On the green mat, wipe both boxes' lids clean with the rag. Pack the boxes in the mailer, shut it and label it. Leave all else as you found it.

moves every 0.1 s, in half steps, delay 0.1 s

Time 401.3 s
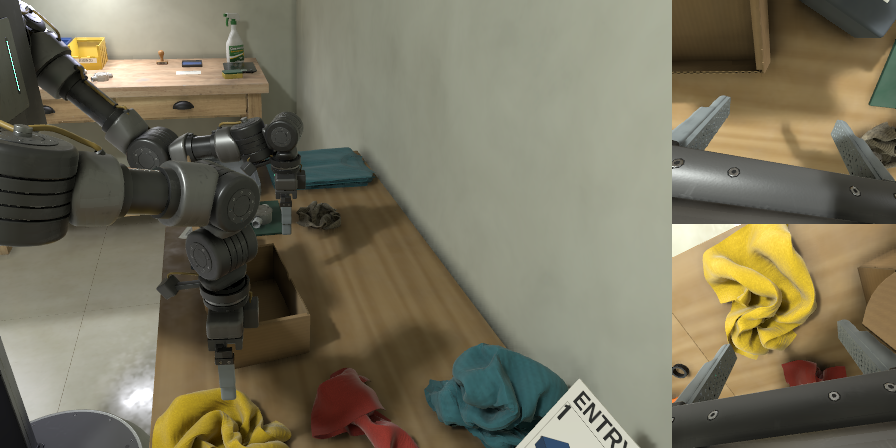C529 R463654402500600500489500599110e424560363 L474654524500600500489500599110e399618534

hold
R500494500 L500494500
R500480500e500482500 L500480500e500482500
R500462500e500464500 L500462500e500464500
R498450500e500452500 L498448500e500452500
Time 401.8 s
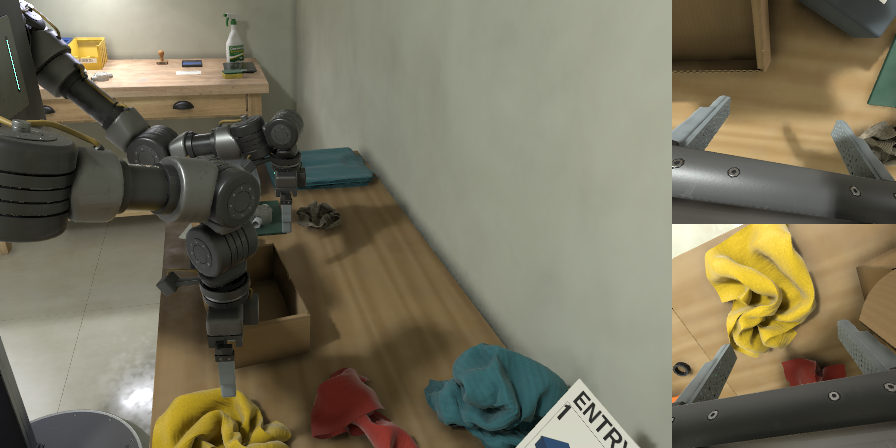C529 R464649402500600500489500599110e424556363 L474649523500600500489500599110e400615534

R496448501e500450500 L498448500e500452500
R498452500e500454500 L498452502e500454500
R500466500e500460502 L500464502e498456500
R502484500 L500482500
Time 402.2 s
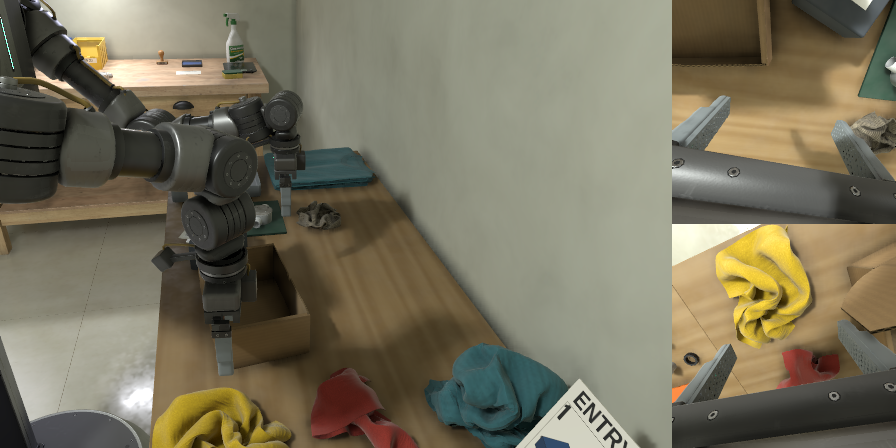C529 R463640402500600500489500599110e424547363 L474641524500600500489500599110e400605534

hold
hold
hold
hold
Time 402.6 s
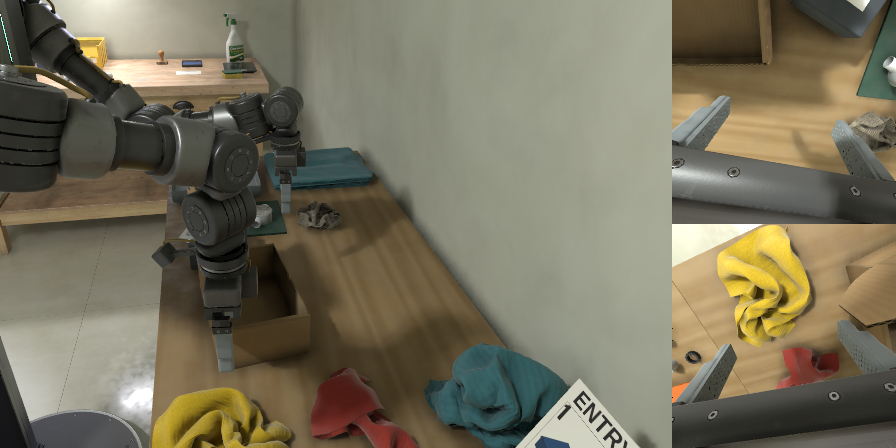C529 R464640402500600500489500599110e424546363 L474641524500600500489500599110e399604534

hold
B504500498
B515500492
B529500483
B541499476
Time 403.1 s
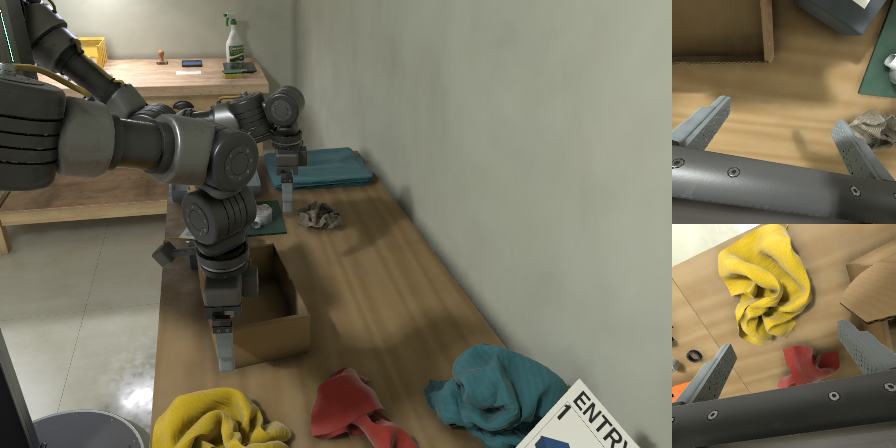C529 R465639400501600500490500600110e428546362 L478640522501600500490500600110e407604532

R510508498 L512508498 B549499472
B551499472
B546499475
B536499479
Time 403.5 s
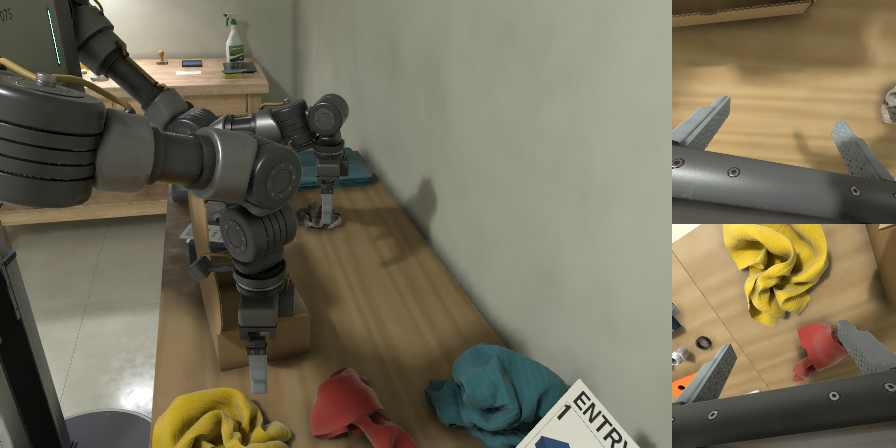C529 R483641388499600500500500600110e439546354 L507641508499600500500500600110e433604526

B522500487
R490492503
L491494505
hold
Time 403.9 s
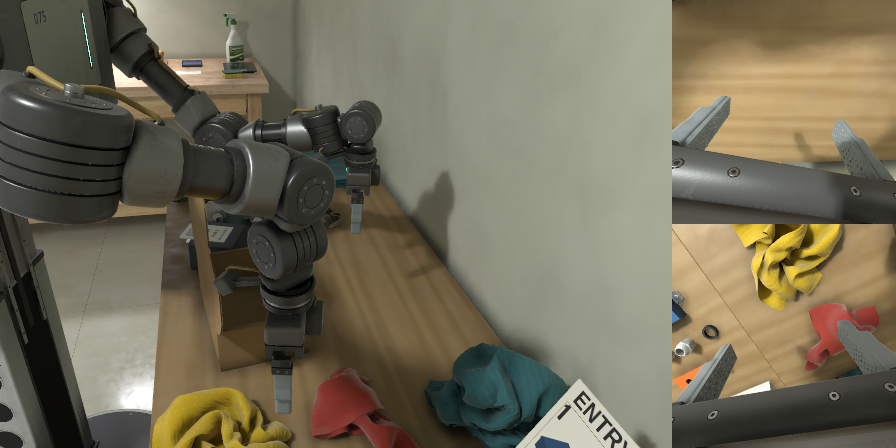C529 R486641385500600500502500600110e442546352 L513641504499600500502500600110e440604524

hold
hold
hold
hold
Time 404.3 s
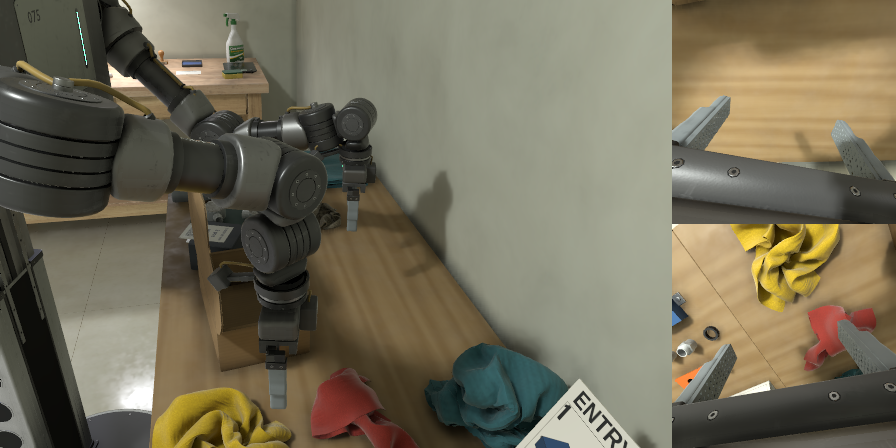C529 R486640385500600500502500600110e442546352 L512641505500600500502500600110e439604524

hold
hold
hold
hold
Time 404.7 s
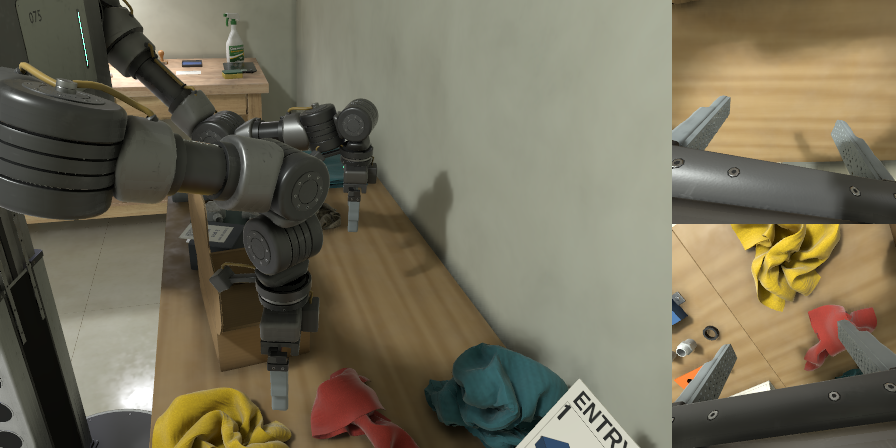C529 R486640385500600500502500600110e442546352 L512640505500600500502500600110e439604524

R500504515500490500460 L511498517508498491500
R498506536500478500460 L522492537518496482500
R494512571500460500460 L530486566530496468500
R492516600500444500500 L534486588541500456500
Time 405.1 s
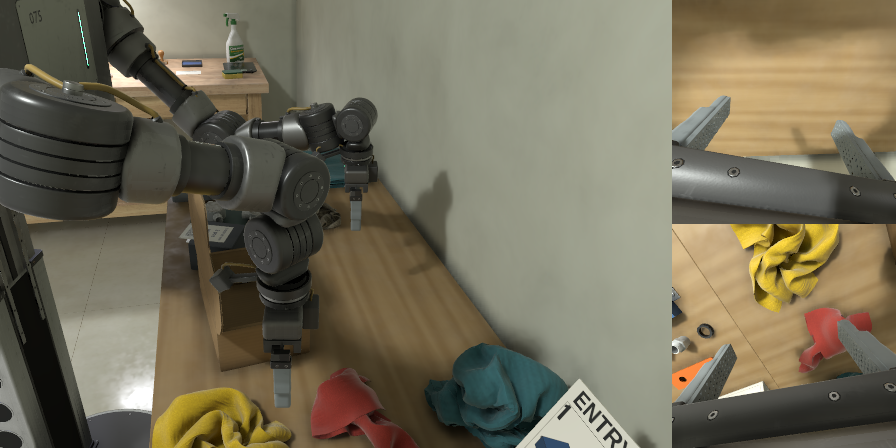C529 R485641392500600500487500599110e445547356 L516639511512599512499488599110e439606531

R492520621500432500500 L523502600550512452500
R492520629500428500500e550508585 L507522602557524454500
R493522631500426500500e549506594 L488544600557534466500
R491522632500426500460e548508605 L474556595552540478500
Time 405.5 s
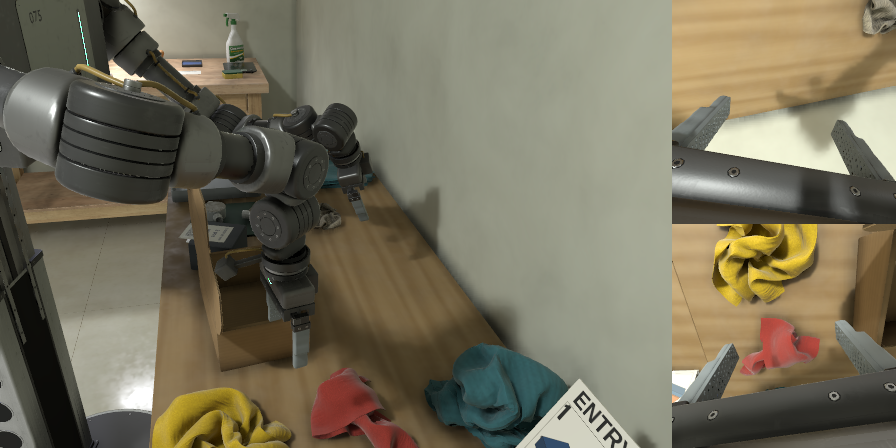C529 R484645414500600500447500585090e454549372 L519641529541582539501456590110e436608559

R490524628500426500467e540512607 L466560596547544490500
R490522628500428500500e532512609 L469554599545548497500
R492522629502428499500e529512619 L478542602542554502500
R492524629502426499500 L487532604540558507500
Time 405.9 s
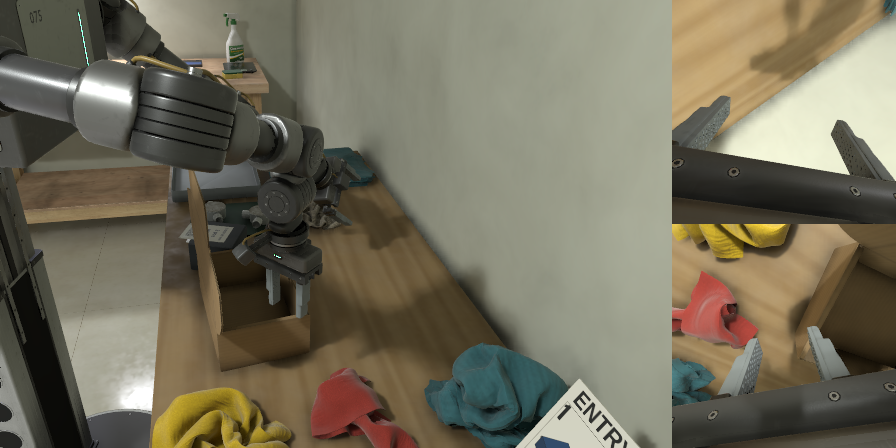C529 R482651444500600500409500542050e462551395 L513653551563562547526426563110e433600586

R493522631500426500500 L500514598534566511500
R491520630500426500500 L509498587530574516500e495384602
R491522624500428500500 L509488566521582529500e480390594
R492520613502434499500 L499486546513584544500e473404579
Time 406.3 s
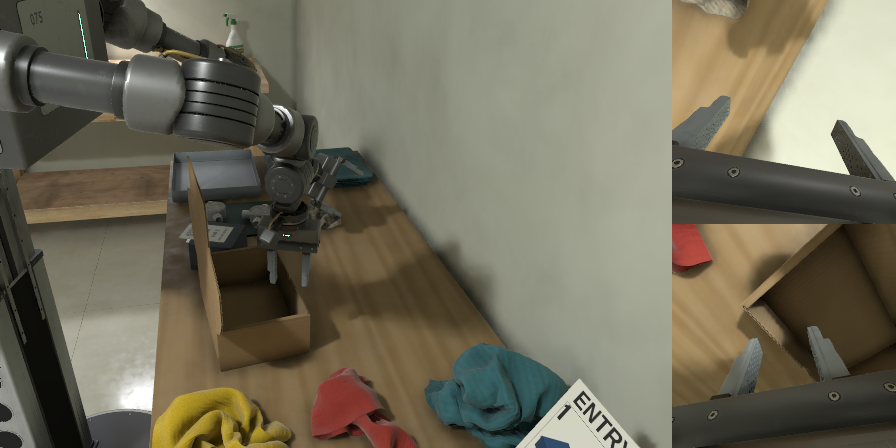C529 R481655466499600500400499497050e463553421 L514654568575560529552420530110e431578606

R492514586501450498500 L473496535506578561500e483416555
R497508553501468498500 L446510537503564572500e504428526
R501504525500484500500 L426526547504550578500
R502502506500494500500 L416540556508538577500
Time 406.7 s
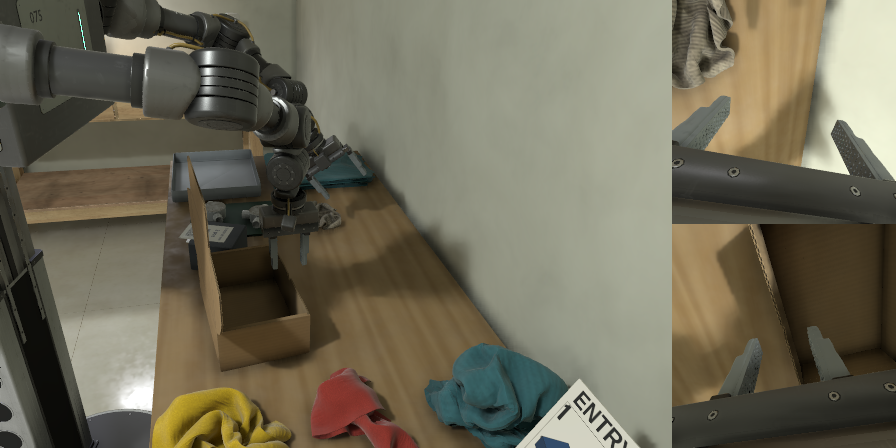C529 R480657483500600500406500466050e460555435 L505655578545589498589455488110e430564614

L421550563512530567500
L431554562514526554500
L449550553512520540500
L465540537510516526500
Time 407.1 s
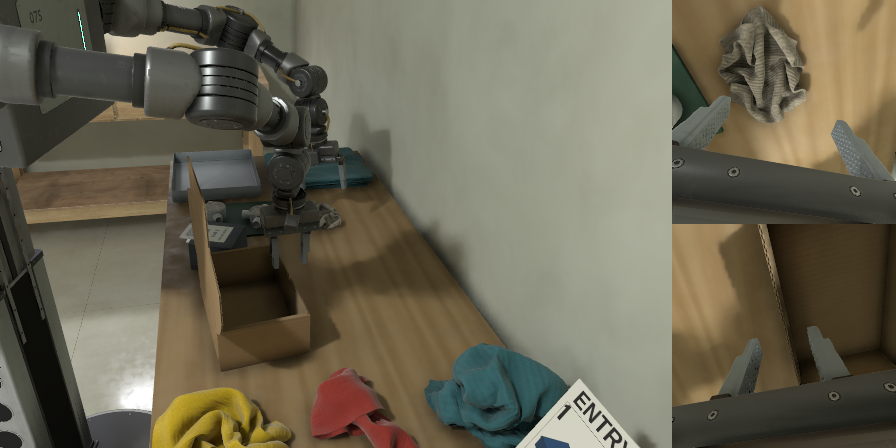C529 R480657483500600500406500465050e460555435 L492664589510600500595491469110e437564607

L483522520506508513500
hold
hold
L499500498500500500500
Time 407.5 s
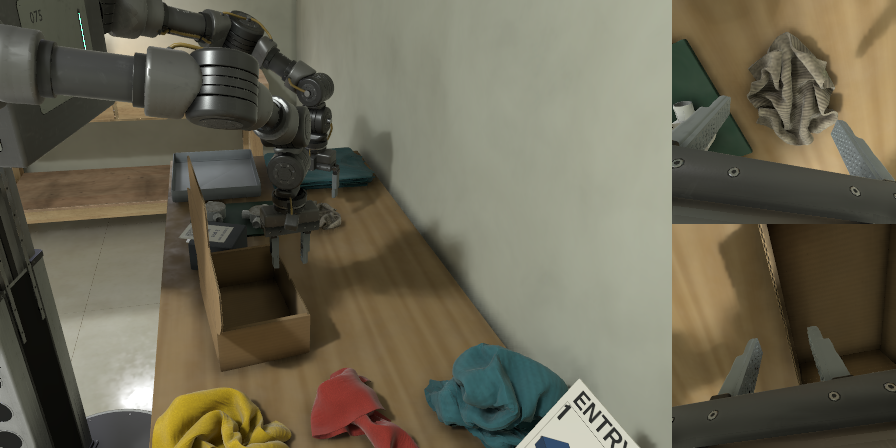C529 R480657483500600500406500465050e460555435 L489668593501600503593500464110e439565605

hold
R500506500 L504506499
R500518500 L507518496
R500532500 L510536493502500499500
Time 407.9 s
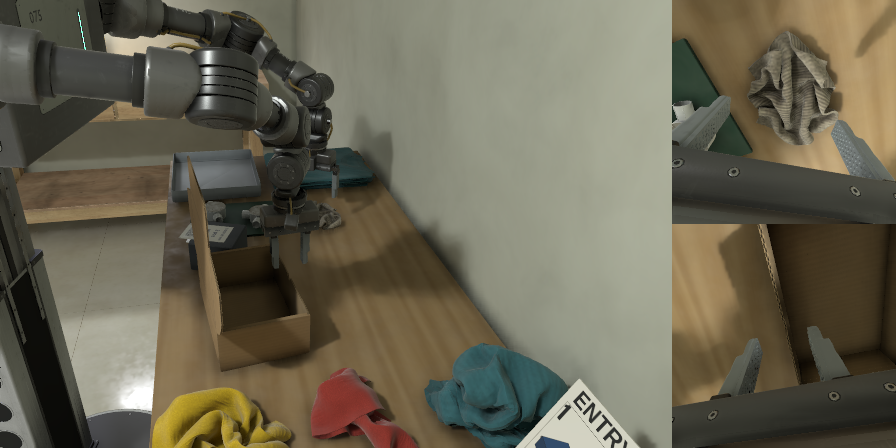C529 R480659483500600500406500465050e460556435 L489670593501600503593500464110e440566604

R500544500 L516554489
R500550500 L516564489504500499500
R499552498 L512562490
R500544500 L505550494
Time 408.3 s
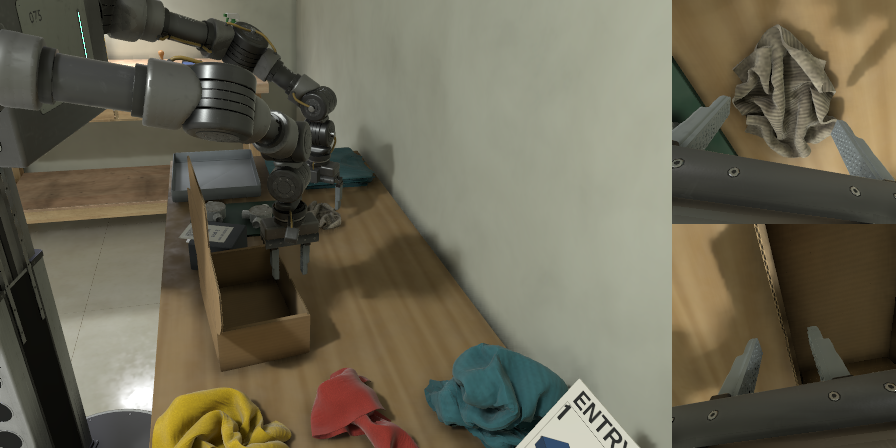C529 R480667483500600500406500465050e458563438 L492680591501600504593500464110e443574595

R500536500e487536506 L501536498
R499522498500500500460e492528500 L500522500500500500490
R499512498500500500460 L500512500500500500490
R500502500500500500460 L500502500500500500490
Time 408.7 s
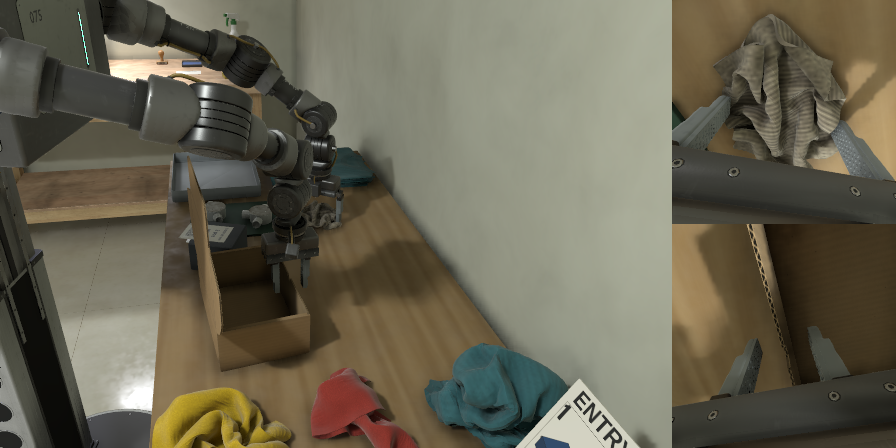C529 R480674482500600500406500465039e456569439 L493687591501600504593500464107e444578591

R500500500500500500460 L500500500500500500490
L500500500500500500490
L500500500500500500490
L498500501500500500490
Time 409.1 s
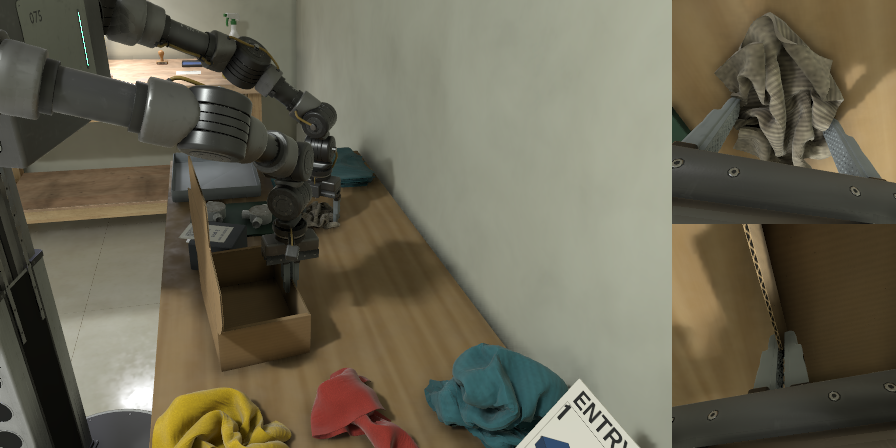C529 R480674482500600500406500465002e456569439 L493687591502600504593500464087e444578591

L498500501500500500490
L500500500500500500490
L500500500500500500490
L499500498500500500490
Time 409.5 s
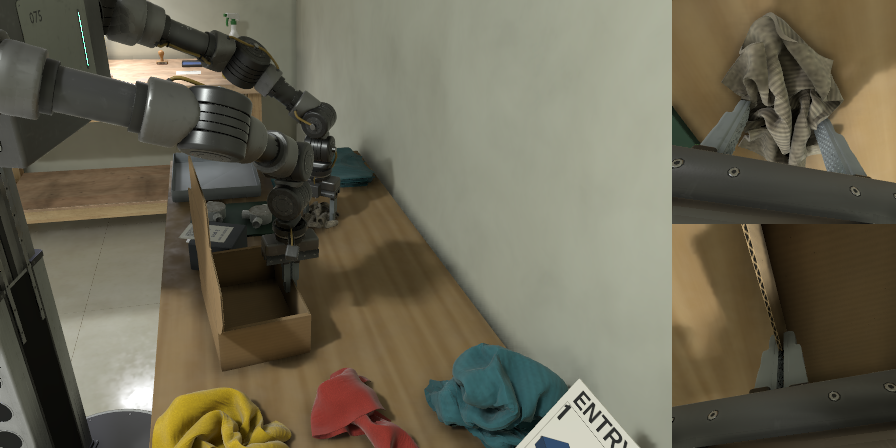C529 R480674482500600500406500465003e456569439 L493687591502600504593500464067e444578591

L499500498500500500490
L500500500500500500490
L500500500500500500490
L500500500500500500490
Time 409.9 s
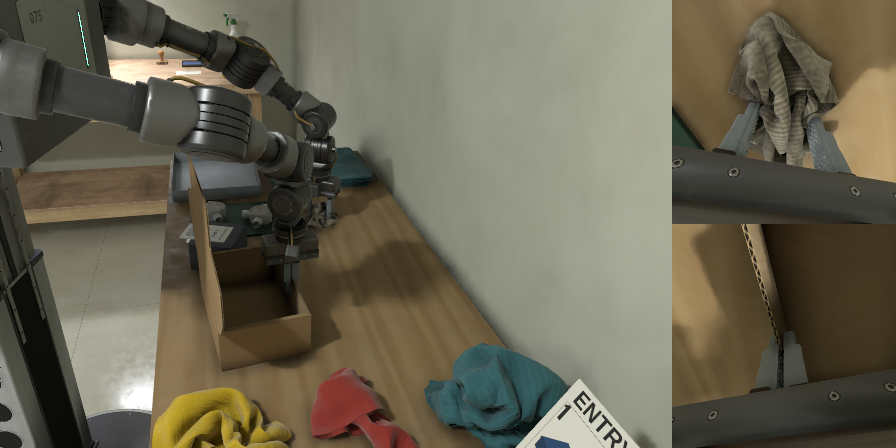C529 R480674482500600500406500465003e456569439 L493687591502600504593500464047e444578591

L500500500500500500490
L500500500500500500490
L500500500502500499490
L500500500502500499490
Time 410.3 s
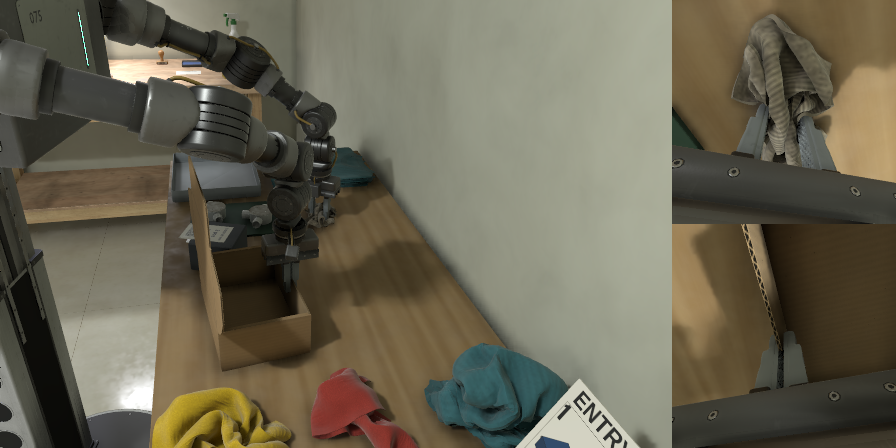C529 R480674482500600500406500465003e456569439 L493687591502600504593500464027e444578591

L498500501500500500490
L498500501500500500490
L500500500500500500491
L499500498500500500494
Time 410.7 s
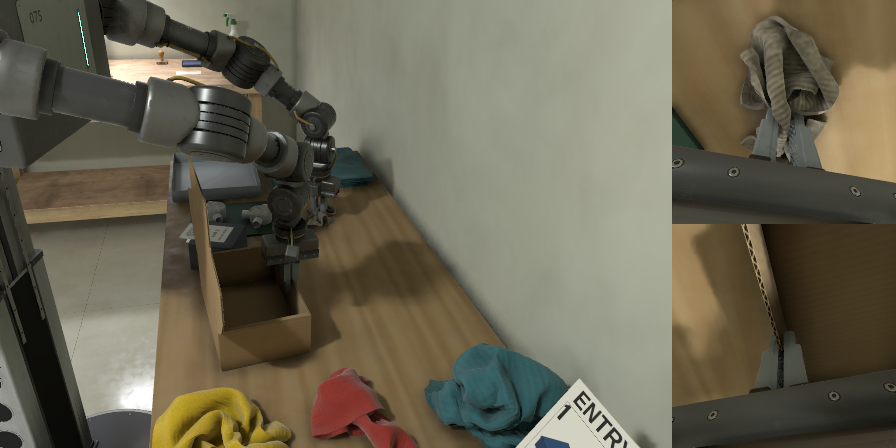C529 R480674482500600500406500465003e456569439 L492687591502600505593500464011e444578592

L499500498500500500495
L500500500500500500495
L500500500500500500495
R499500504500496500500 L500494500500500500495
R498500509500488500500 L500480500
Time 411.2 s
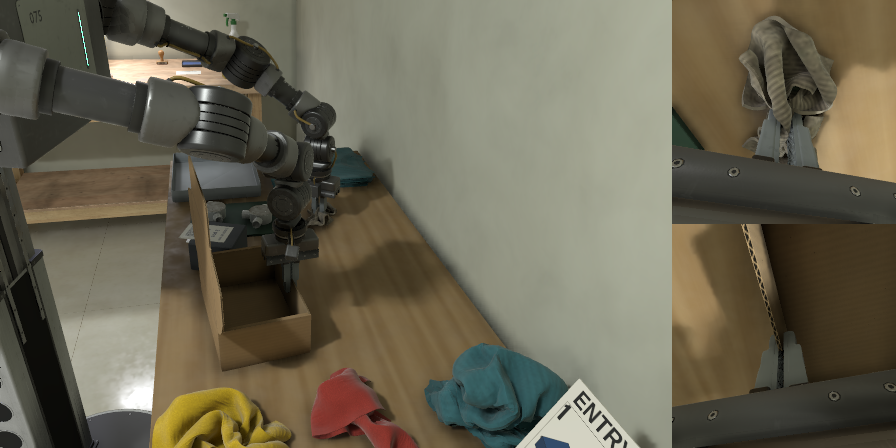C529 R480674482500600500406500465003e456569439 L493687591502600505593500464009e444578592

R497500520500472500500 L500458500
R496500530500454500500e488506529 L498434501
R491500540500436500500e483512534 L489428499499500502500e491446540
R483500542500424500500e483512534 L478436496e485450540
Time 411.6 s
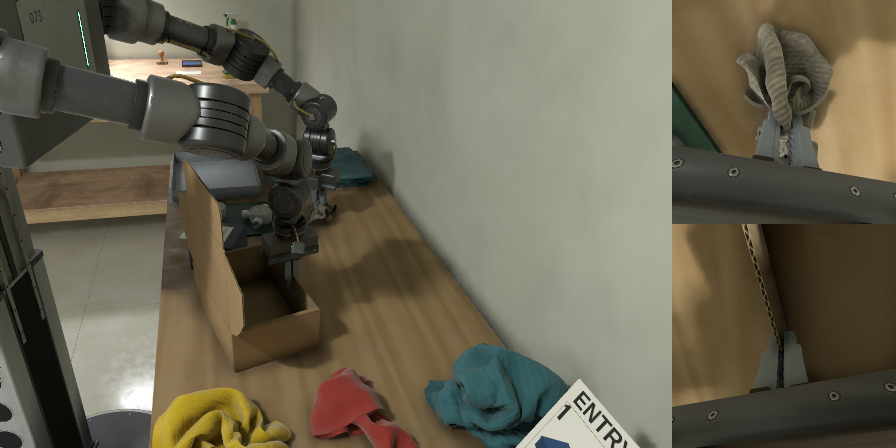C529 R479674487500600500417500444003e454570444 L492677591503600505593499464009e442570599

R476500540500416500500e482508530 L460452491497500503500
R470500534500412500500e488504522 L440472488
R466500527500412500500e492502509 L426488484496500501500
R461500518500412500500e498504494 L418500483494500502500
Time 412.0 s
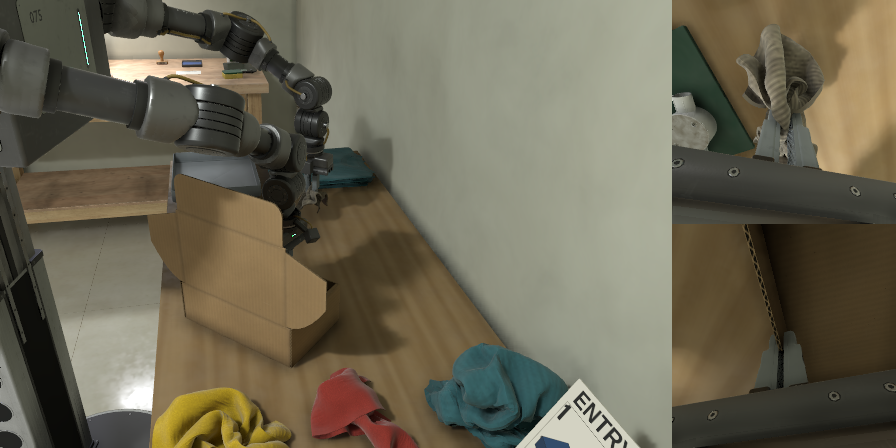C529 R473674495500600500471500404003e451571449 L481669589501600503593500464009e435565609

R461500508500414500500e501510483 L426502484494500502500
R459500495500412500500e506512477 L442502488
R462500484500412500500e510502470 L466500491
R465500475500412500500e513500467 L486500494499500502500
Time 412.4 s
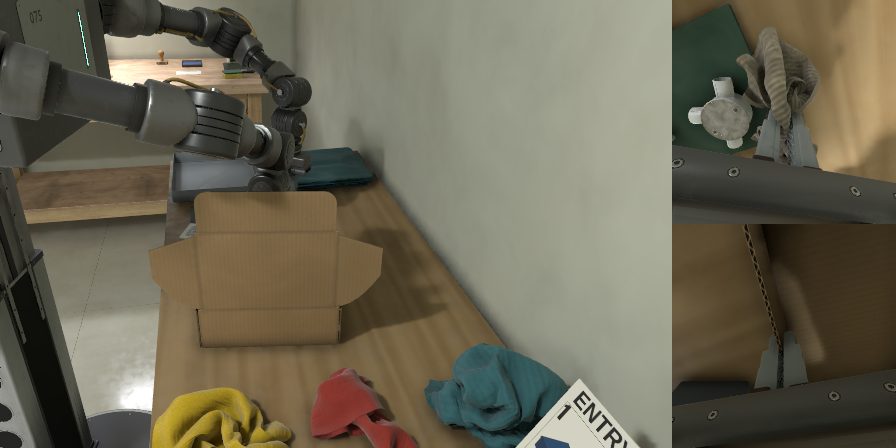C529 R465674495500600500532500405003e452572445 L469669586501600501593500464009e428564615

R471500467501414502500e516494462
R474500460501412502500e518490461
R481500451500414500500e517492453 L500500500
R488500445500414500500e517488451
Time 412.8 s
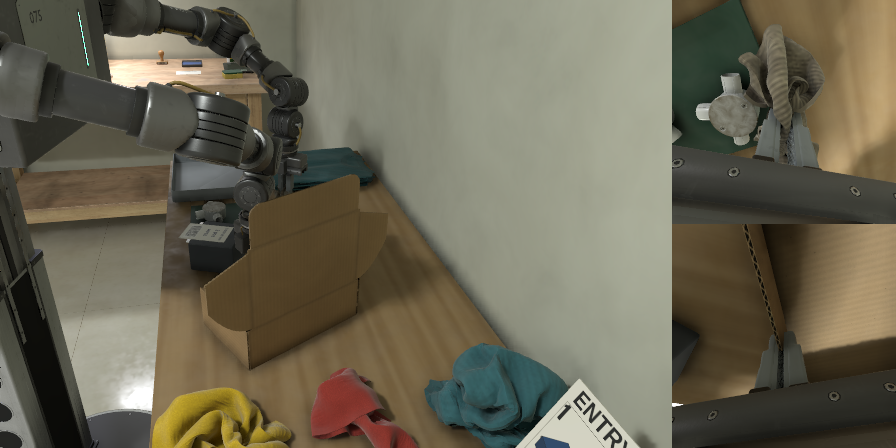C529 R460674489500600500576500435003e456571437 L469669586500600500593500464009e429564615

R496500445500420500500e516482456
R503500447500428500500
R506500458498444501500
R508500471498462501500
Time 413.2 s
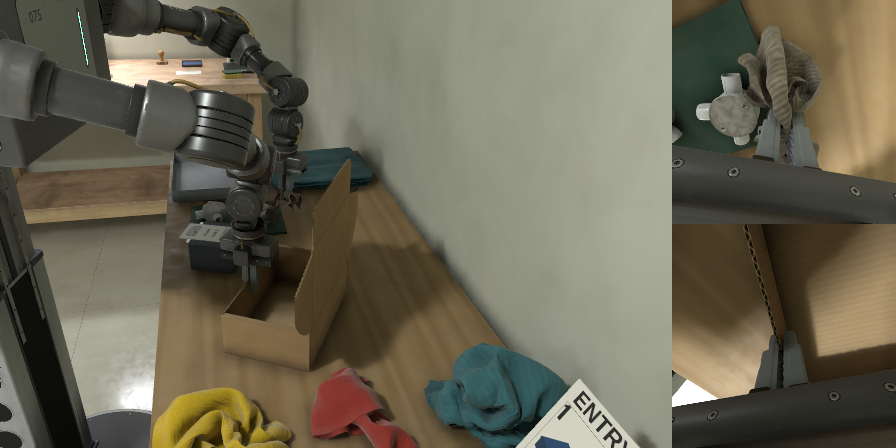C529 R460674477500600501599500488003e459567429 L469669586500600500593500464009e429564615

R504500484498478501500e502500487
hold
R499498498
hold
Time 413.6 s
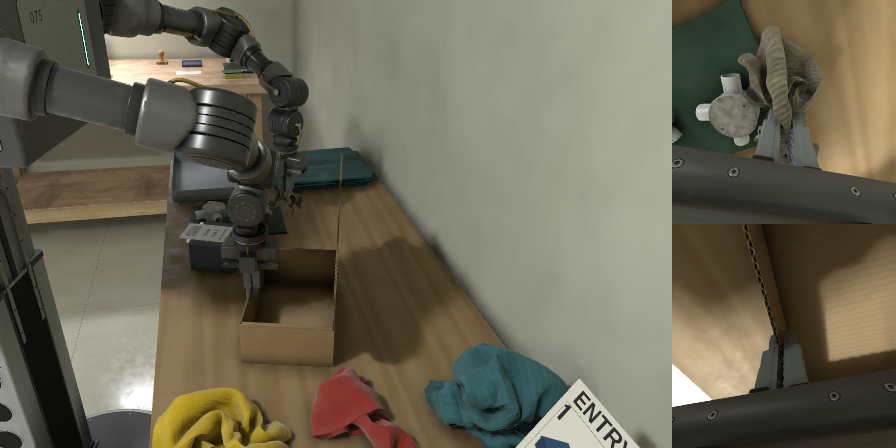C529 R461674475500600500600500498003e459567427 L469669586500600500593500464009e429564615

R500500500500500500500
hold
R500500500
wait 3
L475506495
L443512490
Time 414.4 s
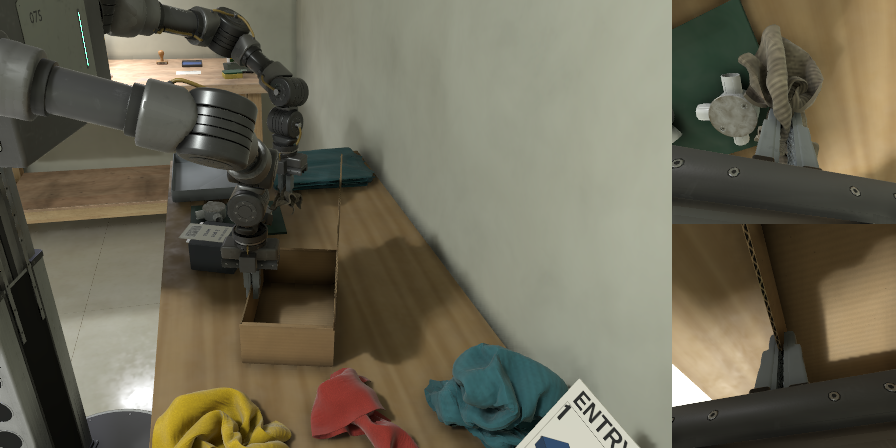C529 R461674475500600500600500498003e459567427 L469669586500600500593500464009e428565615

L414526486
L405536482
L421532480
L449518475
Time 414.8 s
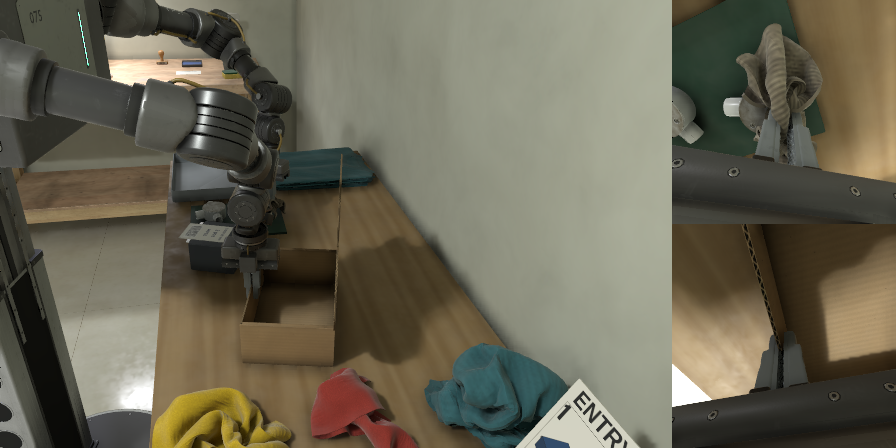C529 R461674475500600500600500498003e459567427 L452675583500600500593500464009e420568620

L491508476
L523504481
L541500498
L539500520
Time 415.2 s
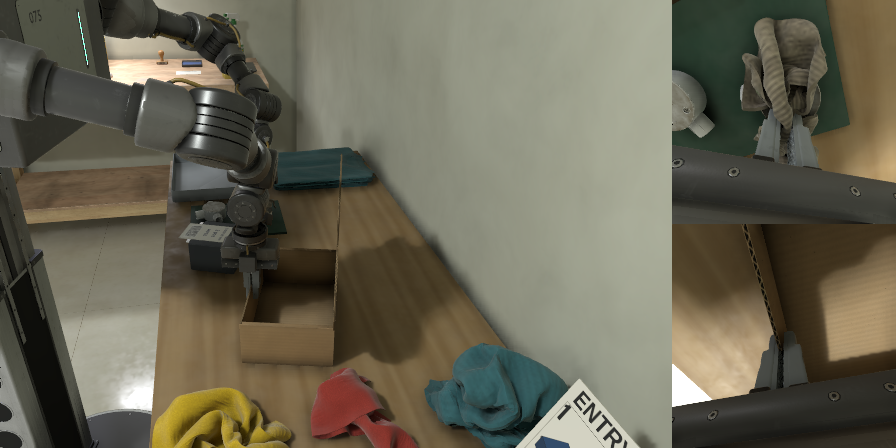C529 R461674475500600500600500498003e459567427 L453677579500600500593500464009e423570617

L520502538
L495502545
L470502534
L456502513
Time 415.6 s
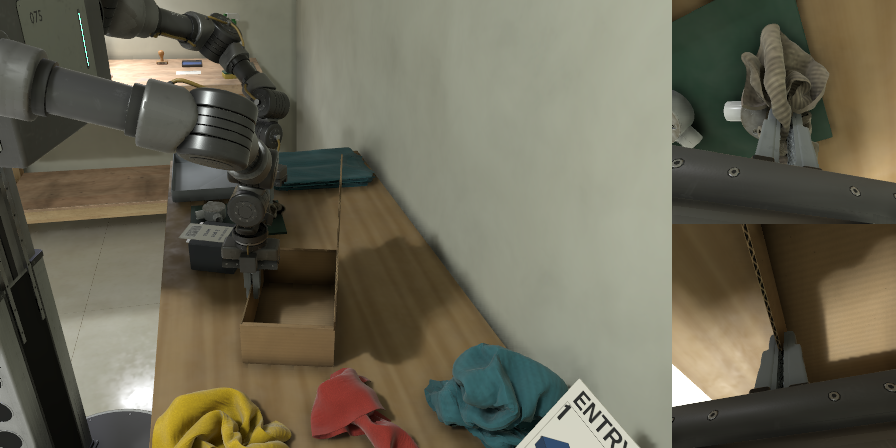C529 R461674475500600500600500498003e459567427 L453677587500600500593500464009e419568620

L459502487
L471502467
L496504457
L519504459
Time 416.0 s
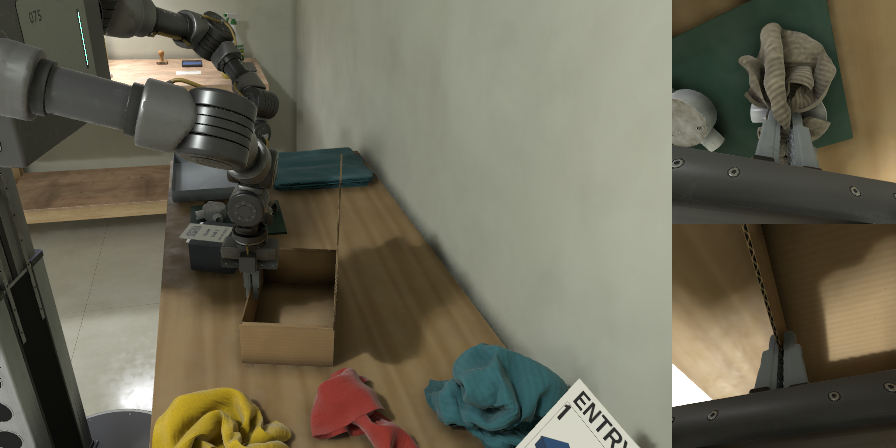C529 R461674475500600500600500498003e459567427 L447677583500600500593500464009e418569620

L537502477
L546502499
L536504523
L518504540
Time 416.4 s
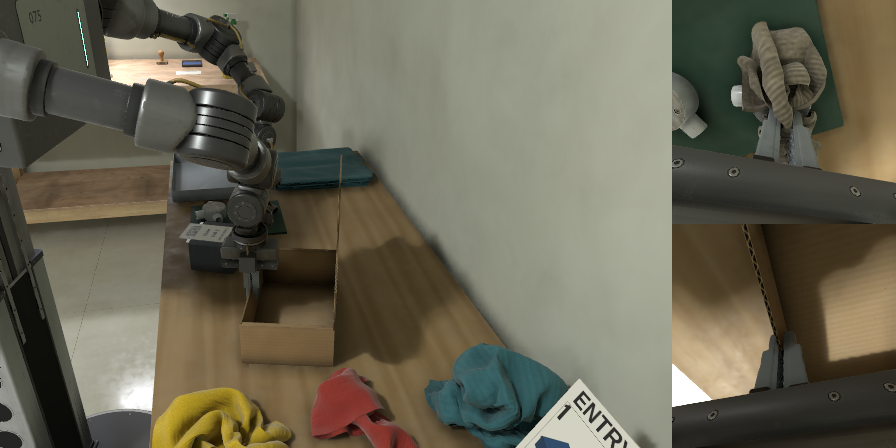C529 R461674475500600500600500498003e459567427 L455677581499600500593501464009e423570617

L492504542
L470504532
L468502518
L481502508
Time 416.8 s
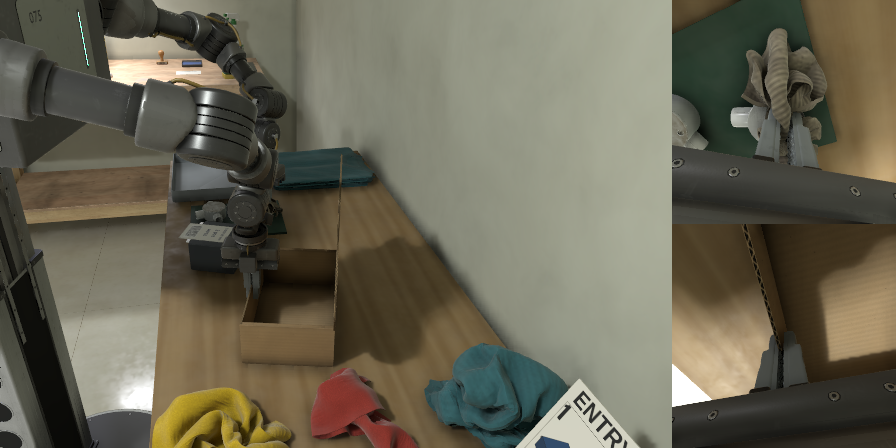C529 R461674475500600500600500498003e459567427 L451677587500600500593500464009e418569621

hold
L500504500
hold
hold
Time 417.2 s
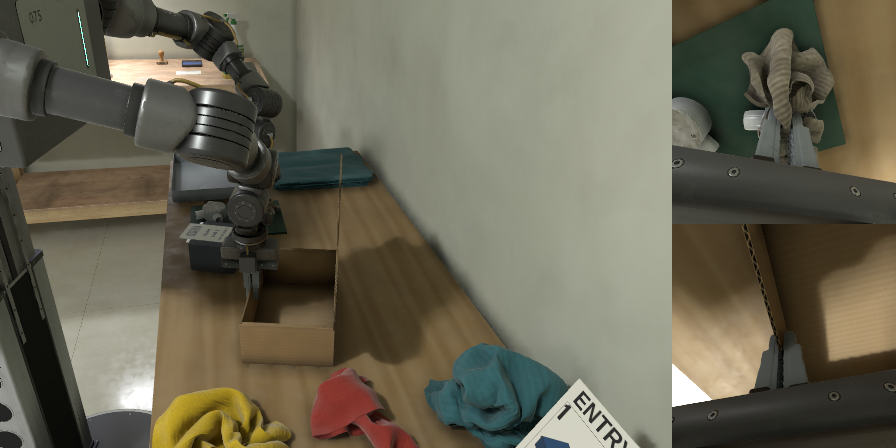C529 R461674475500600500600500498003e459567427 L450677587500600500593500464009e417568621

hold
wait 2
L496500499
L473490500
L447482497
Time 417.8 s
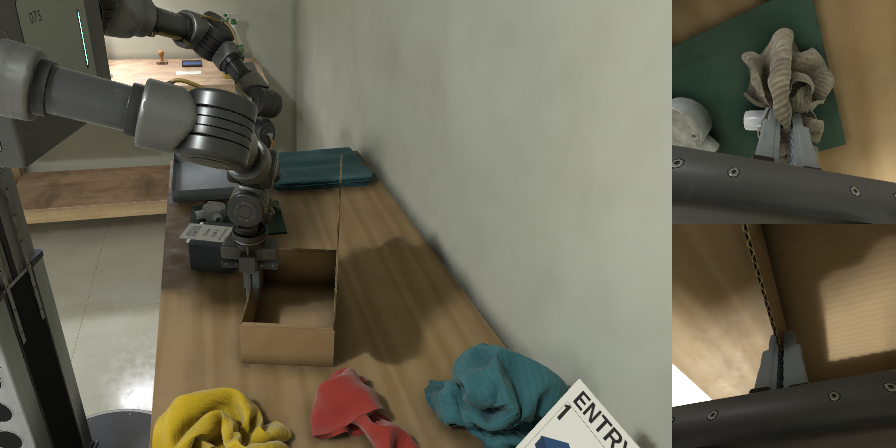C529 R461674475500600500600500498003e459567427 L450677587500600500593500464009e416568622

L428486496
L420496497
L417502495
L417504495
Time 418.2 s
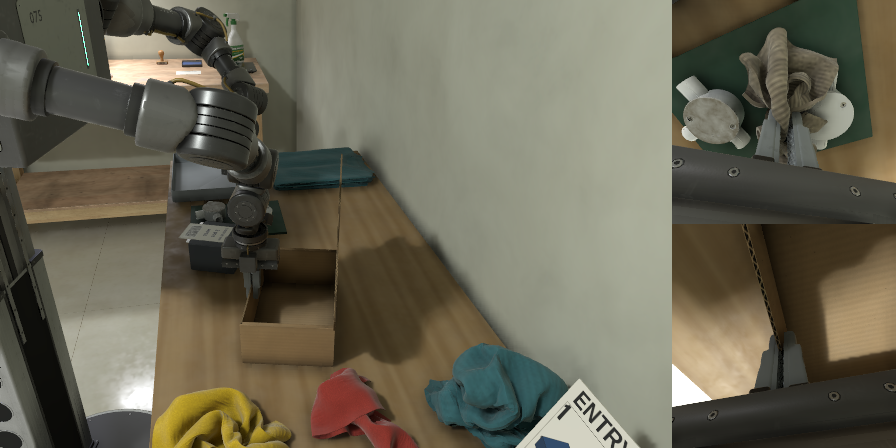C529 R461674475500600500600500498003e459567427 L433675587500600500593500464009e407566627

L409504496
L407504494
L428504488
L459504481
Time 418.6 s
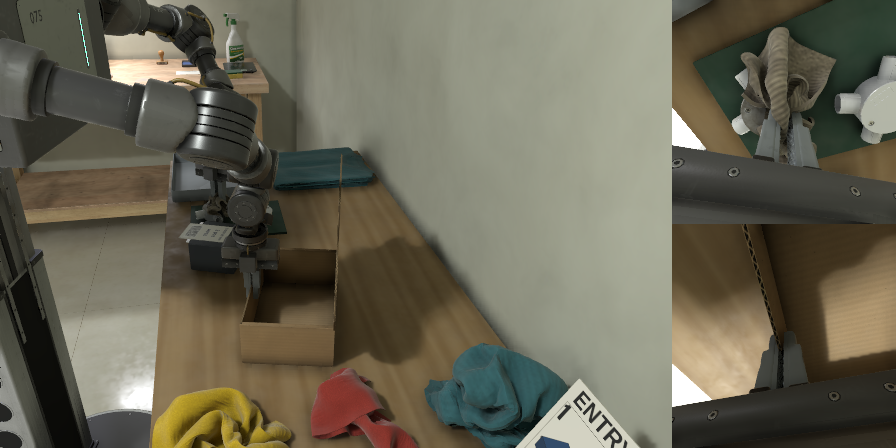C529 R461674475500600500600500498003e459567427 L417676586500600500593500464009e398566630

L500504477
L529504479
L544504500
L538504522
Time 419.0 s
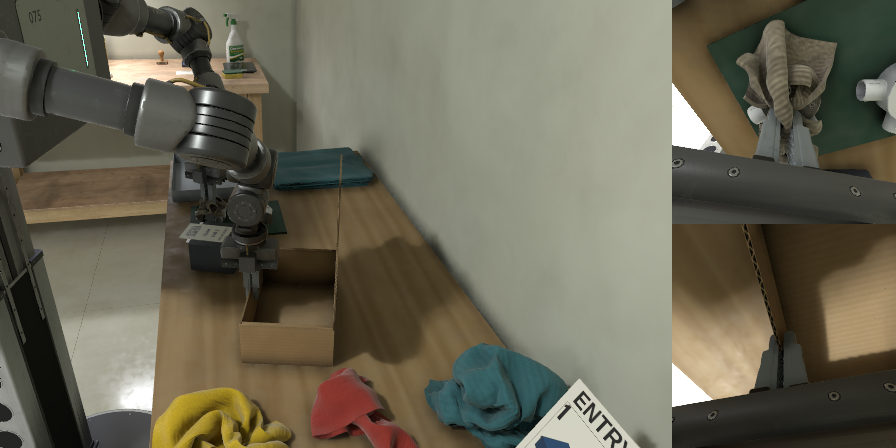C529 R461674475500600500600500498003e459567427 L418677582500600500593500464009e402568629

L516504539
L492504544
L470502532
L458502512
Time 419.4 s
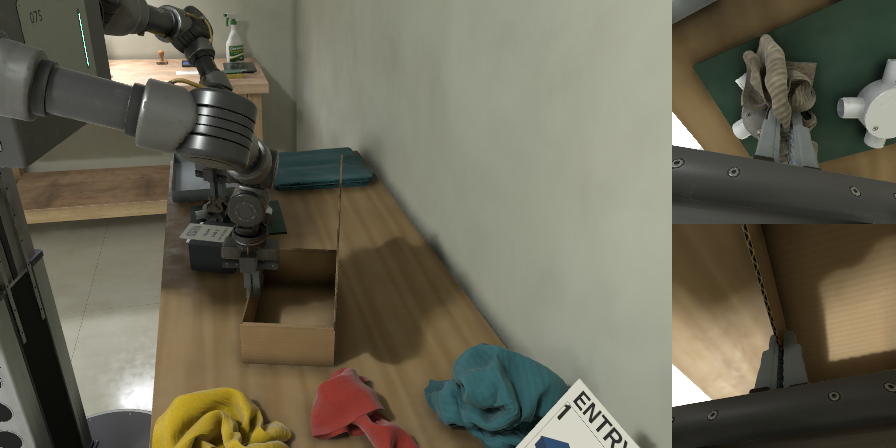C529 R461674475500600500600500498003e459567427 L419677590500600500593500464009e398565631

L457504488
L469504465
L493502456
L519504459
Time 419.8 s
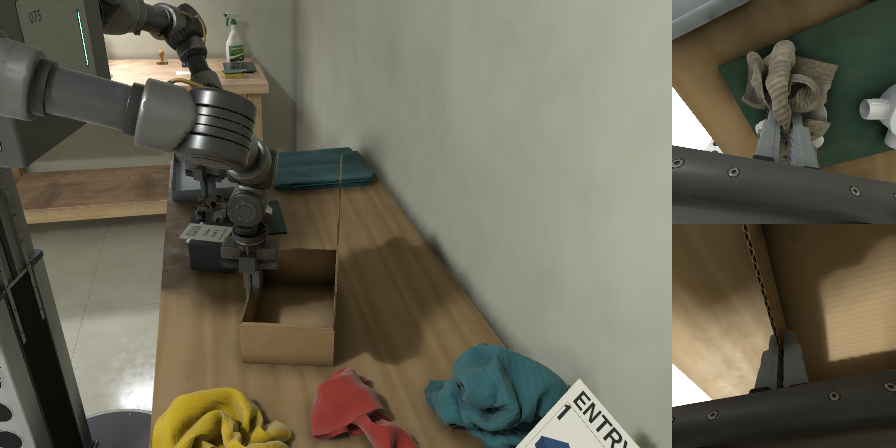C529 R461674475500600500600500498003e459567427 L413677586500600500593500464009e397567631

L537504478
L544504500
L535504525
L516502539
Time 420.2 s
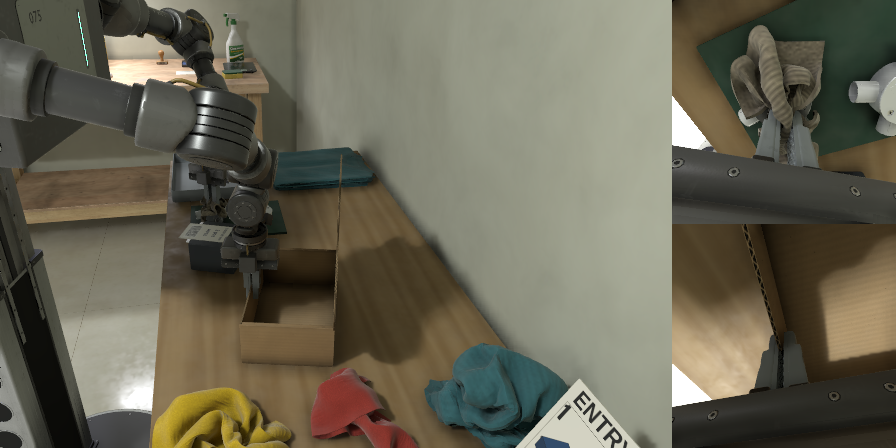C529 R461674475500600500600500498003e459567427 L420677583500600500593500464009e401568629

L490504543
L470504534
L472504519
hold
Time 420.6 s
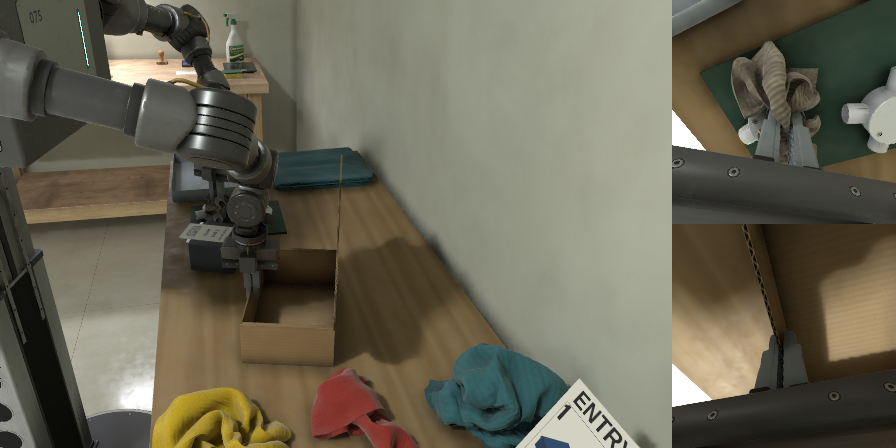C529 R461674475500600500600500498003e459567427 L418677590500600500593500464009e396565631

hold
hold
hold
hold
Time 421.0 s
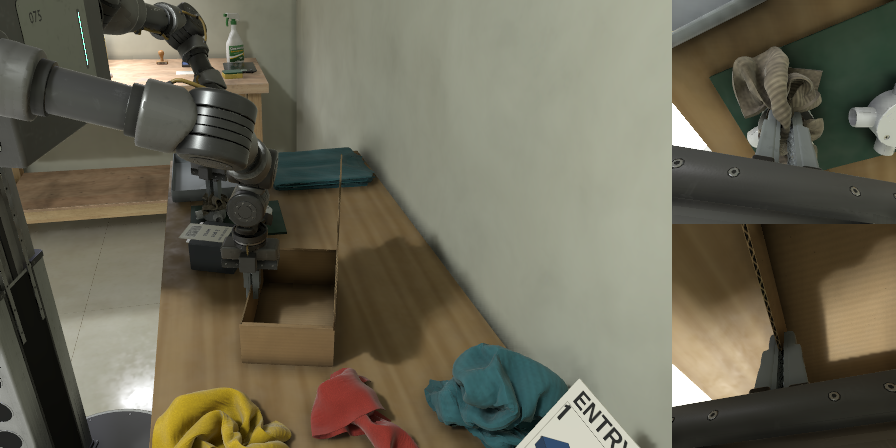C529 R461674475500600500600500498003e459567427 L417677591500600500593500464009e396565632

hold
hold
R500496500500500500527 L506478500
R500488500 L521454500
R500464500 L552440499
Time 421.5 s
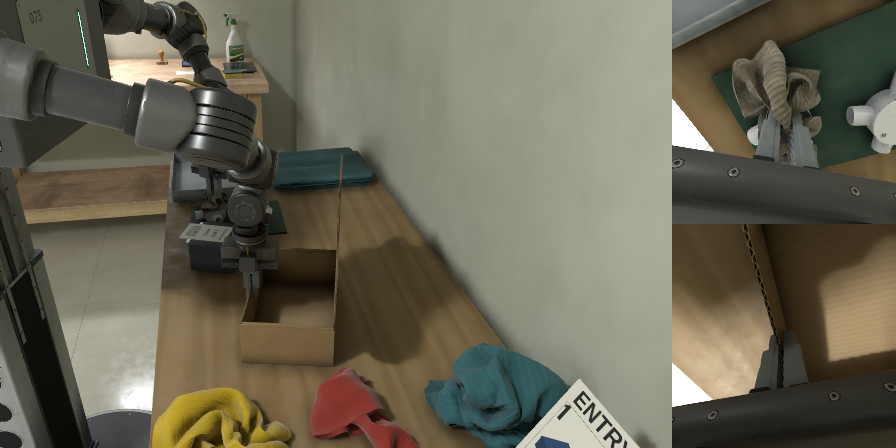C529 R461672475500600500600500498019e459566427 L420671591500600500593500464009e395562632

R501440496500500500510 L581444499502500499500
R510420476 L608464497
R523408451502500499500 L627484498504500499500
R536412423506500500500 L635498498e588516459
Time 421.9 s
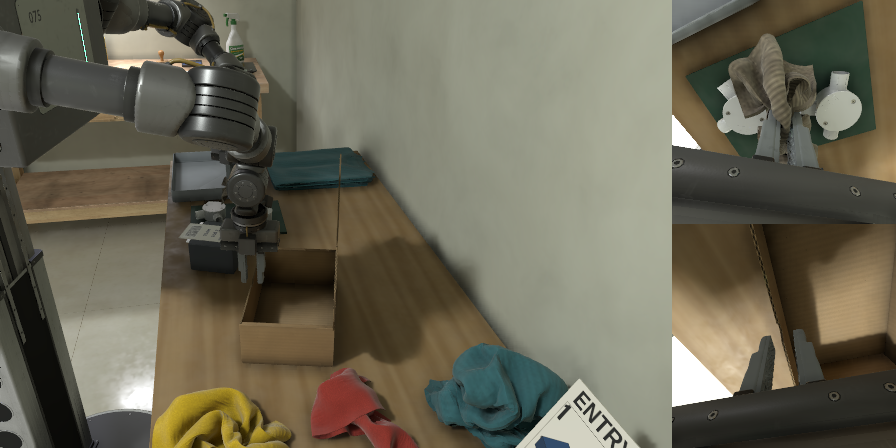C529 R464655469501600501600499498022e463555420 L443665591501600501593500464009e405562629

R544422403509500502500 L637500499504500499500
R549428392511500501500 L637498499506500498500
R549430392513500500500 L631500499
R548430394515500500500 L618510498504500499500
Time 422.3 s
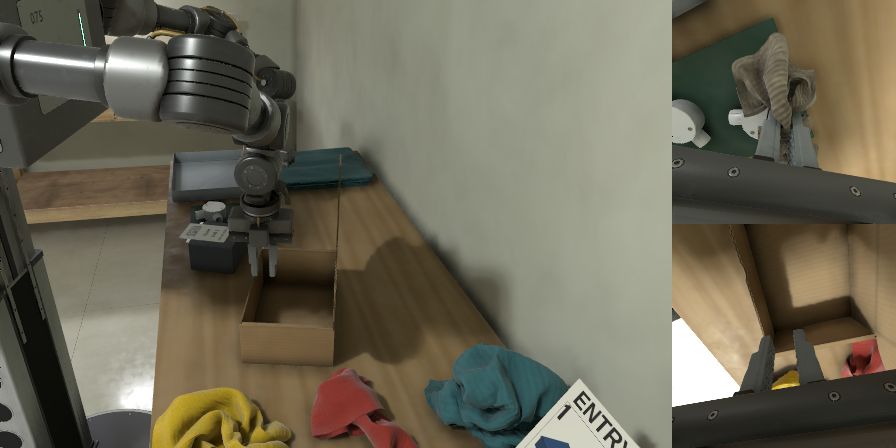C529 R472642451500600508600500498022e462542394 L467665591501600503593501464009e423565619

R549430398513500500500 L604526500
R562436413513500500500 L580546501503500497500
R578442431513500500500e474460439 L561564501
R595454455513500500500e490474480 L549576502
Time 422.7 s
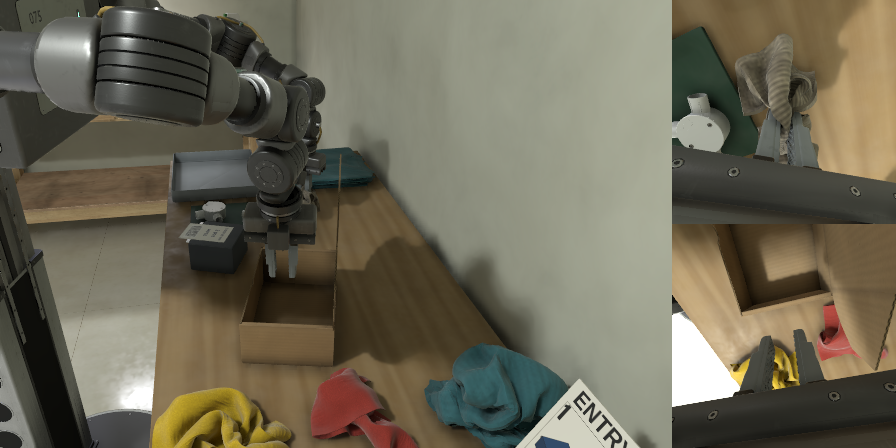C529 R487628431500598519600500498022e455533374 L486675590501600504593500464009e436571606

R604464478511500501500e505482515 L542576502
R588478493508500500500e510494528 L532562503
R560484499506500498500e509498524 L521544502500500500540
R529490500e505502511 L511520501500500500540
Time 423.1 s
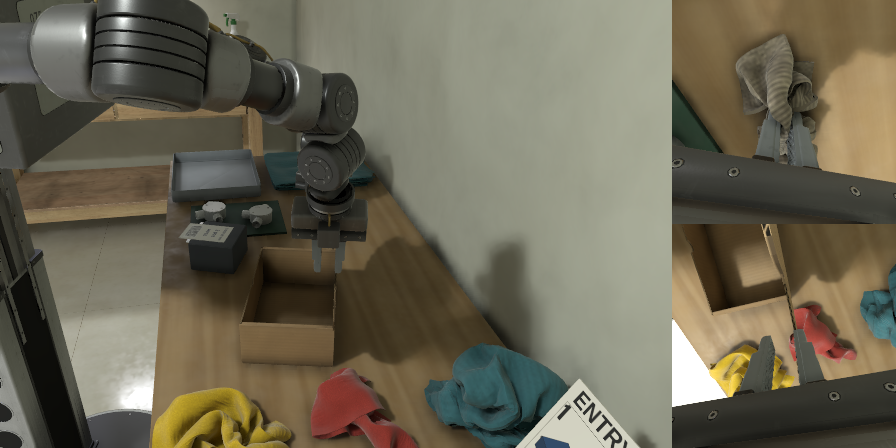C529 R503624430500597524600500498022e456531378 L492686591501600504593500464009e442579594

L500508500502500499540
L496500501502500499540
L498500501500500500530
hold
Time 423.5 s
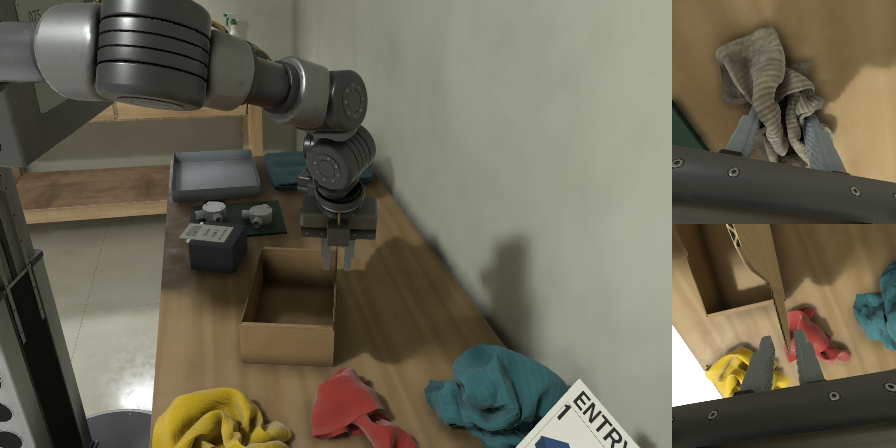C529 R503623429501597524600500498022e457531378 L492686591501600505593500464060e442580592

hold
hold
L498496499
L498476499
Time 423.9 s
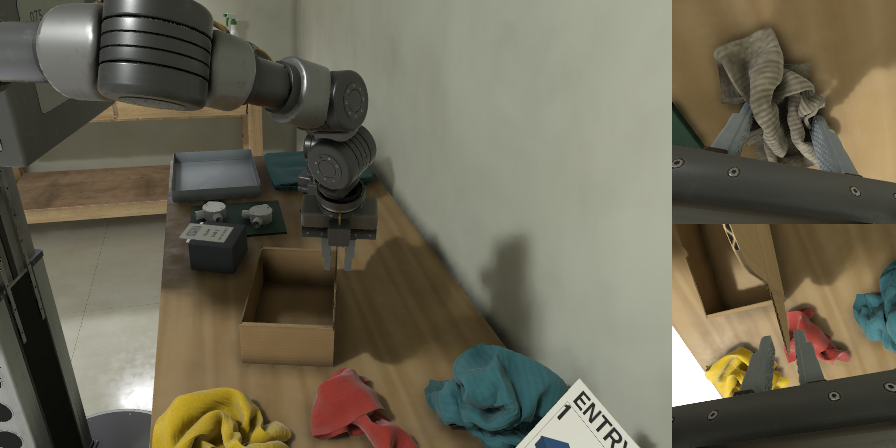C529 R503623429501597524600500498022e457531378 L492686591501600505593500464060e442580592

L498456499500500500540
L483436499500498500540
L461430495498498501540
L424450489494494502532
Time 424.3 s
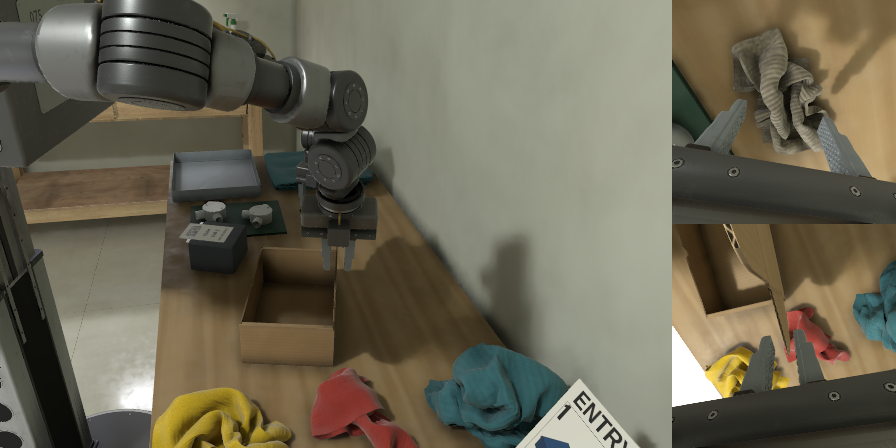C529 R504623429500597524600500498022e457531378 L487674590501600504594500465099e438573602

L394476481490488503500e430478579
L377494478485482505500
L376498476483478505500
L383500478481478506500
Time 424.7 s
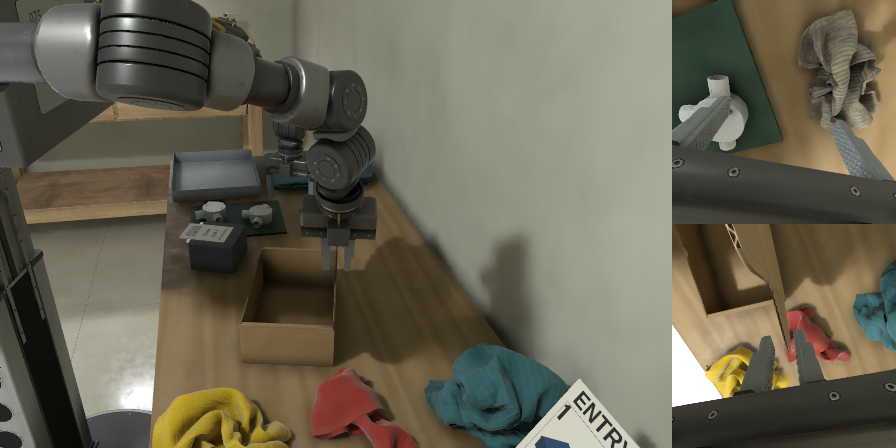C529 R503623429501597524600500498022e457531378 L466672586500600496597499475110e423570617

L394500479483480505500
L420498484487484504500
L449498488490490503500
L475500493
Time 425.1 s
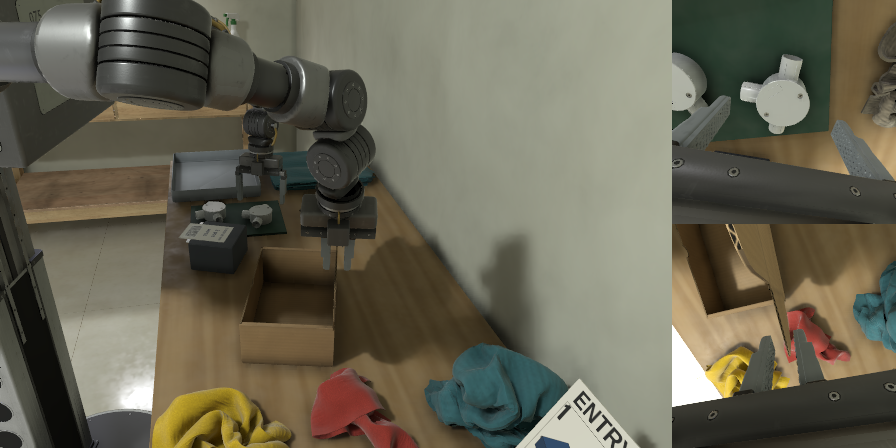C529 R503623429501597524600500498022e457531378 L449672583498599487599500487110e411569624

hold
hold
hold
L498500501
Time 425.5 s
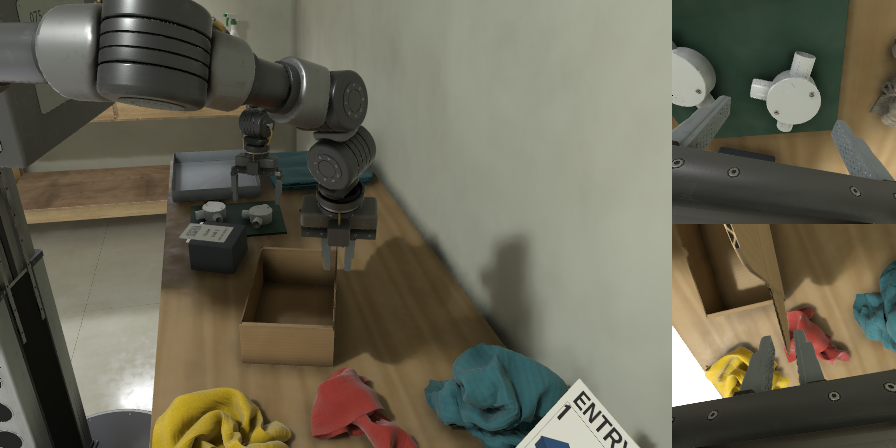C529 R503623429501597524600500498022e457531378 L449672583498599486599500487110e411569625

hold
hold
L498500501
hold
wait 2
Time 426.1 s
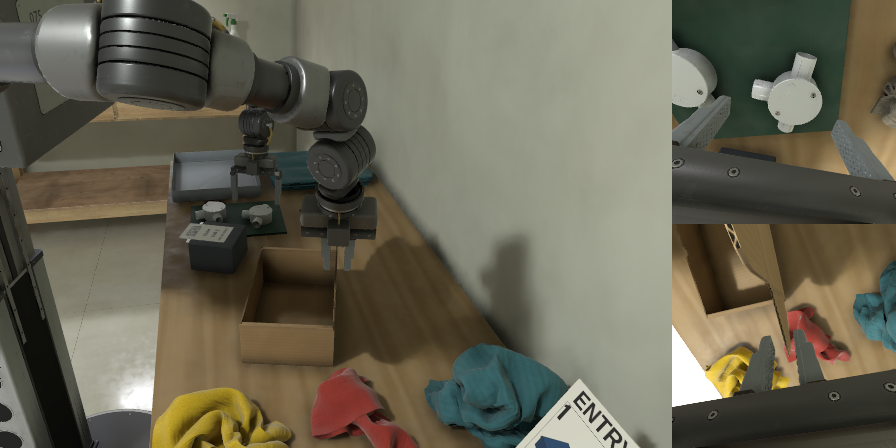C529 R503623429501597524600500498022e457531378 L448672583498599486599500487110e410569625

L500512500500500500496
L500526500
L501542502
L501550502500498500500
L501548502
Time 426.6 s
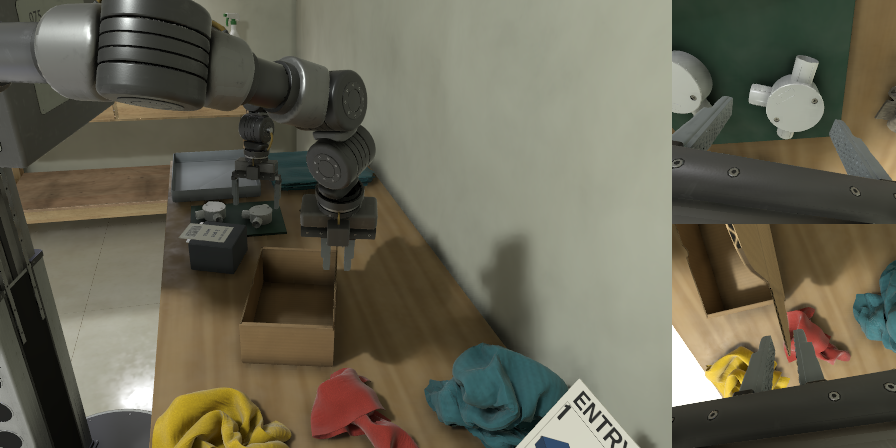C529 R503623429501597524600500498022e457531378 L448678583498599486599501487106e412573623

L502536499499500498473
L502518499
L500506500
hold
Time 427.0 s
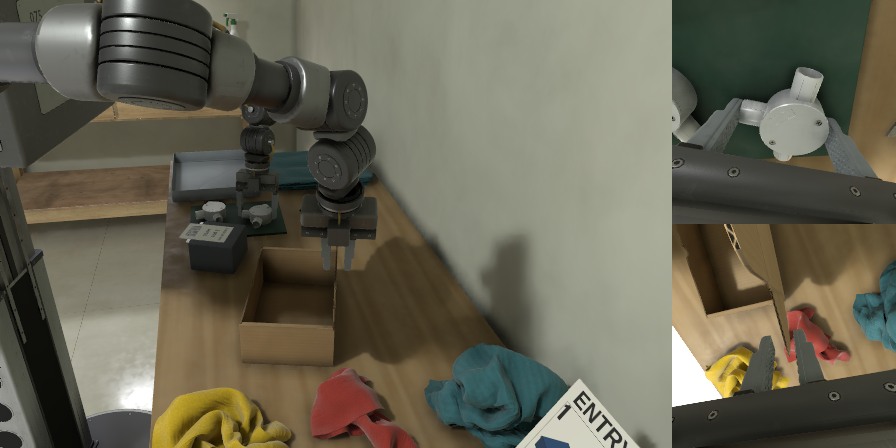C529 R503623429501597524600500498022e457531378 L449684583498599486599500487084e412575621

L500496500
L499464498500498500494e501476510
L501426496
L503392489
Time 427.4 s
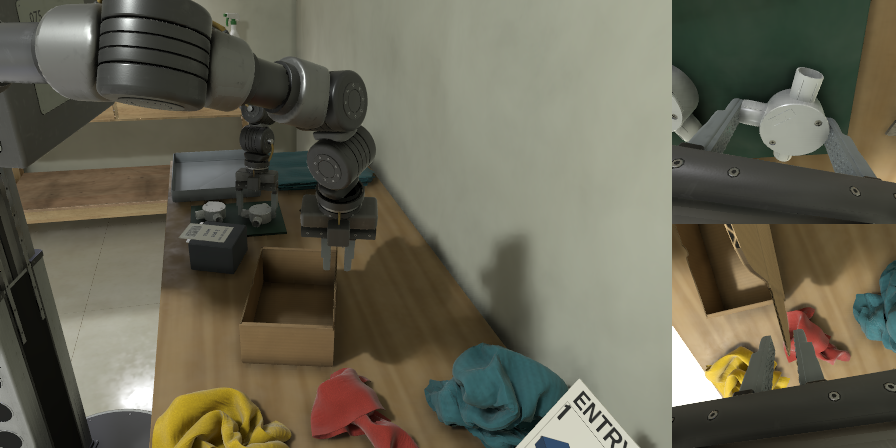C529 R504623430500597524600500498022e457531378 L449677583499599486599500488084e411571624

L503382476
L512400450
L521432423501498502500
R502502499 L529468393501496502500
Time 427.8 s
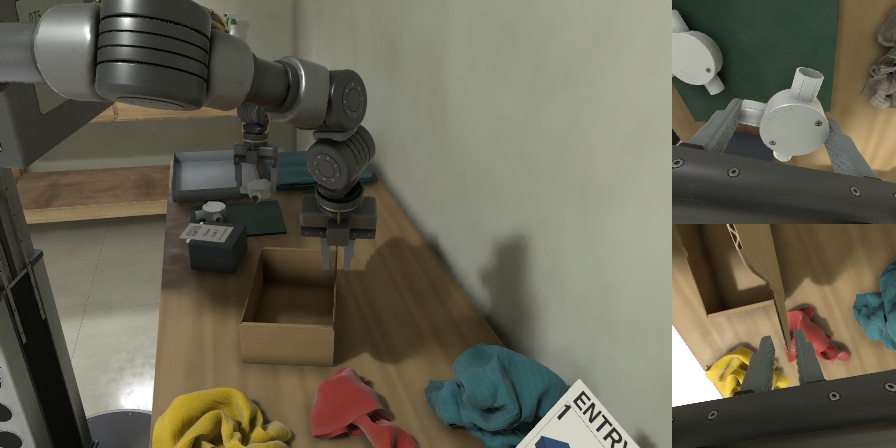C529 R503623429501597524600500498022e457531378 L451658574499599486599499489084e414564624

L534492375e591528433
L536502366500498500500e595532420
L534502363500498500500e596532407
L532502363500496500500e595518399
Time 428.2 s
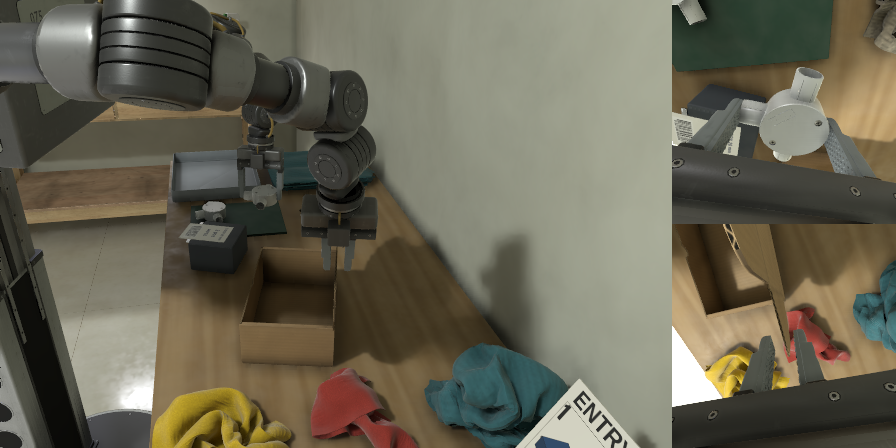C529 R503623429501597524600500498022e457531378 L457657551499599486600500490084e433570609

L533504365500496500500e593508391
L536502366e583506386
L534502367500496500500e576498382
L534502367e566494378
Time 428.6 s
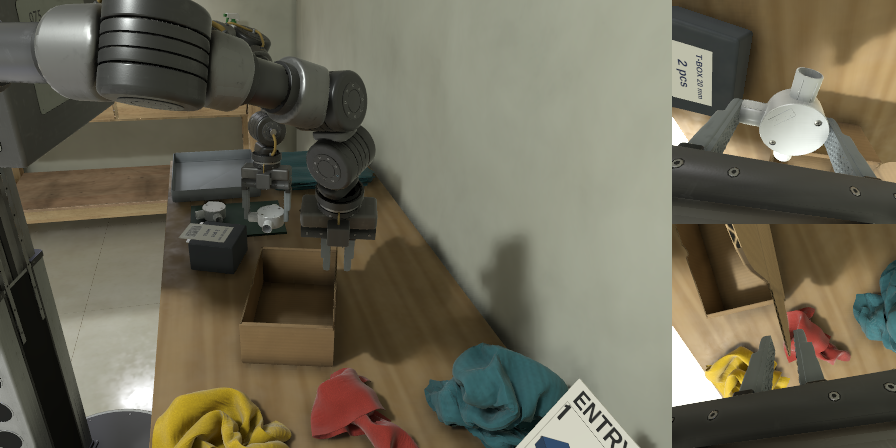C529 R503623429501597524600500498022e457531378 L465658521499599486600500493084e450572586

L534502367499496498500e554500371
L534502367
L533502365500496500500
L534502367500496500500
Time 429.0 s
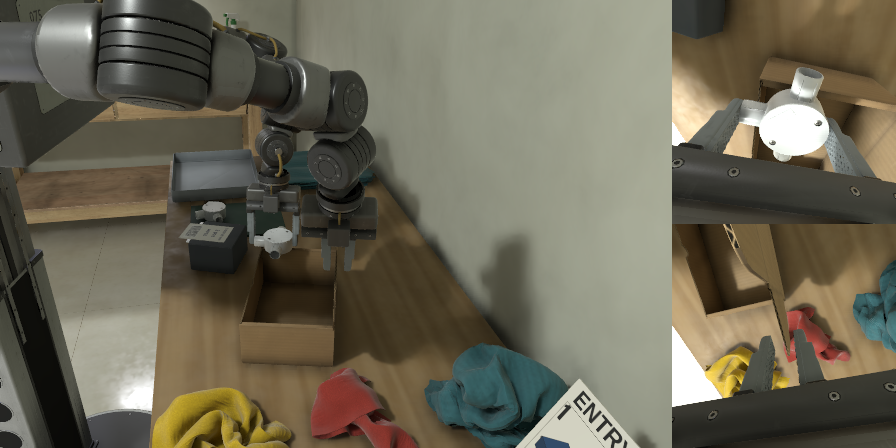C529 R503623429501597524600500498022e457531378 L472658494499599486600500496084e459572559

L534502367
L533502373499498498500
L530500383499496498500
L523500410
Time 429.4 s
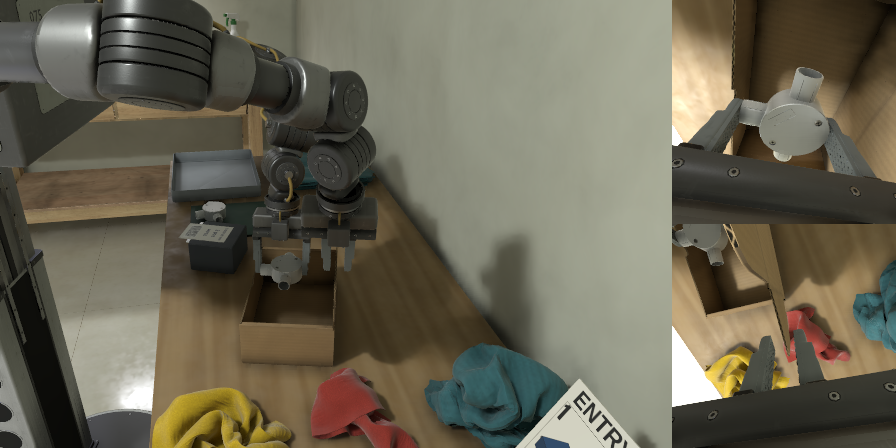C529 R503623429501597524600500498022e457531378 L478659468499599486600500498084e460572531

L514500442
L507500475
hold
hold
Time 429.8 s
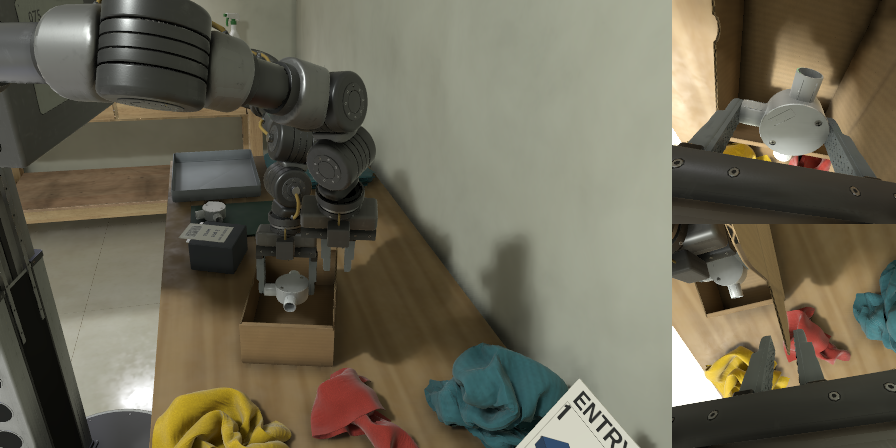C529 R503623429501597524600500498022e457531378 L480659460500599487600500499084e459571522

hold
L499500498
hold
hold
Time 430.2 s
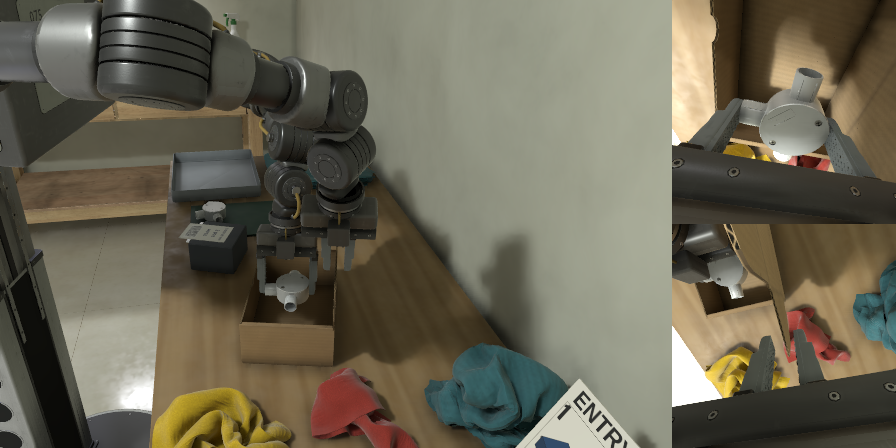C529 R503623429501597524600500498022e457531378 L480659460500599486600500499084e459572522

hold
L501498502
L502498501
L502500501
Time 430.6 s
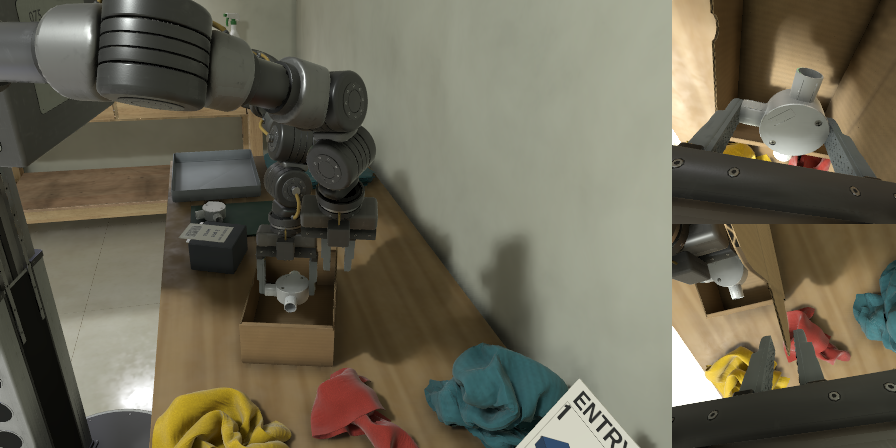C529 R503623429501597524600500498022e457531378 L481659460500599486600500499084e459571522

hold
hold
hold
L498516501
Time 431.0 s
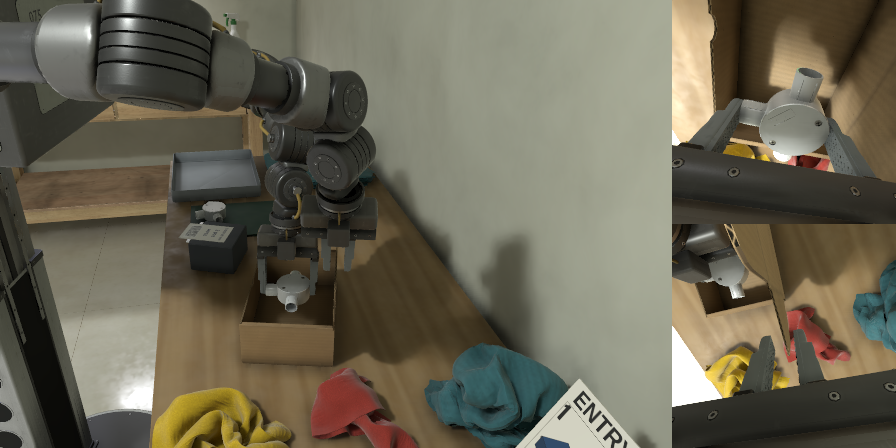C529 R503623429501597524600500498022e457531378 L481659460500599486600500499084e459572522

L498538501
L496568499
L496586501
L496592501
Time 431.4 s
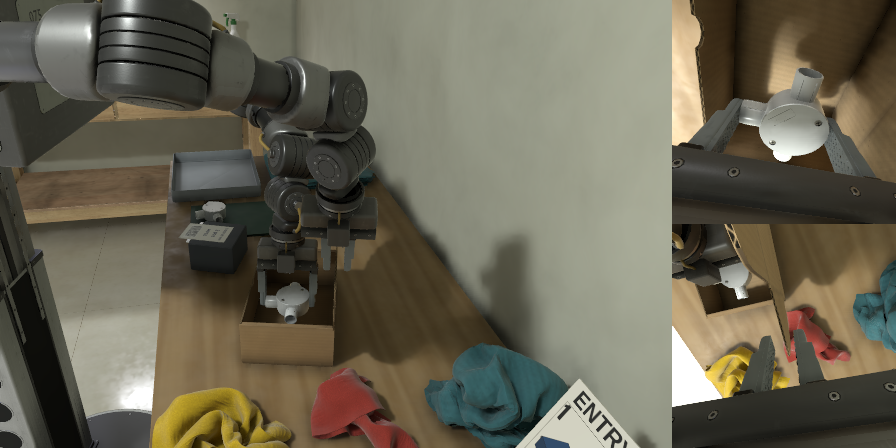C529 R503623429501597524600500498022e457531378 L480671460499599486600500498084e455578519

L498580501
L500560500
L500540500498500501514
L500520500
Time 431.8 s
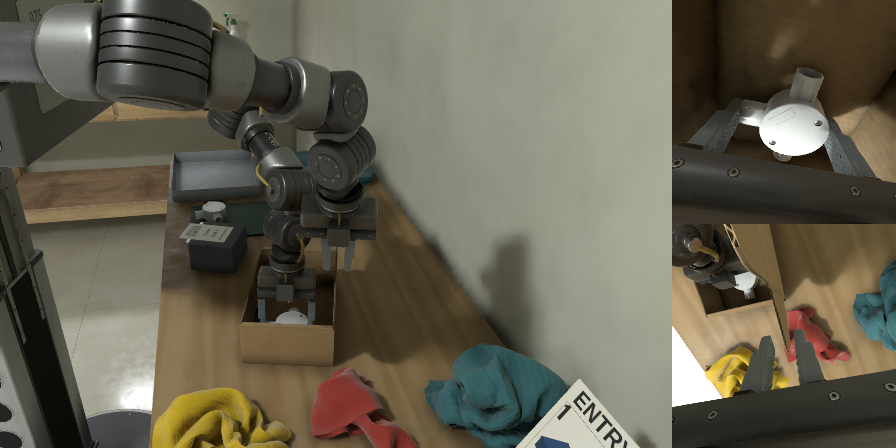C529 R503623429501597524600500498022e457531378 L480684460499599486600500498084e450585513

hold
hold
L500498500
L500484500
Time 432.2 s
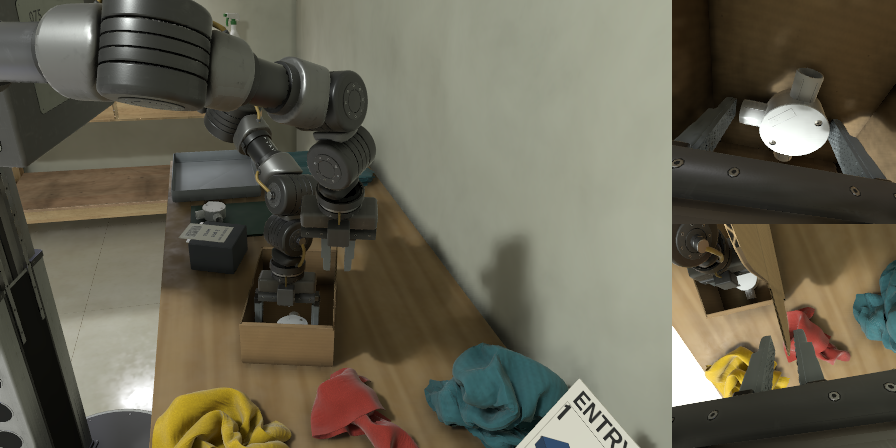C529 R503623429501597524600500498022e457531378 L480685460499599486600501498098e449586512

L500462500e522476525
L501428502e536458537
L499402504500500500512e541444546
L492392515502508499500
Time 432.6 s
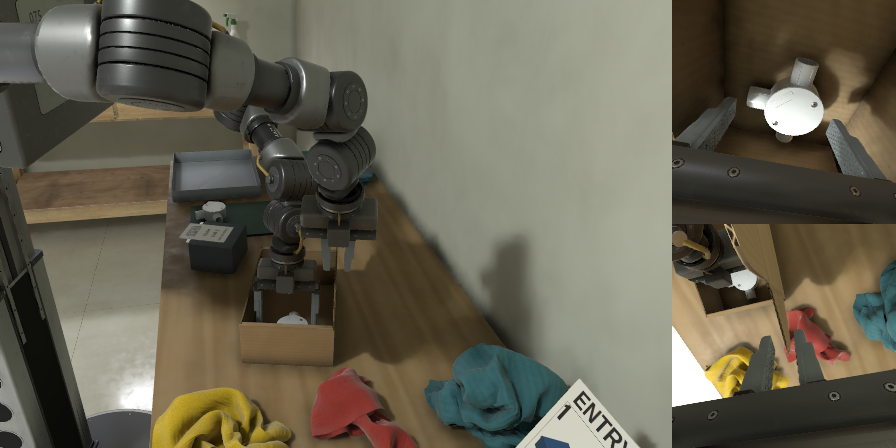C529 R503623429501597524600500498022e457531378 L480672460500599486600500498098e455578519

L482402532501518498500
L465436567501536498500
L450468598501554498500
L439486618501568498500
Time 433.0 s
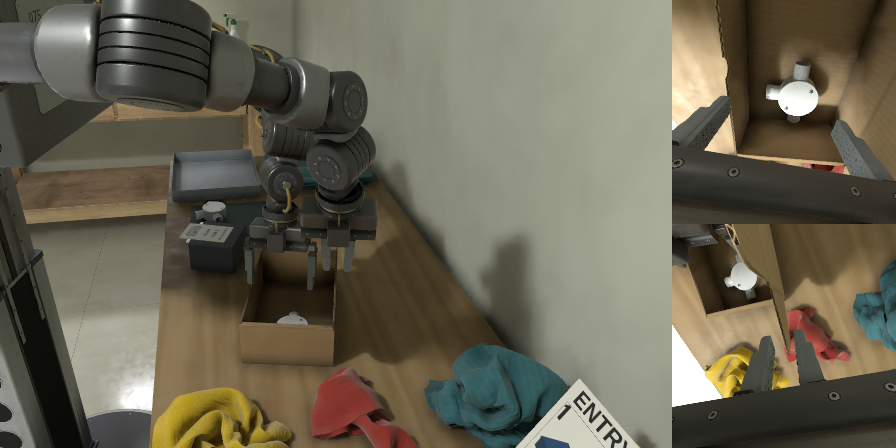C529 R503623429501597524600500498022e457531378 L474658471499599487597498476110e461571537

L434492624501574498500
L434494624501574496500
L434494622501576496500e492476613
L434494622501576498500
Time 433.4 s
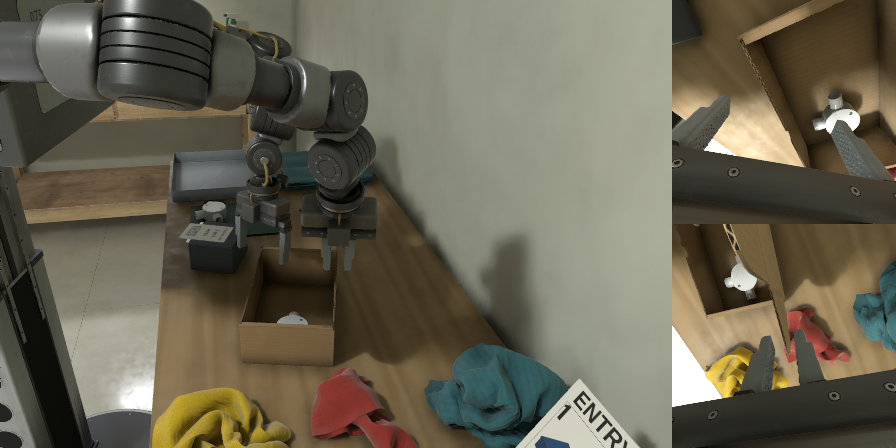C529 R503623429501597524600500498022e457531378 L459656499496599489568495427110e461567561

L436494621503574497500
L438498623503574495500
L436504621501574496500
L437512619501574496500
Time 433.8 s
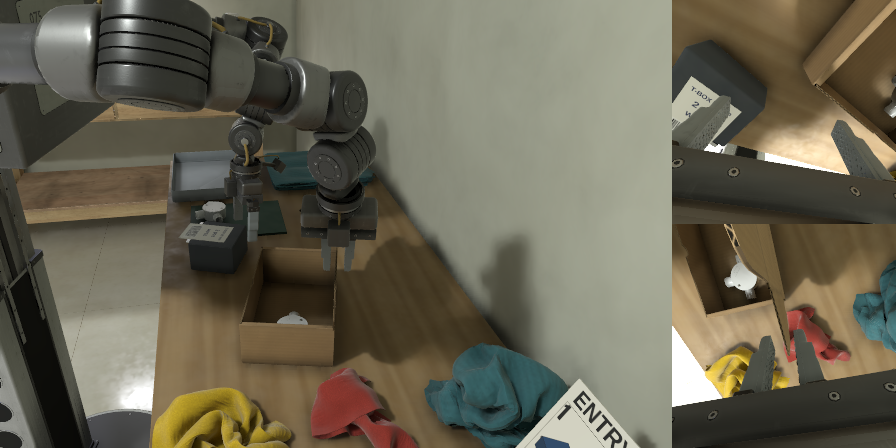C529 R503623429501597524600500498022e457531378 L447656523495600492523494403110e455564582

L437518619501574496500
L437524619503574495500
L439528618503574495500e426500597
L439530618503574495500e418496595
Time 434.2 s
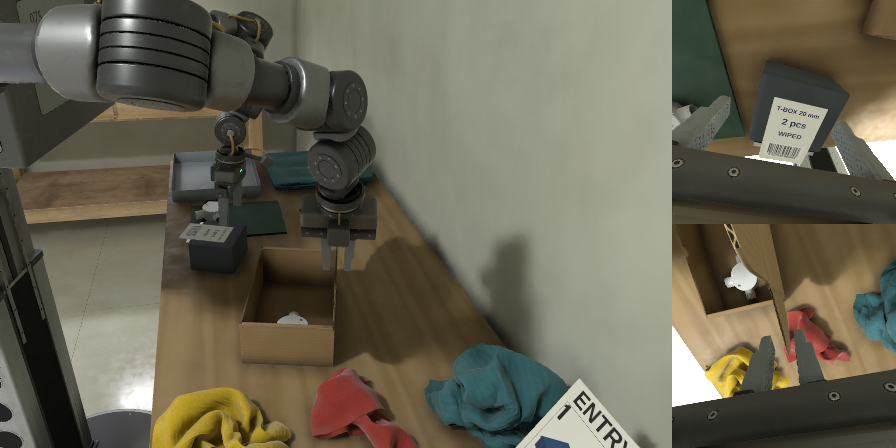C529 R503623429501597524600500498022e457531378 L436660544495600496478495403110e442564602

L439530618501574496500
L441530618501574496500
L441530618501574496500
L443528611501572496500
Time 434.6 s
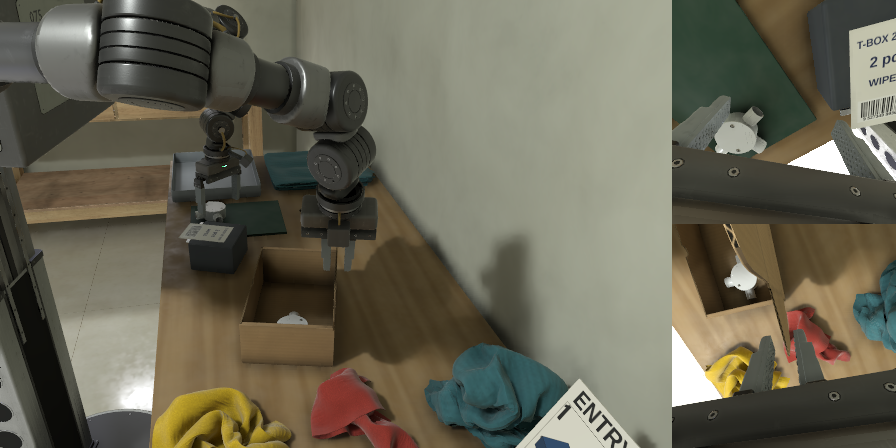C529 R503623429501597524600500498022e457531378 L424667568497600498433497426110e420563621

L447524601502566493500
L460518576501550496500
L475512549501534498500
L490506524499518498500
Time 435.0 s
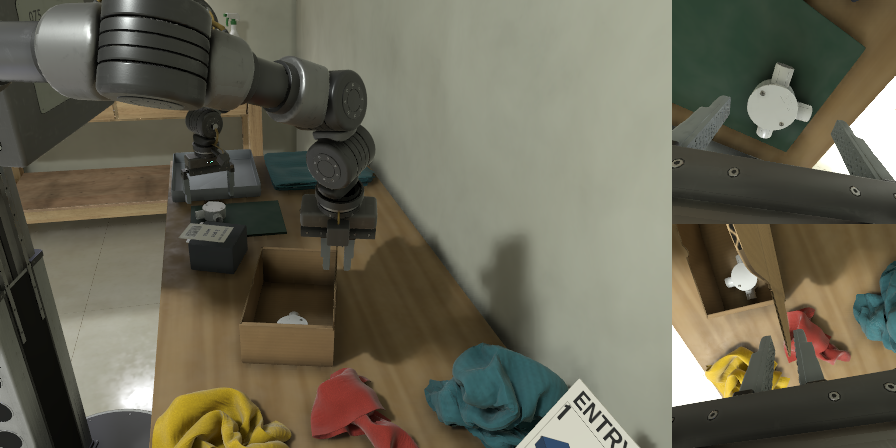C529 R503623430501597524600500498022e457531378 L415671584500600500411499455110e402560631

hold
hold
hold
hold
hold
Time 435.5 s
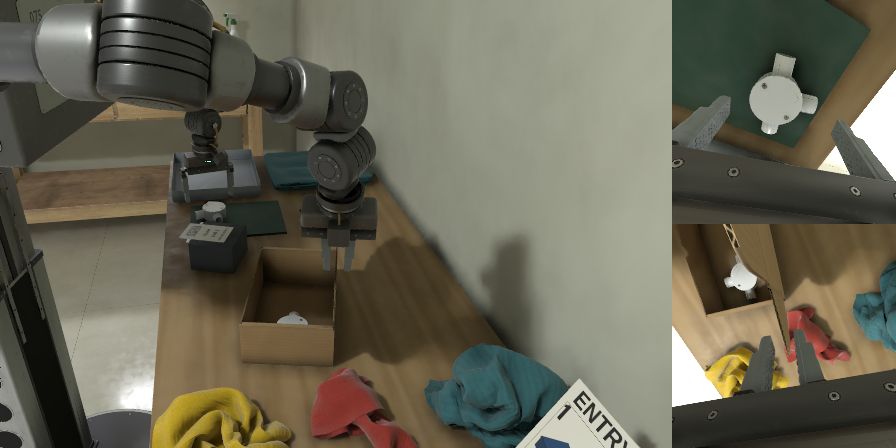C529 R503623429501597524600500498022e457531378 L415671585500600499410500457110e401559631

hold
L499498498
hold
L499500498
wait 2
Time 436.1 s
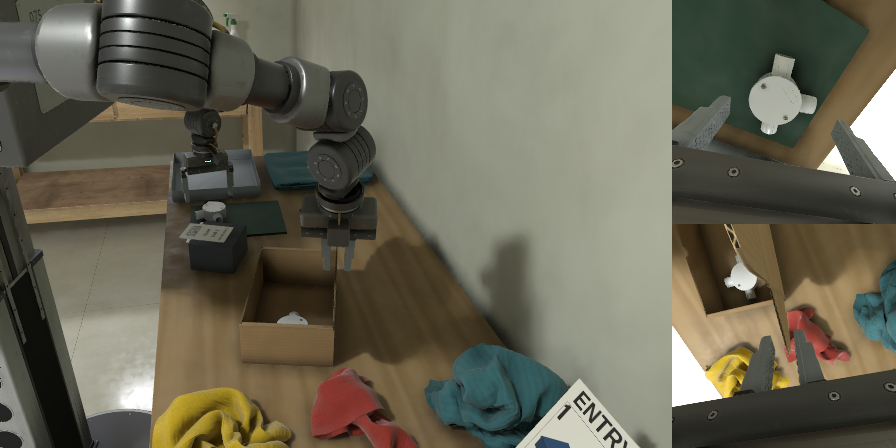C529 R503623429501597524600500498022e457531378 L415671585500600499410500457110e401559631

hold
L500514500500500500496
L502530499
L502546499502502499500
L501554498e528532481
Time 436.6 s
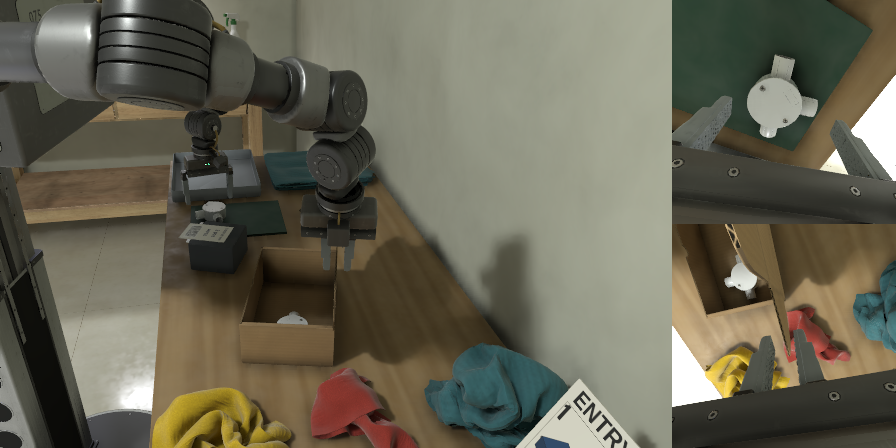C529 R503623429501597524600500498022e457531378 L415676585500600500409500458106e403563630

L500550500
L500538500500500500473
L500520500
hold
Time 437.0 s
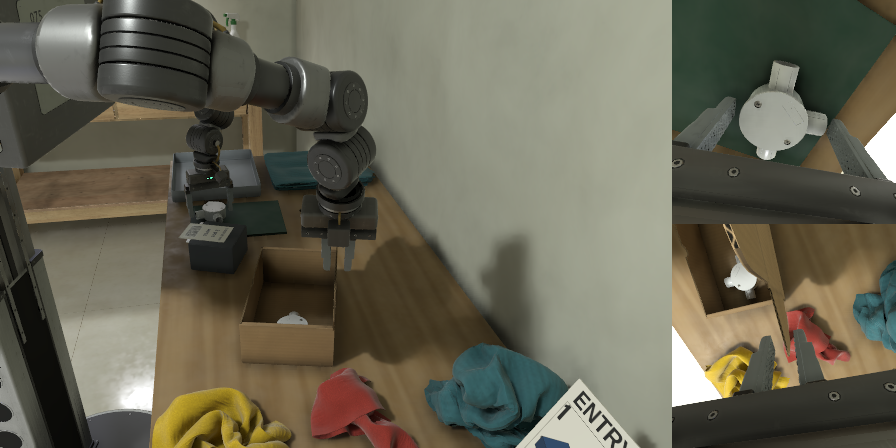C529 R503623429501597524600500498022e457531378 L415684585500600500409500458086e406567627

L500502500
L500496500
L499464498500500500494
L503426497
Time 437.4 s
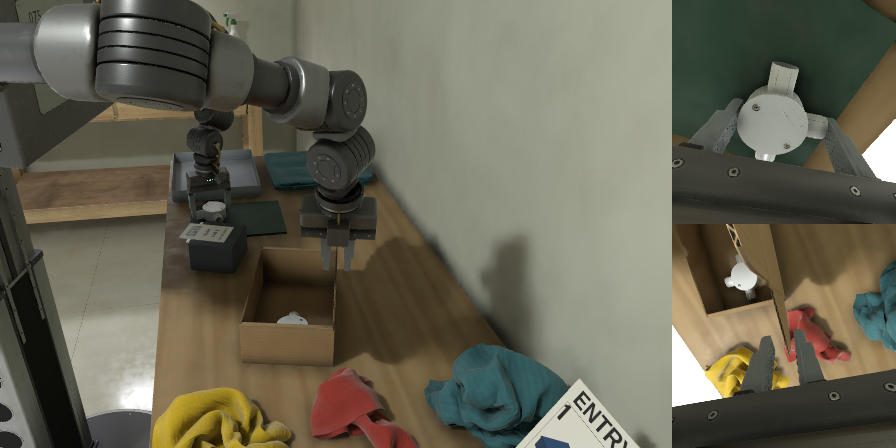C529 R503623429501597524600500498022e457531378 L415683585500600500409500458084e406566628

L507394489500502500500
L512382478501506502500
L529400456501508502500
L547434434501512502500e585488464
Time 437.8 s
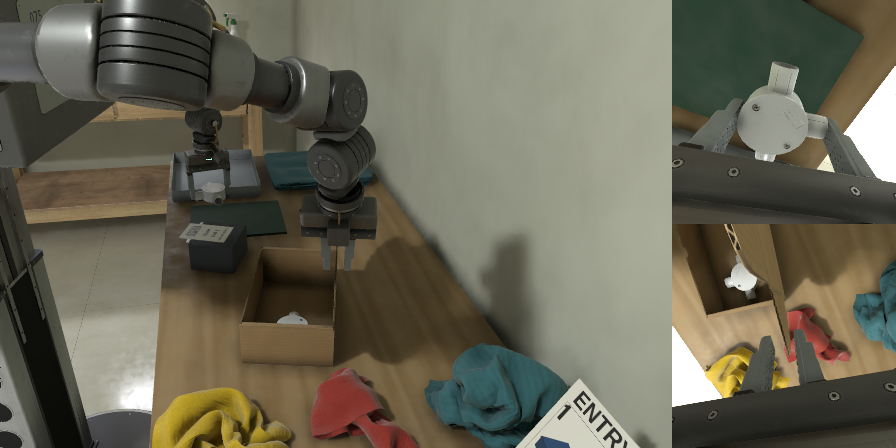C529 R503623430501597524600500498022e457531378 L417663582500600500408500460084e405556630

L567468409501514502500e629506435
L577490394502516499500e646516409
L580502384502516499500e642522393
L578504383500514500500e623516388
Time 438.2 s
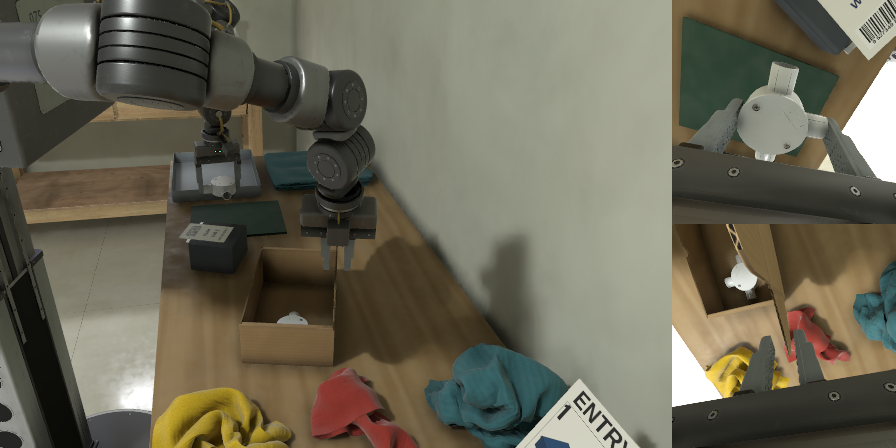C529 R504623430501597524600500498022e457531378 L433657560500600501404500471084e432559614

L576504384500514500500e606512387
L577502386500516500500e593506383
L579504385500516500500e578508383
L579504385499514498500e566504385
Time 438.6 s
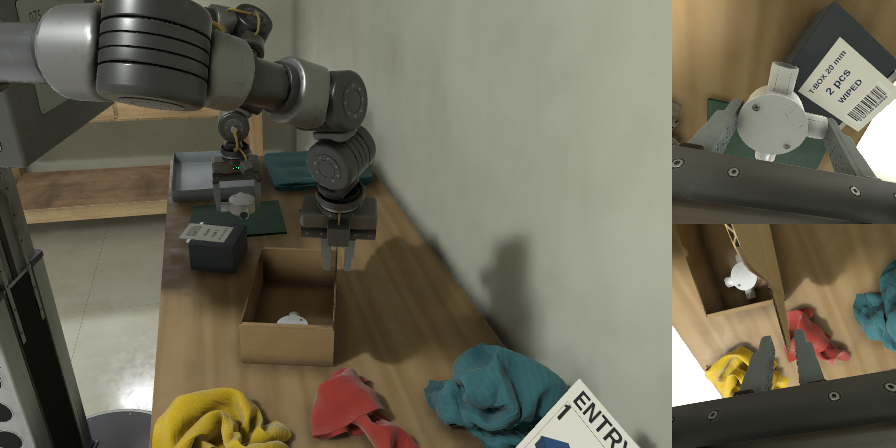C529 R503623429501597524600500498022e457531378 L446658540499600501402499480084e451561590

L579504385499514498500
L577502387500514500500
L579502385498516501500
L579502385498516499500
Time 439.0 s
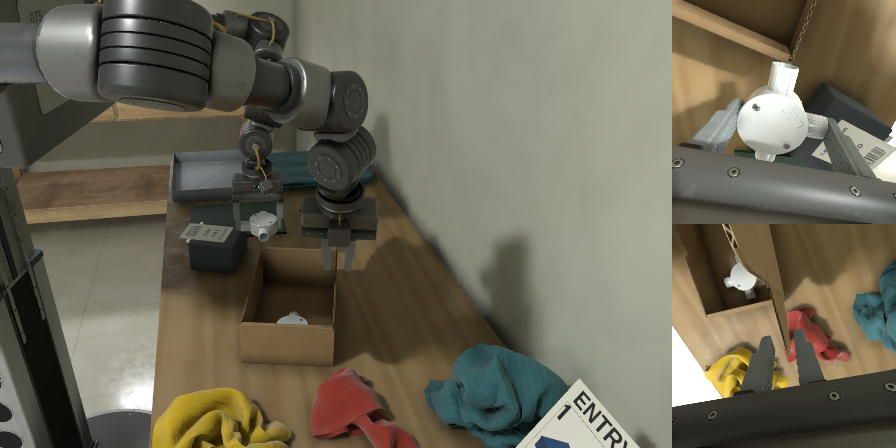C529 R503623429501597524600500498022e457531378 L465659514499600501400499491084e461562567

L576504390499514498500
L570502398499512498500
L554502421499510498500
L535500450499508498500
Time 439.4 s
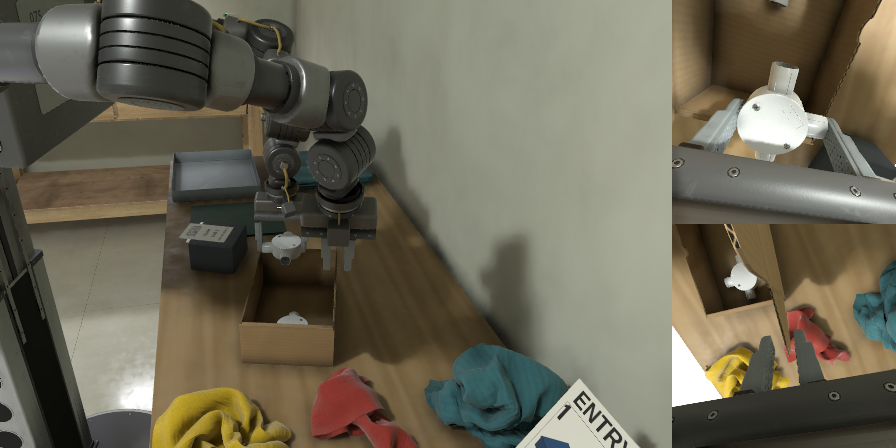C529 R503623429501597524600500498022e457531378 L477660495499600500400499499084e464562544

L517500478
hold
hold
hold
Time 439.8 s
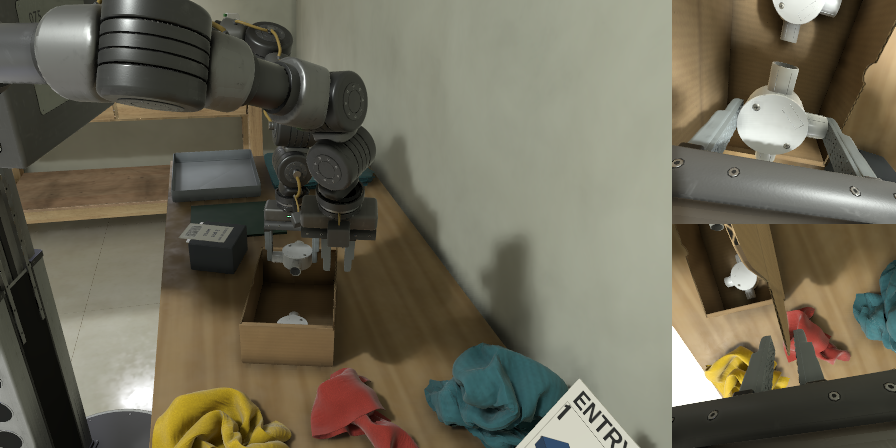C529 R503623430501597524600500498022e457531378 L481660491500600500400500502084e464562541

hold
L499518498
L500540500
L500568500
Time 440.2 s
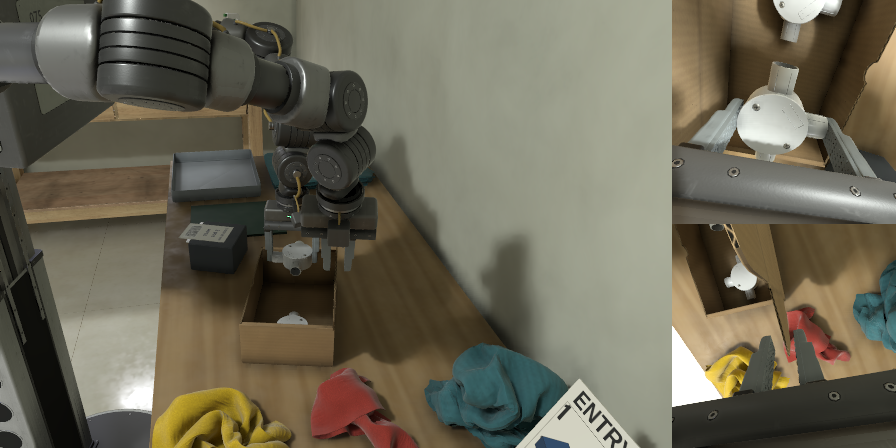C529 R503623429501597524600500498022e457531378 L481663490500600500400500502084e463564540

L500586500500502500500
L502590499
L502580499
L500562500
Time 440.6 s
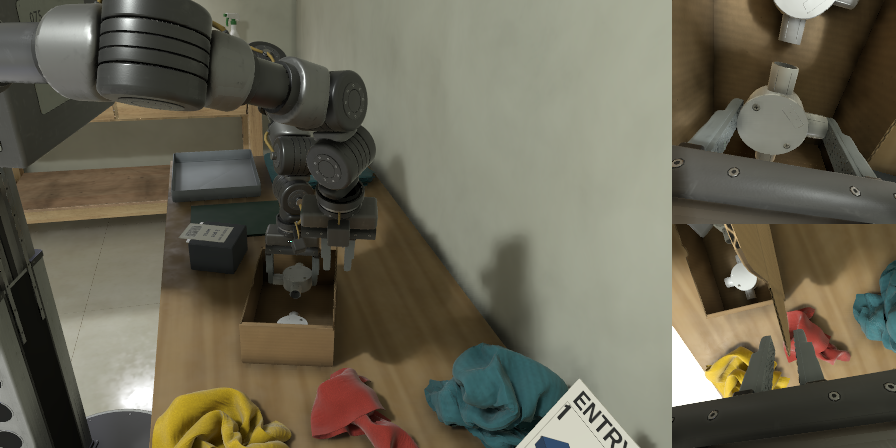C529 R503623429501597524600500498022e457531378 L481681490499600501400499503084e459575534

L500540500499500498514
L500518500
hold
hold
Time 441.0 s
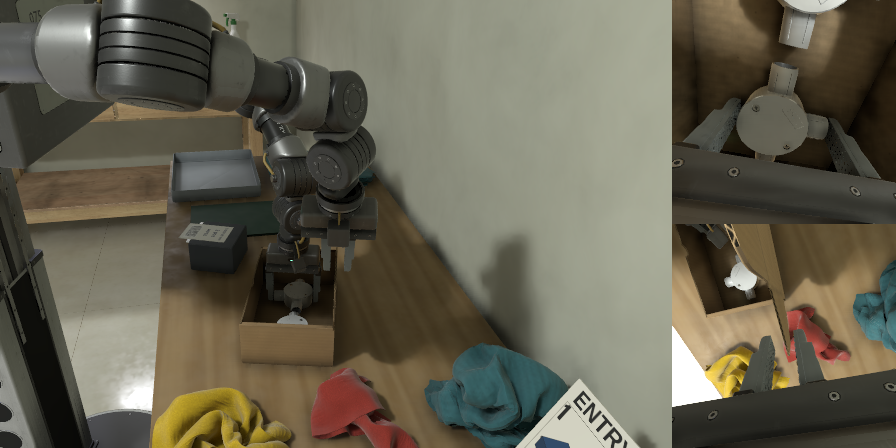C529 R503623429501597524600500498022e457531378 L481686490500600500400500503098e458579532

L501498502
L501484502
L500462500
L500428500
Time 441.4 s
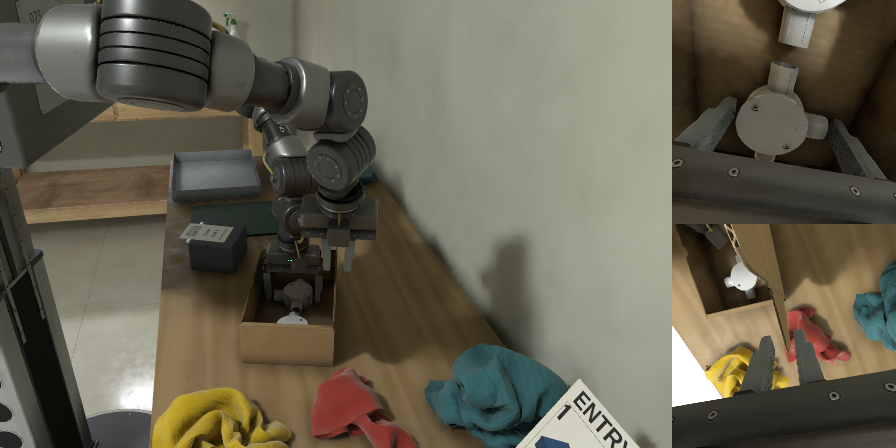C529 R503623429501597524600500498022e457531378 L481683490500600500400500503098e459577534

L501400502500500500460
L501382510498500501460
L502378522496500501460
L507384546492500502460
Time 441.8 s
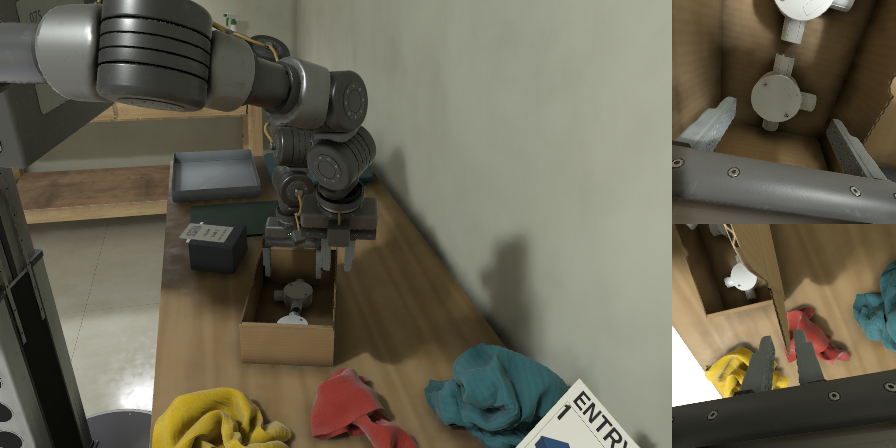C529 R503623429501597524600500498022e457531378 L481661492500600499400500503082e464562543

L512390567488500501460
L514398581486500502460
L520402582484500503469
L538412572484500503500
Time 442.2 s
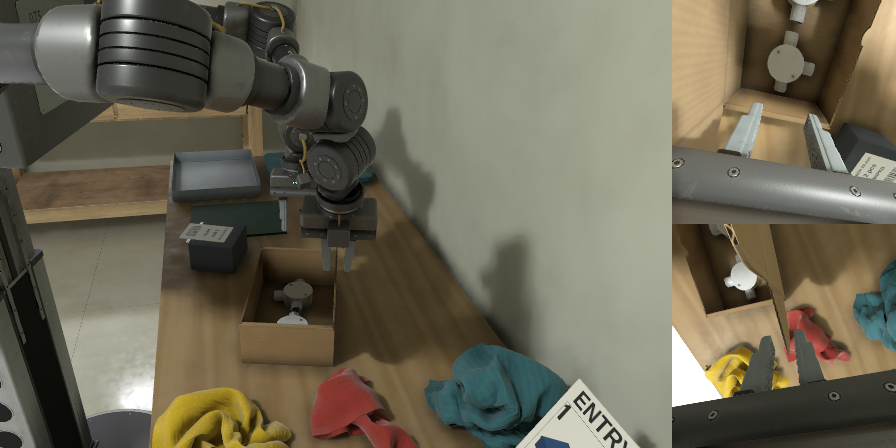C529 R503623429501597524600500498022e457531378 L484642505500600491400500503031e463549566

L560420562484500501500
L581436547485500500500
L590450536488500501500
L576464523490500501500
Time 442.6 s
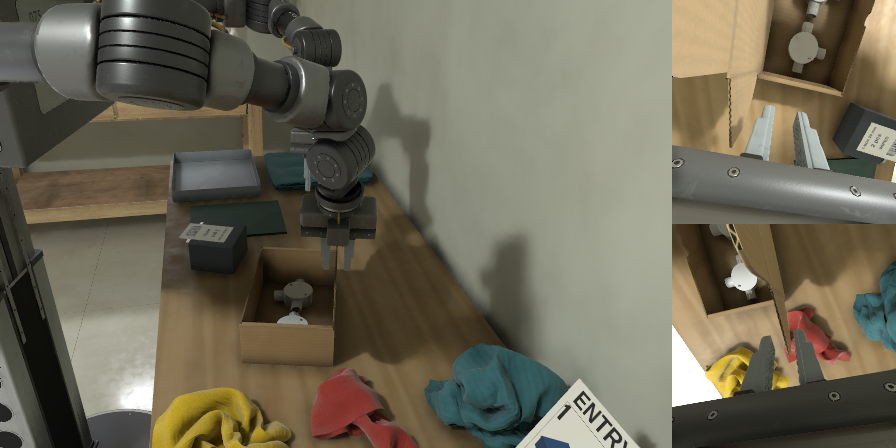C529 R503623429501597524600500498022e457531378 L499626517499598479400500503022e460541575

L551476516494500500500
L523490508
hold
hold
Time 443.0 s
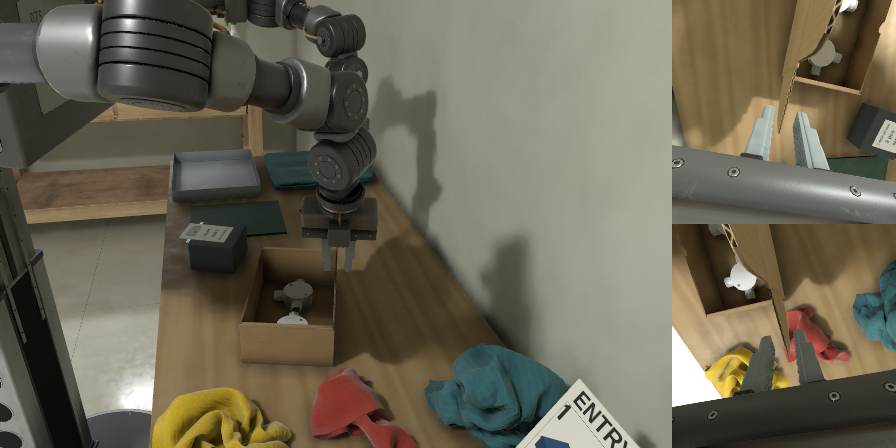C529 R503623429501597524600500498022e457531378 L506623519499597476400500503022e461539574

L500500500
hold
L500500500498500501500
hold
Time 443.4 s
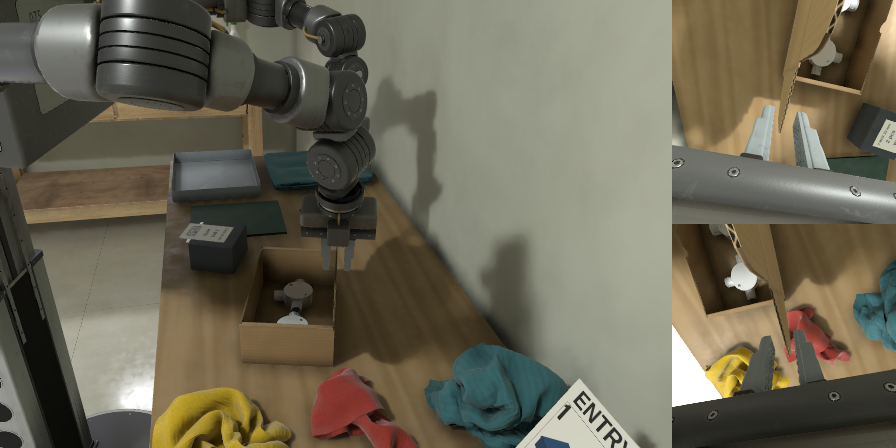C529 R503623429501597524600500498022e457531378 L506623519499597477400500503022e461539574

hold
R499510504500500500496 L498512499500500500496
R500524506 L496526495
R500536508500500500494 L498538492499498498494
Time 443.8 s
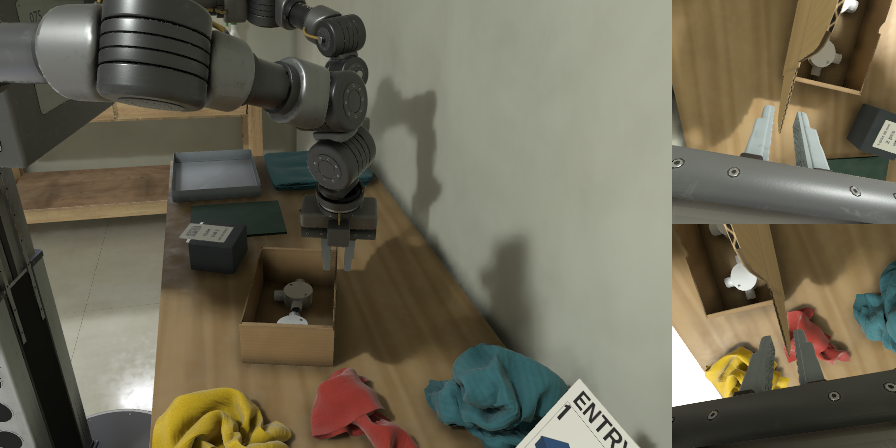C529 R503625430501597524600500498022e457533379 L505624519499597476400500503018e461541574

R501538510500502500494 L500538492
R500532508 L500532494500500500496
R500520506500500500496 L498522494
R499510502 L499510496500500500497
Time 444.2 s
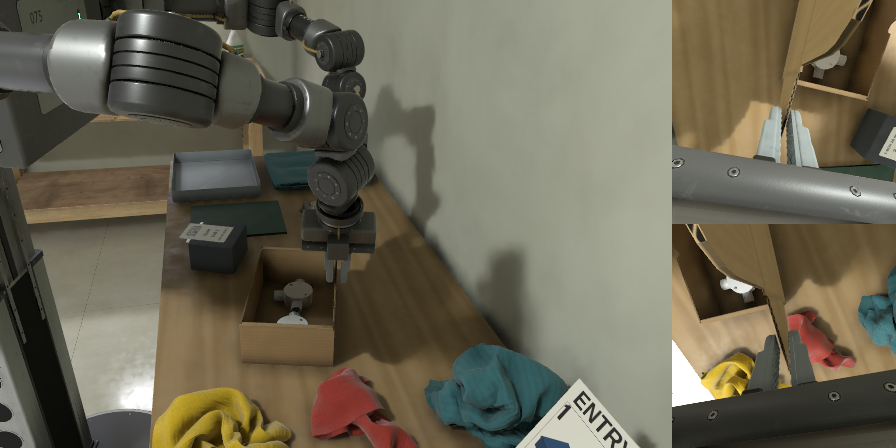C529 R504632432500597524600500497006e458537381 L505632518499597476400500502008e461545572

R498504501500500500497
L499500498500500500497
hold
hold
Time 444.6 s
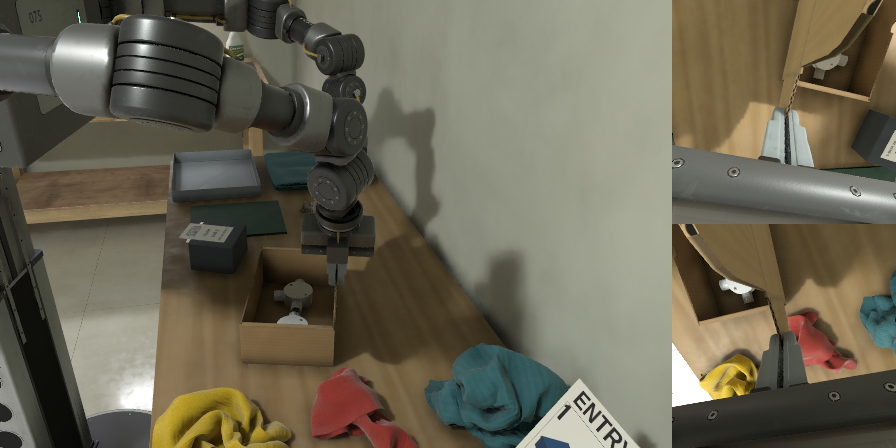C529 R503632432500597524600500497002e458537381 L505632517499597476400500502002e461545572

R496500501500512500500 L496500499500488500504
R492500500500526500500 L489500499500474500500
R482500503500544500500 L482500497500456500500e490508528
R477500507500560500500 L475500495500440500500e488510531
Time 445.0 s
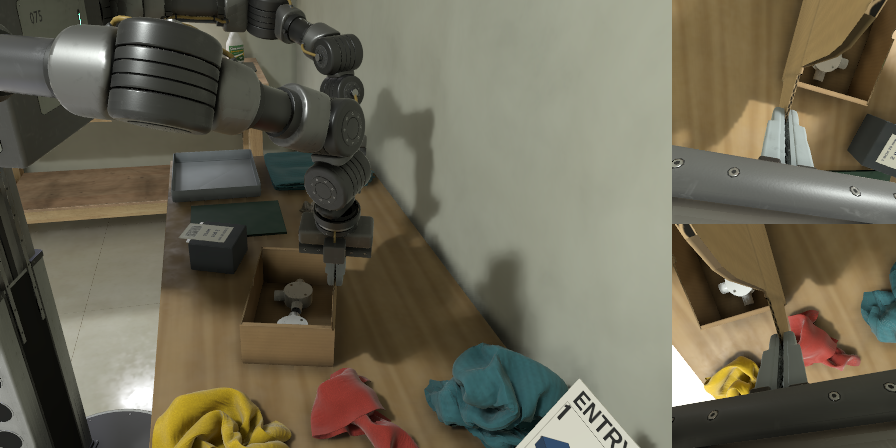C529 R502632432505597523598500481002e457538378 L503632517504597476401500486002e460546576

R472500510500574500500 L472500490500426500500e490514524
R474500516500580500500 L473500485500420500500
R475500520500584500500 L473502481498416501500
R476500524502584501500 L477500478498416501500
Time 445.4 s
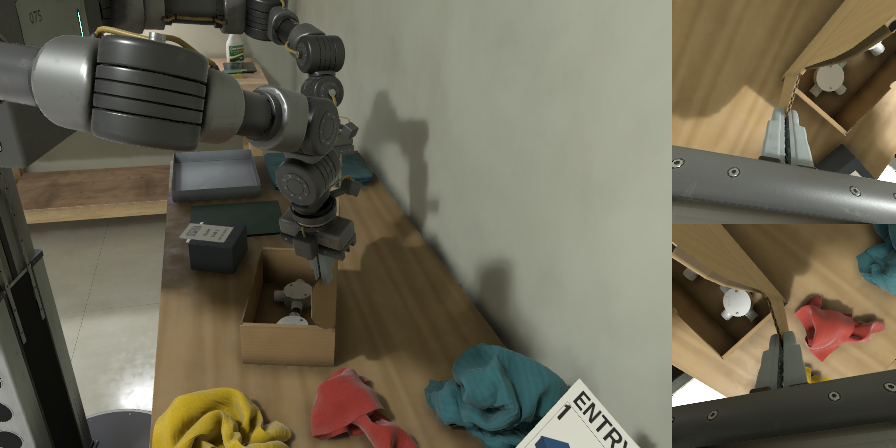C529 R497632434515597518579499439002e456541374 L498632515514597481418501443002e459549579

R479500529507584504500e509510522 L480500475495416504500e505510488
R484500532512582507500 L483500472490418507500e506516479
R489500533521574508500 L487500469479424508500e500526492
R493500531531568505500 L490500467469432507500e490530515
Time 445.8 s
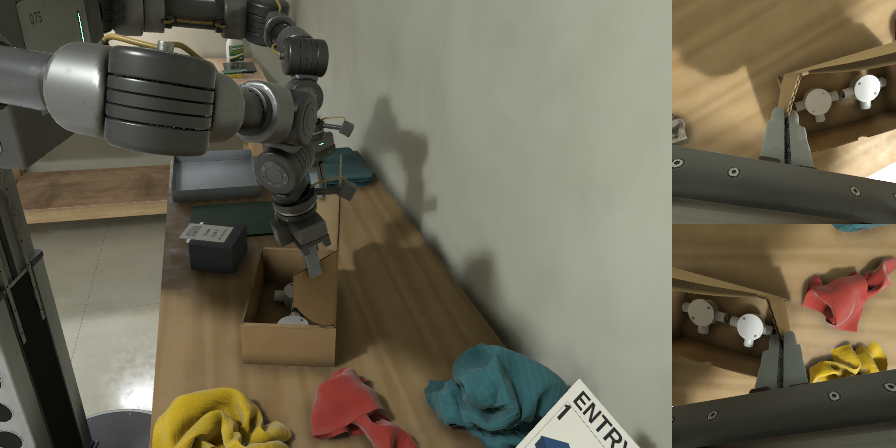C529 R493632439521597512533505406003e457543378 L495632510521597487463496407003e460552574

R492500529539556499504 L491502469459444502504
R488502524546542493504 L489502476455458495504
R481506520549524481504 L480506483451476483504
R471510515547512469504 L471512486450488473504
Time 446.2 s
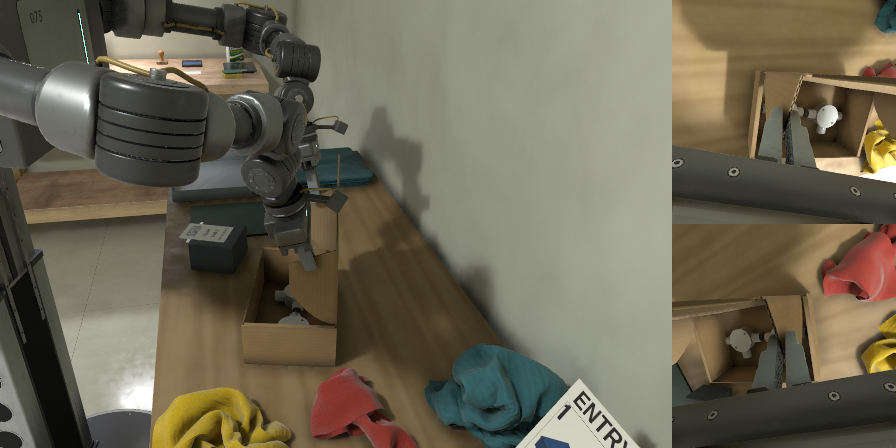C529 R491633445533589531499533406008e451553367 L492633505532589467497467406008e453562586

R462516511542500458504 L460518491455500461504
R454522507538490453504 L453524495461510453504
R451530502531480449504 L452530500469520451504
R449536498523474445504 L452536506474526447504
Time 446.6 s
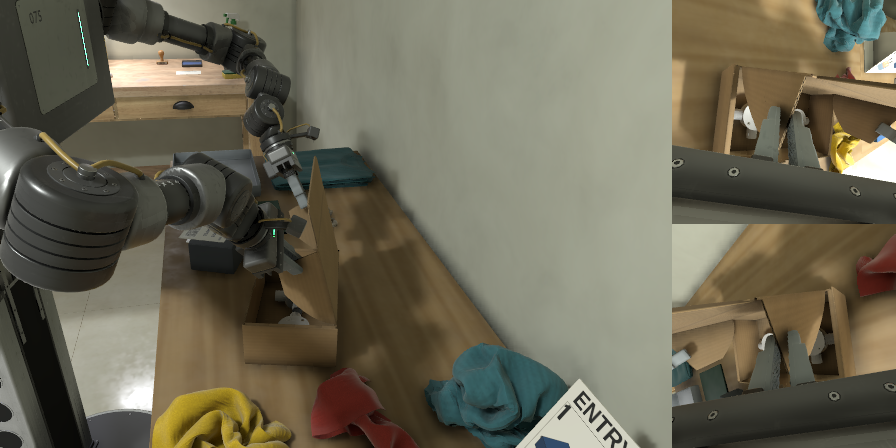C529 R483637446554566553516554417012e431573349 L484637504551565444480446418012e432581604

R453542495513472446500 L454544507484526446500
R457550494504476449504 L457550509493522450504
R461556495497484455500 L461558509502516456500
R463562496493492462500e455564517 L465564508505510461500
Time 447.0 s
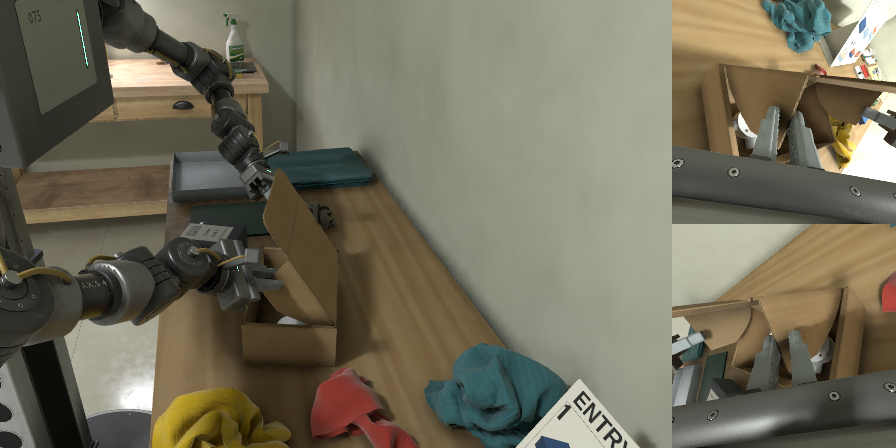C529 R474646445563543565546546424013e414589345 L475646505560543432450454427013e413595609

R472564498493496471500e468556524 L473564506505504469500
R479560498493498477500e474552526 L480562504506500477500
R487550500495500483500e480544523 L488550501504498484500
R492540500497502488500e485534521 L492540500503498489500
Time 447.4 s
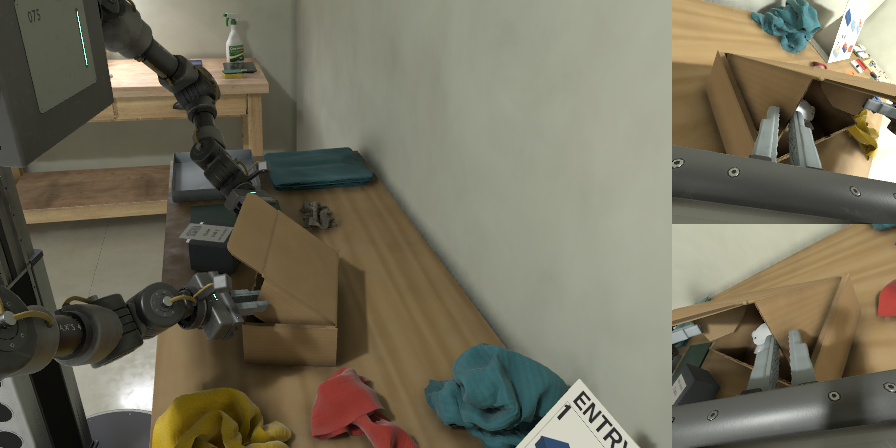C529 R469657445569535563554533423012e409600350 L470657506566534434443466425012e406604605

R496522501500502494500 L496524501
R498510501 L498510501499500498500
R498502501500500500504 L500502500500500500504
hold
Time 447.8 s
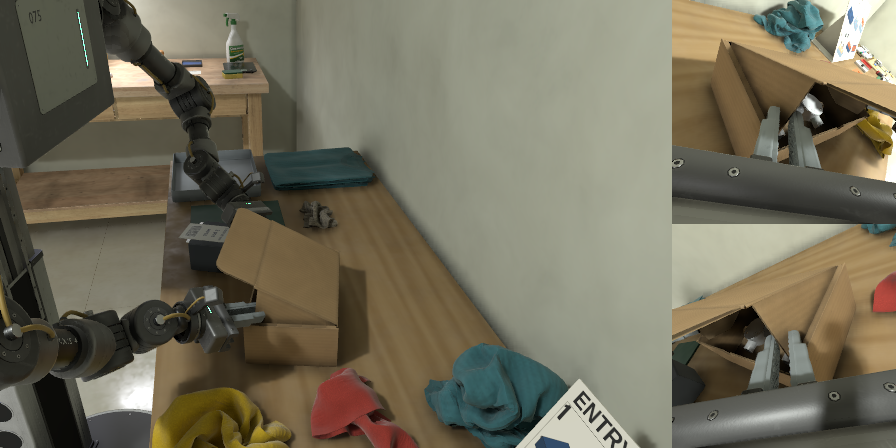C529 R469660445571533562554531422011e408602351 L470660506568533434442469425011e405606603

hold
R500500500
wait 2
R500500500502498501523 L500500500498500501523
hold
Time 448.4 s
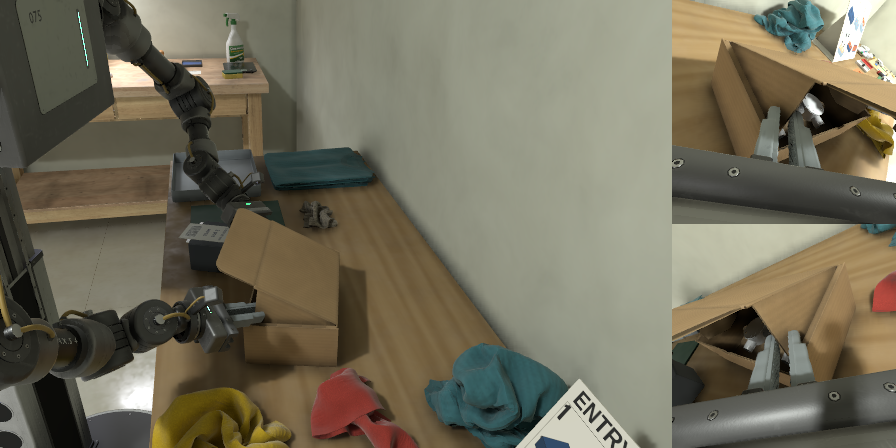C529 R469660445571533562554531422022e408602351 L470660506568533435442469424022e405606603

hold
R500500500500500500500
R493494490 L497496505
R481484472 L490490515
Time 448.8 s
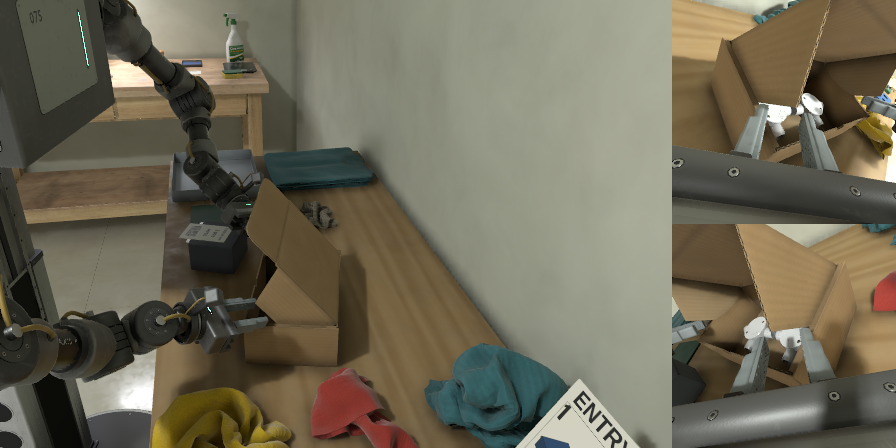C529 R468660444571533562554532422034e407602351 L470660506568533434442468425034e405606603

R471470452502504508500 L479478533502502499500e491470534
R468456434508514521500 L467466551502504501500
R481448437516526541500 L480466554513518502510
R501450454525540563500 L509478537529538506500
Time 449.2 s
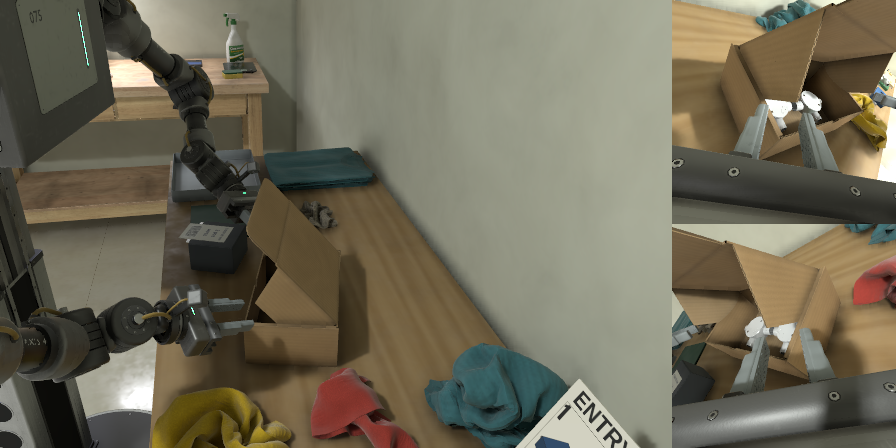C529 R463651432571543556536547419034e402592340 L465654516562538431436473428042e403597613

R519456473528546575500e533426469 L537492518542554508522
R525462480527546571500e548424479 L551502510547556511500
R523466481526542565500e554420486 L555506509548556513500
R514466485524538562507e559420495 L550506506548556513512
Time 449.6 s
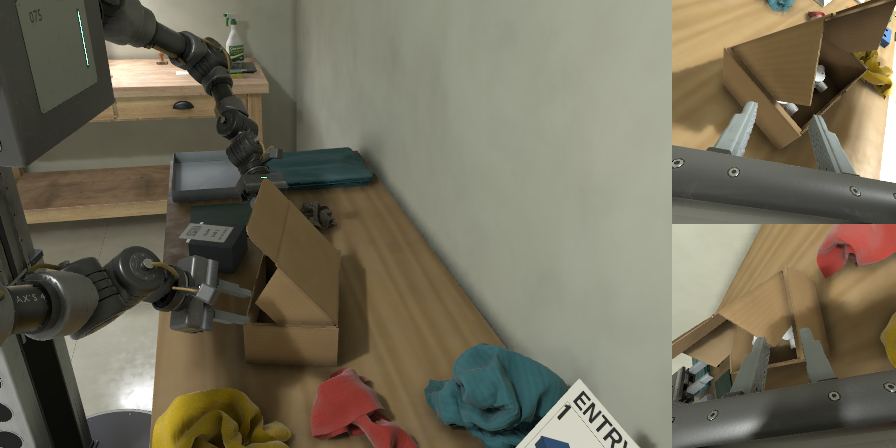C529 R467644428562563547489566426034e409578335 L473654518535560428417485447057e420581614

R512460492522538560500 L548500507545556512500
R513456500522538560500 L548500509545556512500
R517454508522538560517 L553502511545556512512
R521444521524540566500 L558504512549558511500
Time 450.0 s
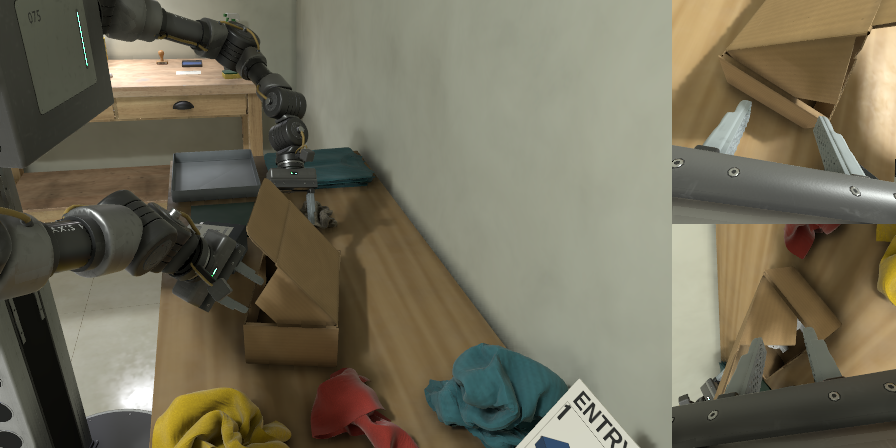C529 R469635428545577544445564446055e422563337 L483654519504581442403490479081e442568600

R523430537525542572500 L562502511553562511500
R524414553527546577520e582420559 L562502496549558511504
R526404567528550581500e575428563 L558508470538544510500
R525402584527548577517e570444569 L547520448525528505500
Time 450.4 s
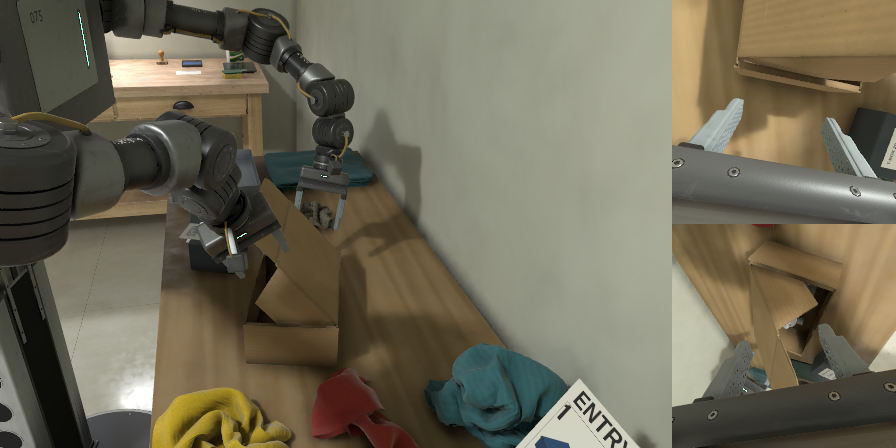C529 R474619437518585550407532480078e437548347 L495656519481594473402484512085e461558566

R521418600523538564500e563464573 L531532437513514500500
R515446614514526542500 L512542449
R509472629504514522500 L500544471
R504494639498506509500 L493542492
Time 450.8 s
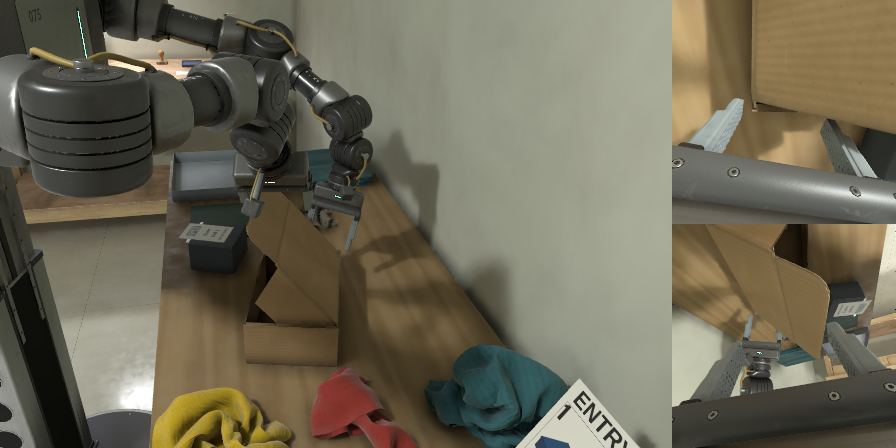C529 R478607459502582557400501501089e450543364 L498663509479596479403482517085e463564546

R502502641496502501500 L493532498
R504504634496500499500e550494625 L496522499
R503502624496500499500
R502502599496500499500
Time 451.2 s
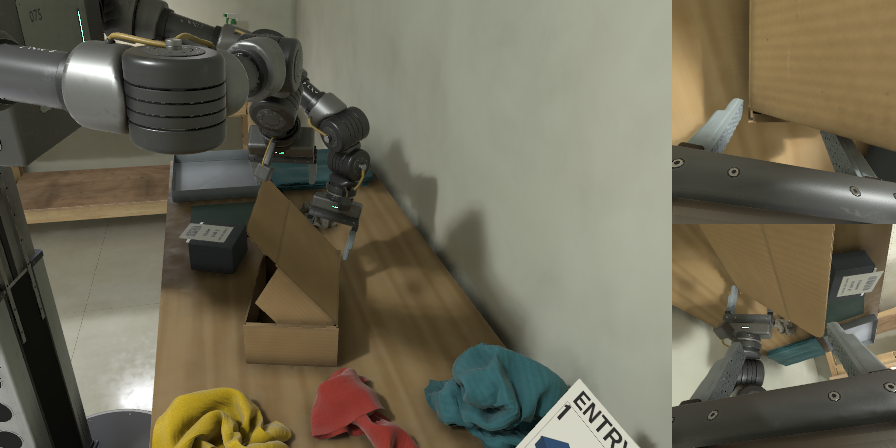C529 R478608486501584554400500502089e461542389 L498667509479595479403482517084e463567544

R501502568
R503500539
R502500514500500500500
hold
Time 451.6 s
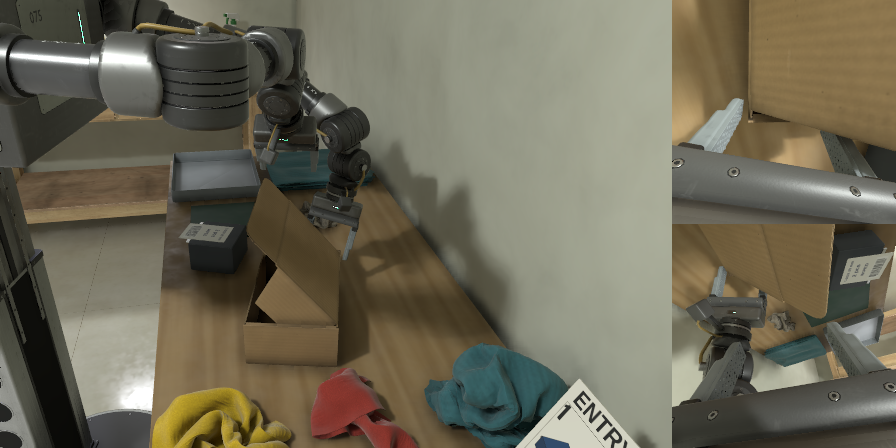C529 R479608496501585553400500502089e463542400 L498667509478595479403482517085e463567544

hold
hold
R475510501 L498512499
R448522501 L499514498
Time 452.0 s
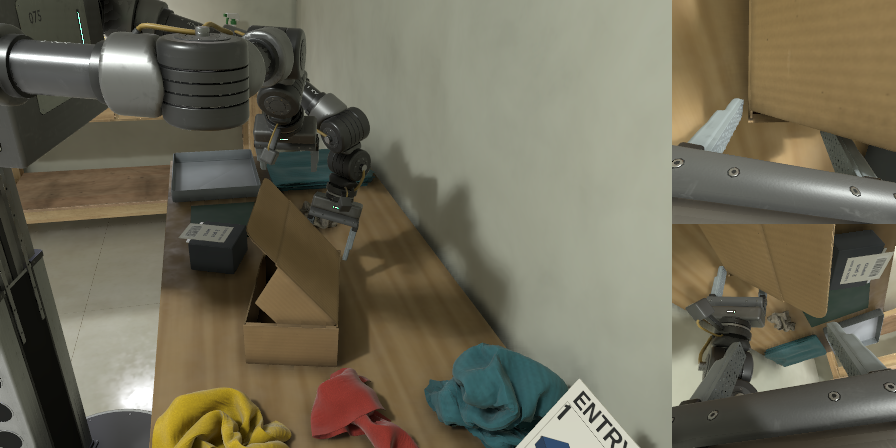C529 R476609496501585553400500502089e463543399 L498667509478595479403482517085e463567544

R425536501499500504500
R413546501496500507500e499532502
R409562502493500511500e499538519
R407576504491500511500e499544525 L498514501
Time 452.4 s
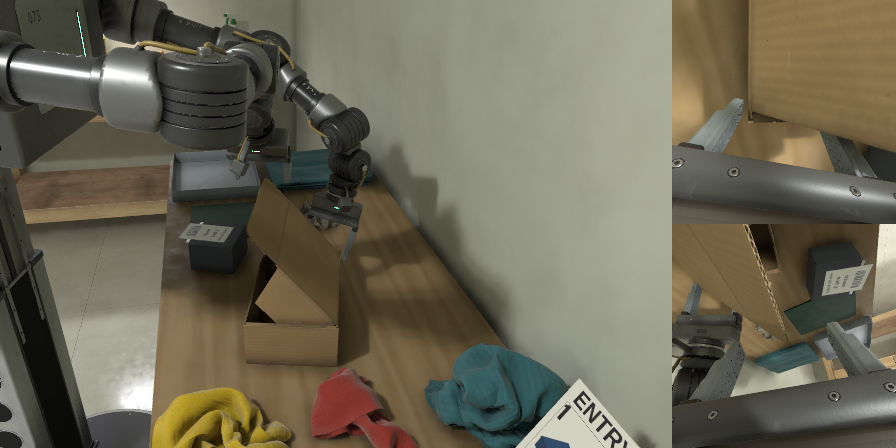C529 R460618496498586551400496502089e463550400 L498667509478595479403481517085e463567543

R414590505491498511500
R418602504491498511500
R429610500490498509500
R442614501490498507500
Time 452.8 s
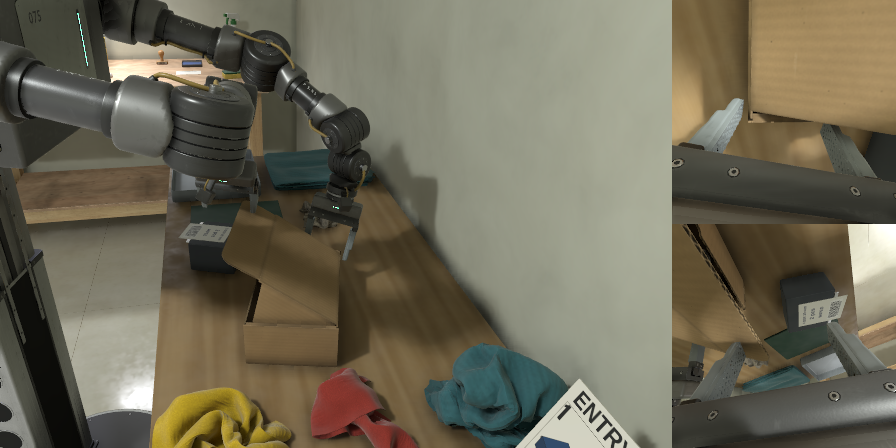C529 R444638497491589545401489502089e461564406 L498667509478595479403481517085e463567543

R456612500490500503500
R467610501494500502500e475572520
R479598500e476560511
R487586500e476554505
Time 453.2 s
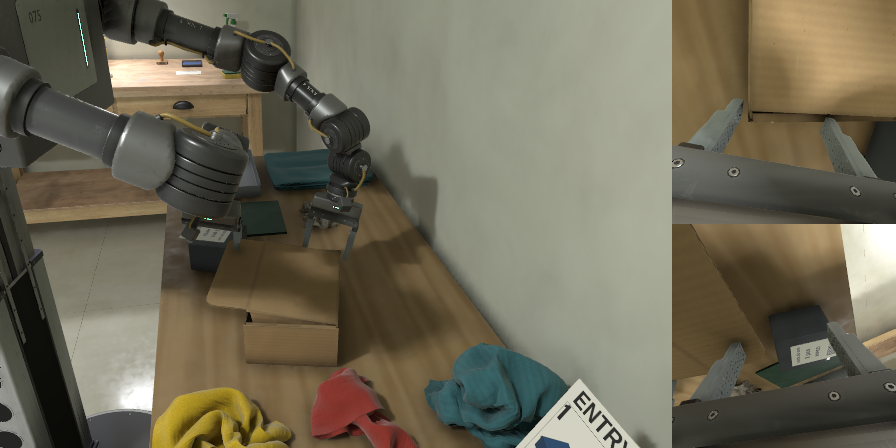C529 R436661497490591541401488502089e456578410 L498667509478595479403481517084e463567543

R496576499499500498500
R502570499499500496500
R502572499498500494500
R506570500498500494500
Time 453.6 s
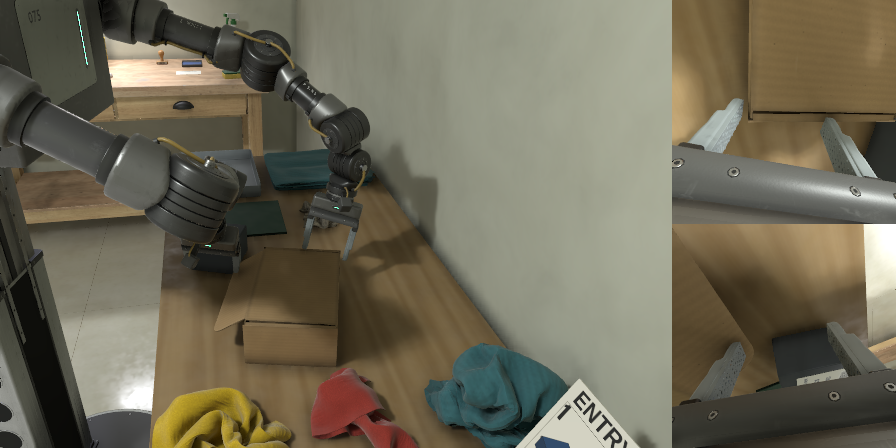C529 R436675497494591541400493502089e452587411 L498667509478595479403482517084e463567543

R510562499500500492500
R516548497499500490500
R525516499500502485500
R529486498499502482503
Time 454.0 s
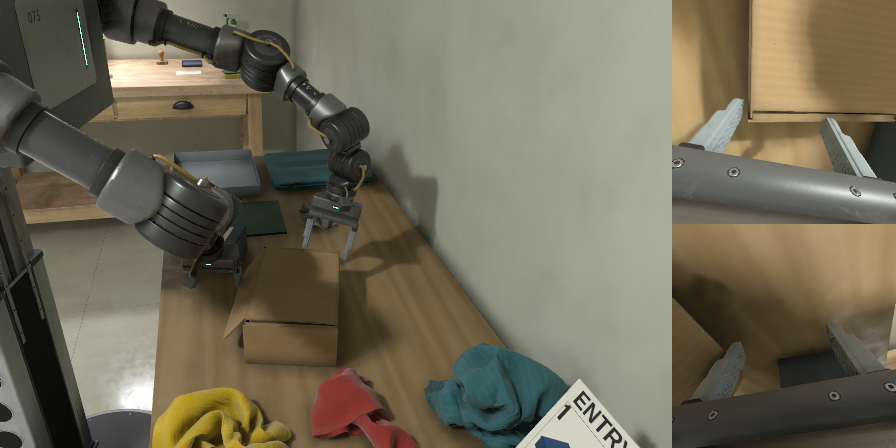C529 R438682497500591541400500501088e448593412 L498667509478595479403482517084e462567543

R533460499500502479503e518472497
R534444501500500479500
R534440501496500480500
R535440500492502479500
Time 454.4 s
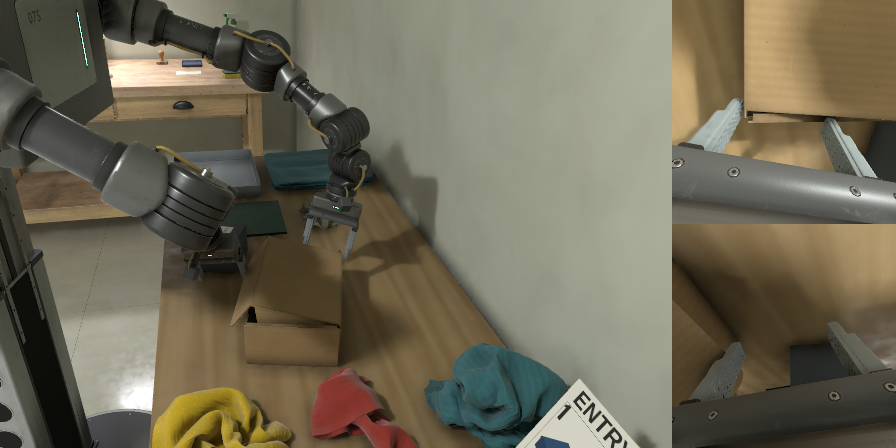C529 R443672496514591539401515502090e452587412 L498667509478595479403482517085e463567543

R540444501490502480500
R545452503491502484500
R557472502492502486500e516462526
R565490502490502488500
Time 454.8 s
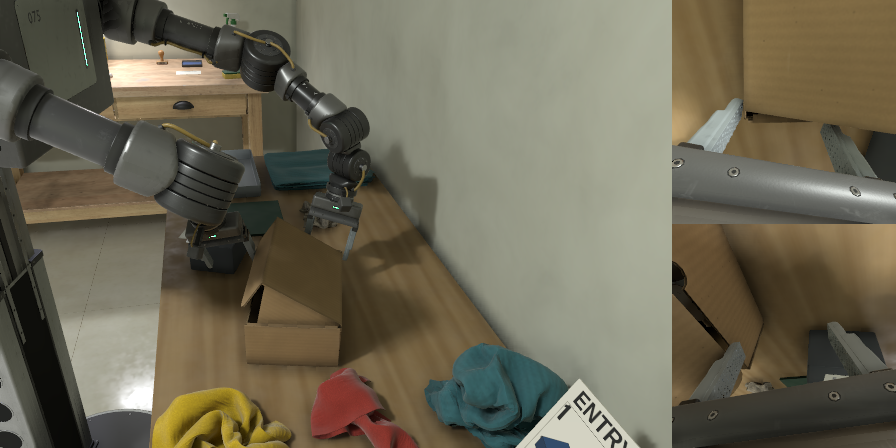C529 R451665496525591532403526502090e455580417 L498667509478595479403482517085e463567543

R551508502
R528520502
R509530503501500502500
R502532501
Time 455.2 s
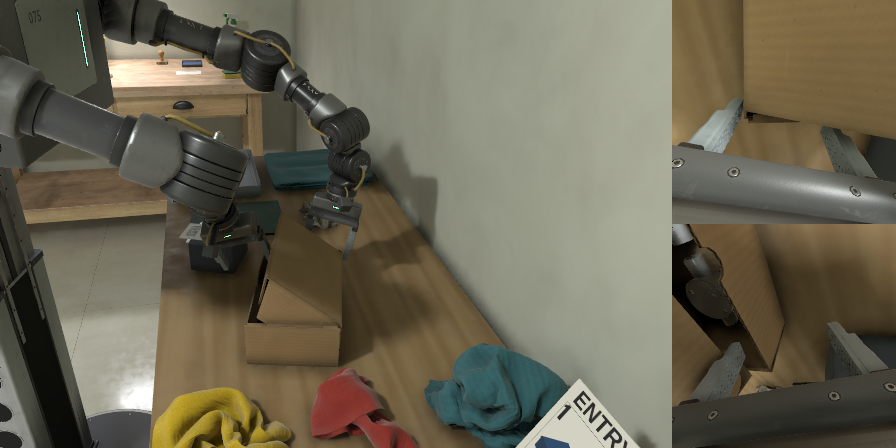C529 R456668496526592530404527502090e455580419 L498667509478595479403482517085e463567543

R500520500
hold
hold
R504500501501500502500
hold
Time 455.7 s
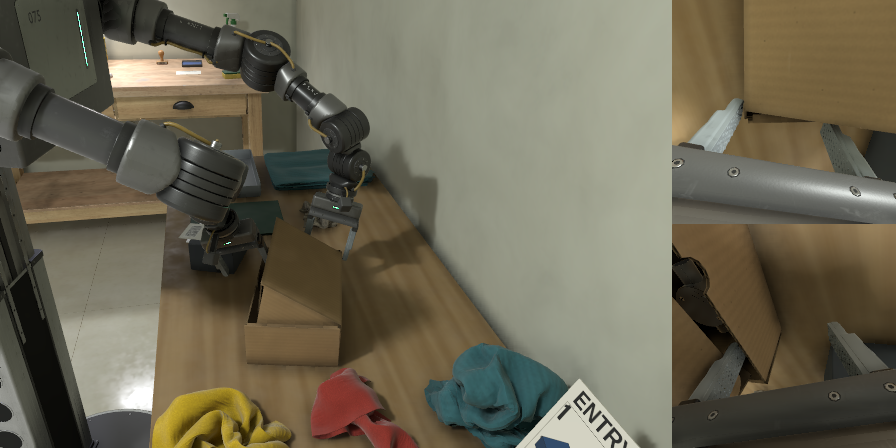C529 R455671496526592531404527502090e454582419 L498667509478595479403482517084e463567543

hold
hold
L504472505499494488491
L509426508498488478481
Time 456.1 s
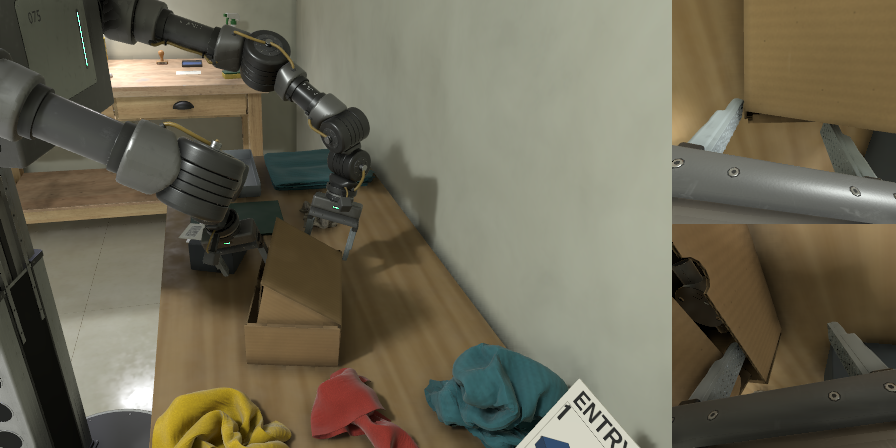C529 R456671496525592531403526502090e454582419 L497666509480596479403483516085e463566547

R502500501 L514382504497480470500
L507376488497476470500
L499416442498484473500
L496468403498494480500
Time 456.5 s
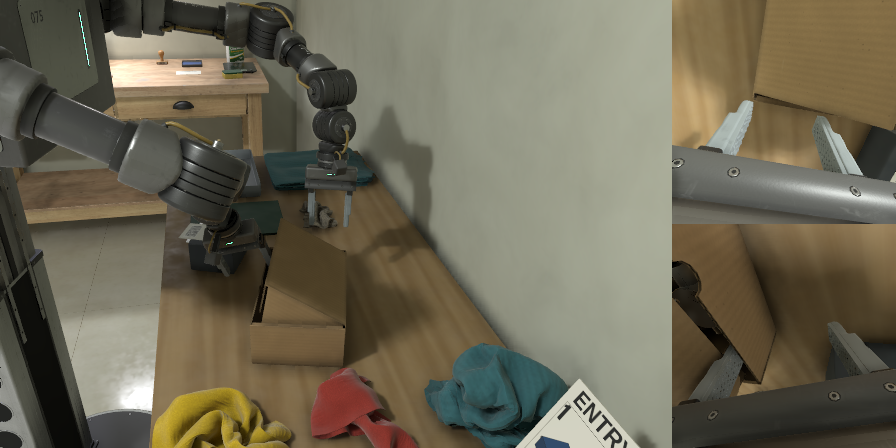C529 R456671497525592530404526502091e454582419 L499644506503597476400504502065e462553567

L496524416499500488500
L497554463e502532470
L491562497500500500500
R497498505 L485550506
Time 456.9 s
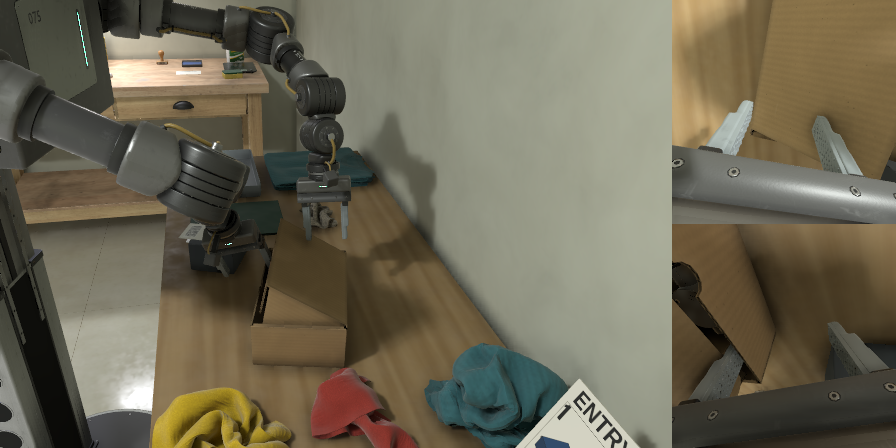C529 R456671496525592530403526502090e454582418 L498652495508597475400509502065e463557559

R493480504499500502500 L483538505
R488462501501500504500 L488530503
R468458499500500506500 L494522500
R449460498500500508500e507482510 L492522500
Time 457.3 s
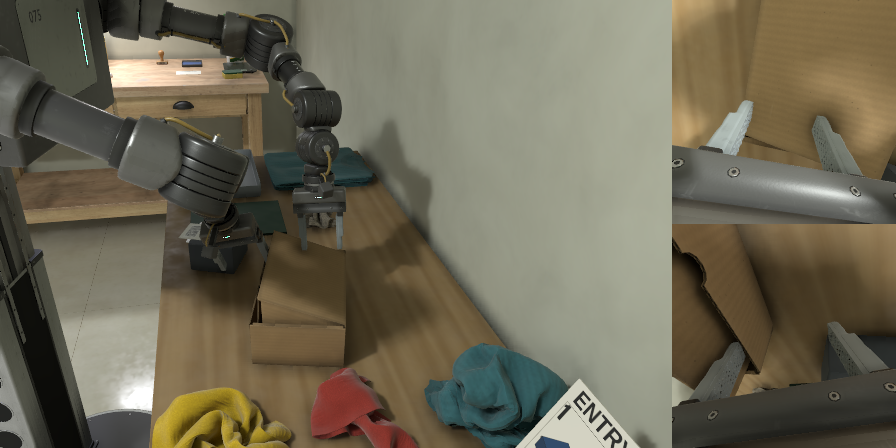C529 R451664496521593531402522502091e455579419 L496657495508597476400508502065e463561559

R444452496500500508500e510474512 L488526501
R453446491500500508460 L488526503
R475458480497500505460 L490528503
R499476467497502503460 L494528502
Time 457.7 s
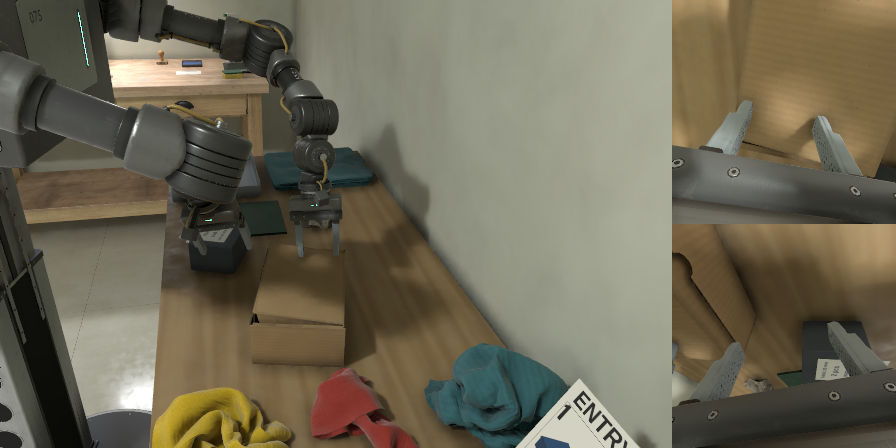C529 R444655494518594530402518502084e458574419 L494662496508597475400509502065e462564559

R515480444494502502500 L496522499
R525474424492502500460 L498518499
R531472416489502499460
R538476416487502500460 L496502499
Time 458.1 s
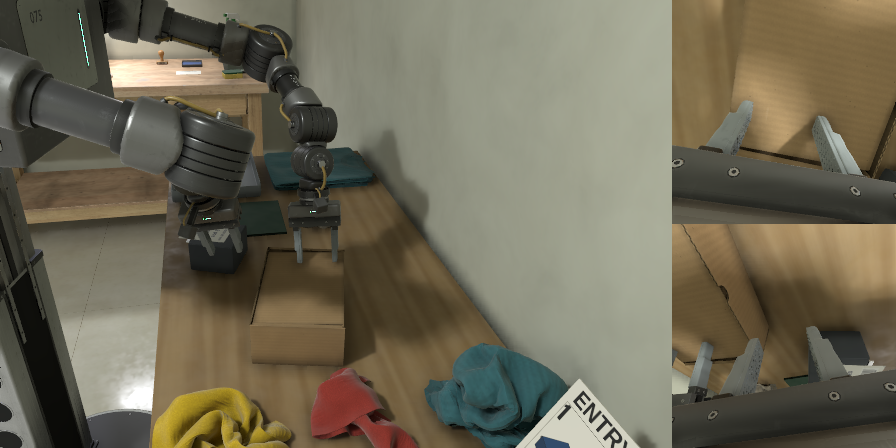C529 R448651481518595525402518502034e460568409 L494664496508597475400509502065e461566559

R549482425487502500466e509454452 L492476502
R560488436487502500500e506460457 L484450511500498500465
R573494449487502498500 L451450533497494503500
R579498458487502498500 L412472555491488511500
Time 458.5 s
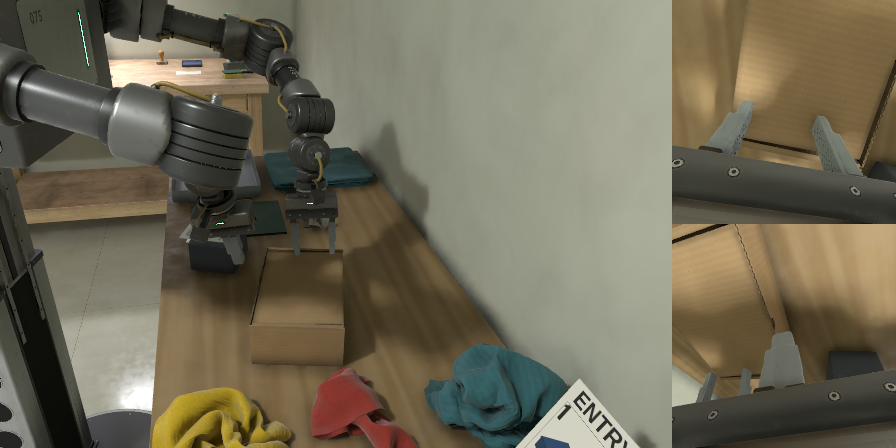C529 R462648466519597516402519502000e461561400 L487656500507596475400507499059e461562566

R585502464487502500500 L387490569482476522500
R593506468487502500500 L379494571474464533500
R595508470487502498500 L379496569468456541500
R595508468489504497500e504484513 L378496567466450546500e401524638
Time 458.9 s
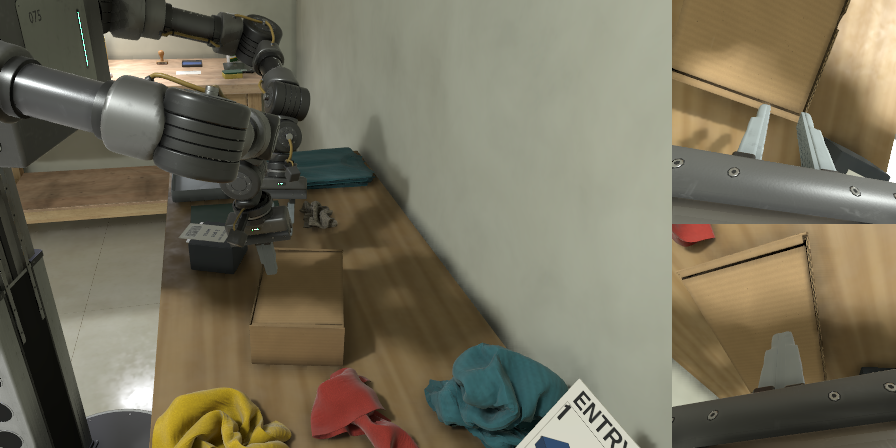C529 R480649460520598507402520502000e461558399 L463655514495590458405483474030e449566592

R592506466489504499500 L378494567466448546500
R587504468489502499500 L380492567465450544500
R566504476491500498500 L381490569465450544500
R545502484495500497500 L381490569463450544500
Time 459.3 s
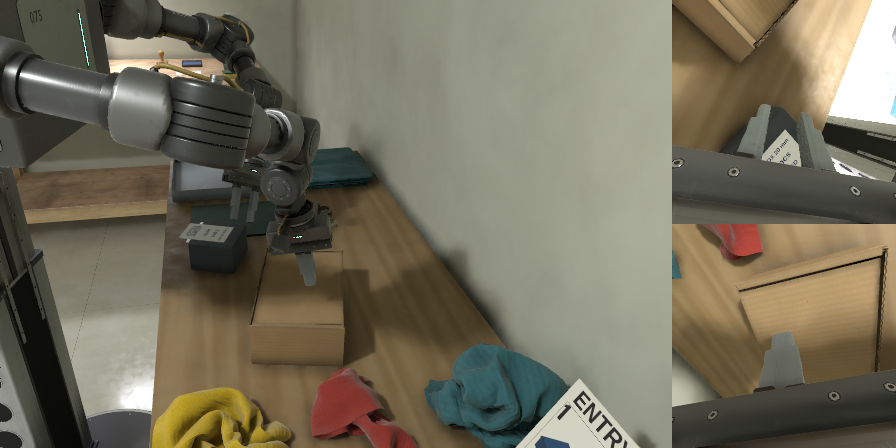C529 R496651454520598500402520502000e462556403 L439653527489575435429448453030e424569617

R523500493 L384490568463450544500
L388492566465450544500
R499500498 L400504565465450544500
L416522562465450544500
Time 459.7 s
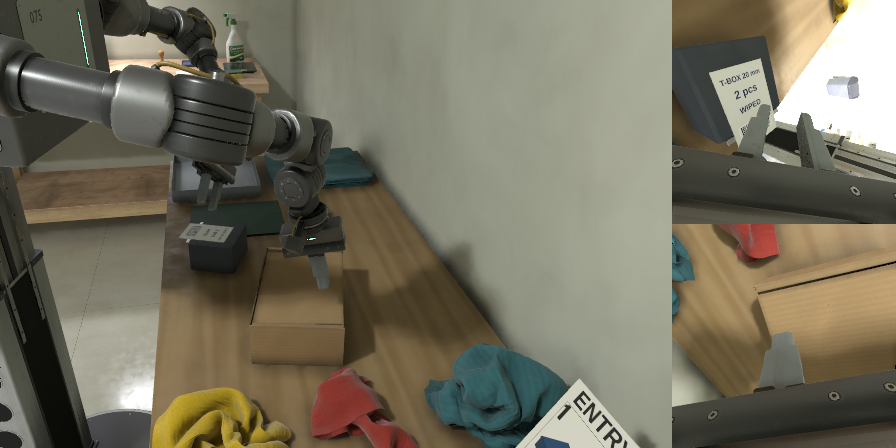C529 R498650453521598500402521502000e462556404 L418653541496553415468419451030e397566631

L450554557466452541500
L475580551470456538500
L492576538477468530500
L496554522487478519500e497550482
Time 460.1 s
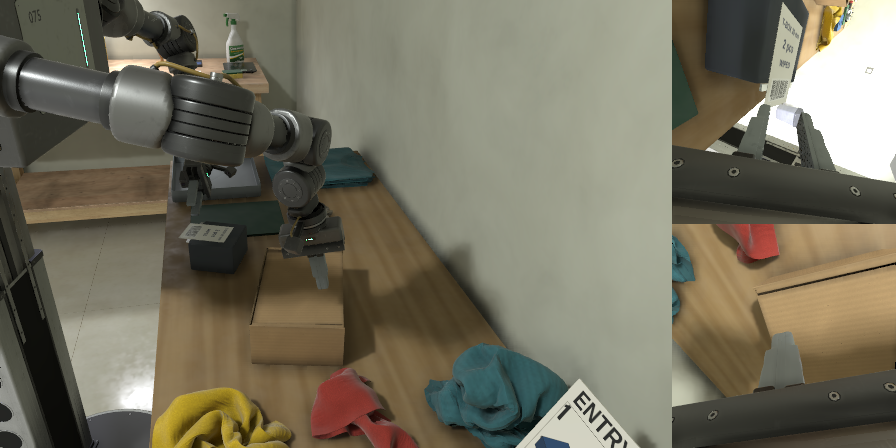C529 R498651454521598500402521502000e462556403 L413666550509537407501407463030e389575630

L500528508494488508500
hold
hold
L500500500
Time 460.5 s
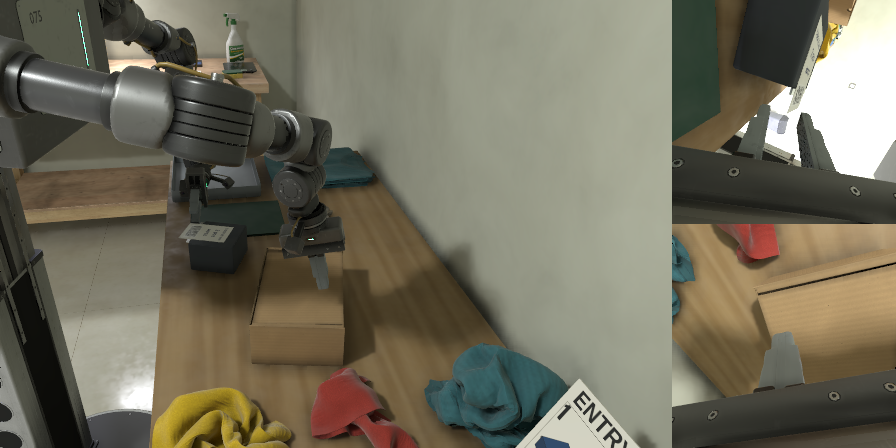C529 R498650453521598500402521502000e462556403 L413669551511536407504407465030e389578628

hold
hold
L500500487
L501500475
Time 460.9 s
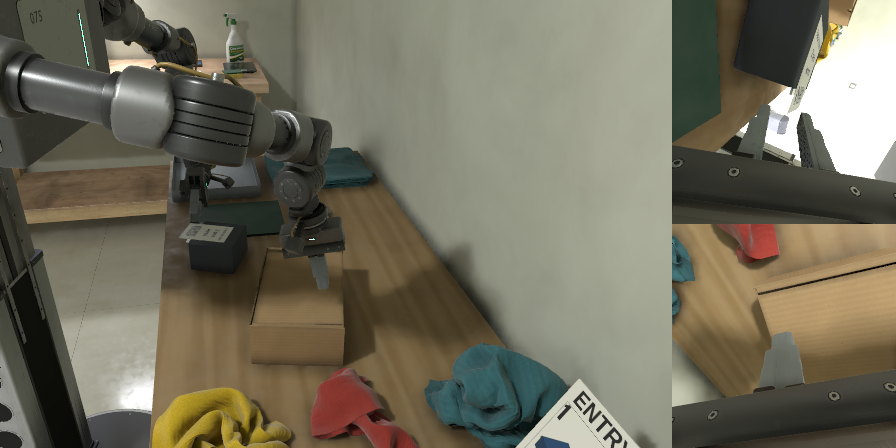C529 R498651454521598500402521502000e462556403 L413669550511536407504407464030e389578628

L502500464500502500500
L503500460
L501498462
L499498469500502500470
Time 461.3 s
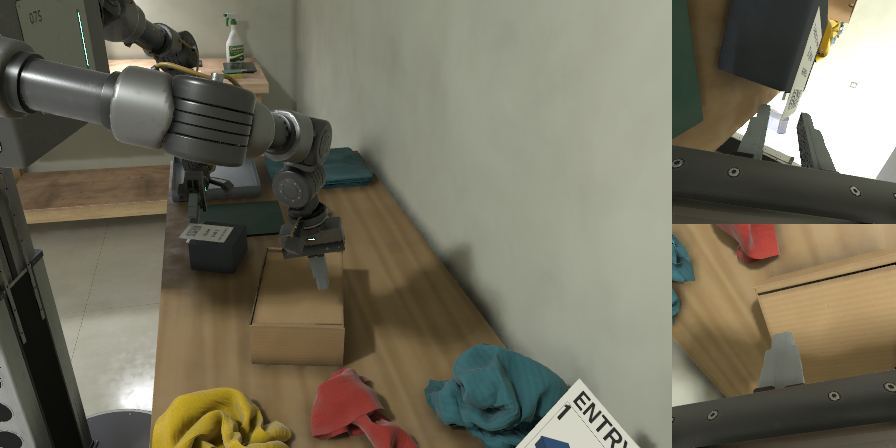C529 R498651453521598500402521502000e462556403 L413669542510536407504407464030e391581627

L499500482
hold
hold
hold
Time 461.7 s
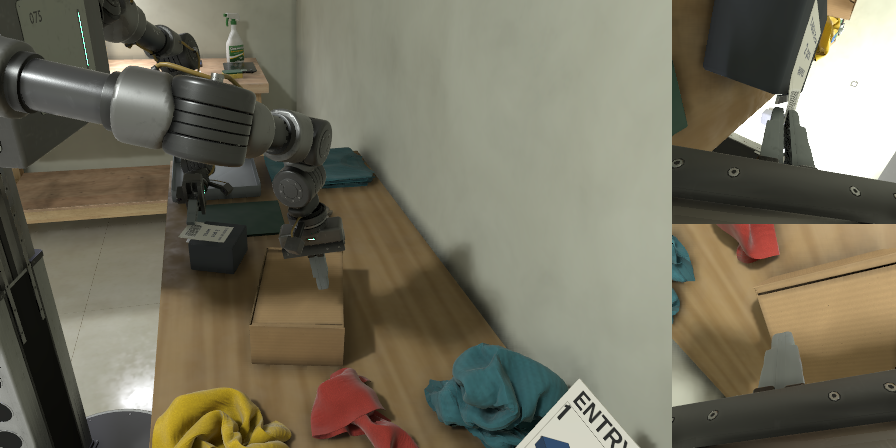C529 R498650453521598500402521502000e462556403 L413668540510535407503406465000e392581626

L501504502
L501500502
L502474499
L507444494
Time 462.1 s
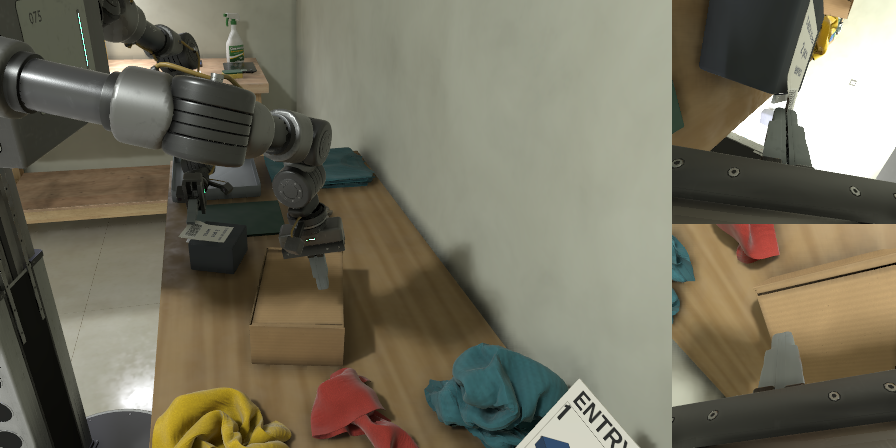C529 R498651453521598500402521502000e462556403 L413667540509535407503406465000e391580627

L526422476500498500500
L547420453500498500500
L566434433500496500500
L575456423500494500500
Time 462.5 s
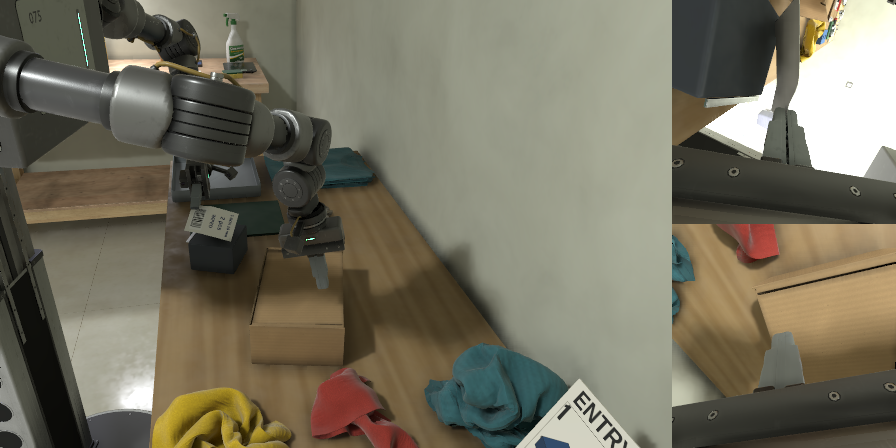C529 R498650453521598500402521502000e462556403 L421652532511536407504407464000e393574629

L584478417500494500500e555532469
L587492414500494500500e565544458
L588500411500492500500e569548450
L587502412500492500500
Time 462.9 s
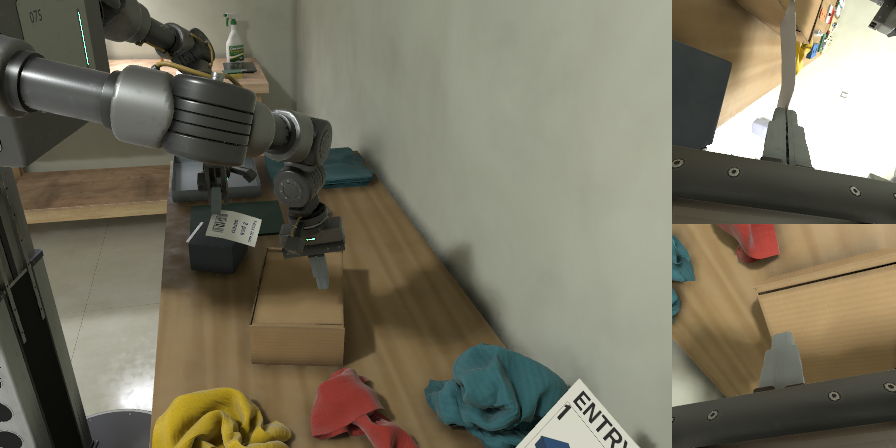C529 R498651454521598500402521502000e462556403 L439649515515536408506407465000e405582622

L587500414500492500500
L587500412500494500500
L588502411500492500500
L588502411500492500500
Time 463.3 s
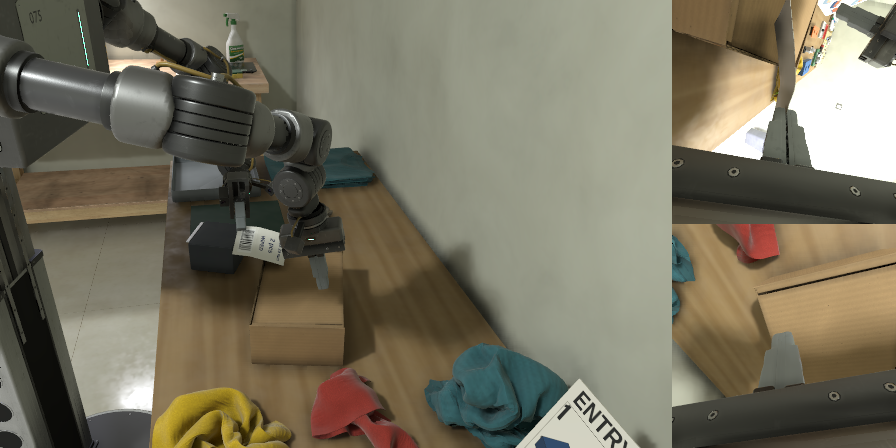C529 R498651453521598500402521502000e462556403 L459650495520535409508406466000e418591609

L585500414502492499500
L577500421502494499500
L560500441
L539502461500496500500
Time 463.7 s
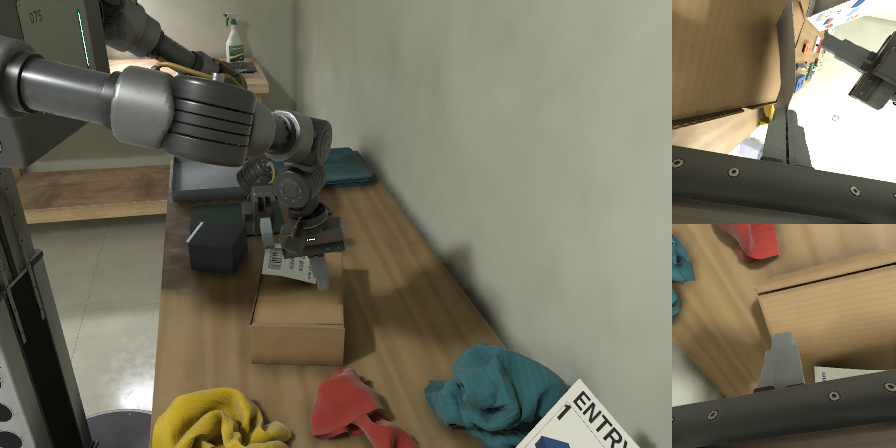C529 R498651453521598500402521502000e462556403 L472650481523536409509407465000e429596594

L518500484
L505498496
hold
hold
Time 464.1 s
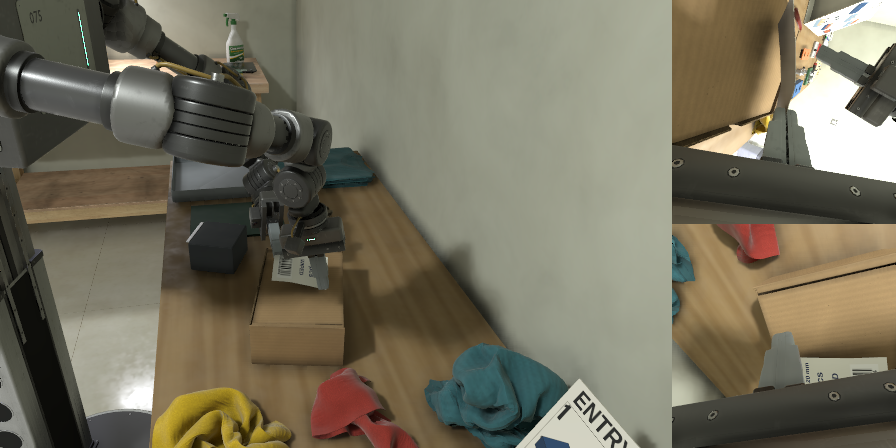C529 R498650454521598500402521502000e462556403 L474650479524536410509407466000e430597592

hold
R501506512 L499510498502500499500
R504510526 L499520498504500501500e506500492
R507518544 L499530498505500503500e508504485
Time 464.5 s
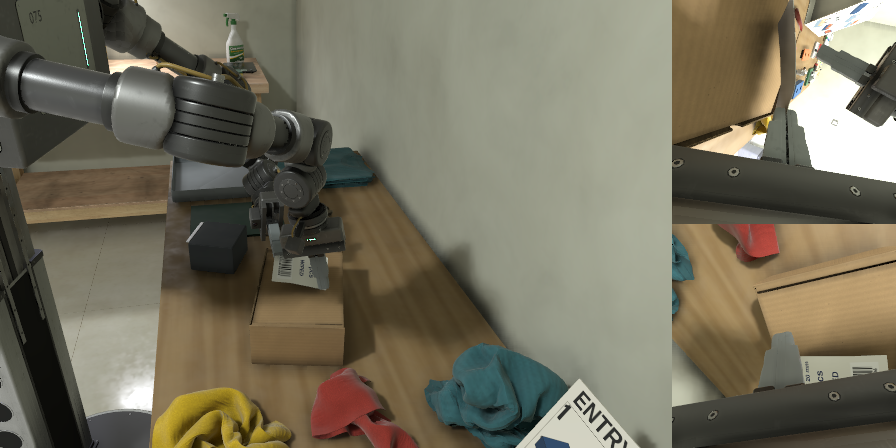C529 R499652457521598500402521502000e462557406 L474652479524537410509407464000e431597591

R510522555500498500500 L502534499505500503500
R510528562 L499534498504500501500
R508530556 L501526498504500501500
R504538543 L499514498
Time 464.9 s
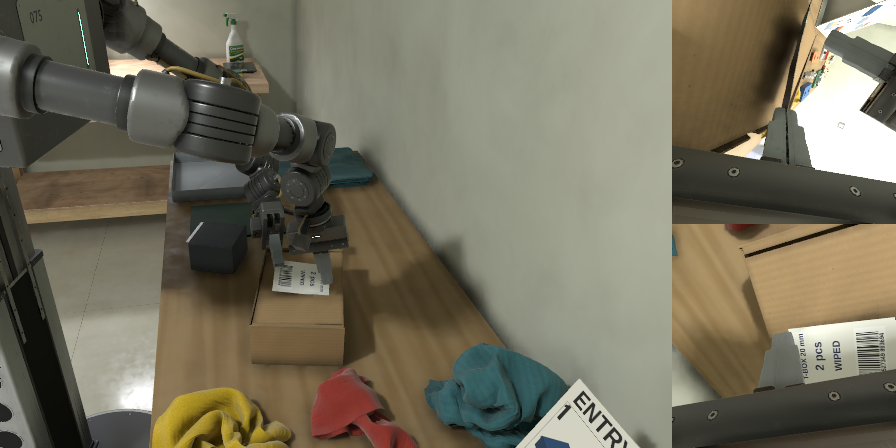C529 R501658468520598500402520501000e461561419 L475658479523540411510408461000e431599588

R502544527
R501538512
R501526504 L499498498500500500516
R500512500
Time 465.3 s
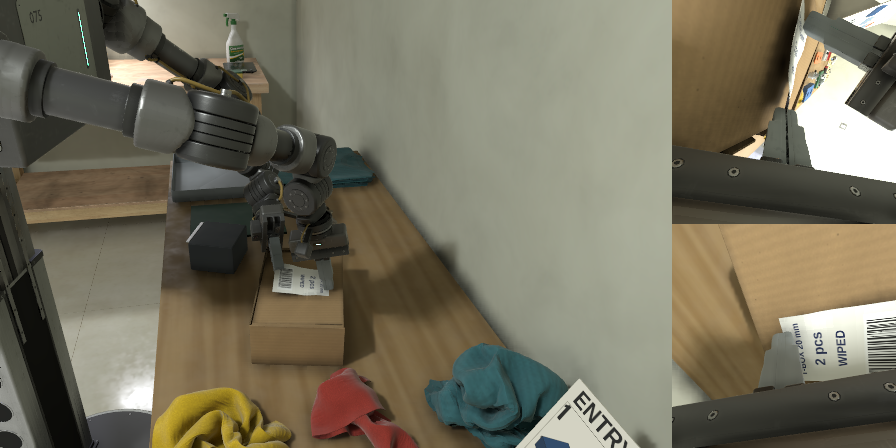C529 R501664471520598500402520501000e460566425 L475659479524541412511409461000e432599588

hold
L498500501
L499500504
L500500513502500499500
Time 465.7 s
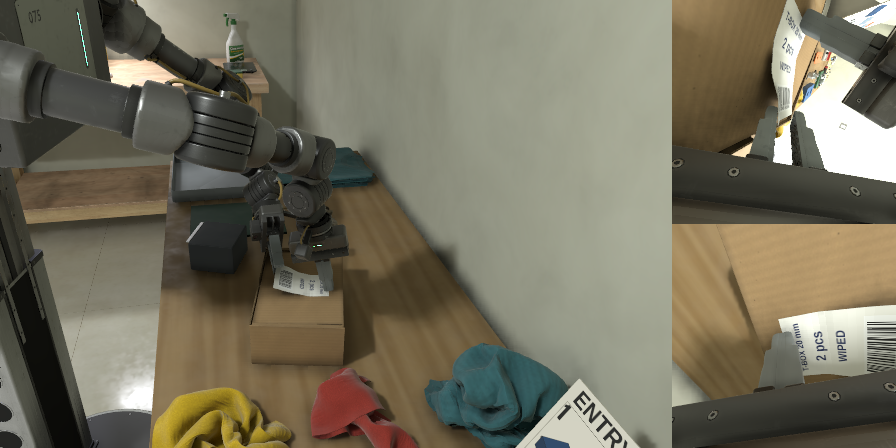C529 R501664471521598500402521501000e460567425 L474659479523540412510409461016e431599588

L499500523504500501500
L495502541509500503500
L494506552514500504500
L498516549518500505500
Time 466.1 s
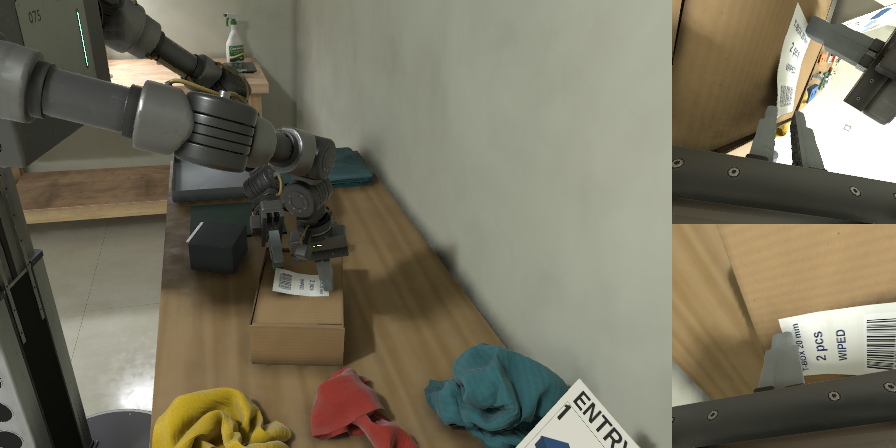C529 R501664471521598500402521501000e460567425 L473659486523546414512411456016e431595593

L501526537520500504500
L502526520514500504500
L502522506
hold
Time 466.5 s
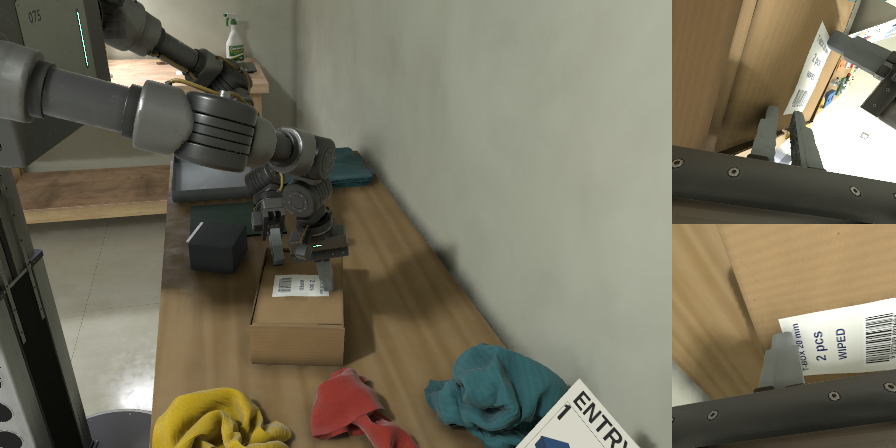C529 R501664471521598500402521501000e460567425 L473662490522553418514416448014e431593595

hold
L501514502
hold
hold
R486506494
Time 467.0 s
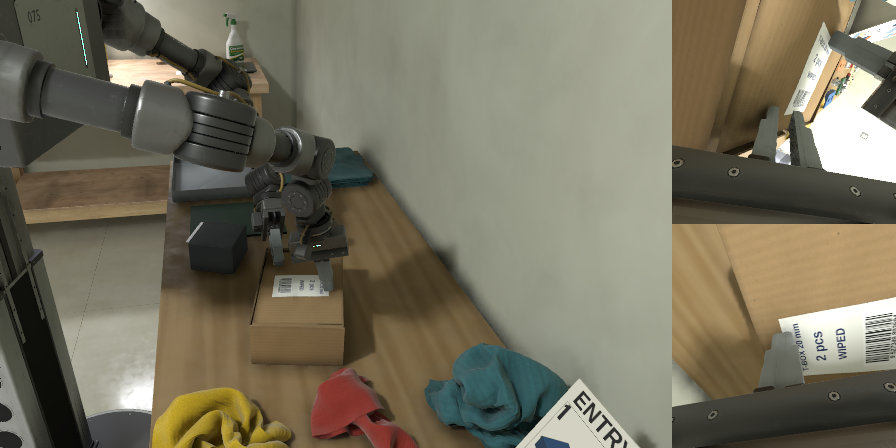C529 R501664471521598500402521501000e460567425 L473662491522553418513415449013e431593595

R468506491
R445508491e504498472
R434510495
R427510499
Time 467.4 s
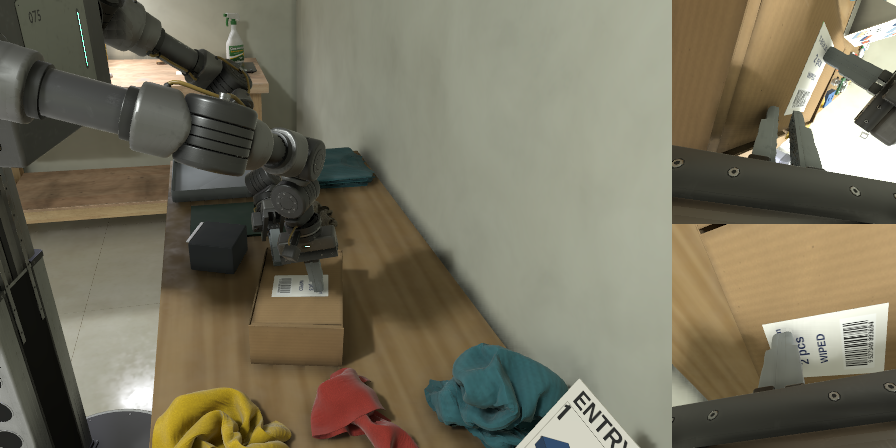C529 R492664470522598500402522501000e460566420 L473662491522553418513415449013e431593595

R427510499
R429510500
R435506500
R456494505
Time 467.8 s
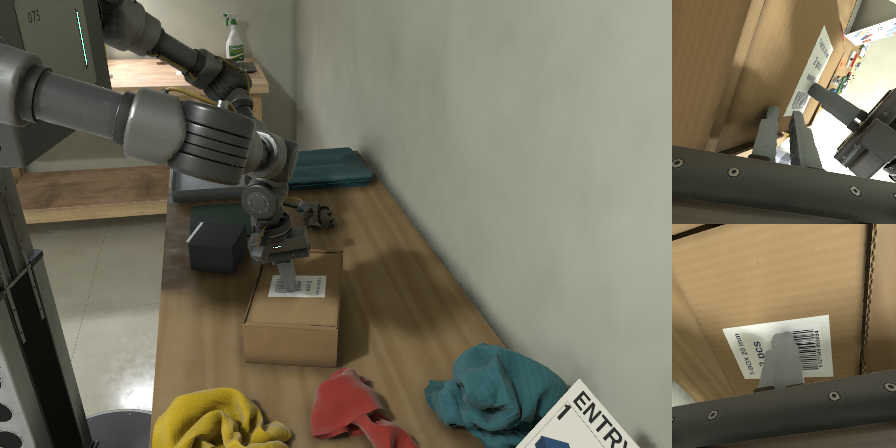C529 R477665470521598500402521501000e460568416 L473662491521553418514415449013e431593595

R488478510
R544468520
R586474531
R612490534e500478563
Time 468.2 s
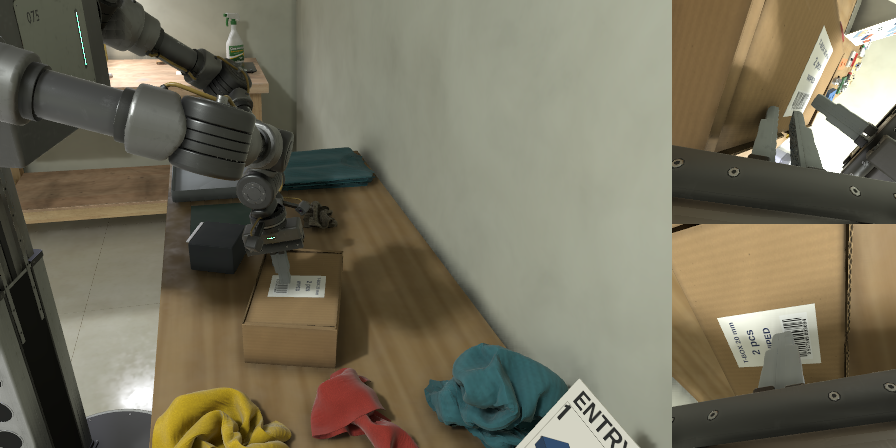C529 R483660473521598500402521501000e460565420 L473662491521553418514415448014e431593595

R618504532
R590516521
R555524511
R526524503
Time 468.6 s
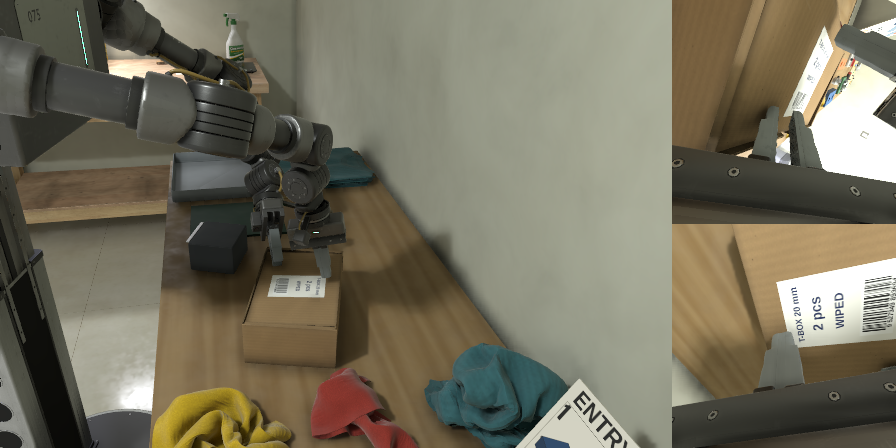C529 R501662478520598500402520501000e458565433 L473662491521553418514415449013e431593595

R506520500
R481514499
R460508499
R439508499
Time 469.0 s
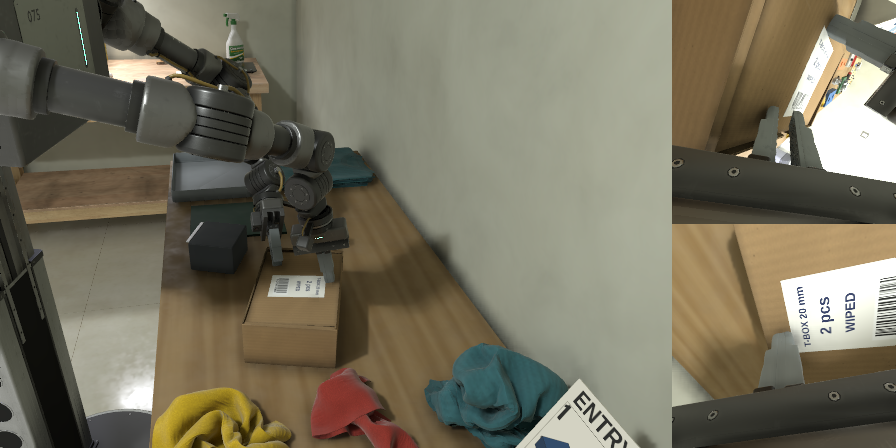C529 R497664478522598500402522501000e458567431 L473662491521553418514415449013e431593595

R429510500
R427510499
R429510500
R433510499e500506487
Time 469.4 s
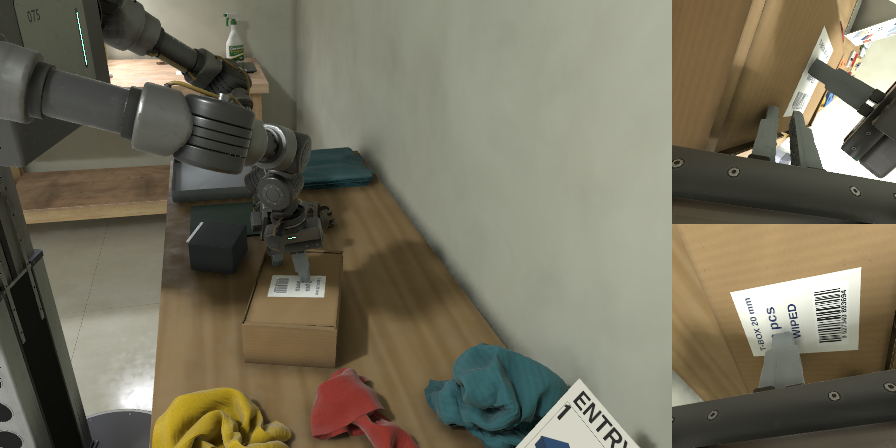C529 R485665478522597500403522501000e459569425 L473662491521553418514415448014e431593595

R439504499
R457478496
R479448485499500502518 L507510502
R498434451 L507488504
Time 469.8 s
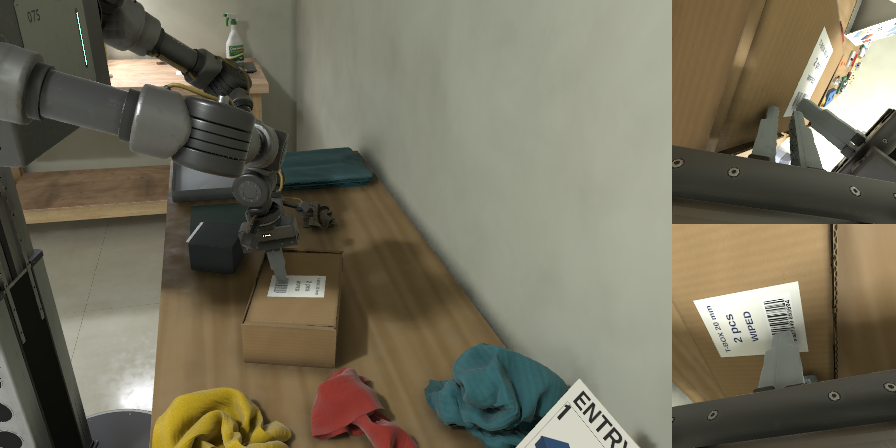C529 R475658476522598500402522500007e460566423 L473662491521553418514415448014e431593595

R504438415501500502537e516450414 L507464510504498499516
R505444390e514430394 L503438530502500499500
R502446380501500502527e505430390 L499428554500500500535
R500448379e493442385 L498430578
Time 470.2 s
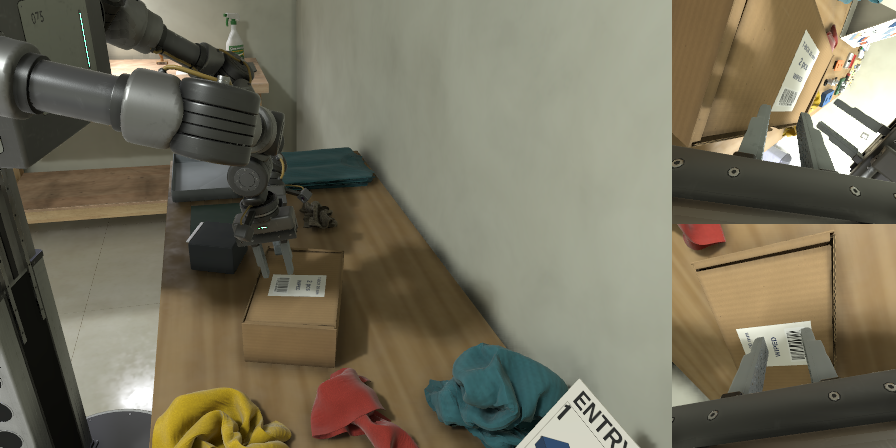C529 R476647454521598500402521500056e463554403 L474650499522554419514416447050e430586602

R501448383498500501521e484454382 L496436591500500500527
R502452389e477454388 L499442594
R505456396500500500508 L501448587500502500512
R504468422 L503460566
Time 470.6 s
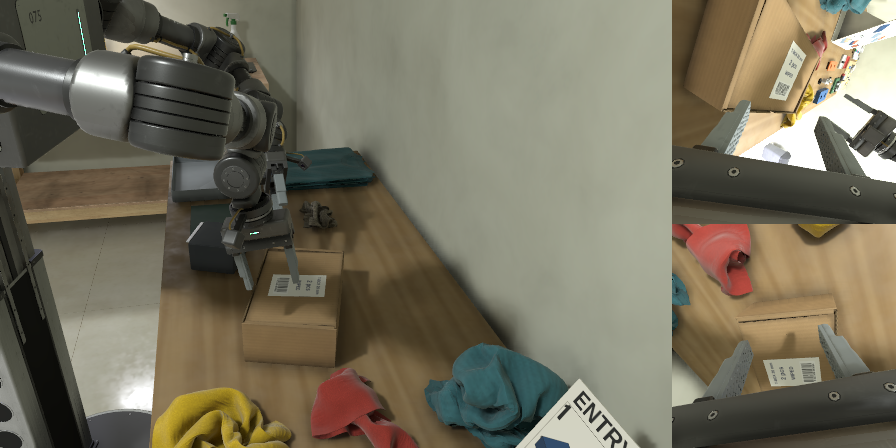C529 R476637433521598500402521500077e458545380 L474639517522555419514416447077e423574616

R502482449 L500474542
R499492475 L500488521
hold
hold
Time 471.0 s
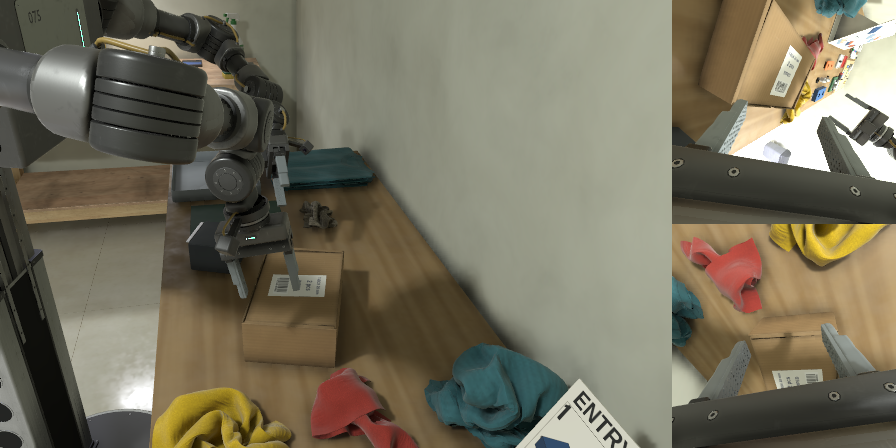C529 R476636428521598500402521500077e455543373 L473637521522555419514416447077e420570619

R502500501
hold
hold
hold
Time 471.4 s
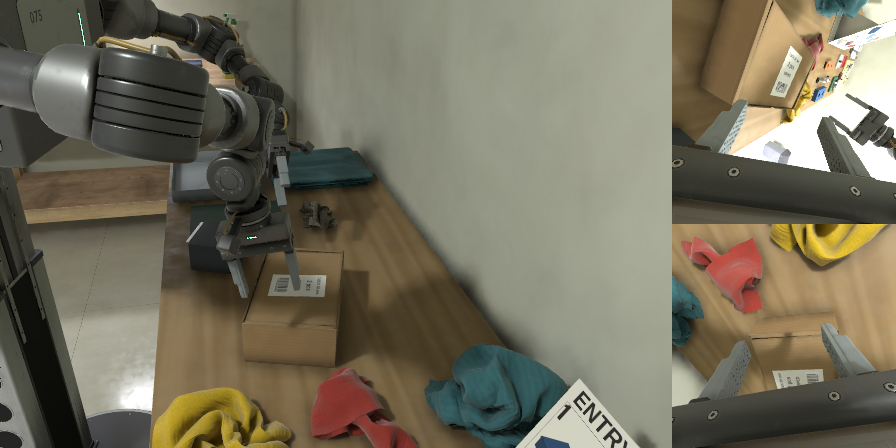C529 R476636428521598500402521500077e455543374 L474637521521555419514416447077e420570619

hold
hold
hold
hold
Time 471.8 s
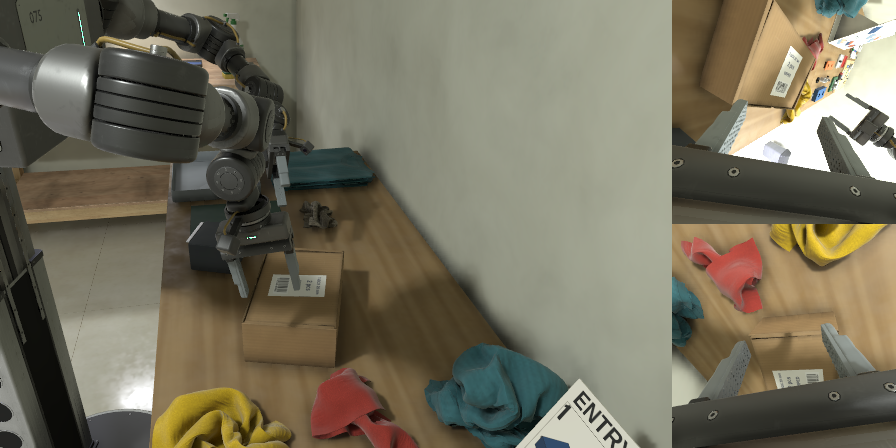C529 R476636428521598500402521500077e455543374 L474637521521555419514416447077e420570619

hold
hold
hold
hold
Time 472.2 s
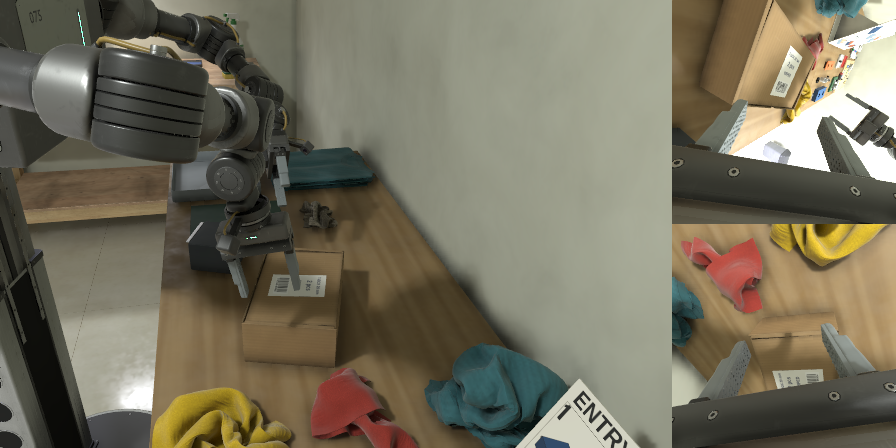C529 R476636428521598500402521500077e455543374 L474637521521555419514416447077e420570619

done
